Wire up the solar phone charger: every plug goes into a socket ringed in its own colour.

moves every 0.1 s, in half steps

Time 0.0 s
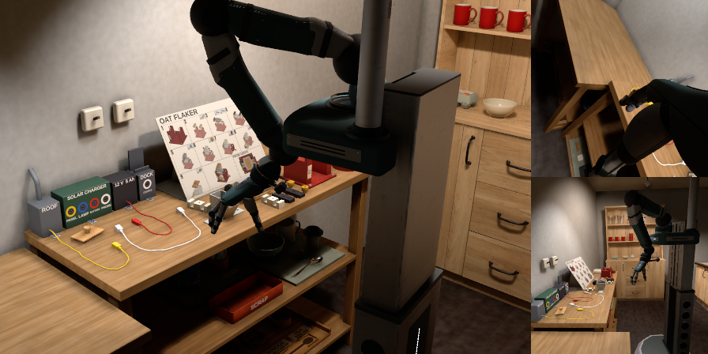C522 R483681604500600500400500501096t515488623i521606624m504606625e470551608

hold
Rm500498500
Ri498500500m500481499
Ri496500500m500456485
Ri495500500m501445462
Rm502459456
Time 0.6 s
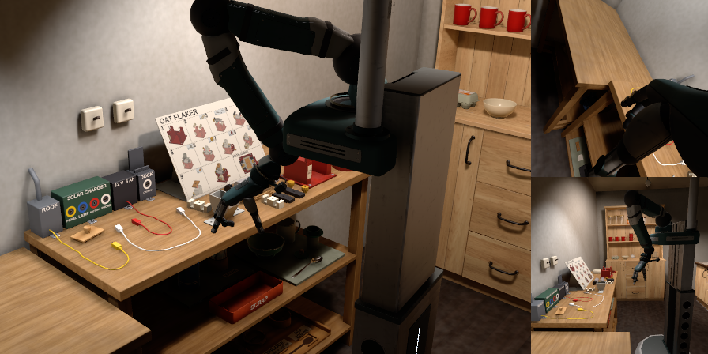C522 R483681604500600500400500501076t515488623i517605624m505553600e470551608

Ri498500500
hold
Rm501498493
Rm500500495
B500500502
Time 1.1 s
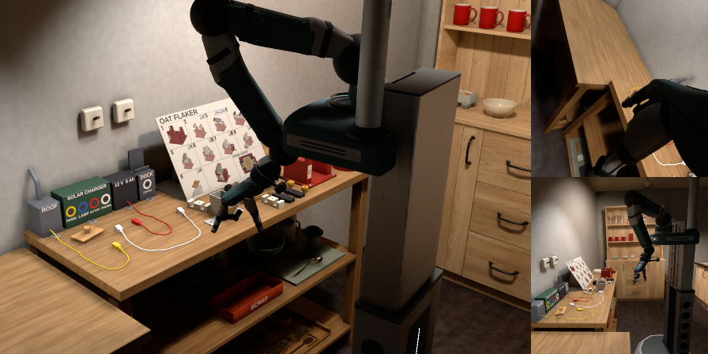C522 R483681604500600500400500501072t515488623i516605624m506543575e470551608

B501500506
B502500513
B502500521
B503500528
B503500534
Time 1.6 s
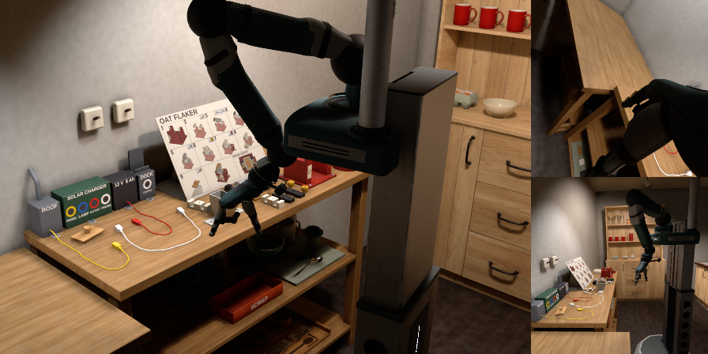C522 R482681599500600500400500494072t515488623i516605624m506544575e469551603

B504500540
B505500545
B506500551
R500500498 B506500557
B507500562
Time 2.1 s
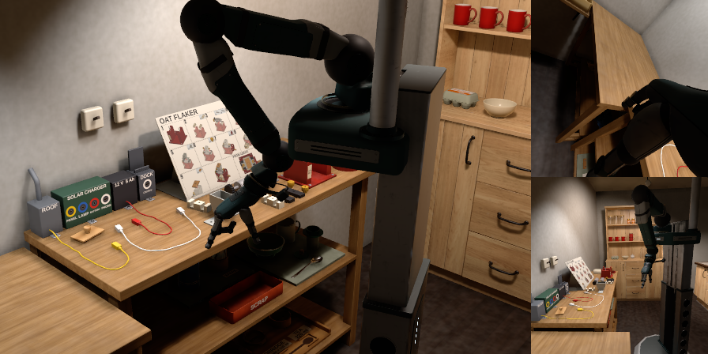C522 R481681585500600499403500476072t515488623i516605624m506544575e467551588

B507500566
B508501571
B508501575
B509501577
B509501580
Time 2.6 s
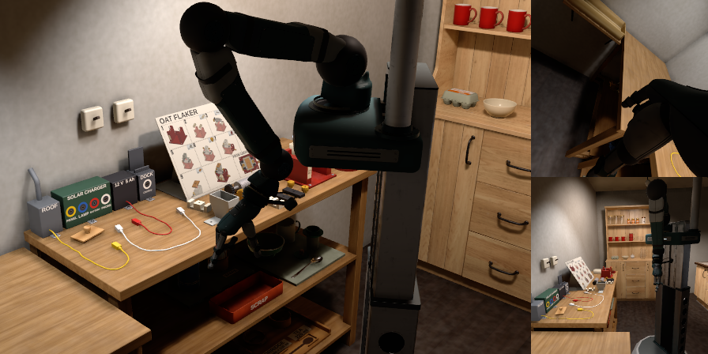C522 R484681565500600500413500451072t515488623i516605624m506544575e470551564

B509501583
B509501585
B509501586
B509501586
B509501587
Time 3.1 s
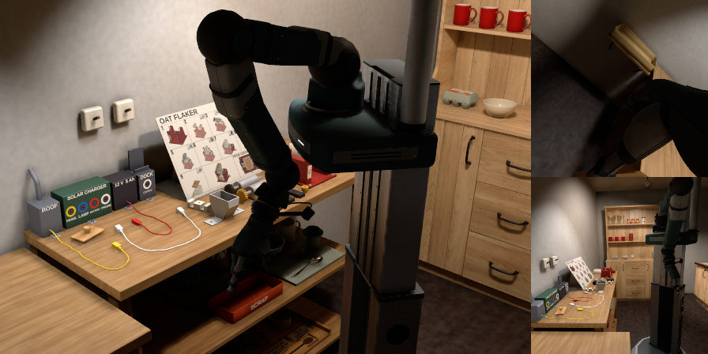C522 R494681544501600500433500426072t515488623i516605624m506544575e481551539

B510501587
B510501586
B509501584
B509501582
B509501580
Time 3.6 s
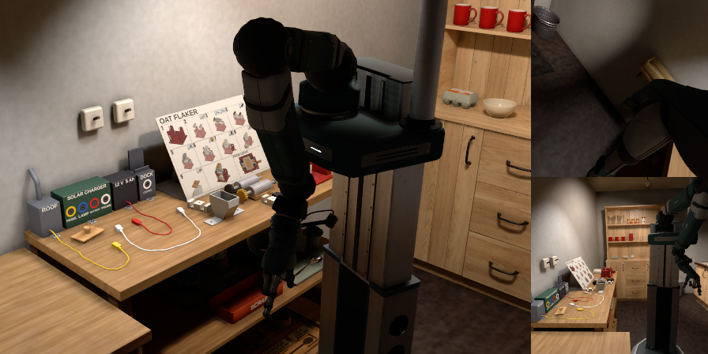C522 R510681527501600500459500409072t515488623i516605624m506544575e499551518

B508501578
B507501574
B507501570
B507501566
B507501561
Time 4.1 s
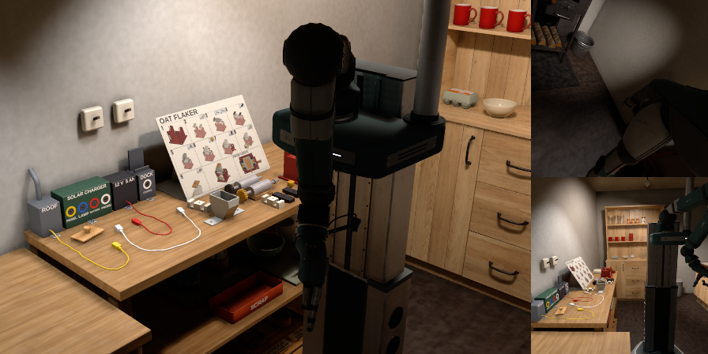C522 R527681518501600500484500401072t515488623i516605624m506544575e519551506

B506501556
B506501550
B505501545
B504501539
B503501533
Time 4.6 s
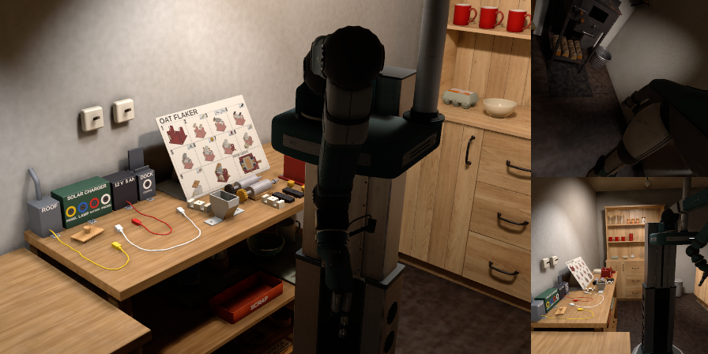C522 R539681514501600500501500400072t515488623i516605624m506544575e534551501

B503501527
R498500500 B502501520
R498500500 B501501513
B500501506
B498501502
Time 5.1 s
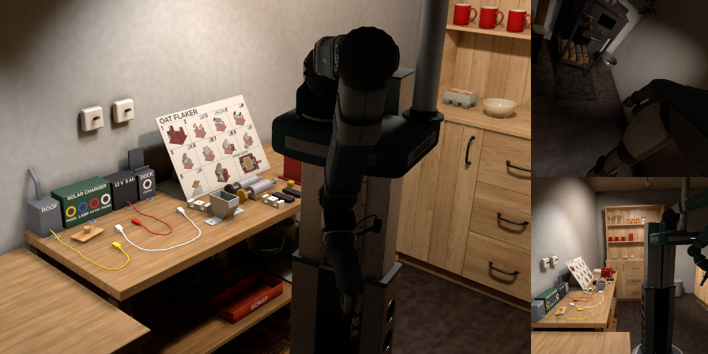C522 R543681513500600500506500400072t515488623i516605624m506544575e540551499

B492501499
B484501498
B476500499
B469500502
B462500501
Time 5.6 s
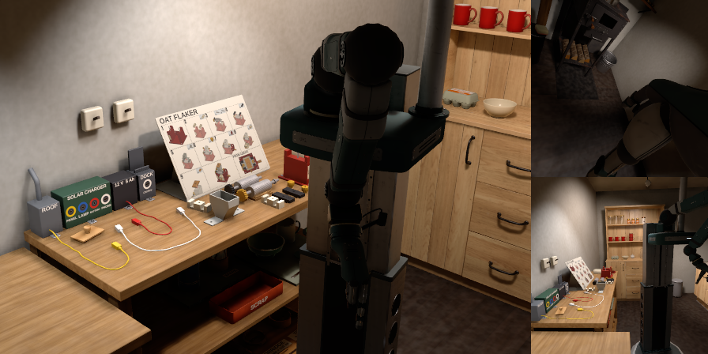C522 R547681523501600500504500400072t515488623i516605624m506544575e543551507

B455500499
B450500498
B445500496
B439500495
B435500494
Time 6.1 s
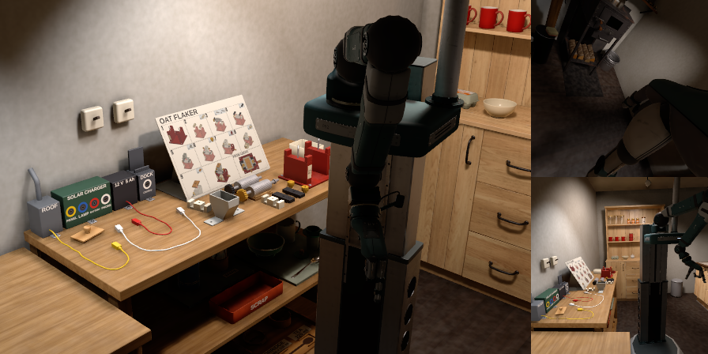C522 R561681547501600500502500400072t515488623i516605624m506544575e556551531

B432500493
B429500492
B427500492
B426500491
B426500490
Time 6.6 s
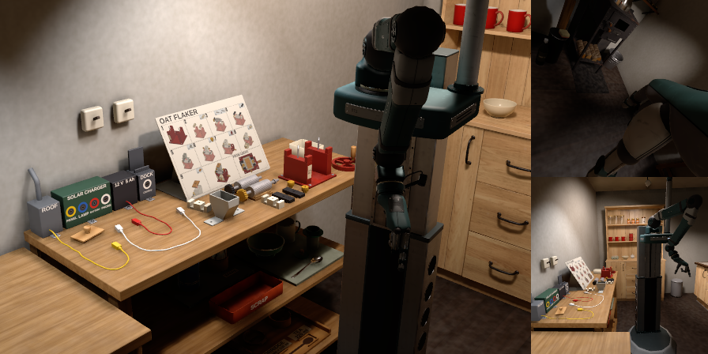C522 R580681579501600500498500400072t515488623i516605624m506544575e574551562

B427500490
B429500490
B431500489
B433500489
B437500490
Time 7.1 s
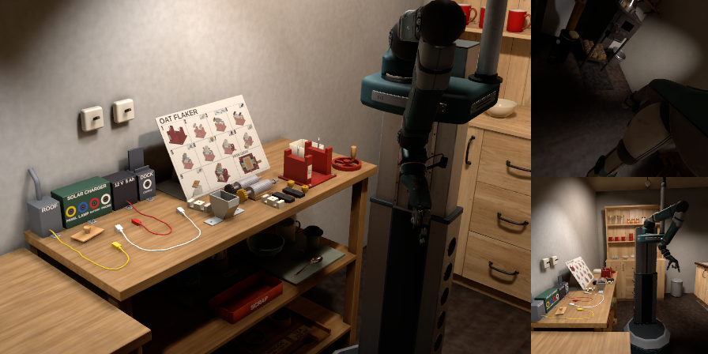C522 R599681609500600500495500400072t515488623i516605624m506544575e593551593

B442500491
B447500491
B452500492
B458500493
B465500495
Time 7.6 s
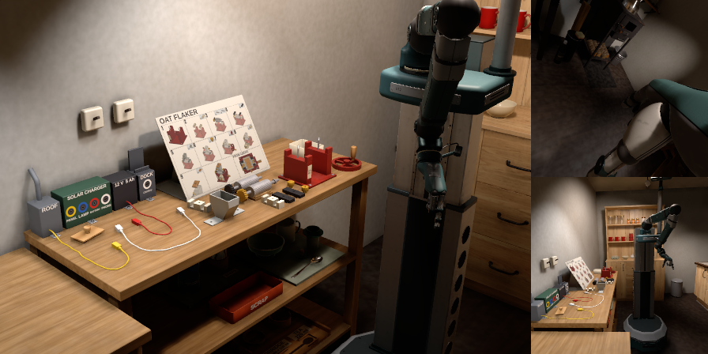C522 R613681630500600500492500400072t515488623i516605624m506544575e607551615

B473500496
B480500497
B487500497
hold
hold
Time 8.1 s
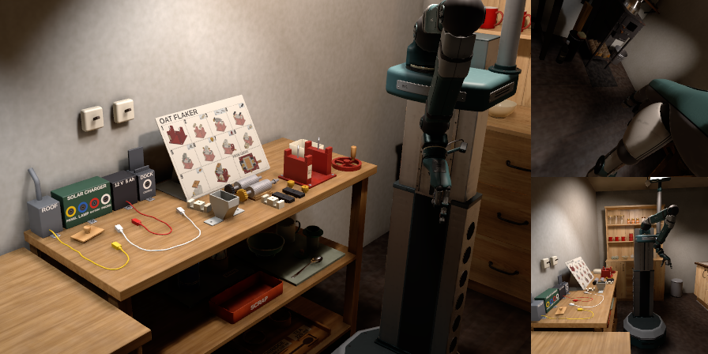C522 R617681636500600500491500400072t515488623i516605624m506544575e612551622

hold
hold
hold
hold
hold
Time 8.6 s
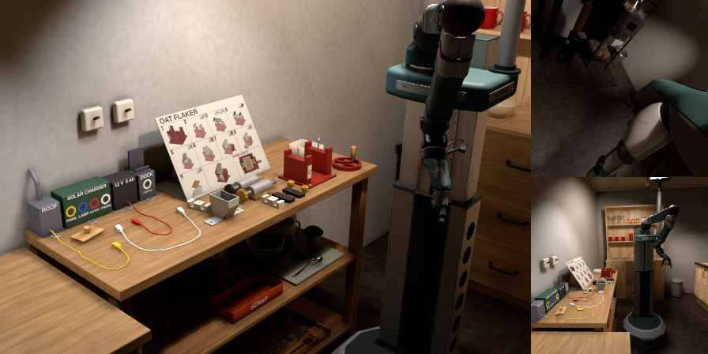C522 R617681635500600500491500400072t515488623i516605624m506544575e612551622

hold
R479494493500506502500t500511501i499489501
R455488482501510504500
R430484473501514508500t500514501i500486501
R411480465501518510500t500512500i500487500
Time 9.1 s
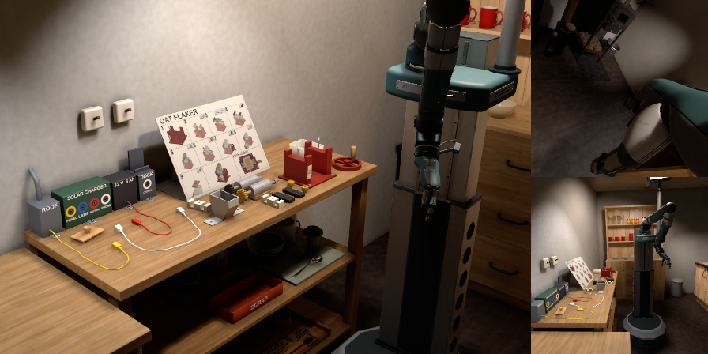C522 R606679631497600501483500401052t515501624i515591625m506544575e604546625

R402478462501518510500t500513500i500487500
R400476460501516510500t500513500i500488500
R398476461501512510500t500512500i500488500
R396476463502510512500t500510500i500488500
R397476467503510510500t500509500i500495500
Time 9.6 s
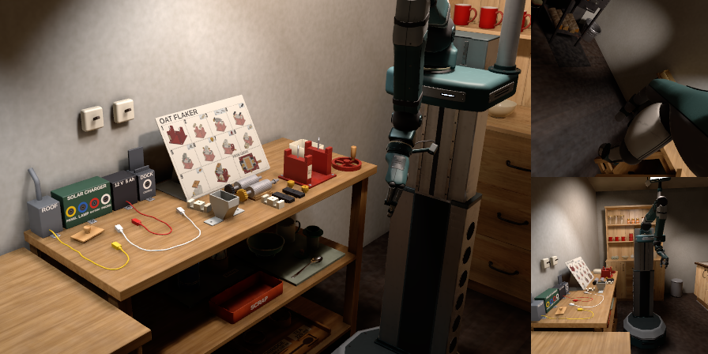C522 R580673621488599503471500404024t515519624i515572625m506543574e587533636

R396476473503510510500t500507500i500495500
R393476482503510510500t501509498i502488497m500500499
R392478490505510509500t500503500i500497500m501500500
R391478500505510509500t501513497i501487497m500500499
R392478508505510509500t500498501i499504501m500500501
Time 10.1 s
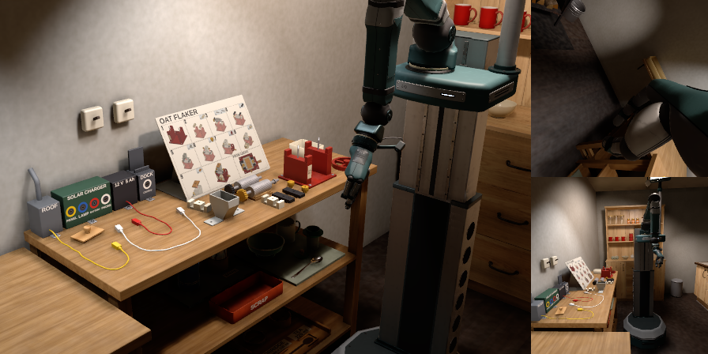C522 R552667617481598509462501407007t516531623i516561624m506543574e576527647

R393478518505512507500t499497501
R394480526505512507500
R395482532505512507500
R396482536505512507500t500499500
R396482540505512507500
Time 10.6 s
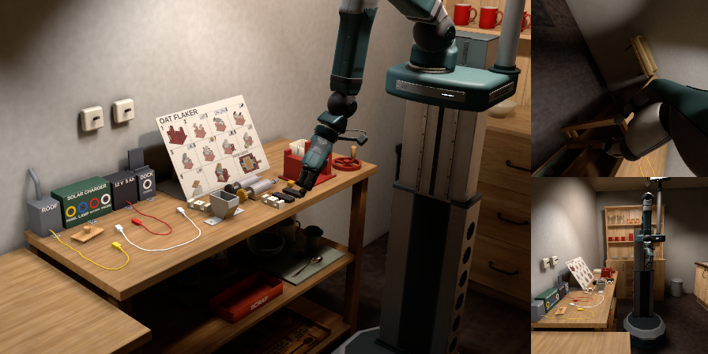C522 R524661624476596516452502412015t515525625i516568625m506543575e566524658

R396482540505510507500
R398482539507510507500
R398482541507508505500
R399482545507510505500
R401482549505510505500
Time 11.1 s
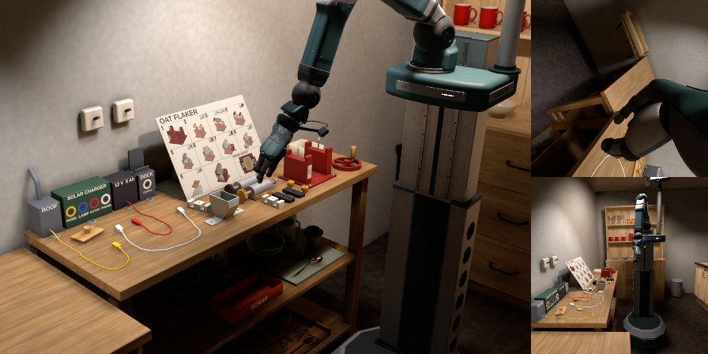C522 R498657635474594523445505417015t515525624i516568625m506543575e558525668

R406482554505510505500
R409482562505510505500
R414482568504512503500
R421484573504512501500
R425484578504514501500
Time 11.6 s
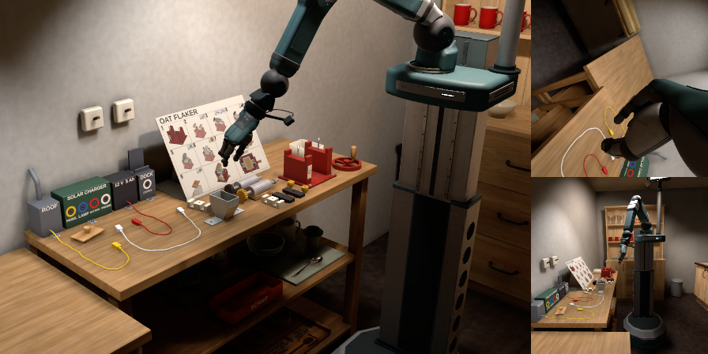C522 R475652652474592530436507423015t515525624i516568625m506543575e552528678

R428484584502514504500
R433484587502514504500
R437486589502514502500
R437484589502516502500
R437484591502516502500
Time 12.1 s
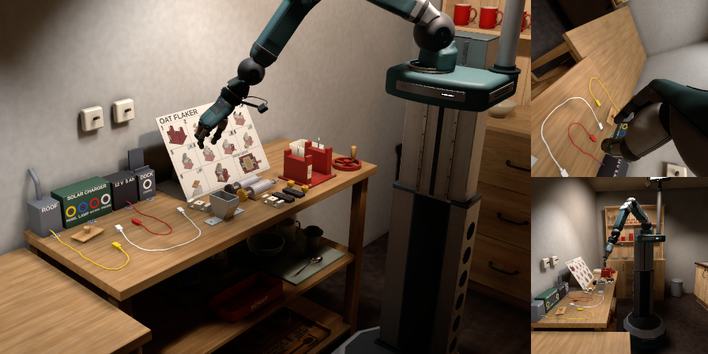C522 R458648675477591535426507433015t515525624i516568625m506543575e547530689

R439486591502514500500
R439486591502514500500
R439484591502512502500
R439486589502512502500
R441486586502512502500
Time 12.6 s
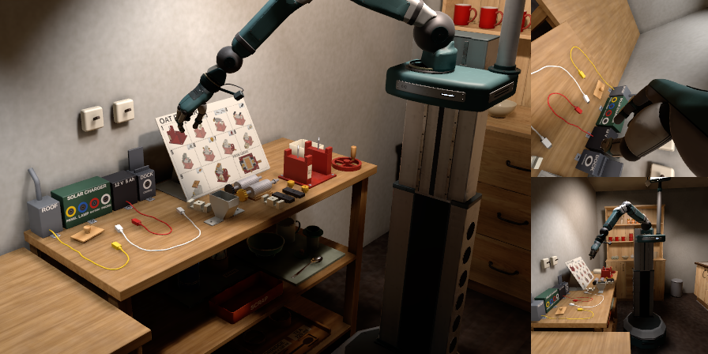C522 R442644698482590539418508443015t515525624i516568625m506543575e542536699

R444486582502510502500
R456488566502508502500
R470492546502506500500
R485496524
hold
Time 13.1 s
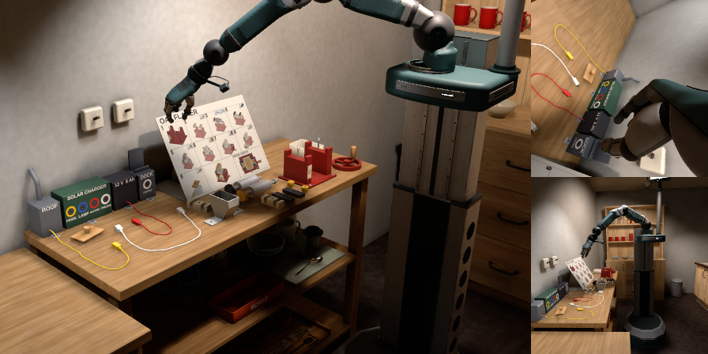C522 R433642711484590541415509448015t515525624i516568625m506543575e539543706

R498500502
hold
hold
hold
R501498494 B500500498
R501498492500498502500 B500500496
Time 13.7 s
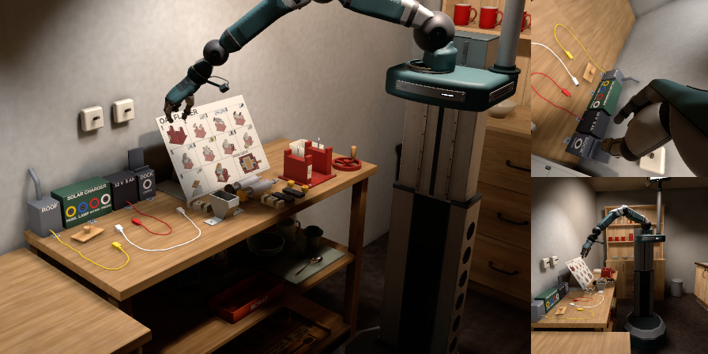C522 R433642711484590541415509448015t515525624i516568625m506543575e539543706

R501500490 B500500492
R500502486500498500500 B500500489
R501502480 B500500486
R501500474500496500500 B499500484
R502498466500494500500 B499500481
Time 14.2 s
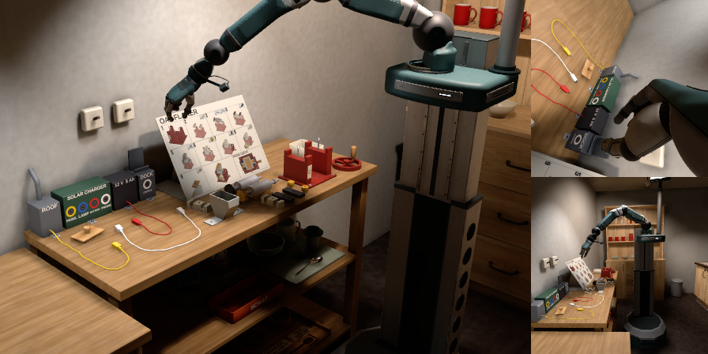C522 R433642715484589542414508449015t515525624i516568625m506543575e538543708

R501500458500494500500 B499500479
R500500454500494500500 B500500478
R501502445500492500500 B500500478
R501500441500492500500 B500500477
R500500439500492500500 B499500477
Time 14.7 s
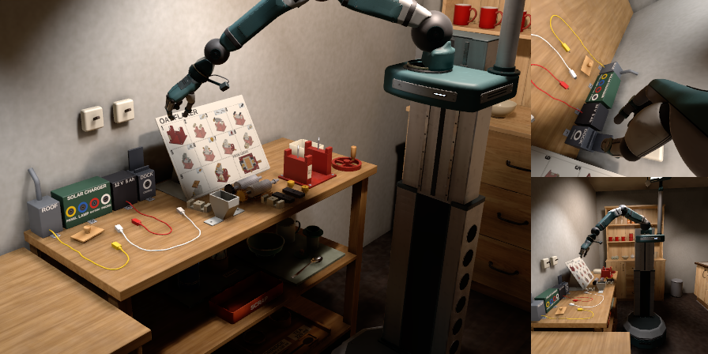C522 R433642718485590542414508450015t515525624i516568625m506543575e538543709

R500498439500490500500 B499500477
R500500439500490500500 B499500478
R500500437500492500500 B500500479
R500500439500492500500 B500500481
R501498443500492500500 B500500483
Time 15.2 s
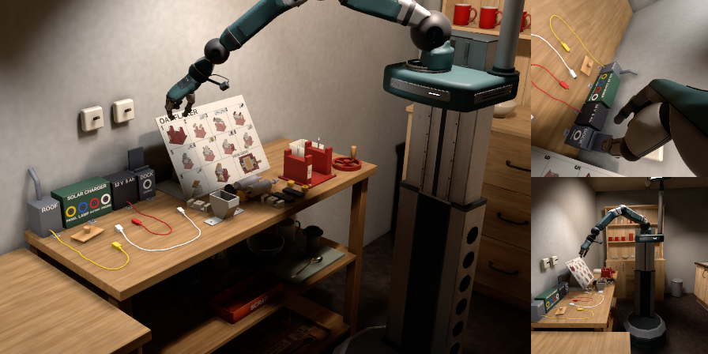C522 R433642718484590542414508450015t515525624i516568625m506543575e537542710

R501500447500492500500 B500500486
R502500453500494500500 B500500488
R501500458500494500500 B499500491
R500500466500496500500 B499500494
R501498474500496500500
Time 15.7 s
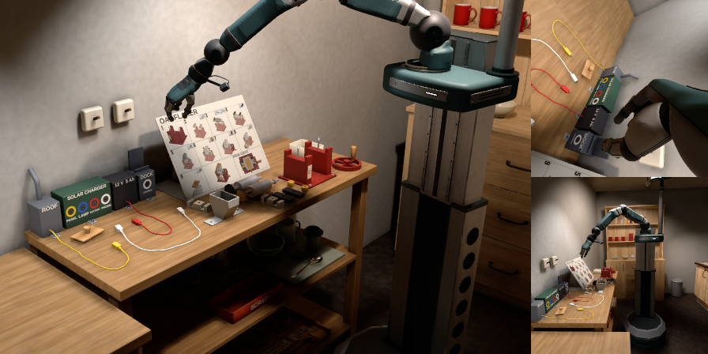C522 R433642714484590541415508448015t515525624i516568625m506543575e537542709

R501498478
R500500482500498500500
R500500488
hold
hold
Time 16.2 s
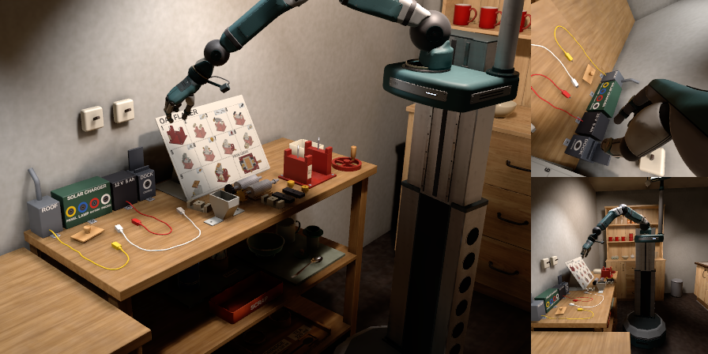C522 R433642711483590541416508447015t515525624i516568625m506543575e538541707

hold
R500502500
R500508500e500508500
R500516500e500516500
R500524500e500526500
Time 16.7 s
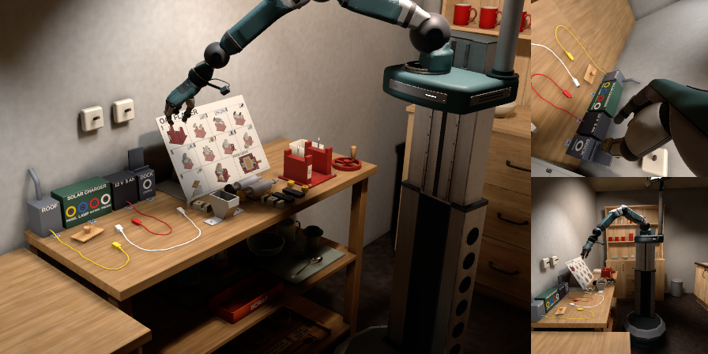C522 R433645711483590540416508447015t515525624i516568625m506543575e537543707

R500532500e500534500
R500540500e500542500
R500548500e500546500
R500556500e496552501
R500550500e498548500
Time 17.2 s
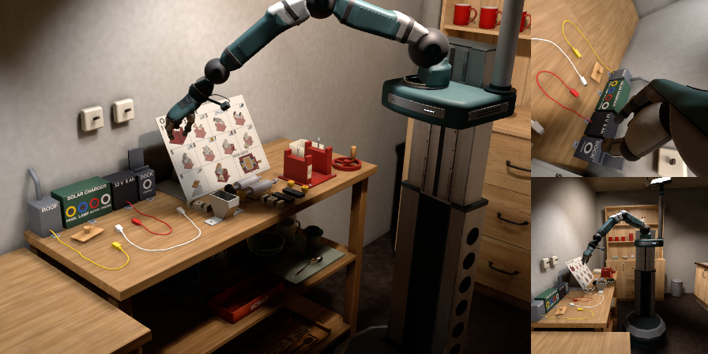C522 R433657711483590541416508447015t515525624i516568625m506543575e537554707

R500546500e500544500
R502544500e500542500
R502540500e500540500
R500540500e500542500
R500542500e500544500
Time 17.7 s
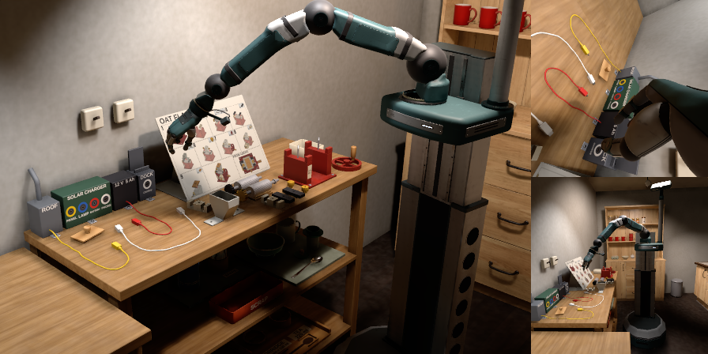C522 R433669711483590541416508447015t515525624i516568625m506543575e537566707

R500546500e500546500
R500546500e500546500
R500544500e500544500
R500542500e500542500
R500540500e500542500
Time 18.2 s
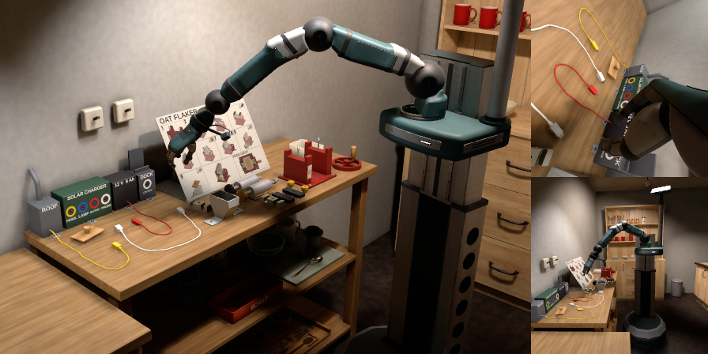C522 R433680711483590541416508447015t515525624i516568625m506543575e537578707

R500544500e500544500
R500542500e500542500
R500540500e500540500
R500538500e500538500
R500536500e500538500
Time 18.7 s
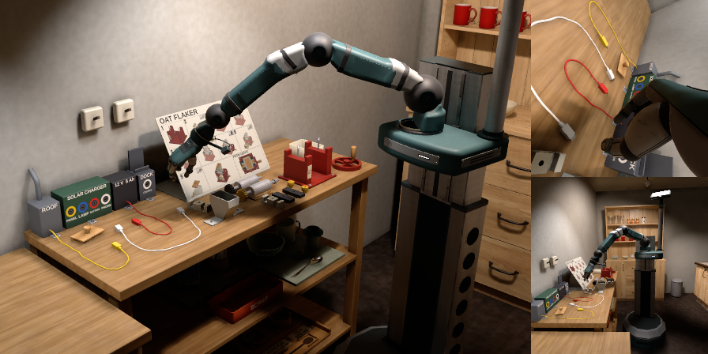C522 R433691711483590541416508447015t515525624i516568625m506543575e537589707

R500540498e500540500
R500542498e500540500
R500536500e500536500
R500536500e502536500
R502538500e502538500
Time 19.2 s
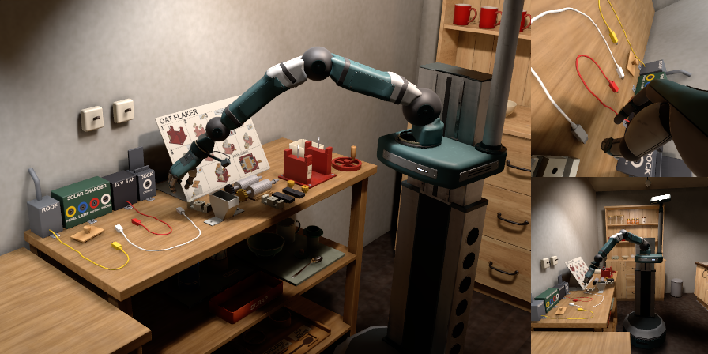C522 R433701711483590540416508447015t515525624i516568625m506543575e537599707

R502542500e500542500
R500540500e500542500
R500534500e502538500
R500524500e502530500
R500514500e502518500
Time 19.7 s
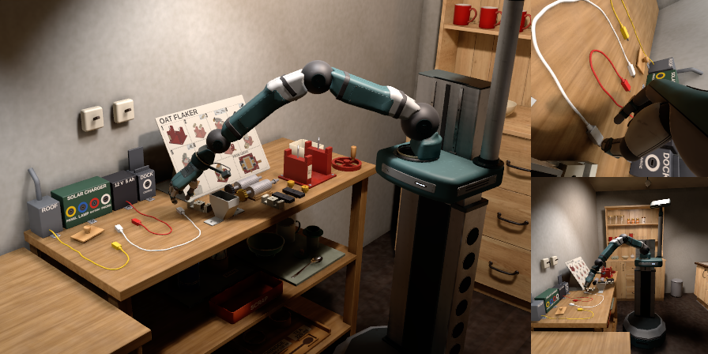C522 R433710711483590541416508447015t515525624i516568625m506543575e538609707

hold
hold
hold
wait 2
R499518504
R497534510
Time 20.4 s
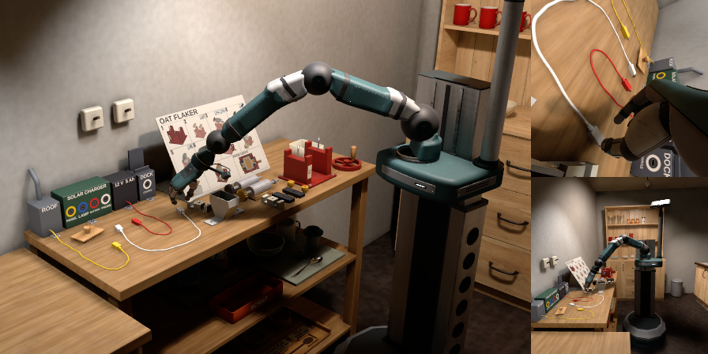C522 R433711711483590541416508447015t515525624i516568625m506543575e537610707

R497538510
R499534506
R499528504
R500524502
hold
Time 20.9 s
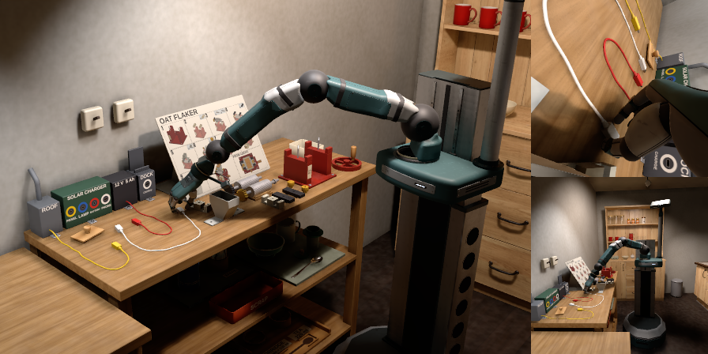C522 R433720713483590541416508447015t515525624i516568625m506543575e535616708

hold
R500504500
Rt500506500i500497500
hold
Ri500497501
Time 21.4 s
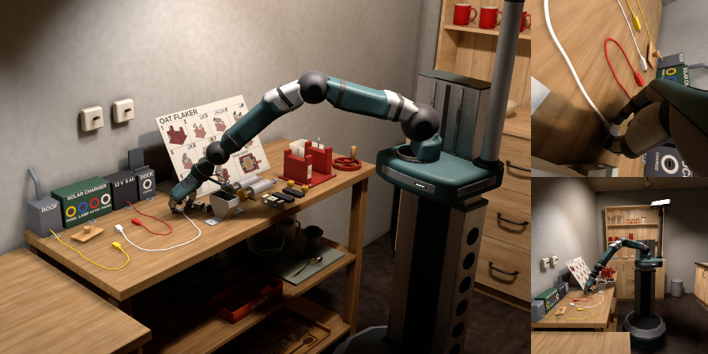C522 R433720712483590541416508447010t515530624i515566625m506543575e535617708

Rt500505500i500496500
Rt500504500i500495500
Rt500505500i501494500
Rt500505500i501494500
Rt500501500i500497500
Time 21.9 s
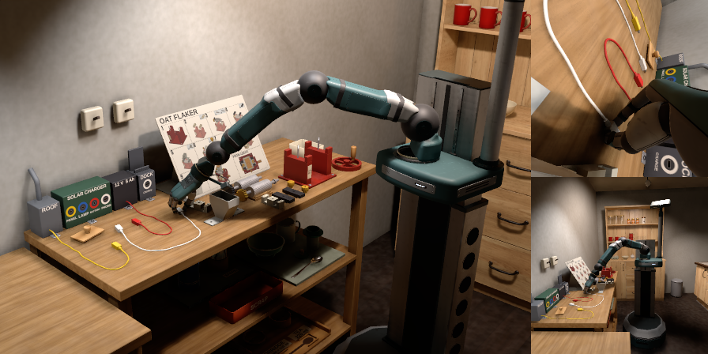C522 R432720712482590541416508447004t515535625i515563626m506543575e535617708

Rt500506498i501492498m500500499
Rt501512495i502487495m500500497
Rt502516494i503483494
Rm500500497
Rm500500497
Ri503484494m500500497
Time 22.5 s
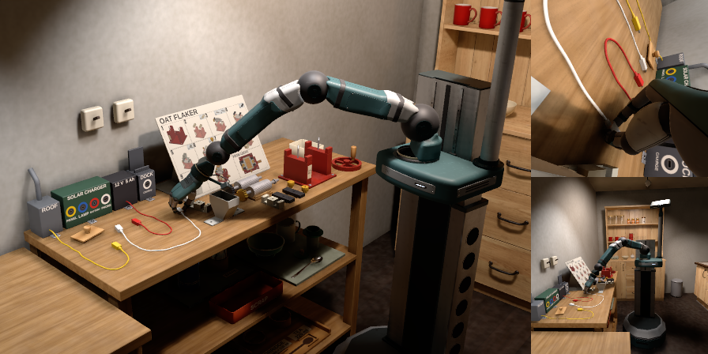C522 R432720712483590541416508447002t515536624i515561626m506544570e535617708

Rm500500497
hold
Rm500500497
R493502507t501512496i502487496m500500497
R474500517502502498500t501510497i502489497m500500497
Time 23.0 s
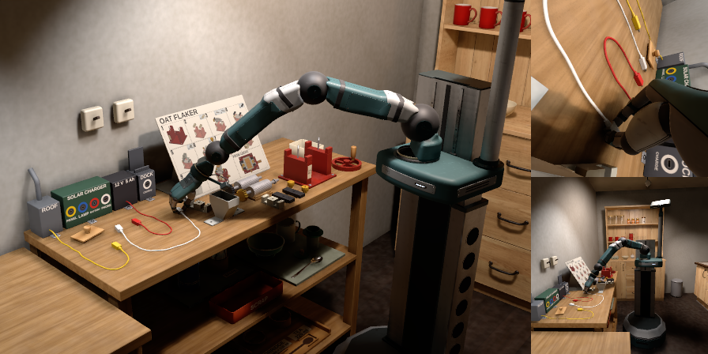C522 R431720713483590541416508447002t515536624i516561625m506544566e535617708

R455498528502502500500t501509497i501491497m500500497
R444498531502502502500t501506498i501492498
R442500534504498503500m500501498
R442502534509494507500
R450504531515488510500i501493498m500501500
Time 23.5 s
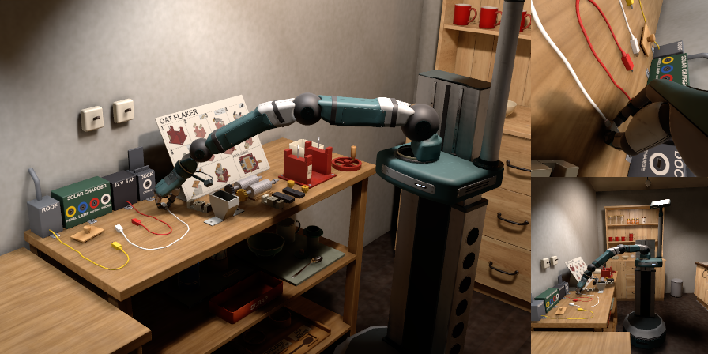C522 R417720722480587545416509446003t516535624i516561626m506545563e531634712

R461506525520482516500i500494498m500500501
R474508519523480519500t501506499
R484508514525478521500m500499502
R491506509525480519500
R495506507520484518500i501495499
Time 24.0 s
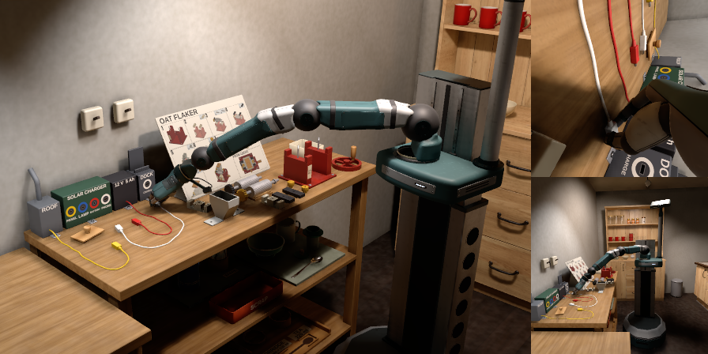C522 R411721726458571556426509434003t516534625i515561625m506544565e531639713

R497504506514490512500
R499504504507496507500
hold
Rm500500501
R500502500
R500492500t501512496i501489496
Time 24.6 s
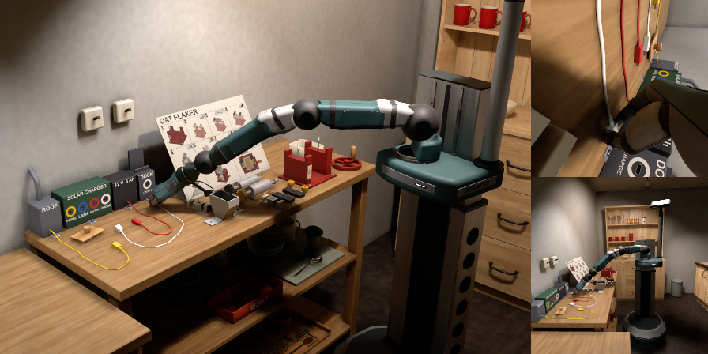C522 R410721727453566558427508432003t516535625i516562626m507544566e531639713

R500474502t502520493i503481493
R501454504498502498500t502522492i503479492m500501499
R503442506492506499500t501515495i502486496m500501498
R501448510486512498500t501511497i502489497
R498468516481516496500m500500498
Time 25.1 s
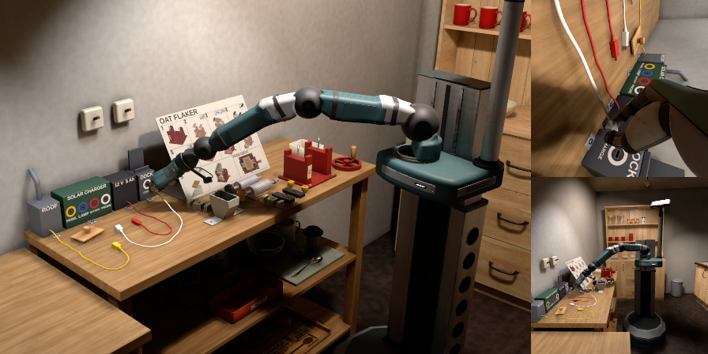C522 R410709728457571556423504436003t516536624i515562626m507545564e532630713

R491486521483516496500i502488496
R483498524490510497500t501511496
R482500518496506501500
R489500509t501513496i502487496
Rt501512496i502489496
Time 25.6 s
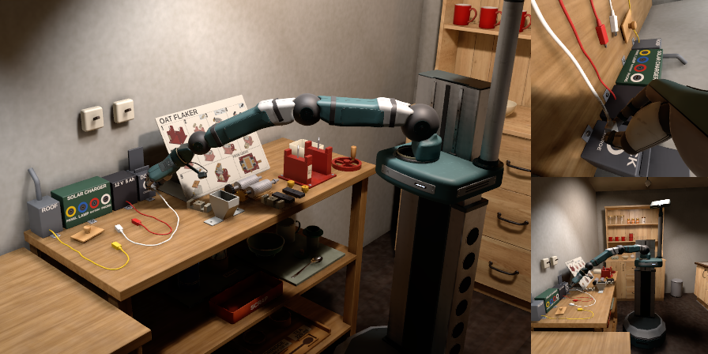C522 R407709733462575554419501441003t516535624i516561626m507545563e532636715

hold
hold
R498500502504496498500
R495500505507494495500
R493502505
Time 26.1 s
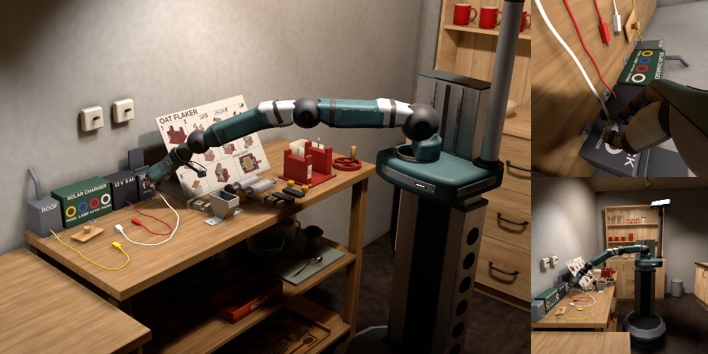C522 R407709733462574555421505439002t516536624i516562625m507545563e531638715

R495502505
R494500503502498502500
R496500501505496505500
R498500500511492511500
R500500502518488516500i501487496
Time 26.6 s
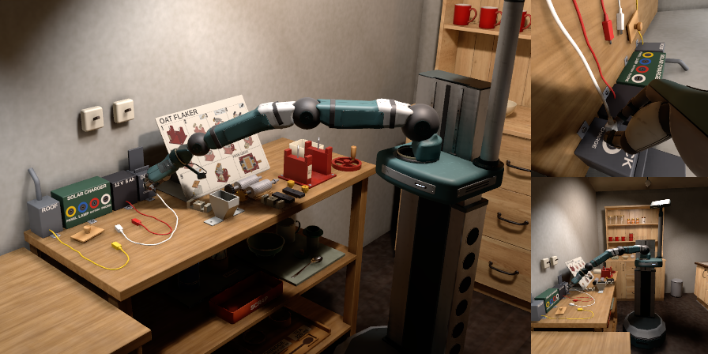C522 R406709734456569558423505436002t517536624i516561625m507545563e531639716

R502502504523486519500t500515495i502485495
R502502504523486521500t500517494i503482494
R503500506518490516500t500519493i504480493
R501500508511494509500t500521491i504478491
R501496510507498505500t500524490i504476490
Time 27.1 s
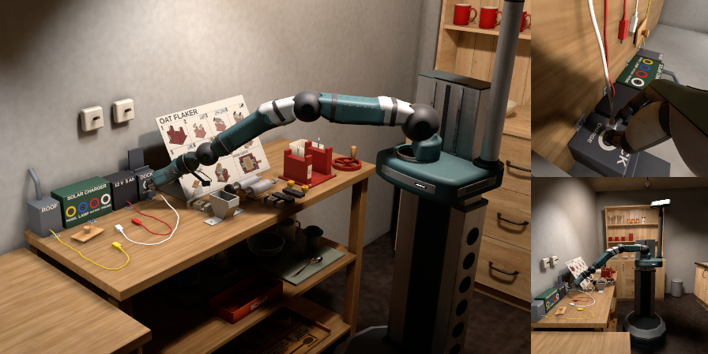C522 R406708735443553563428506431001t518537624i517561625m507545563e532633715

R501496510
hold
R499498508
R499498510
hold
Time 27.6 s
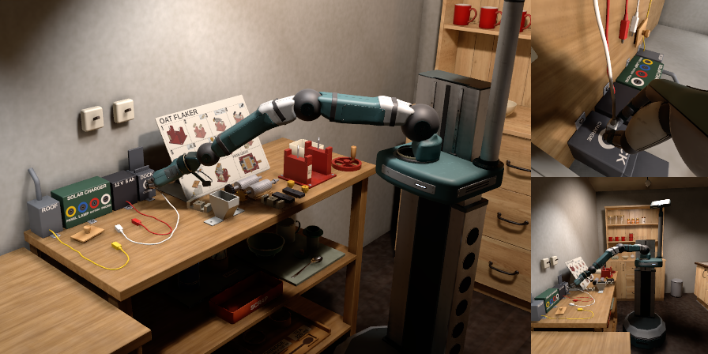C522 R407708735443552563428506431001t517537624i516561625m507544563e532632716

hold
hold
R498502516496504502500t500527488i505471487
R499504522494506503500t502535481i507463480
R499504524496506502500t502536480i507462479
R496502531i507462478
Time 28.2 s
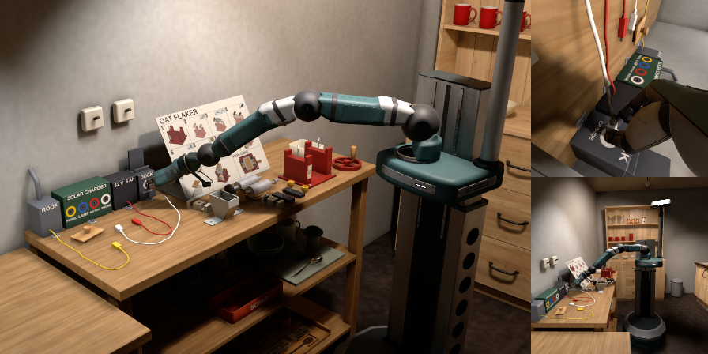C522 R407709735444553563427503432000t517537624i516561625m507544563e532633716

R496502531
R497502527t504536480
hold
hold
R495500525498504500500
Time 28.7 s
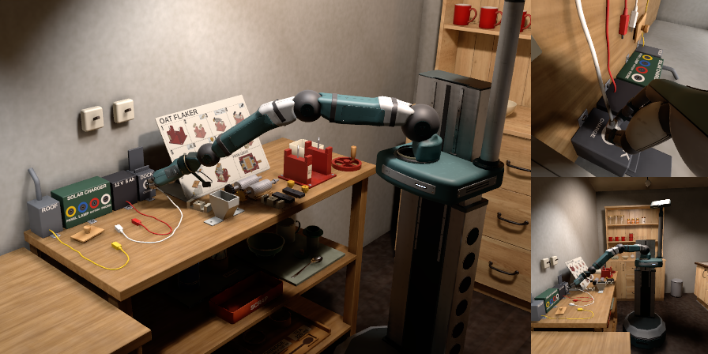C522 R407709737444553563426503432001t516538624i516562625m507544563e532633716

R493498527
hold
hold
hold
hold
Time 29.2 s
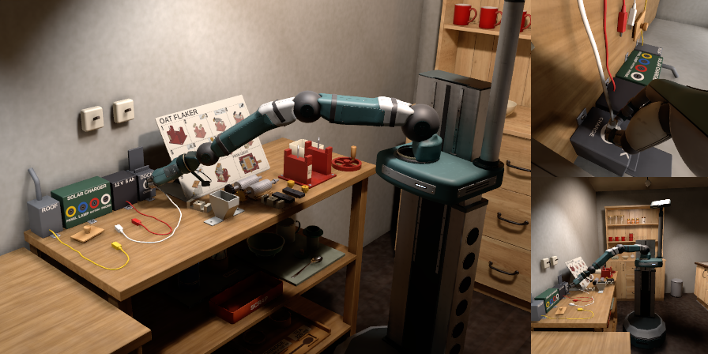C522 R406708737444554563426502433000t516538624i516562625m507544563e532634717

hold
R499502526
R498502531
R498504529
R495504525
R493504523
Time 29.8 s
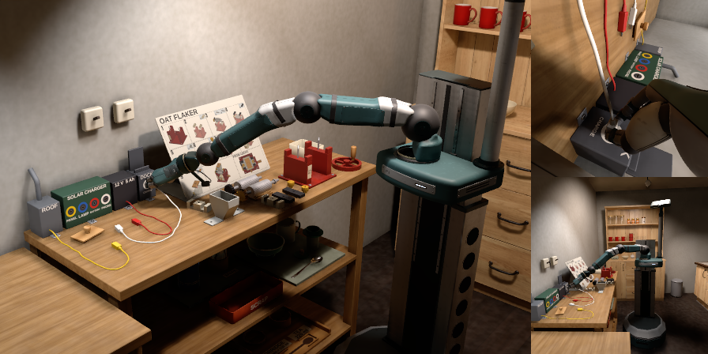C522 R406709737444554563426502433000t516538623i516562625m507544563e532635717

R493504523
hold
R497502521
R500502514502500500500
R503502508
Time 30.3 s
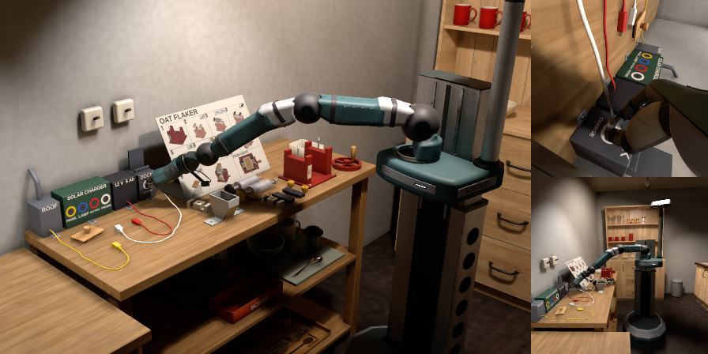C522 R406709737444554563426503433000t517538623i516562625m507544563e532634717

R504500503500500500500
R506500501
R506500501
R506500501500500500500
hold
hold
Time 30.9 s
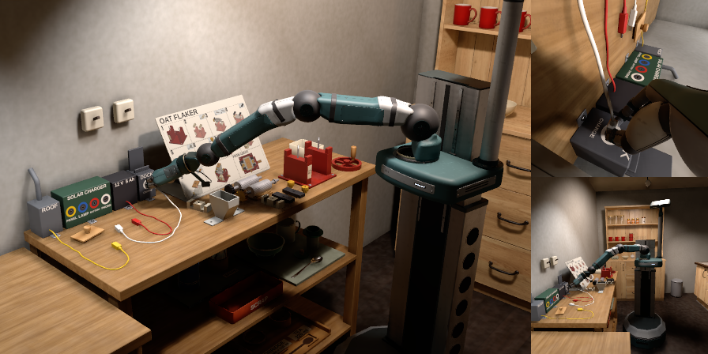C522 R406709737444553563426502432000t516538623i516562625m507544563e532633716

hold
Rt502520492i503479492
Rt501500500i500499500
R504498501t500498500i500502500
Rt501496500i501504500
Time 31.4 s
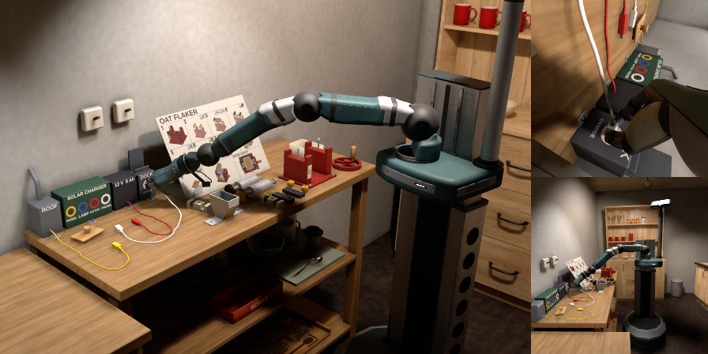C522 R406709737444553563426503432004t515536624i515565626m507544563e532633716

Rt500492500i500504500m500500502
Rt500492500i500504499m500500506
Ri500501499m500498507
Ri500498500m500499507
Rm500500506
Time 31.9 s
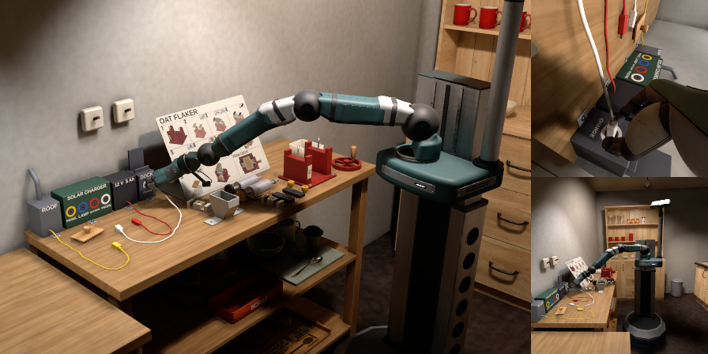C522 R406709737444553563426503432013t515528624i516567625m507543571e532633716

Rm500500502
R500500502t500500501m500500502
hold
R502498500
R502494500i499499500
R505480495t500498500i499501500
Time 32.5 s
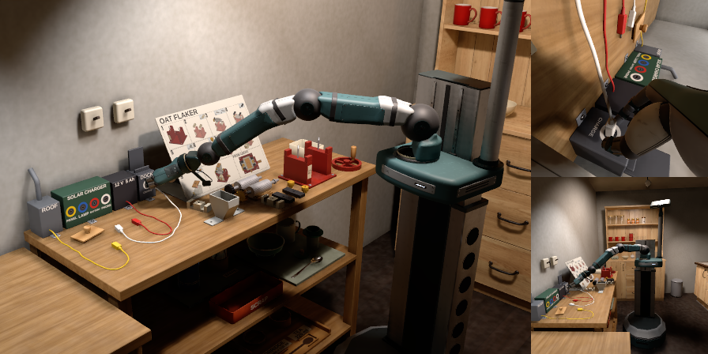C522 R407708737444553563426503432013t515527625i515567626m507543574e532632716

R513466490i499501499
R527458476495500495500i500501499
R545464460490500485500
R558472446487500479500
R565480441487500477500
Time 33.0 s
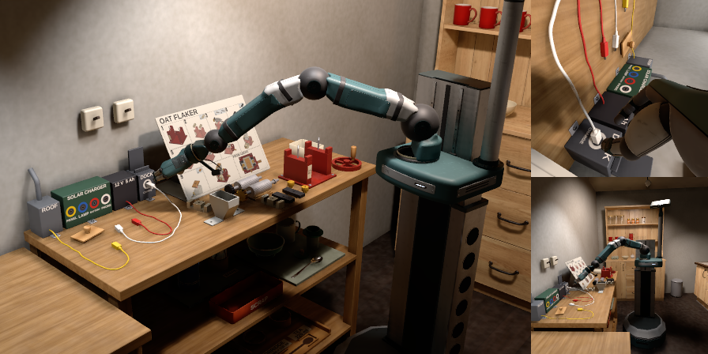C522 R417699727449563559427505432015t515525625i515568625m507543574e536615713

R560484446487500479500
R547488458490500483500
R529494474495500489500
R513498490497500494500
hold
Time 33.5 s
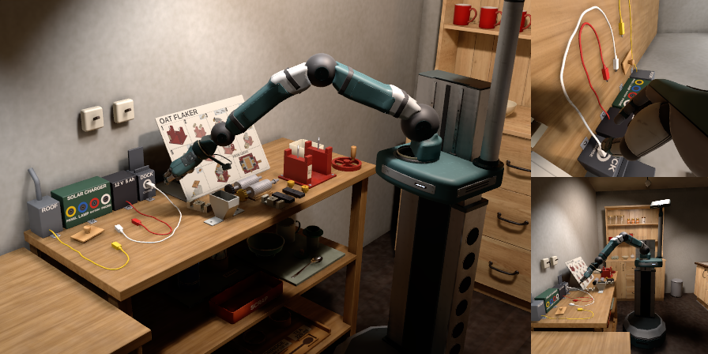C522 R426697719456571555428509431015t515525625i515568625m507543574e540604710

hold
hold
B504500502
B515500507
B531500516
B545501523
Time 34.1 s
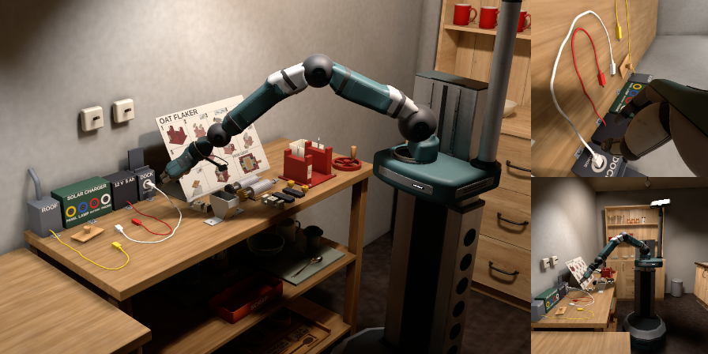C522 R422697712455571554429508430015t515525625i515568625m507543574e535604704

R497504494 B554501529
B557502529
R500498500 B554501528
B547501523
B534501517
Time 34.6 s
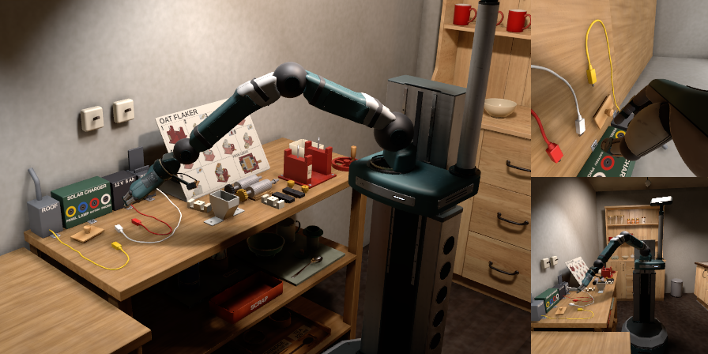C522 R401698673450571549436509423015t515525625i515568625m507543574e515604677

R502498504 B518500510
hold
hold
hold
hold
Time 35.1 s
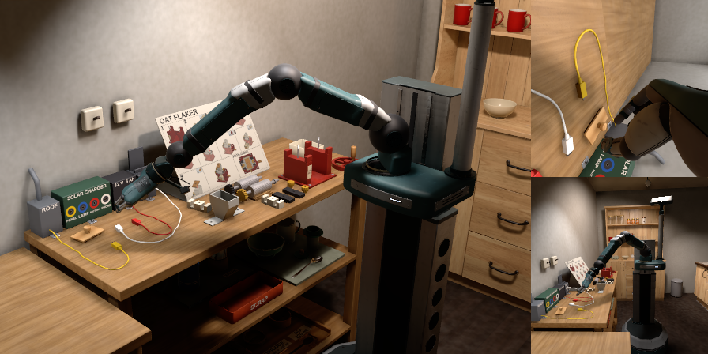C522 R398697667449571548438509422015t515525625i515568625m507543574e513604673

hold
hold
R488508520500504500500t500499500i500501501
R477520537500506500500
R468538550500508500500i500501500
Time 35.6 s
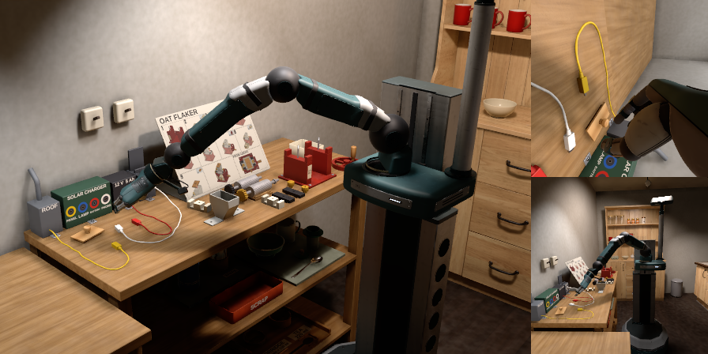C522 R396699671450571550436509424016t515525625i515569626m507543574e511607674

R466552551500508500500
R475554540500506500500
R483546526500504500500
R494526513
hold
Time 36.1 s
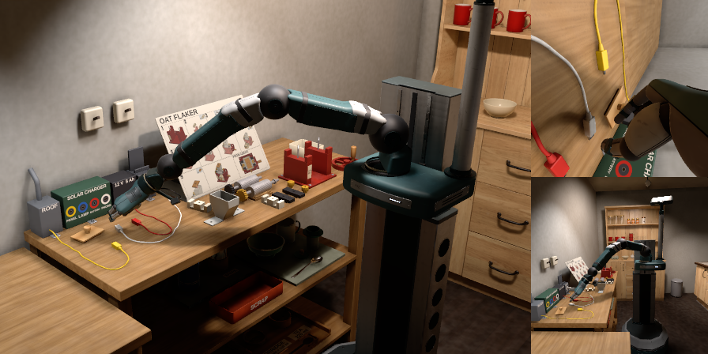C522 R390711680453572552432509427016t515525625i515569625m507543574e506620678

hold
hold
hold
R498516500
R498532500
R498536500
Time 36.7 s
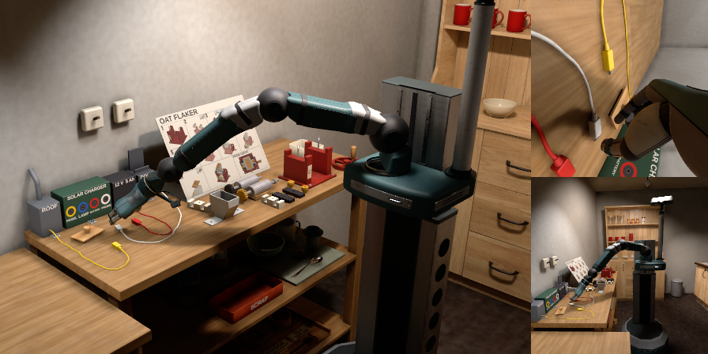C522 R390714680453572552432509427016t515525625i515569625m507543574e505622678

R500530500
R502526500
R500522500
R500512500
hold
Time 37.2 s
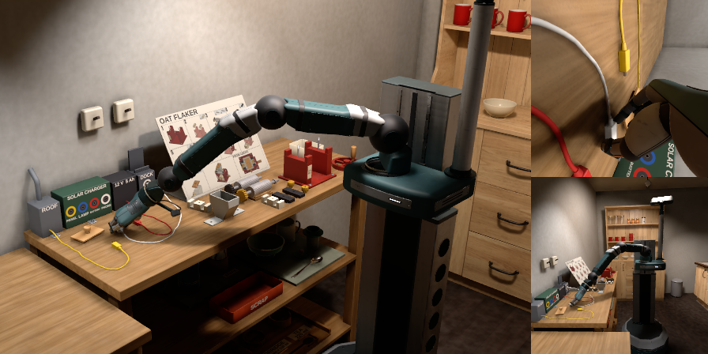C522 R390720680453571552432509427016t515525625i515569625m507543574e504627678

hold
Rt500506500i500496500
hold
Rt500506500i500496500
R500500500t500505500i500496500
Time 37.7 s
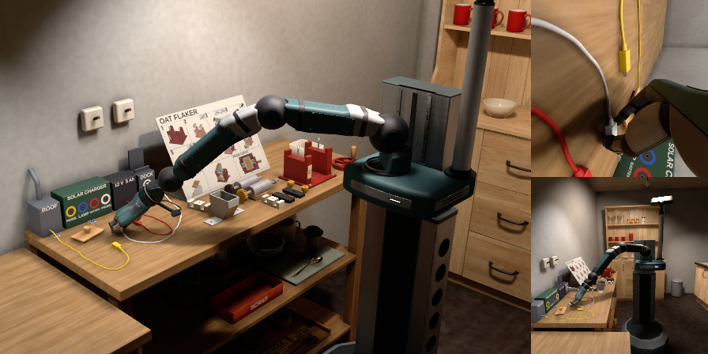C522 R390720680453572552432509427009t515531625i515565625m507543574e504627678

Rt500505500i500496500
Rt500505500i500495500
Rt500505500i501495500
Rt501505498i501495499
Rt501514494i502487495m500500498
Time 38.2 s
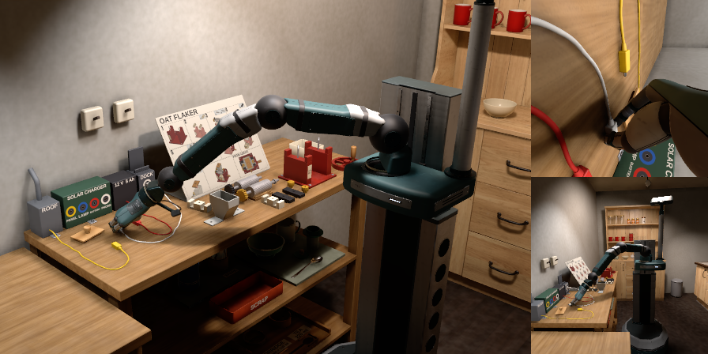C522 R390720680453571552432509427003t515534625i516562626m507543574e504627678

Rt503523490i504479491m500500497
Rt503524490i504477490m500500497
Rm500500497
Rm500500497
Rm500500497
Rm500500497
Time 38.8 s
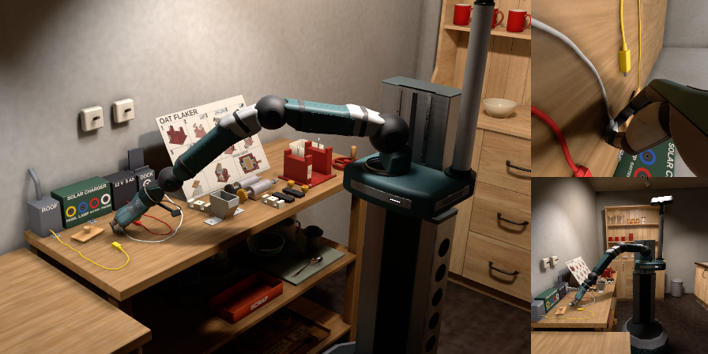C522 R390720680453572552432509427001t515536624i516561625m507543569e504627678

R500496500
R497476504m500500497
R494454513500502500500
R487444538498508502500
R480448563497512506500m500501498
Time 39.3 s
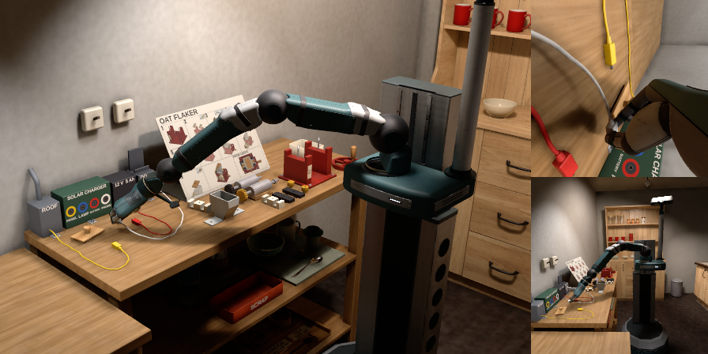C522 R389713683454571553431508428001t515536624i516561625m507543565e505623679

R471468576497514508500
R470488577497514508500
R467498561499510504500
R471500542500506502500
R483500522
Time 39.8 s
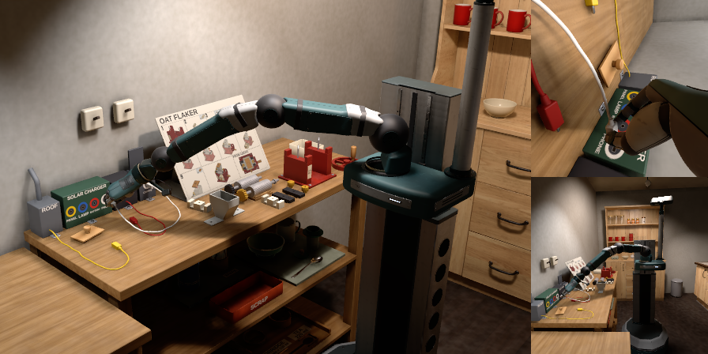C522 R381708700456570555424503435002t515536624i516561625m507544563e504630686

hold
hold
R500500500
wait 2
R494500503
R491500505500502498500
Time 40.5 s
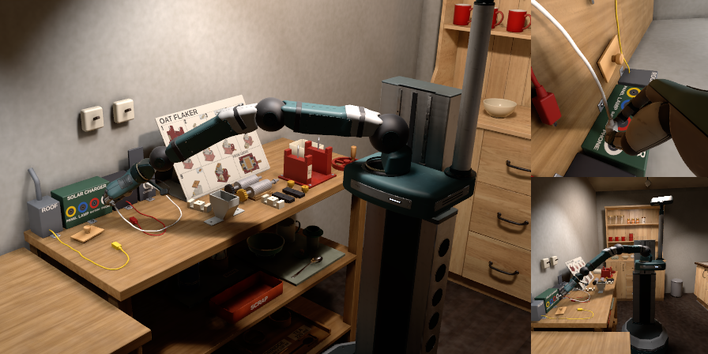C522 R380708701456570556424503436002t515536624i516561625m507544563e504632687

R491500505
R492498503
R494500501502498500500
R494500501504496503500
R498500502513492508500
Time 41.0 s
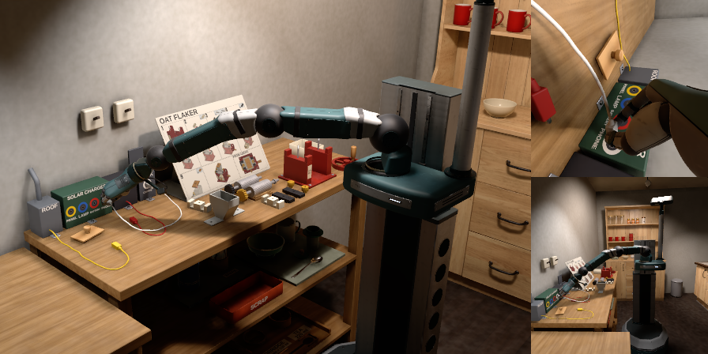C522 R378709702456570557424504435002t515536624i516561625m507544563e503636687

R502500504520488514500
R502500504524486517500
R503502506524486517500
R503500508520490514500
R501498508513494508500
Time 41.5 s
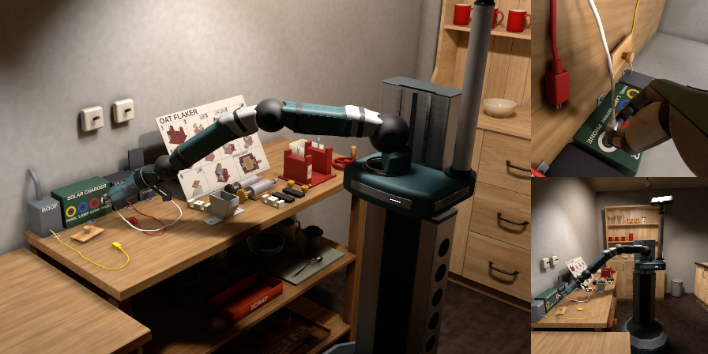C522 R379709703441552562431508428002t517536624i516561625m507544563e504632687

R501498510
R502496512
hold
hold
hold
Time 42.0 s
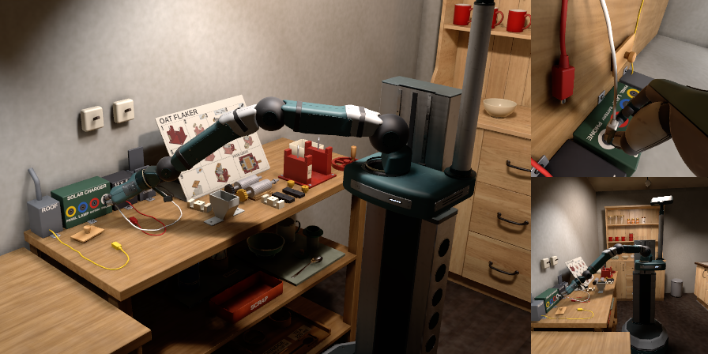C522 R379708704440550563431509428002t517536624i516561625m507544563e504631687

R500500514495506505500t504532485i506468484
R501500520489508505500t504536481i507465480
R497500527491508505500m500501499
R496500529494506503500
R497500525
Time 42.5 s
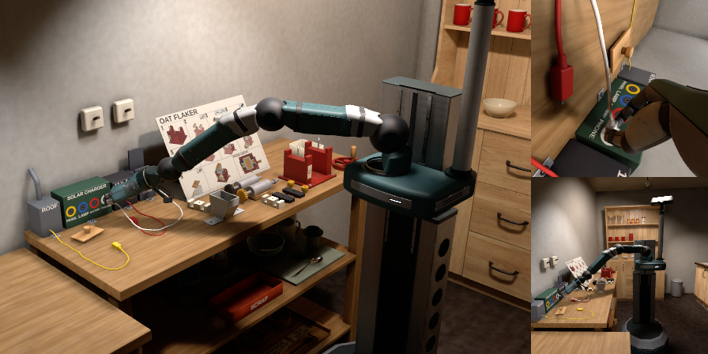C522 R379709705441552562428503430001t517537624i516561625m507545563e504632688

R497500525
hold
Rt504536480
hold
hold
R495500527
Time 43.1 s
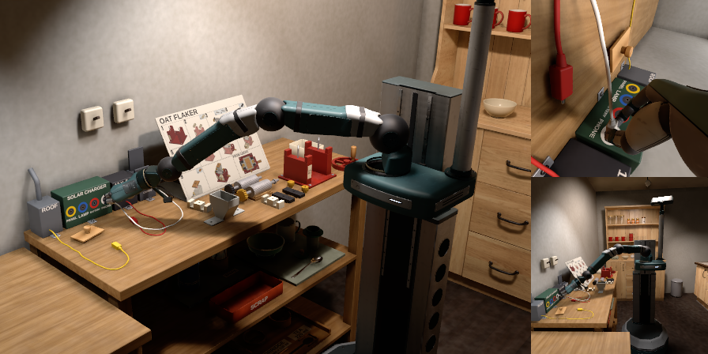C522 R379709705442552562428503430001t516537623i516561625m507545562e504632688

R494500529500504502500
R493500527
hold
hold
R494502529
R492504533
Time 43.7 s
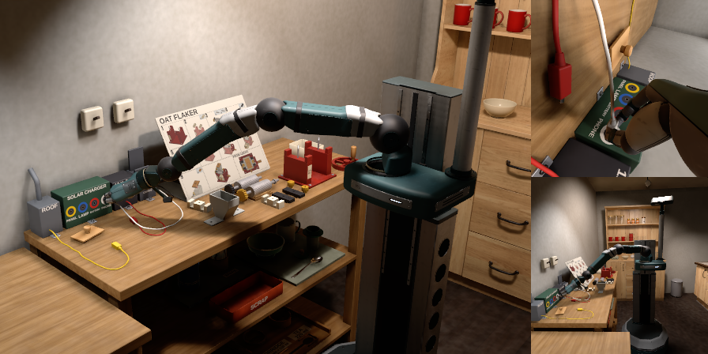C522 R379708705441552562428502431001t517538623i516562625m507545562e504632688

hold
hold
hold
R490500534
R488500536500504500500
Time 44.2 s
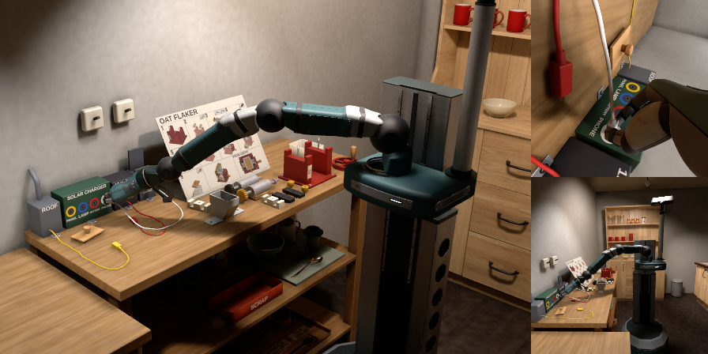C522 R379708706442552563428503431001t517538623i516562625m507545562e504633688

hold
hold
hold
R496502515500502502500t503533483i507464482
R498500500500500502500t502525488i505472488
R498500500500500500500t500509497i501490497
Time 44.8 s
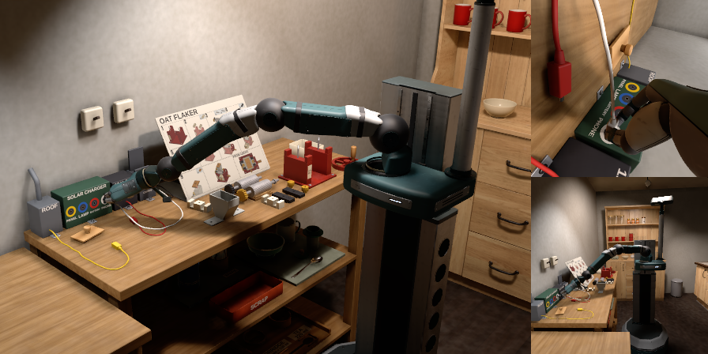C522 R378708706441552562428502430001t517538623i515562625m507545562e504632688

R499498504500500500500t500499500i500501500
R499500504t500498500i500503500
R498500502
Ri501501500
R502500498
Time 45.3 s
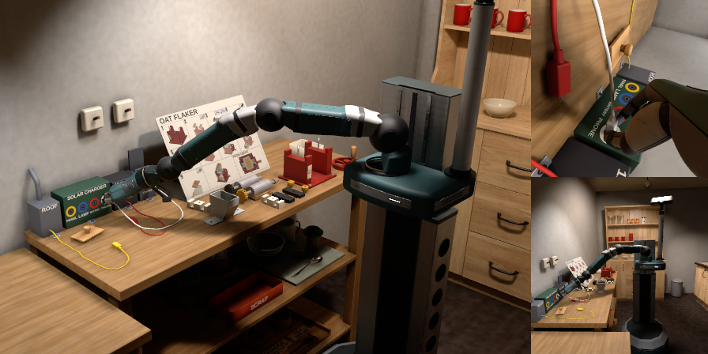C522 R378708706441552562428502430005t517536623i515566625m507545562e504632688

R507500495
R513502490500498500500
R520502483t500497500m500500501
R522502481500498500500t499495500i499498500m500499505
R515502490t498494501m500498507
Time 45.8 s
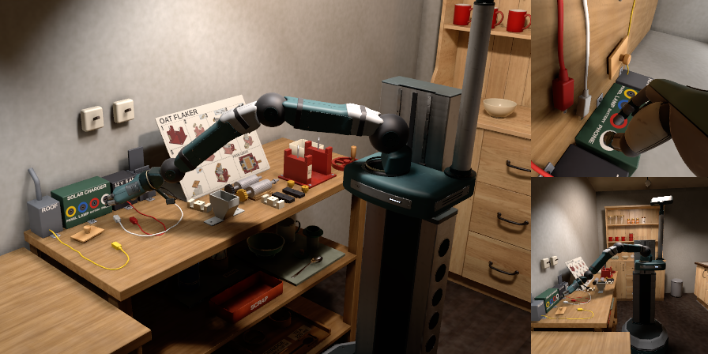C522 R382709702440552561429502429007t517533623i516566625m507545564e504627686

Ri499499500m499498507
R502502502m499498504
Rt499504500i500496500m499500505
Rm500501504
hold
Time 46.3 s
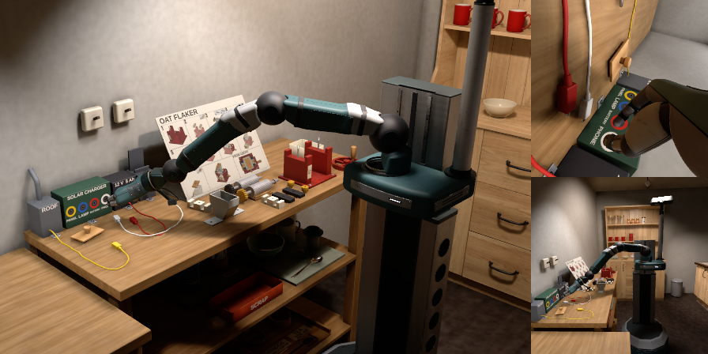C522 R383709702440552561429502429005t515532624i515562625m506543573e505627686

Rt500504500i500496500
Ri500496500
Rt500503500i500496500
Rt500504500i501495500
Ri501495500
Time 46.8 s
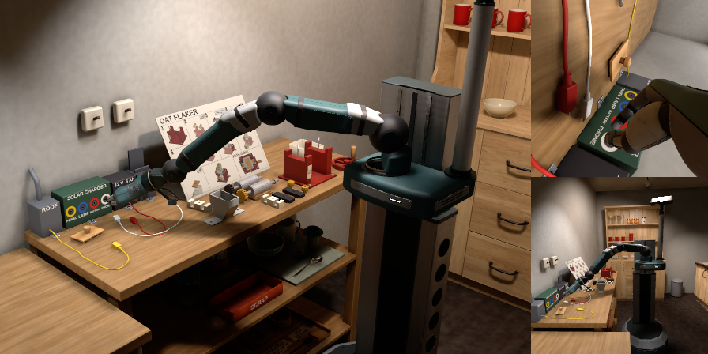C522 R383709702440552561429502429000t515537624i516557625m506544574e505627686

Rt500504500i501495500
Rt500504500i500496500
Rt500504500i500497500
Rt500504499i501494498
Rt501515494i503483493m500500498
Rt501509497i502490497m500500497
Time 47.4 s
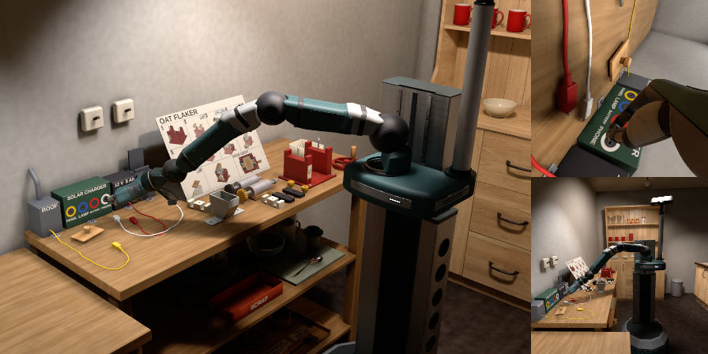C522 R383709702440552561429502429000t515541624i517551625m506544574e505627686

Rt501504499i501495499m500500497
R500500498500500498500t501503499i501496499m500500497
R501500494495502493500t500498499i499502500m500500499
R502502488490504485500t500490500i499512501m500500502
R504504483485506480500t500484500i498518500m500500504
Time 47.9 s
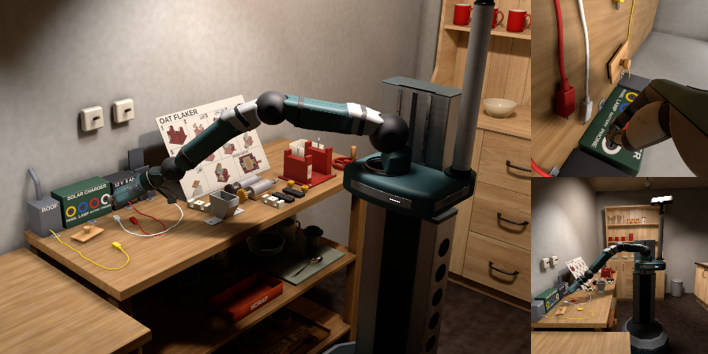C522 R383709700444557560429504430000t515537624i517552626m506544571e505626686

R504506481485506476500i498519500
R504504483487506477500i499511498
R502504486490506483500
R501502492495504491500t500499500
hold
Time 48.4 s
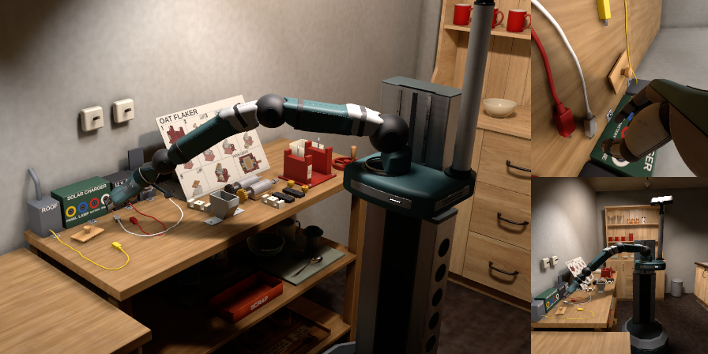C522 R384711697457571556426508433018t515524624i515569625m506544574e504628685

hold
R500498498500500500500
R500502498
R502516500t500501500
R504532499
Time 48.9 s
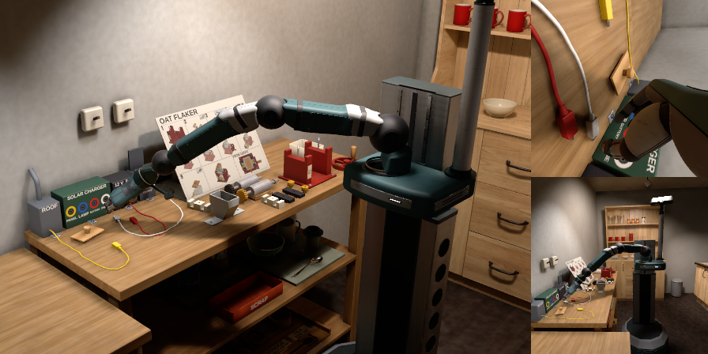C522 R385713696458572555426508433018t515524624i515570625m506544574e504629685

R502536500
R500530500
R500524500
R502520500
R500512498
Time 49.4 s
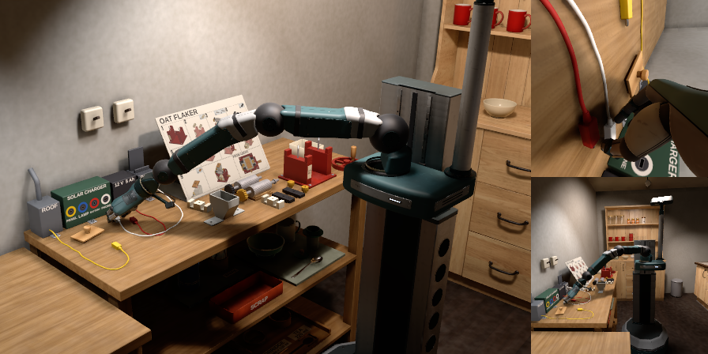C522 R385720696458572555426508433017t515525624i515570625m506544574e503635685

hold
hold
Rt500505500i500496500
hold
Rt500505500i500496500
Rt500505500i500496500
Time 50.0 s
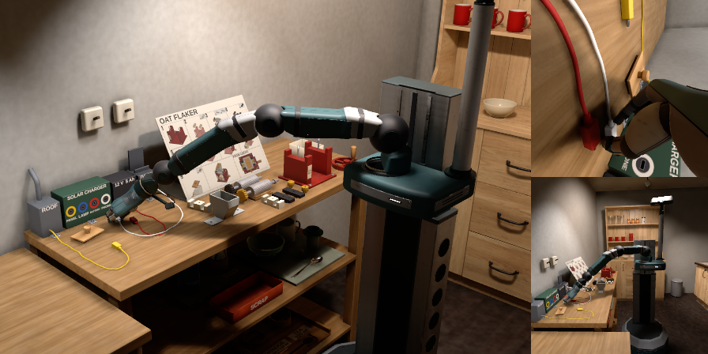C522 R385720696457572555426508433011t515529624i515566625m506544574e503635685

Rt500504500i500496500
Rt500505500i501495500
Rt500505500i501495500
Rt500505500i501495500
Rt501505498i501494498
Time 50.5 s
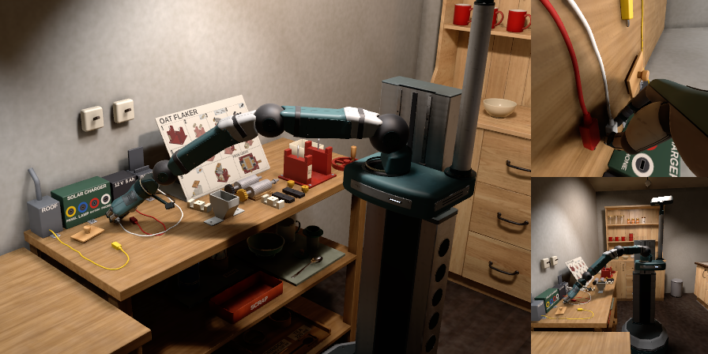C522 R385720696457572555426508433004t515534625i515563626m506544574e503635685

Rt501514495i502485495m500500497
Rt502520491i503479491
Rt501513495i502486495m500500497
Rt501509497i502490497m500500497
Rm500500497
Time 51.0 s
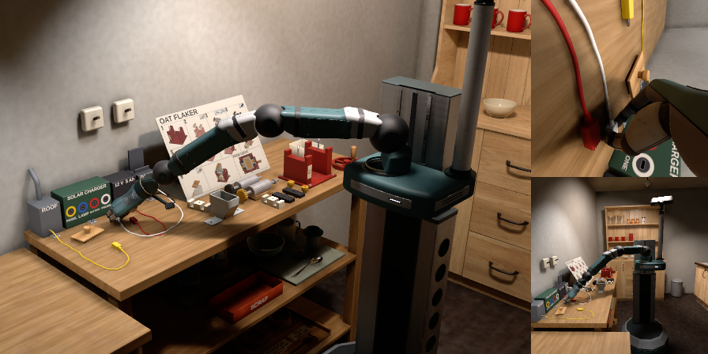C522 R385721696457572555426508433003t515535624i516560625m506544570e503635685

Rm500500497
Rm500500497
hold
R502498500m500500497
R500478502
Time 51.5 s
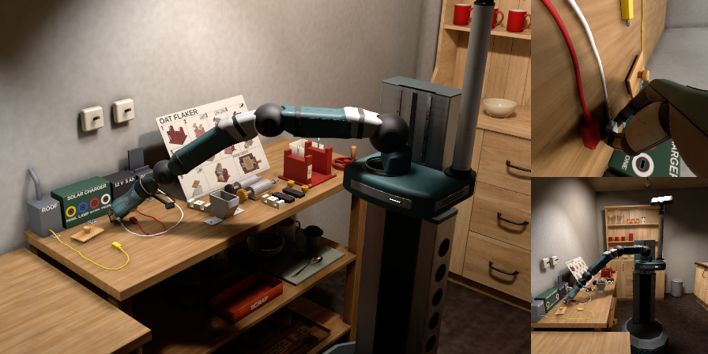C522 R385720696458572555426508433003t515534624i516561625m507544566e503635685

R498456502t502511497m500500497
R495444507497504506500
R491444511495506511500
R482466520497506508500
R475488525
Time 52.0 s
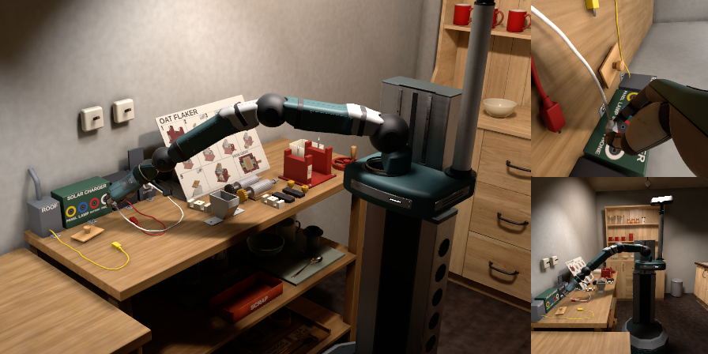C522 R382709699456570555424503435003t515535624i516561625m507544563e504628686

R482502518500502502500t502512496i501489496m500501499
R493500507t502510497i501490497
R500498500
hold
hold
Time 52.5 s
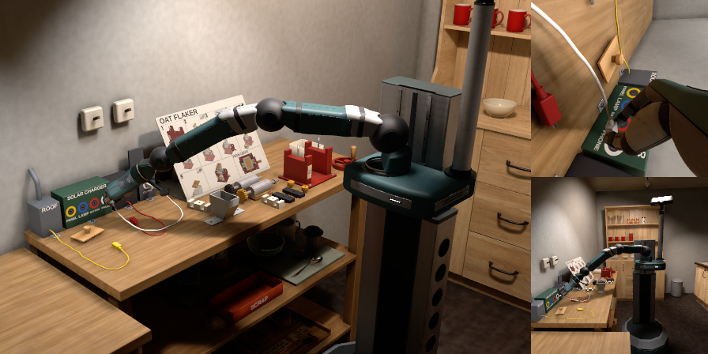C522 R380709701455570556424502436004t516535624i516561625m507545562e504632687

hold
R496498502504498498500
R495498505505496495500
R493500507
R493500505502498500500
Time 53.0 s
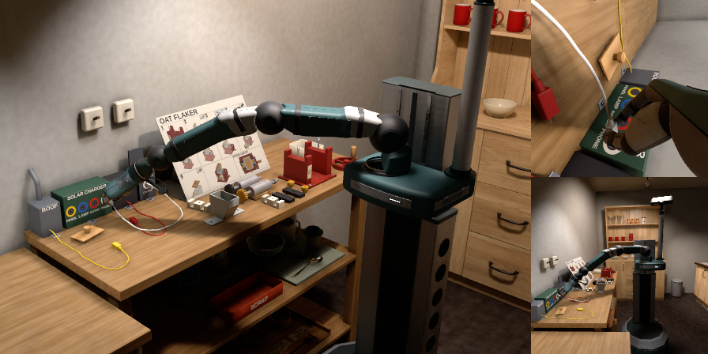C522 R379708702456569557425506435004t516535624i516561625m507545562e504634687

R494500503502498502500
R496500501504496503500
R498498500511494509500
R500500502516490516500
R502502504521488520500
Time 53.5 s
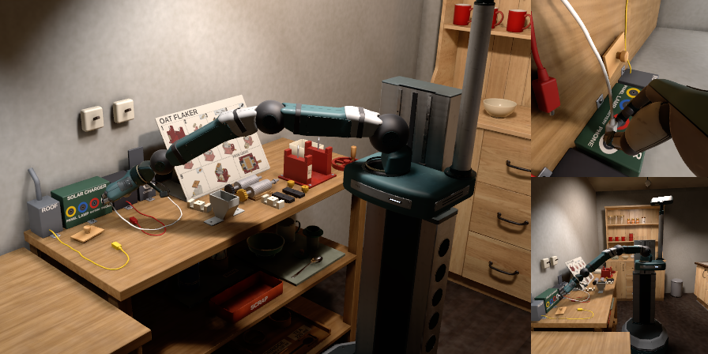C522 R378708702447560560428506431004t517534624i516561625m507545562e504633687

R503502506520490518500t500512496i502489496
R503500508516492512500t500514495i502486495
R503500510511496509500t500516494i503484494
R501500510t500518493i503482493
R501498510t500520492i504479492
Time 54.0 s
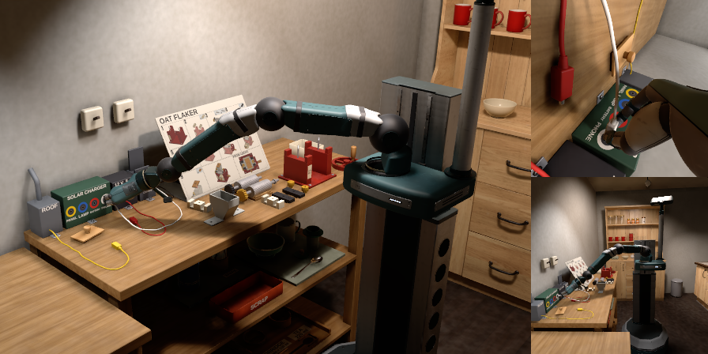C522 R379708703439549563431508428002t517536624i516561625m507545562e504631687

Rt500522491i503477490
R499498508
hold
hold
hold
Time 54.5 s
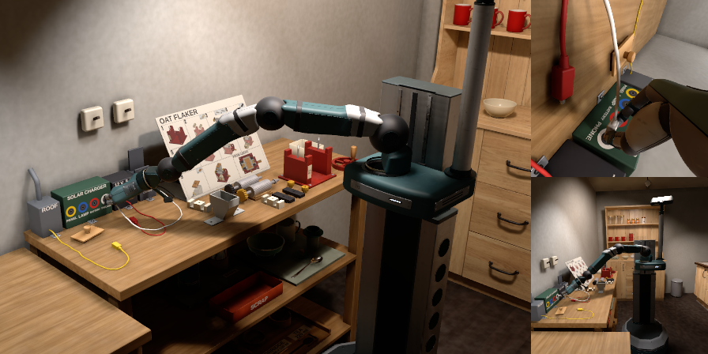C522 R379708704439549563431508428002t516536624i516560625m507545562e504631687

R500502514494504503500t502526489i505473488
R499504520491508505500t504534482i507465481
R497504527492508503500t504535481i507464480
R496502531496506501500t504535481
R496502531t504535481
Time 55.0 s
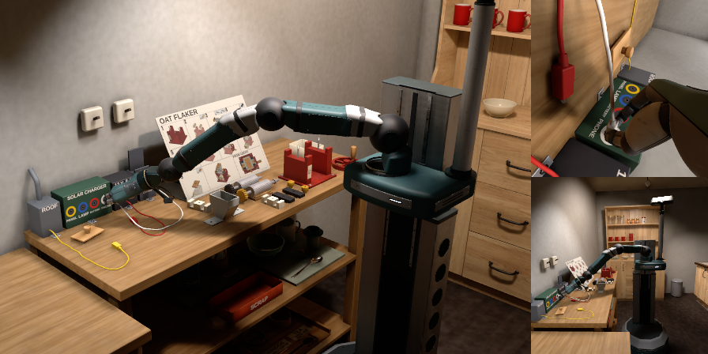C522 R379709705441551563429503430001t516537623i516561625m507545562e504631688

hold
hold
hold
hold
R494502519t506540476i508459475
R492502519t507541475i509458474
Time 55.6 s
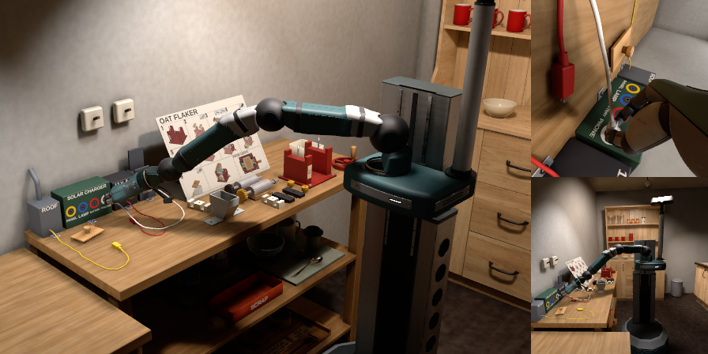C522 R379709705441551563429503430001t515537623i516561625m507545562e504632688

hold
hold
R493504521
R491504523
hold
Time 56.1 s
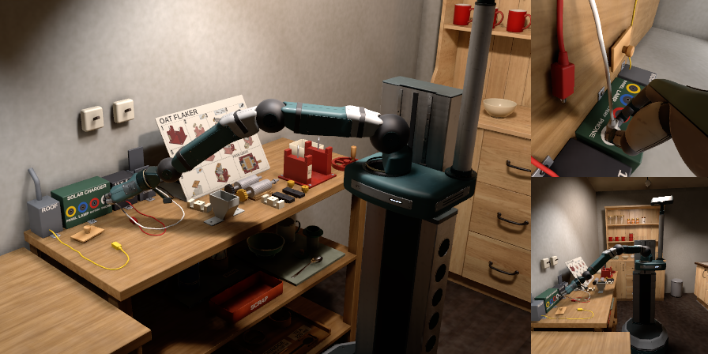C522 R379709705441551563429503430001t517537623i516561625m507545562e504633688

R491502523
hold
hold
hold
R491500527
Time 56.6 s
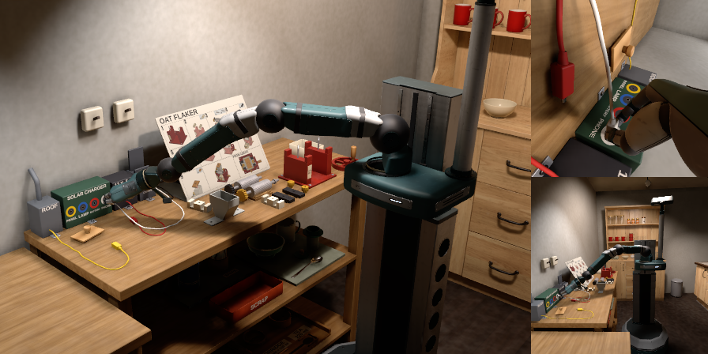C522 R378709705441551563429503430000t517538623i516562625m507545562e504633688

R490500532498504502500
hold
hold
R490502534500504500500
R491502537
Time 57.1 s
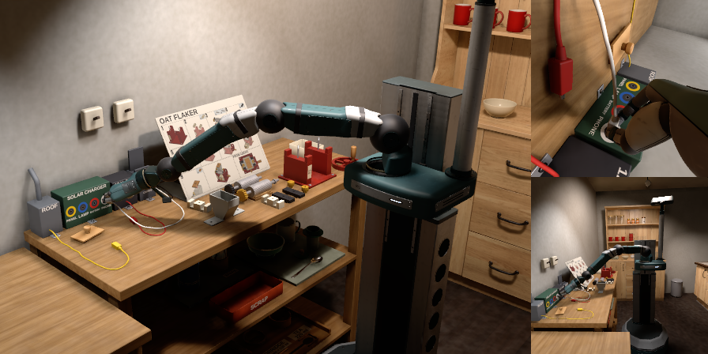C522 R378709707441551563428502431000t518541622i515565625m507545562e504633688

R492504533t504536477i510455473
hold
hold
R494502533
R494502535500504500500
R497502539
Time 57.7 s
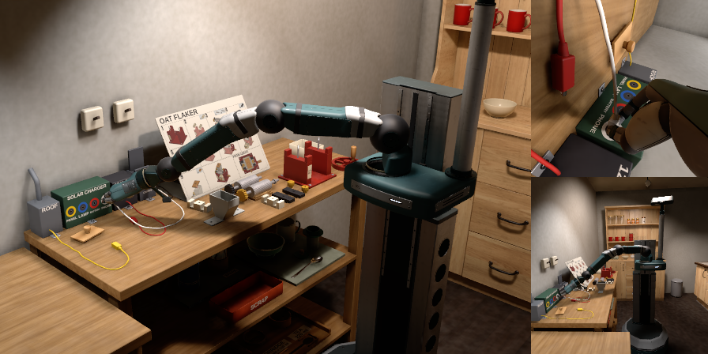C522 R378709707441551563428503431000t519543621i515567625m507545562e504634689

R499502540
R501504540498506500500t503532480
R501504540
R499502538
R498500533500504500500
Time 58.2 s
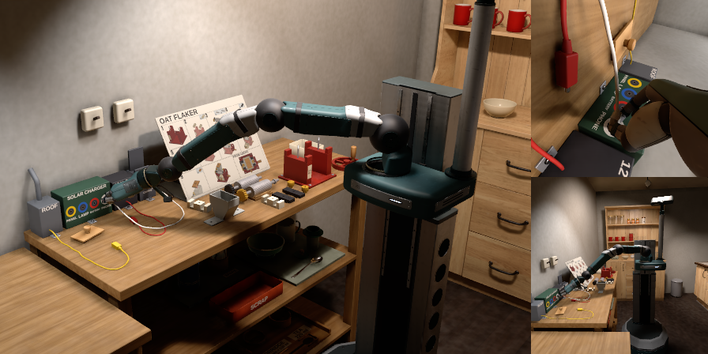C522 R379709708442551563427502431000t519548619i514572626m507545562e504633689

R499500520500502500500
R499500508500500500500
R500500500
R499500496500500500500
R501500496
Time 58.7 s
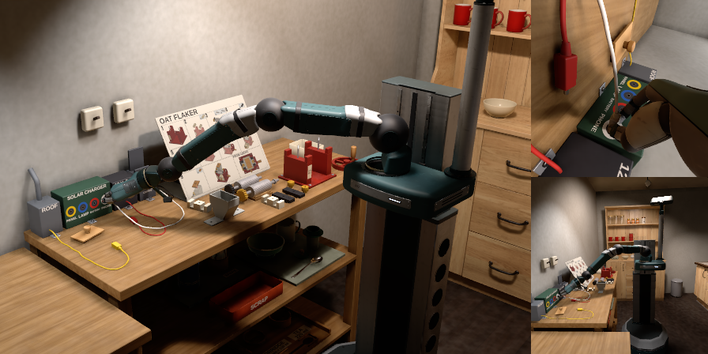C522 R379709707441550563428503431000t518545621i514569625m507545562e504632689

R501500496t504531479
hold
hold
R501500496500500500500t502526485i507461484
R501500496t501510496i502486497
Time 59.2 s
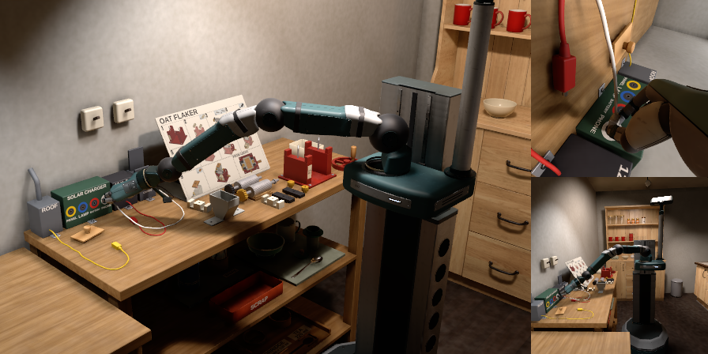C522 R378709707441550563428502430000t518543621i515568626m507545562e504632688

R504500498t500499500i500502500
R504500499t500500499i500503499
R502500500
R500500502i500501500
hold
Rt498491503i501495500m500498512
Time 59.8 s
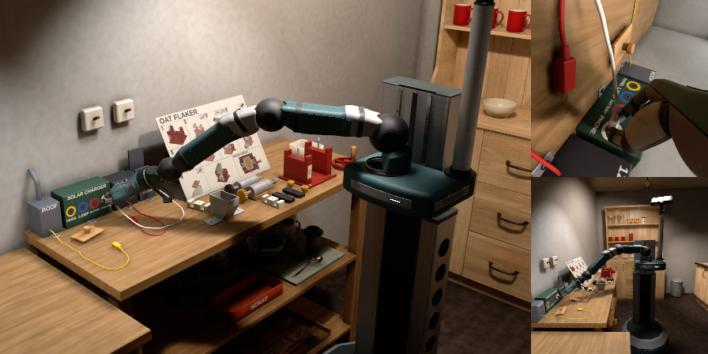C522 R379709707441550563428502430002t518541621i514571626m507545563e504632688

Ri501494500
Rt498496502i501494499
R502498502t499493501i500496500m499500502
R502494502i500496499m499501501
R504488499t499492500i500498499
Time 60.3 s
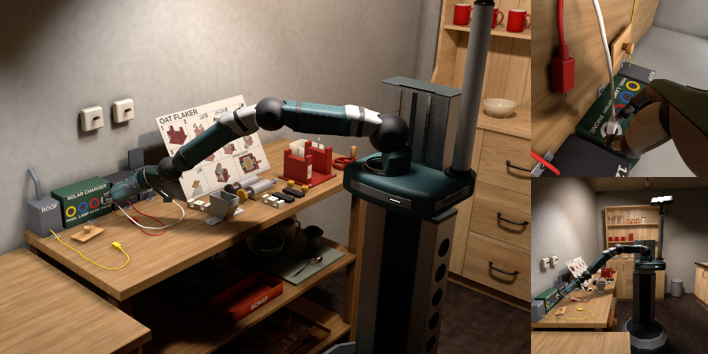C522 R379708707441550563428503430011t515530624i515568626m506543574e504631688

R509472493498500498500i500498499
R520458483496500497500t500497500
R538458467493500489500
R554468451488500481500i500501500
R565476441485500476500
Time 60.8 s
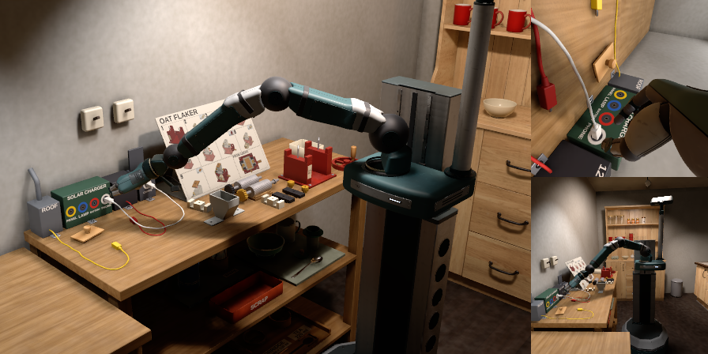C522 R388700698446560559429504430015t515526624i515567625m506544574e507616686

R567480441485502474500
R554486451487502477500
R538490465490502483500
R520496481
hold
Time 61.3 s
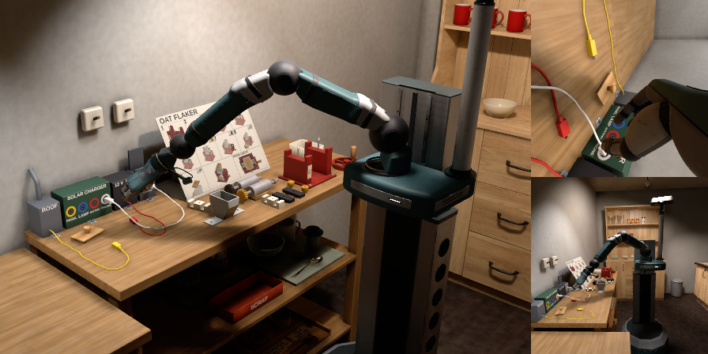C522 R399697689456572554429508430015t515526624i515568625m506544574e513603682

hold
hold
B504500501
B514500503
B529500507
B543501512
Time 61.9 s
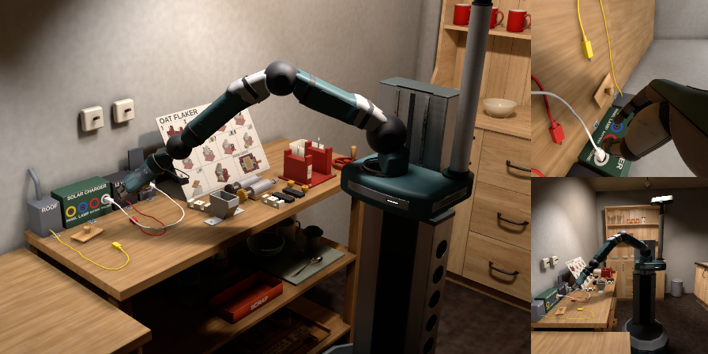C522 R395697685456572554429508430015t515526624i515568625m506544574e508603677

B554501516
B558501515
B558501513
B553501513
B543501510
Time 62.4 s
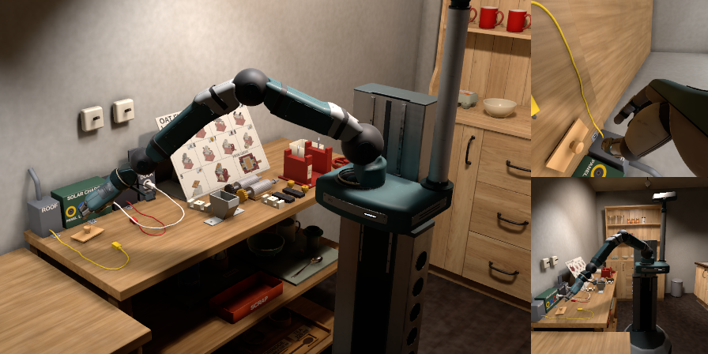C522 R375697654453572552432509427015t515526624i515568625m506544574e489603652

B530501507
B514501503
hold
hold
hold
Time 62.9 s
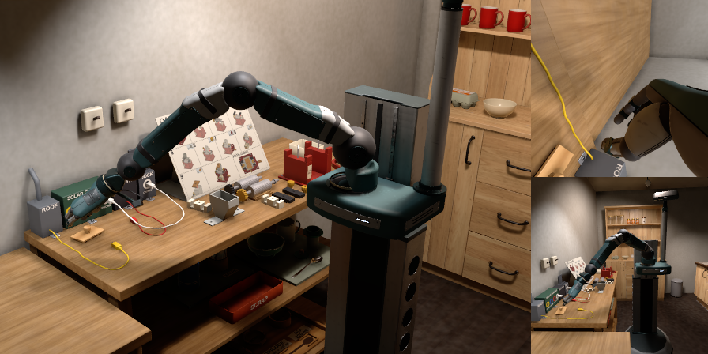C522 R370697645452572551434508426015t515526624i515568625m506544574e484603645

hold
hold
hold
R521502505t500499500i500501500 B500500500
R542508511500502500500
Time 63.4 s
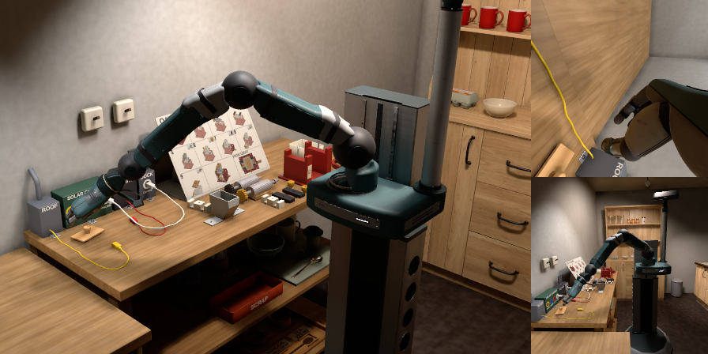C522 R371698646452572551433508426015t515526624i515568625m506544574e484602646

R563514520500504498500
R576526525500504498500
R578540524500504498500
R571548521498504498500
R553548517498504498500
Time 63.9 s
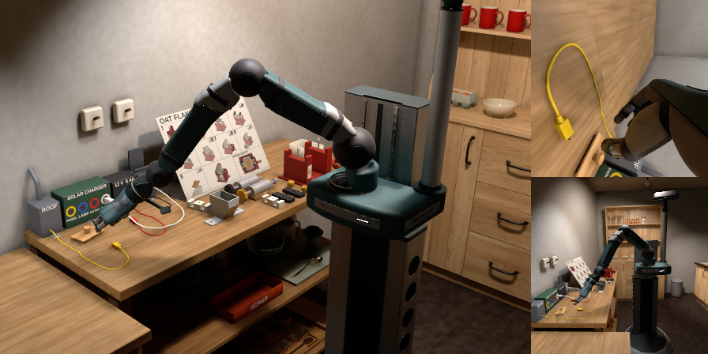C522 R390706651455572552431508428016t515525624i516569625m506544575e488595648

R536540514
R519524508
hold
hold
R500500500500500500500
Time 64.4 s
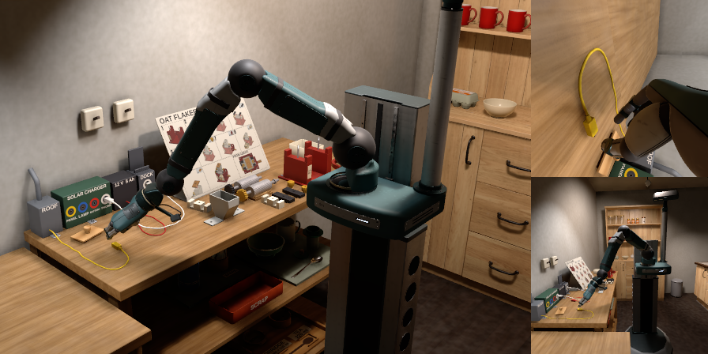C522 R395711652456573552430508429016t515525624i516569625m506544575e488596648

R500504500
R500516500
R498530502
R498536502
R500530500
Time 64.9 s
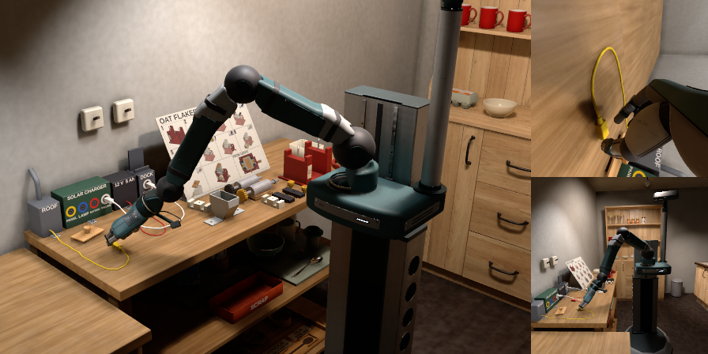C522 R395717653456573552430509429016t515525624i516569625m506544575e485600648

R500524500
R500520498
R500514500
hold
hold
Rt500505500i499497500
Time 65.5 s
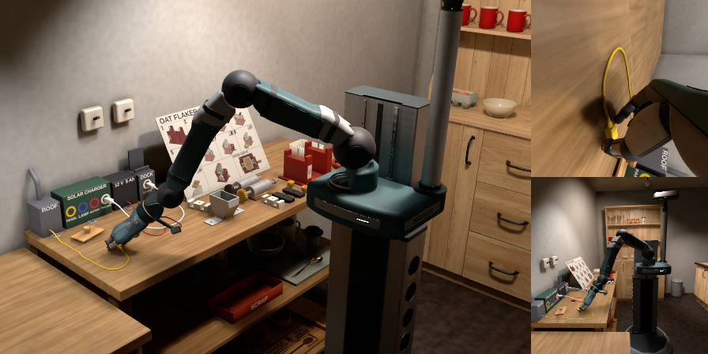C522 R395720653455573552430508429016t515525624i515569625m506544575e484603648

Ri500497500
Rt500505500i500496500
Rt500504500i500496500
Rt500504500i500496500
Rt500504500i500495500
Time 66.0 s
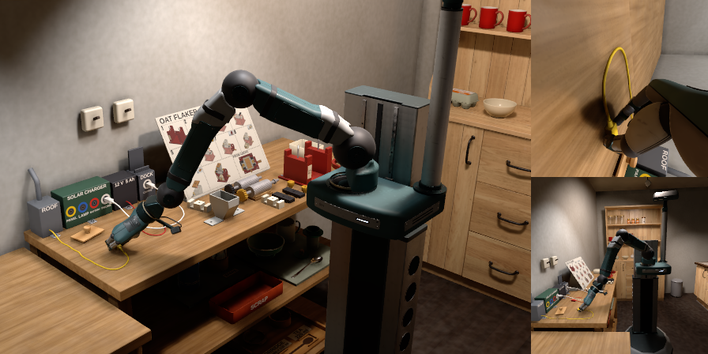C522 R395720653455573552430508429008t515532624i515565625m506544574e484603648

Rt500504500i501495500
Rt500504500i501495500
Rt500504499i501495499
Rt501515494i502484494m500500497
Rt503525489i505475489
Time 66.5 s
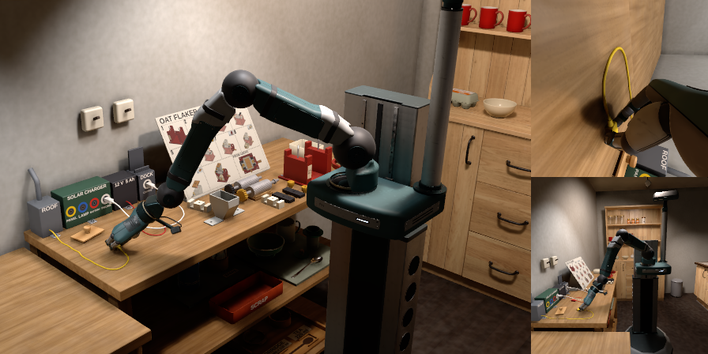C522 R395720653455573552430508429003t515535624i515561626m506544574e484603648

Rt503521491i504479491m500500497
Rt501513496i502487496m500500497
Rt501511496i502488496m500500497
Rm500500497
Rm500500497
hold
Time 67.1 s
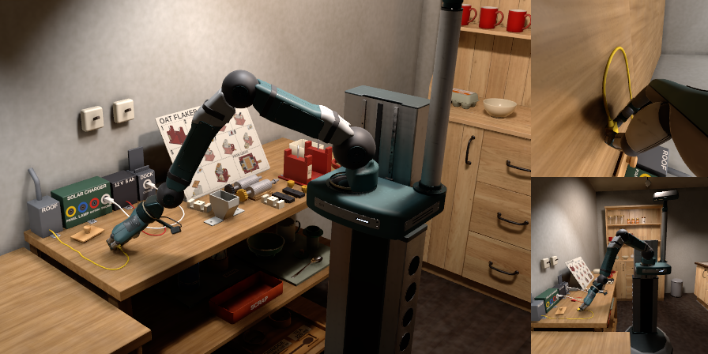C522 R395720653456573552430508429003t515535624i516561625m506544568e484603648

R500496500i502488496m500500497
R494480503
R487460510m500500497
R471448522504500498500
R452448534507500493500t502512496m500501497
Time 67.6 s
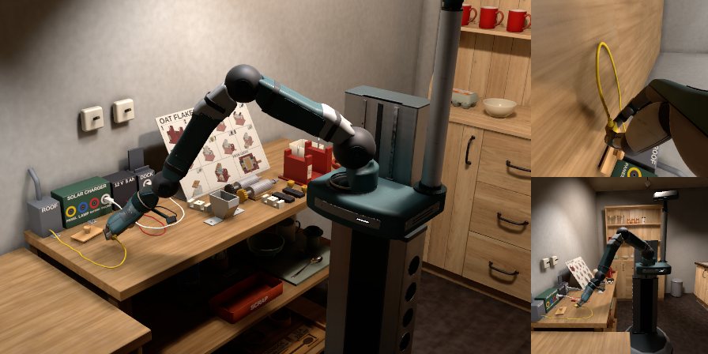C522 R390712656457572554430511429003t515535624i516561625m506544564e486600649

R433464545511498491500
R422484552515496488500t502515495i502485494
R417496557514494486500t502518494i503482493
R417498557515492488500t503521492i504480492
R428498552513494490500t503524490i504478490
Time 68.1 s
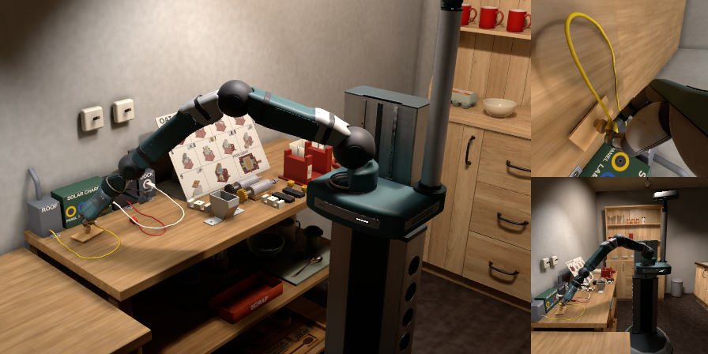C522 R370709670462570560436527428003t515535624i517560625m506545562e480611655

R437498546509496493500t503526489i504475489
R450498537505498495500t504527488i504474487
R463500529i505474488
R482500516
R495498505500500502500
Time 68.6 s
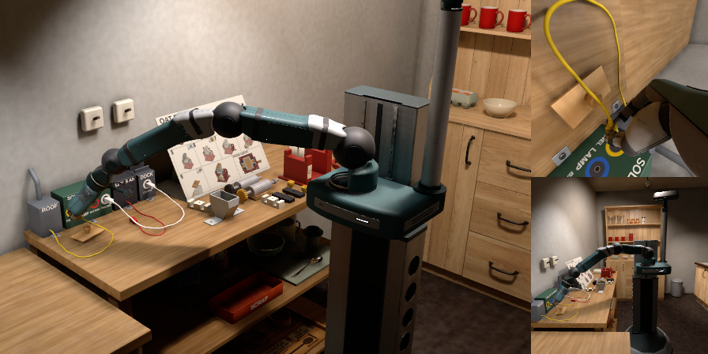C522 R360709678464569563438532429002t515535624i516560625m506545562e476627658

Rt503520492i504480492
Rt502513496i502487496
Rt502511496i502489496
hold
hold
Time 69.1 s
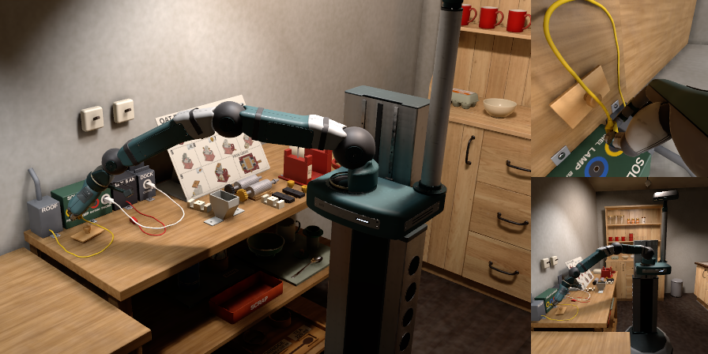C522 R360709678464569563438532429003t516535624i516561625m506545562e476627658

R494498503498502502500
R489498507
R489500509
R493500507500502500500
R495500505
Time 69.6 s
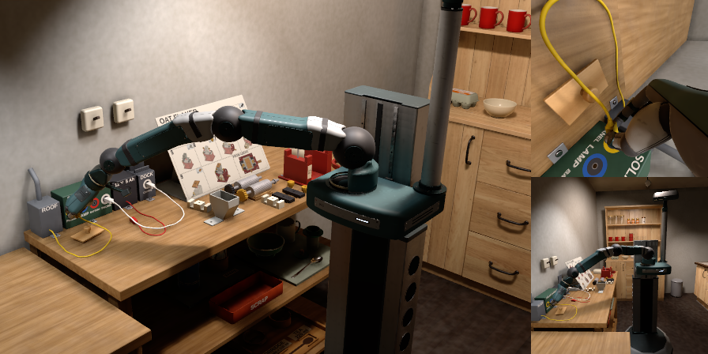C522 R358709679464569563436531429003t516535623i516561625m506545562e475630659

R495500505
R495500509
R496500513t501513496i501487496
R497500510500502500500t501516495i502484494
Rt502519494i503481493
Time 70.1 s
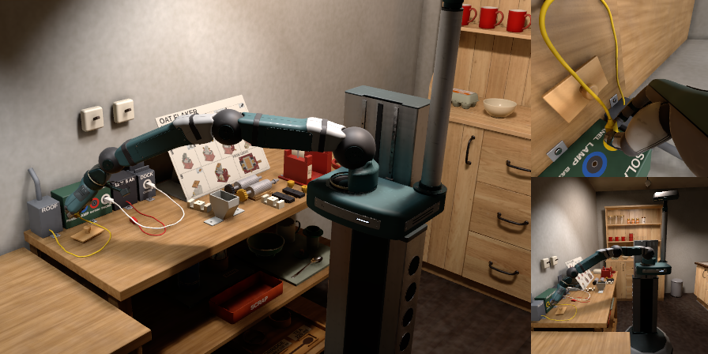C522 R358708680465569563436531430003t516535624i516561625m506545562e475632659

Rt502521492i504478491
Rt502524490i504476489
Rt502526488i505473487
hold
Ri501473487
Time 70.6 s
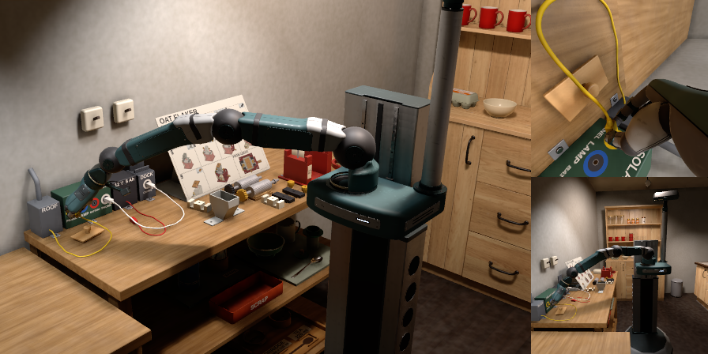C522 R358708680465569563436531430002t516536623i517560625m506545562e475632659

Rt504526489
hold
hold
R495502511t504531485i506470485
R494502517t505535482i507466482
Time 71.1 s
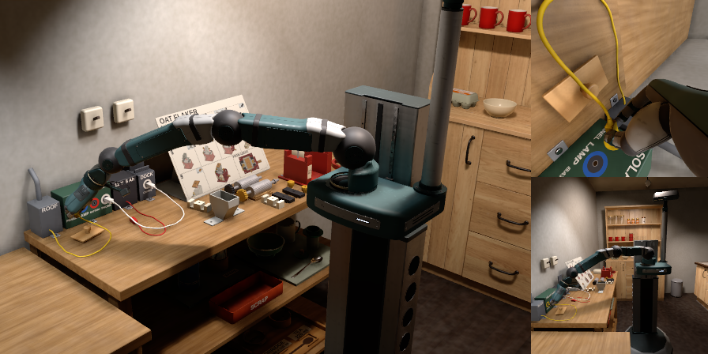C522 R358709681465569563436531430002t516536624i516560625m506545562e475633659

R492502519t505536481i508465481
R491500521500502502500
Rt504535481i507465480
hold
hold
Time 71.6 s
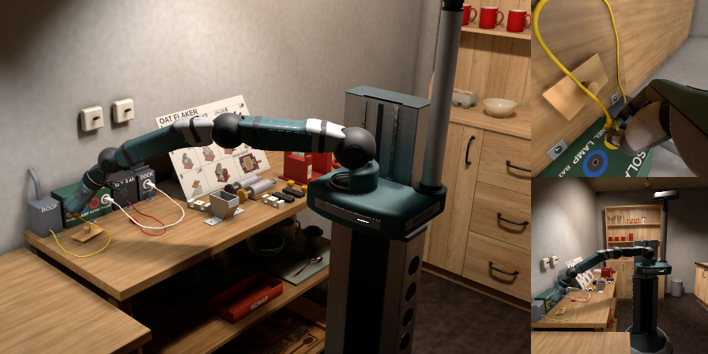C522 R357709681465569563436531430001t518537623i516560625m506545562e475635660

R493498523
R493498525
R493498523
hold
hold
hold
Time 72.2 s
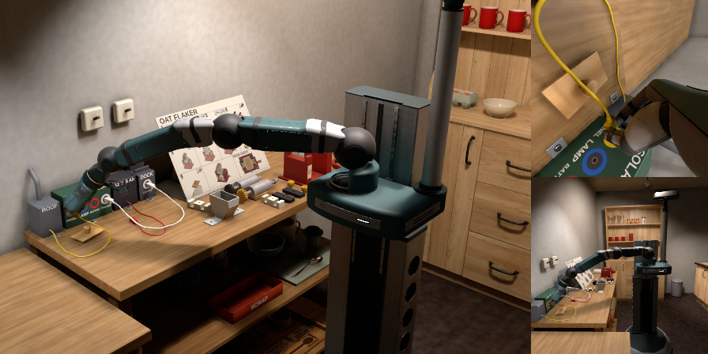C522 R357708681465569563436531430001t519537623i516561625m506545562e475636660

R493500525500504502500
R492498529
hold
hold
hold
hold
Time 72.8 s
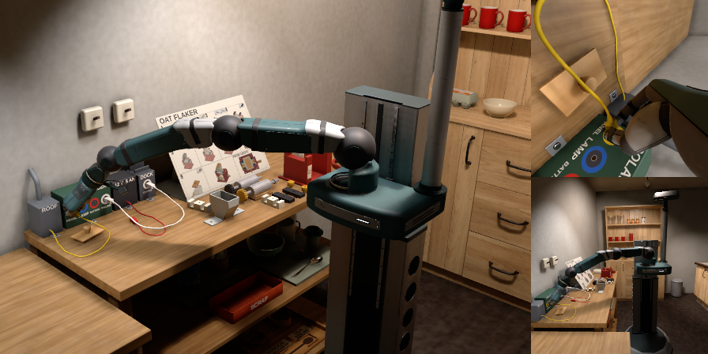C522 R356708682465569563435531431001t519538623i516562625m506545562e475637660

R495500525
R495500527
hold
R495500525
R498500516
R501500508500500502500
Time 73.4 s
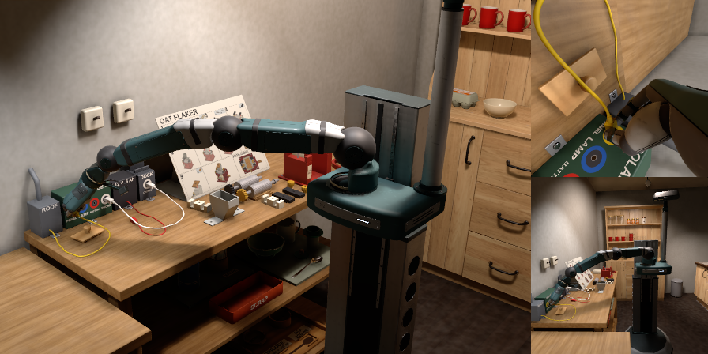C522 R356708682465569563435531431001t519538623i516562625m506545562e475637660

R502500502
R504500499500500500500
R504500499
R502498500500500500500
R502498500
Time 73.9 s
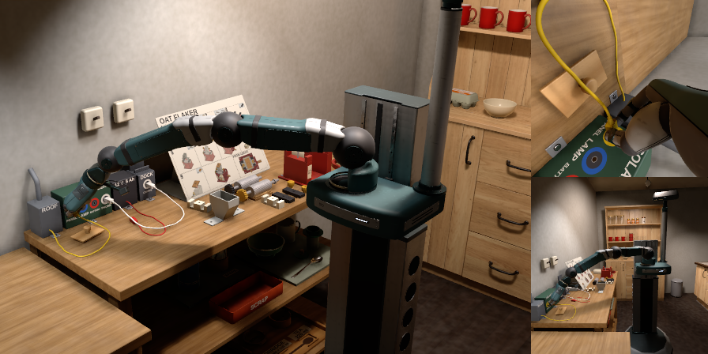C522 R357708682465569563435531430001t517537623i516561625m506545562e475634660

hold
Rt502527488i505471487
Rt501510497i502490497
Rt500499500i500501500
Rt500497500i499503500
R502498500t500497500i499504500
R500498502i500503500
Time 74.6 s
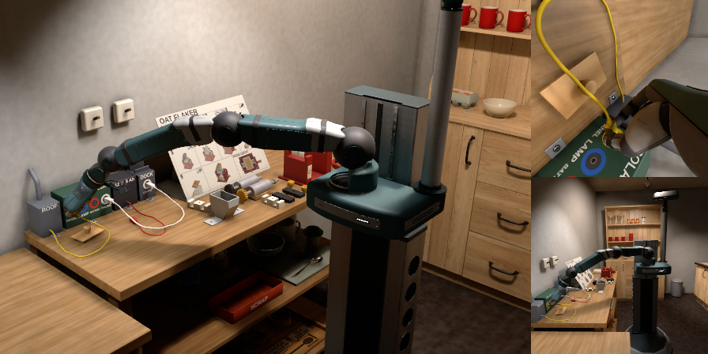C522 R357708681465569563435531430007t517533624i515565625m506545562e475634660

R501500504i500500499
Rt500496500i500499500m500499503
Rt499496500m500498507
Rt499496501m500497505
Rm500500506
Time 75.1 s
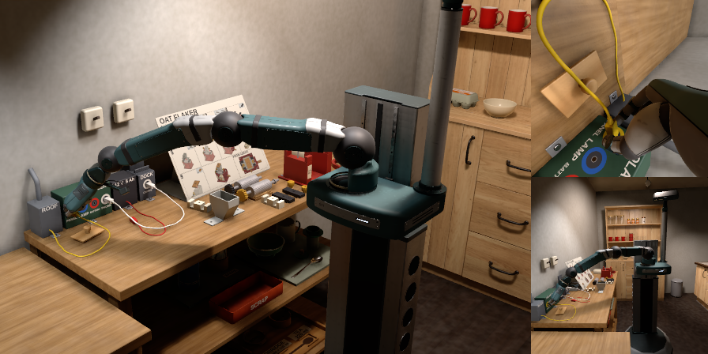C522 R357708682465569563435531430010t516529624i515566625m506542568e475634660

Rm500500505
R500498500t499499500i499500500
R500496498i499500500
R501490496t499497500i500503500m500501502
R507474491
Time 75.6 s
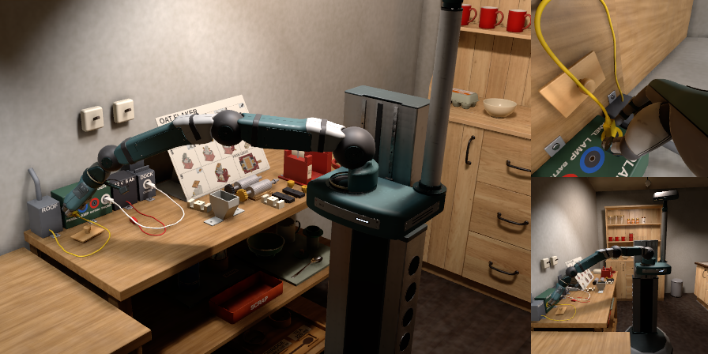C522 R357707681465569563435531430014t515527624i515567625m506543573e475633660

R515462490
R540468501497506504500m500500501
R569480517493512509500
R589490531489518509500
R595496536489520509500
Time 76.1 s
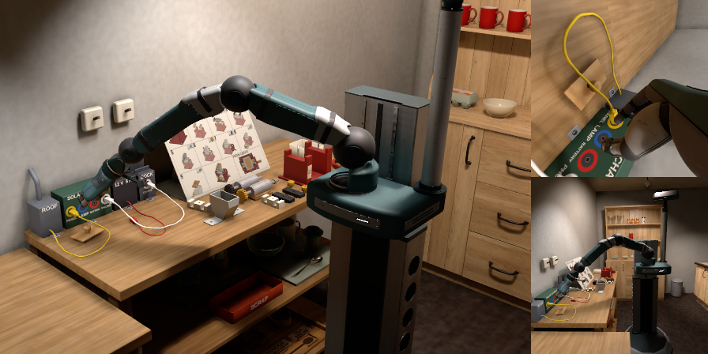C522 R372700685466570562427522435016t515525625i515569625m506543574e481610661

R597506536489520509500
R595516536491520509500
R591526537491518509500
R583532534493516507500
R564530526495512505500
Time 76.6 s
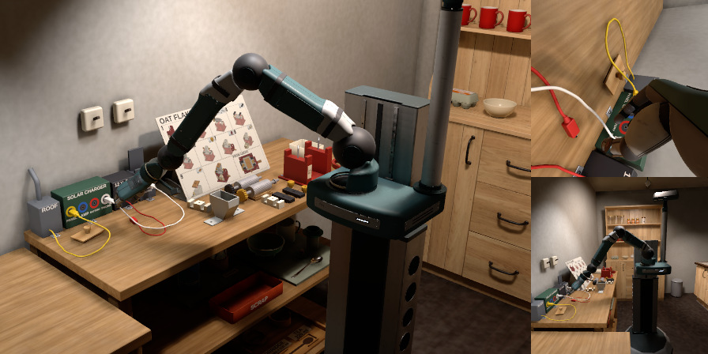C522 R396706693469572562416510446016t515525625i515569625m506543574e490596665

R543524521496510502500
R524514511
R509506505500502500500
hold
hold
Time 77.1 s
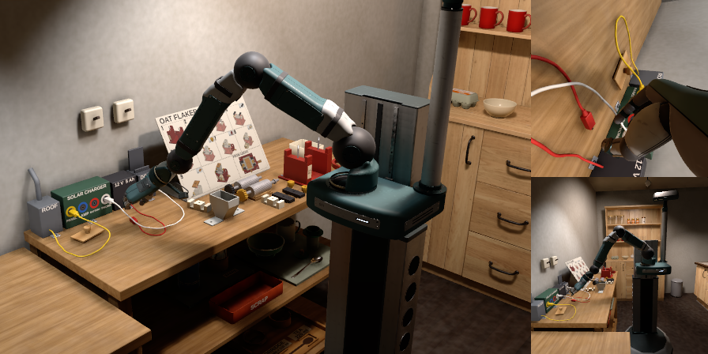C522 R400708695470573562414509449016t515525625i515569625m506543574e491595666

R498522498500500500500
R495542495
R493548493500498500500
R495542495
R499534496
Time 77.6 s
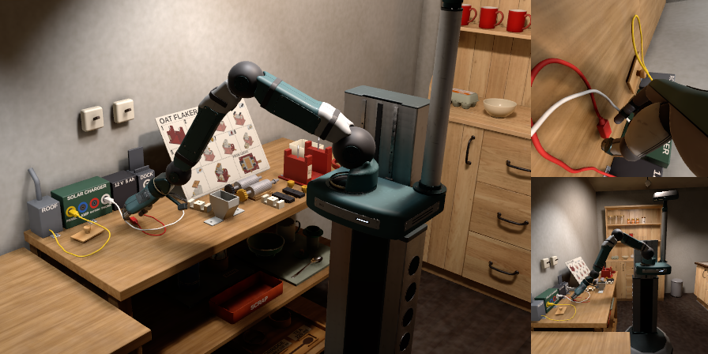C522 R399718694470573562415509448016t515525625i515569625m506543574e487601667

R499526496
R500516498
hold
hold
Rt500506500i500495500
hold
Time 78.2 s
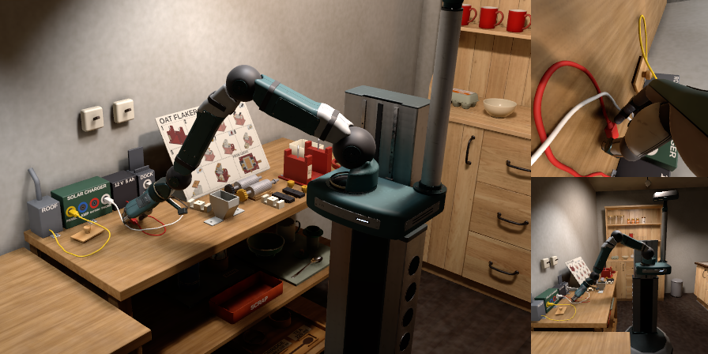C522 R399720693470573562415508448014t515526625i515568625m506543574e485604667

Ri500495500
Rt500505500i501494500
Rt500505500i501494500
Ri501493500
Rt500501500
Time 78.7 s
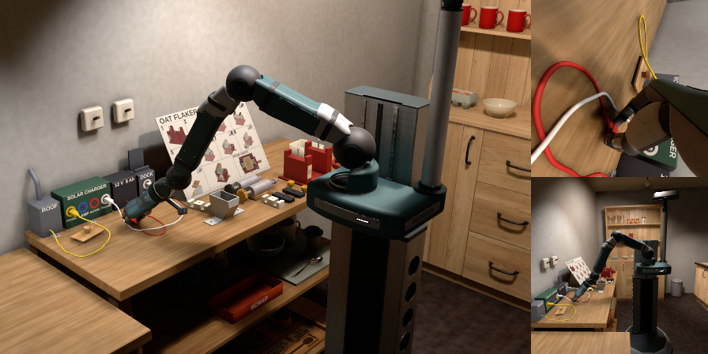C522 R399720693470573562415508448004t515534625i515563626m506543574e485604667

Rt501512496i502486496m500500499
Rt502524491i504475490m500500497
Rt503532486i506468485
Rm500500497
Rm500500497
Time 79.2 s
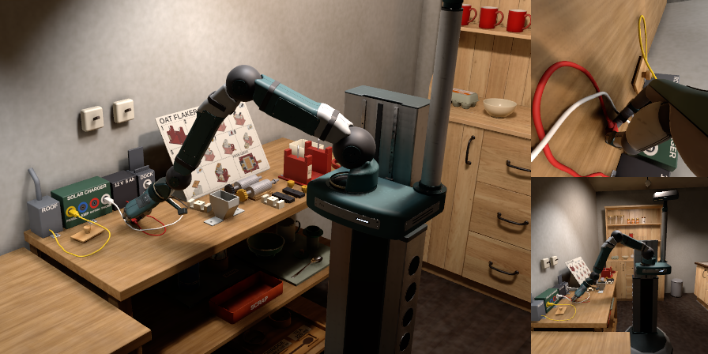C522 R399720693470573562415508448001t515536624i516560626m506544571e485604667

Rm500500497
Ri506469485m500500497
hold
R500498500m500500497
R500480500
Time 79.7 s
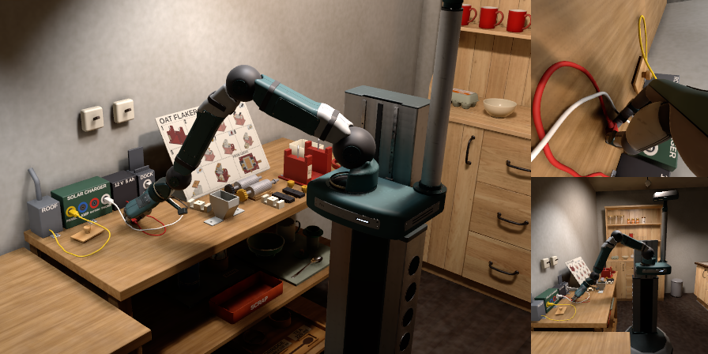C522 R399720693470573562415508448001t514536624i515560626m506544567e485604667

R496456501t504527488i506471487m500500497
R488432500502496498500t503520493i504478492m500500497
R477424497505492493500t502515495i503484494
R461440491511486489500m500501498
R450468486514480484500i502483494
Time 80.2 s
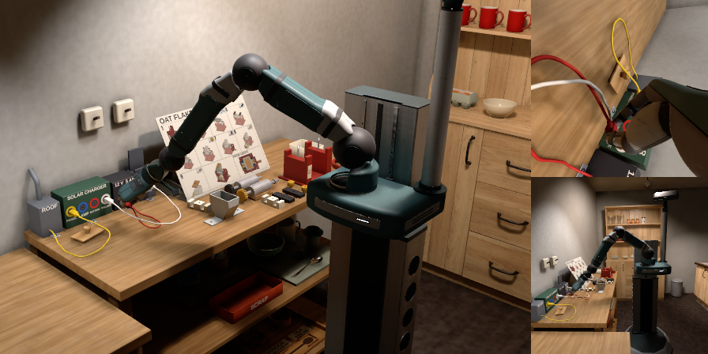C522 R394705692469572563419514444002t515535624i516561626m507544563e490596665

R444492487516476482500t502517494i502482493
R442506487518476482500t502519493i503479492
R441514494514478484500t502522491i504476490
R444518501512484486500t503525490i505473489
R453520512507490493500t504527488i503471486
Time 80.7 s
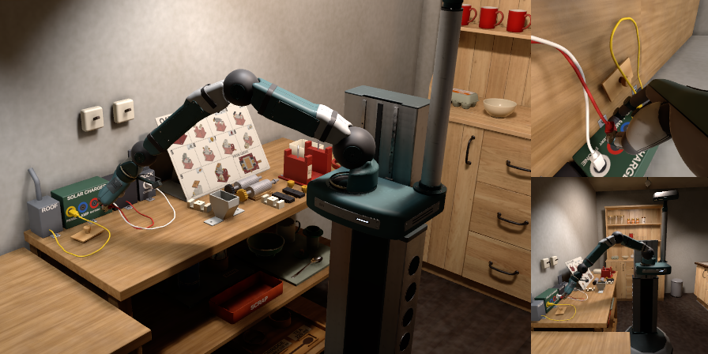C522 R379706691468568566435535433000t512537624i523559626m507545562e483608664

R466516516504498498500t508529487i499469484
R483510512t510529487
R494502503t509523491i504475489
Rt508516495i503483494m500501499
Rt505515495i502485494
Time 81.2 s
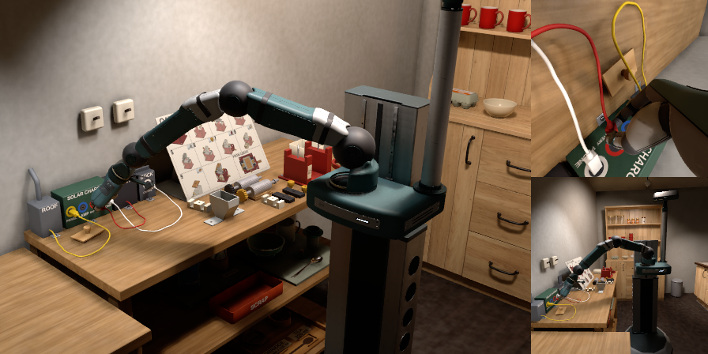C522 R374709693468567567436536432002t515535624i517560626m507545562e480614665

hold
R500500500500500500500m500500501
hold
hold
R496500502504496498500
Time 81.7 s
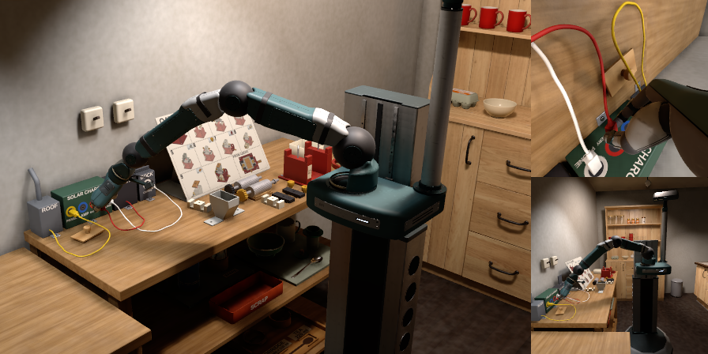C522 R374709693468567567436536432003t517535624i515561626m507546562e480614665

R493498505505492495500
R493498505t500515495i503483495
R493498505502498498500
R495500507
R495500507
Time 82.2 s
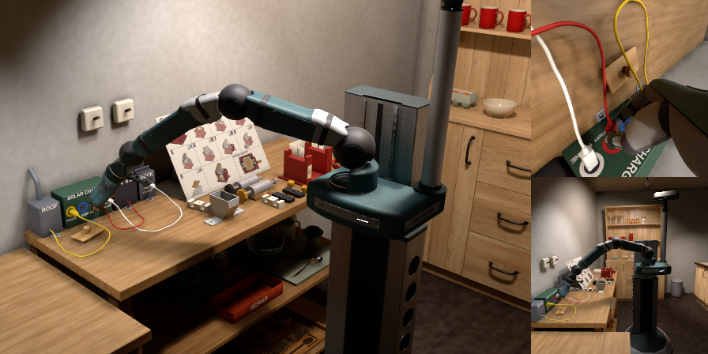C522 R372708695467566567439540431003t516535624i516561626m507546563e480617665

R495500509500502500500
R495500511t500518494i503480492
R495500511t500521493i503477491
Rt501523491i504474489
Rt501526489i505472488
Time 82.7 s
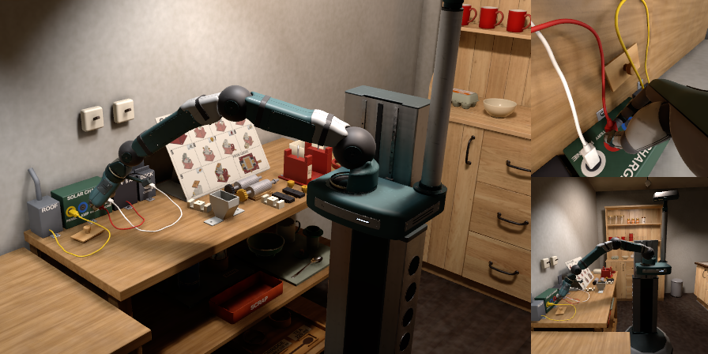C522 R372709696468566568439540432002t516536625i515560626m507546563e479618666

Rt502529487i506470486
R495500507t503534483i507464481
R494500513500502502500t503538480i507460477
R490500517t503539479i508460476
R490500517
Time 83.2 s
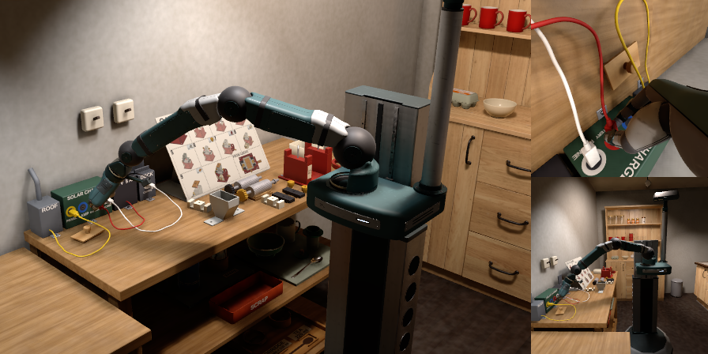C522 R372709696468566568439540432001t517537624i516560626m507546563e479618666

hold
Rt504539479
hold
R490500515
R488498518
R488498520500502502500
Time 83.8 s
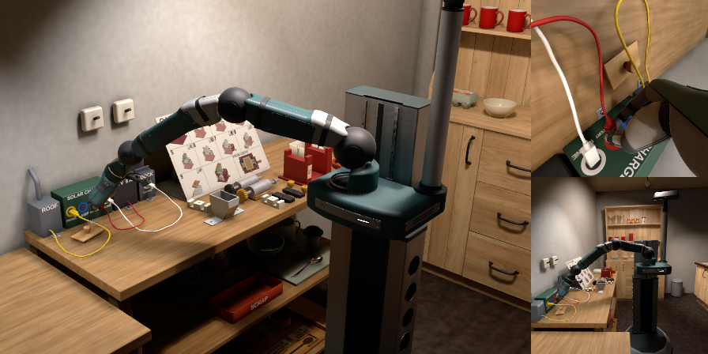C522 R371709696468566568439540432001t517537624i516560626m507546563e479619666

R488498520
hold
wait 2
R492500517
R492500519
hold
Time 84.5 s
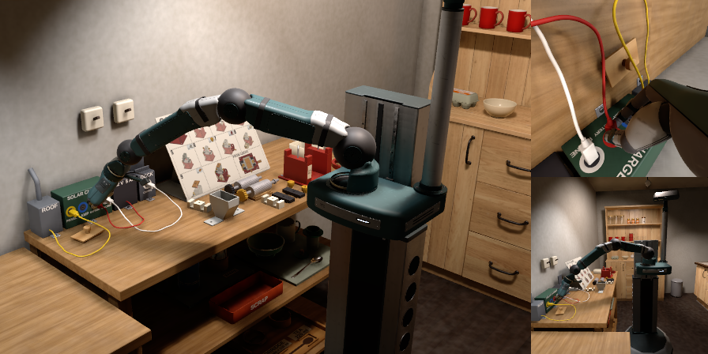C522 R371708697468566568438540432001t517537624i516561626m507546563e479620666

R492500517
R495500511
R499500504500500502500
R502500500
R504500498
R504500499500498500500
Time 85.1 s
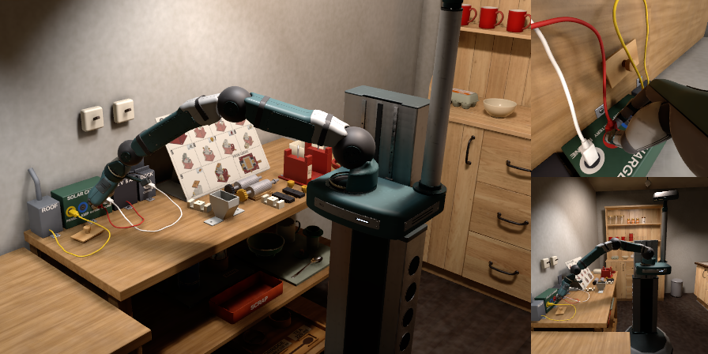C522 R371708697468566568438539432001t516537624i516560626m507546563e479618666

R502500498
hold
R502498498500500500500
Rt504531485i506468484
Rt501511496i502488496
Rt500499500i500501500
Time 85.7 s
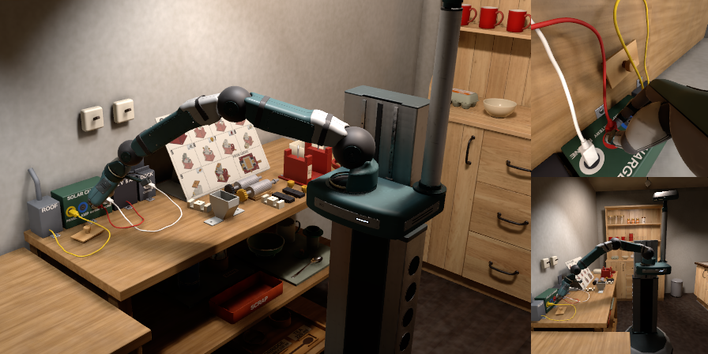C522 R371708696468566568439540432003t515535624i516561626m507546563e479618666

Rt500497500i500503500
R502500498t500496500i499505500
R500500500t500493499i499505499m500498504
R500500502i499502499m500497505
Rt500497500m500499505
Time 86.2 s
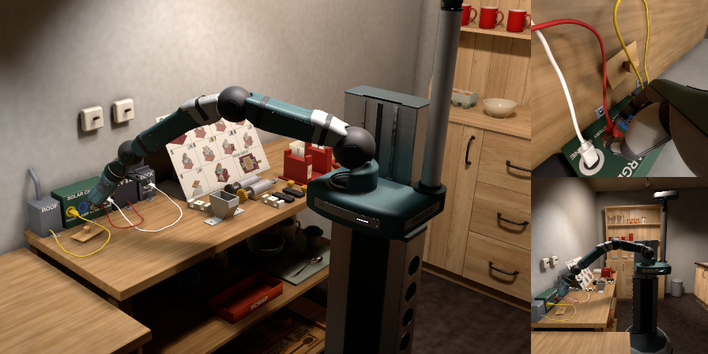C522 R371708696468566568439540432012t515528624i515566625m507543567e479618666

Ri500499500m500500503
Rt500501500m500500502
R500498500t500501500i500499500m500500502
R499492496m500500502
R501484490t500494500i500506500m500500502
R506470481498498502500t500482500i500518500m500500502
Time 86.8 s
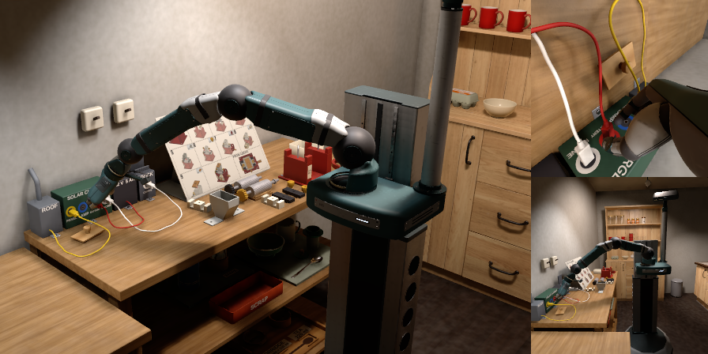C522 R371706695467566567439539431016t515525624i515569626m507543571e480617665

R515460472497500504500t500482500m499500502
R537456459493506509500i500512500m499500503
R560460450488510514500
R573462444484512516500
R577464444482514516500
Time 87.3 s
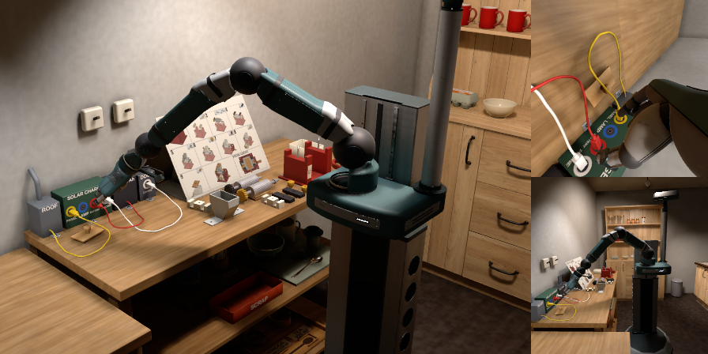C522 R384695682464568564430526433039t515510624i515584626m506543574e488597660

R576466446482512516500
R570468451484510516500
R557474460485508512500
R541482473489506507500
R520492485
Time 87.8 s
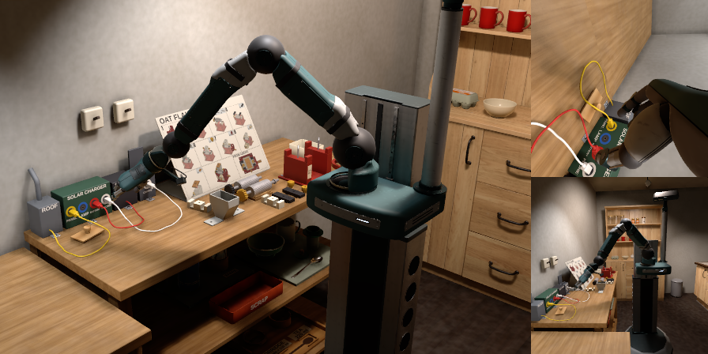C522 R399689672461571558423509437039t515509624i515584626m506543574e500582656

hold
hold
hold
hold
hold
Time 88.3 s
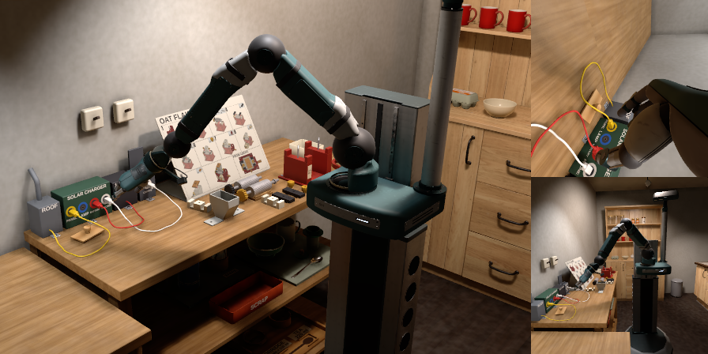C522 R399689672461572558423509437039t515509624i515584626m506543574e500581655

hold
hold
hold
hold
hold
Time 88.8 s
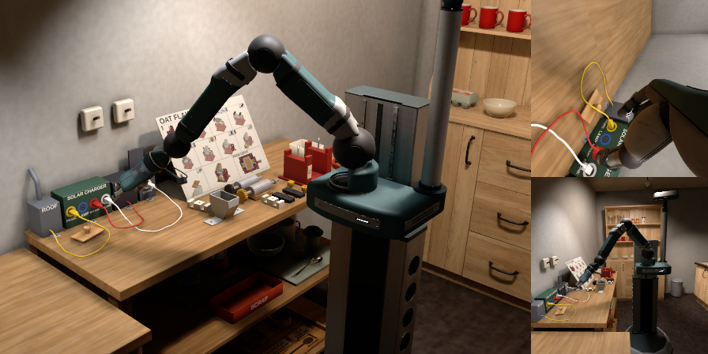C522 R399689672461572558423509437039t515509624i515584626m506543574e500582655

done
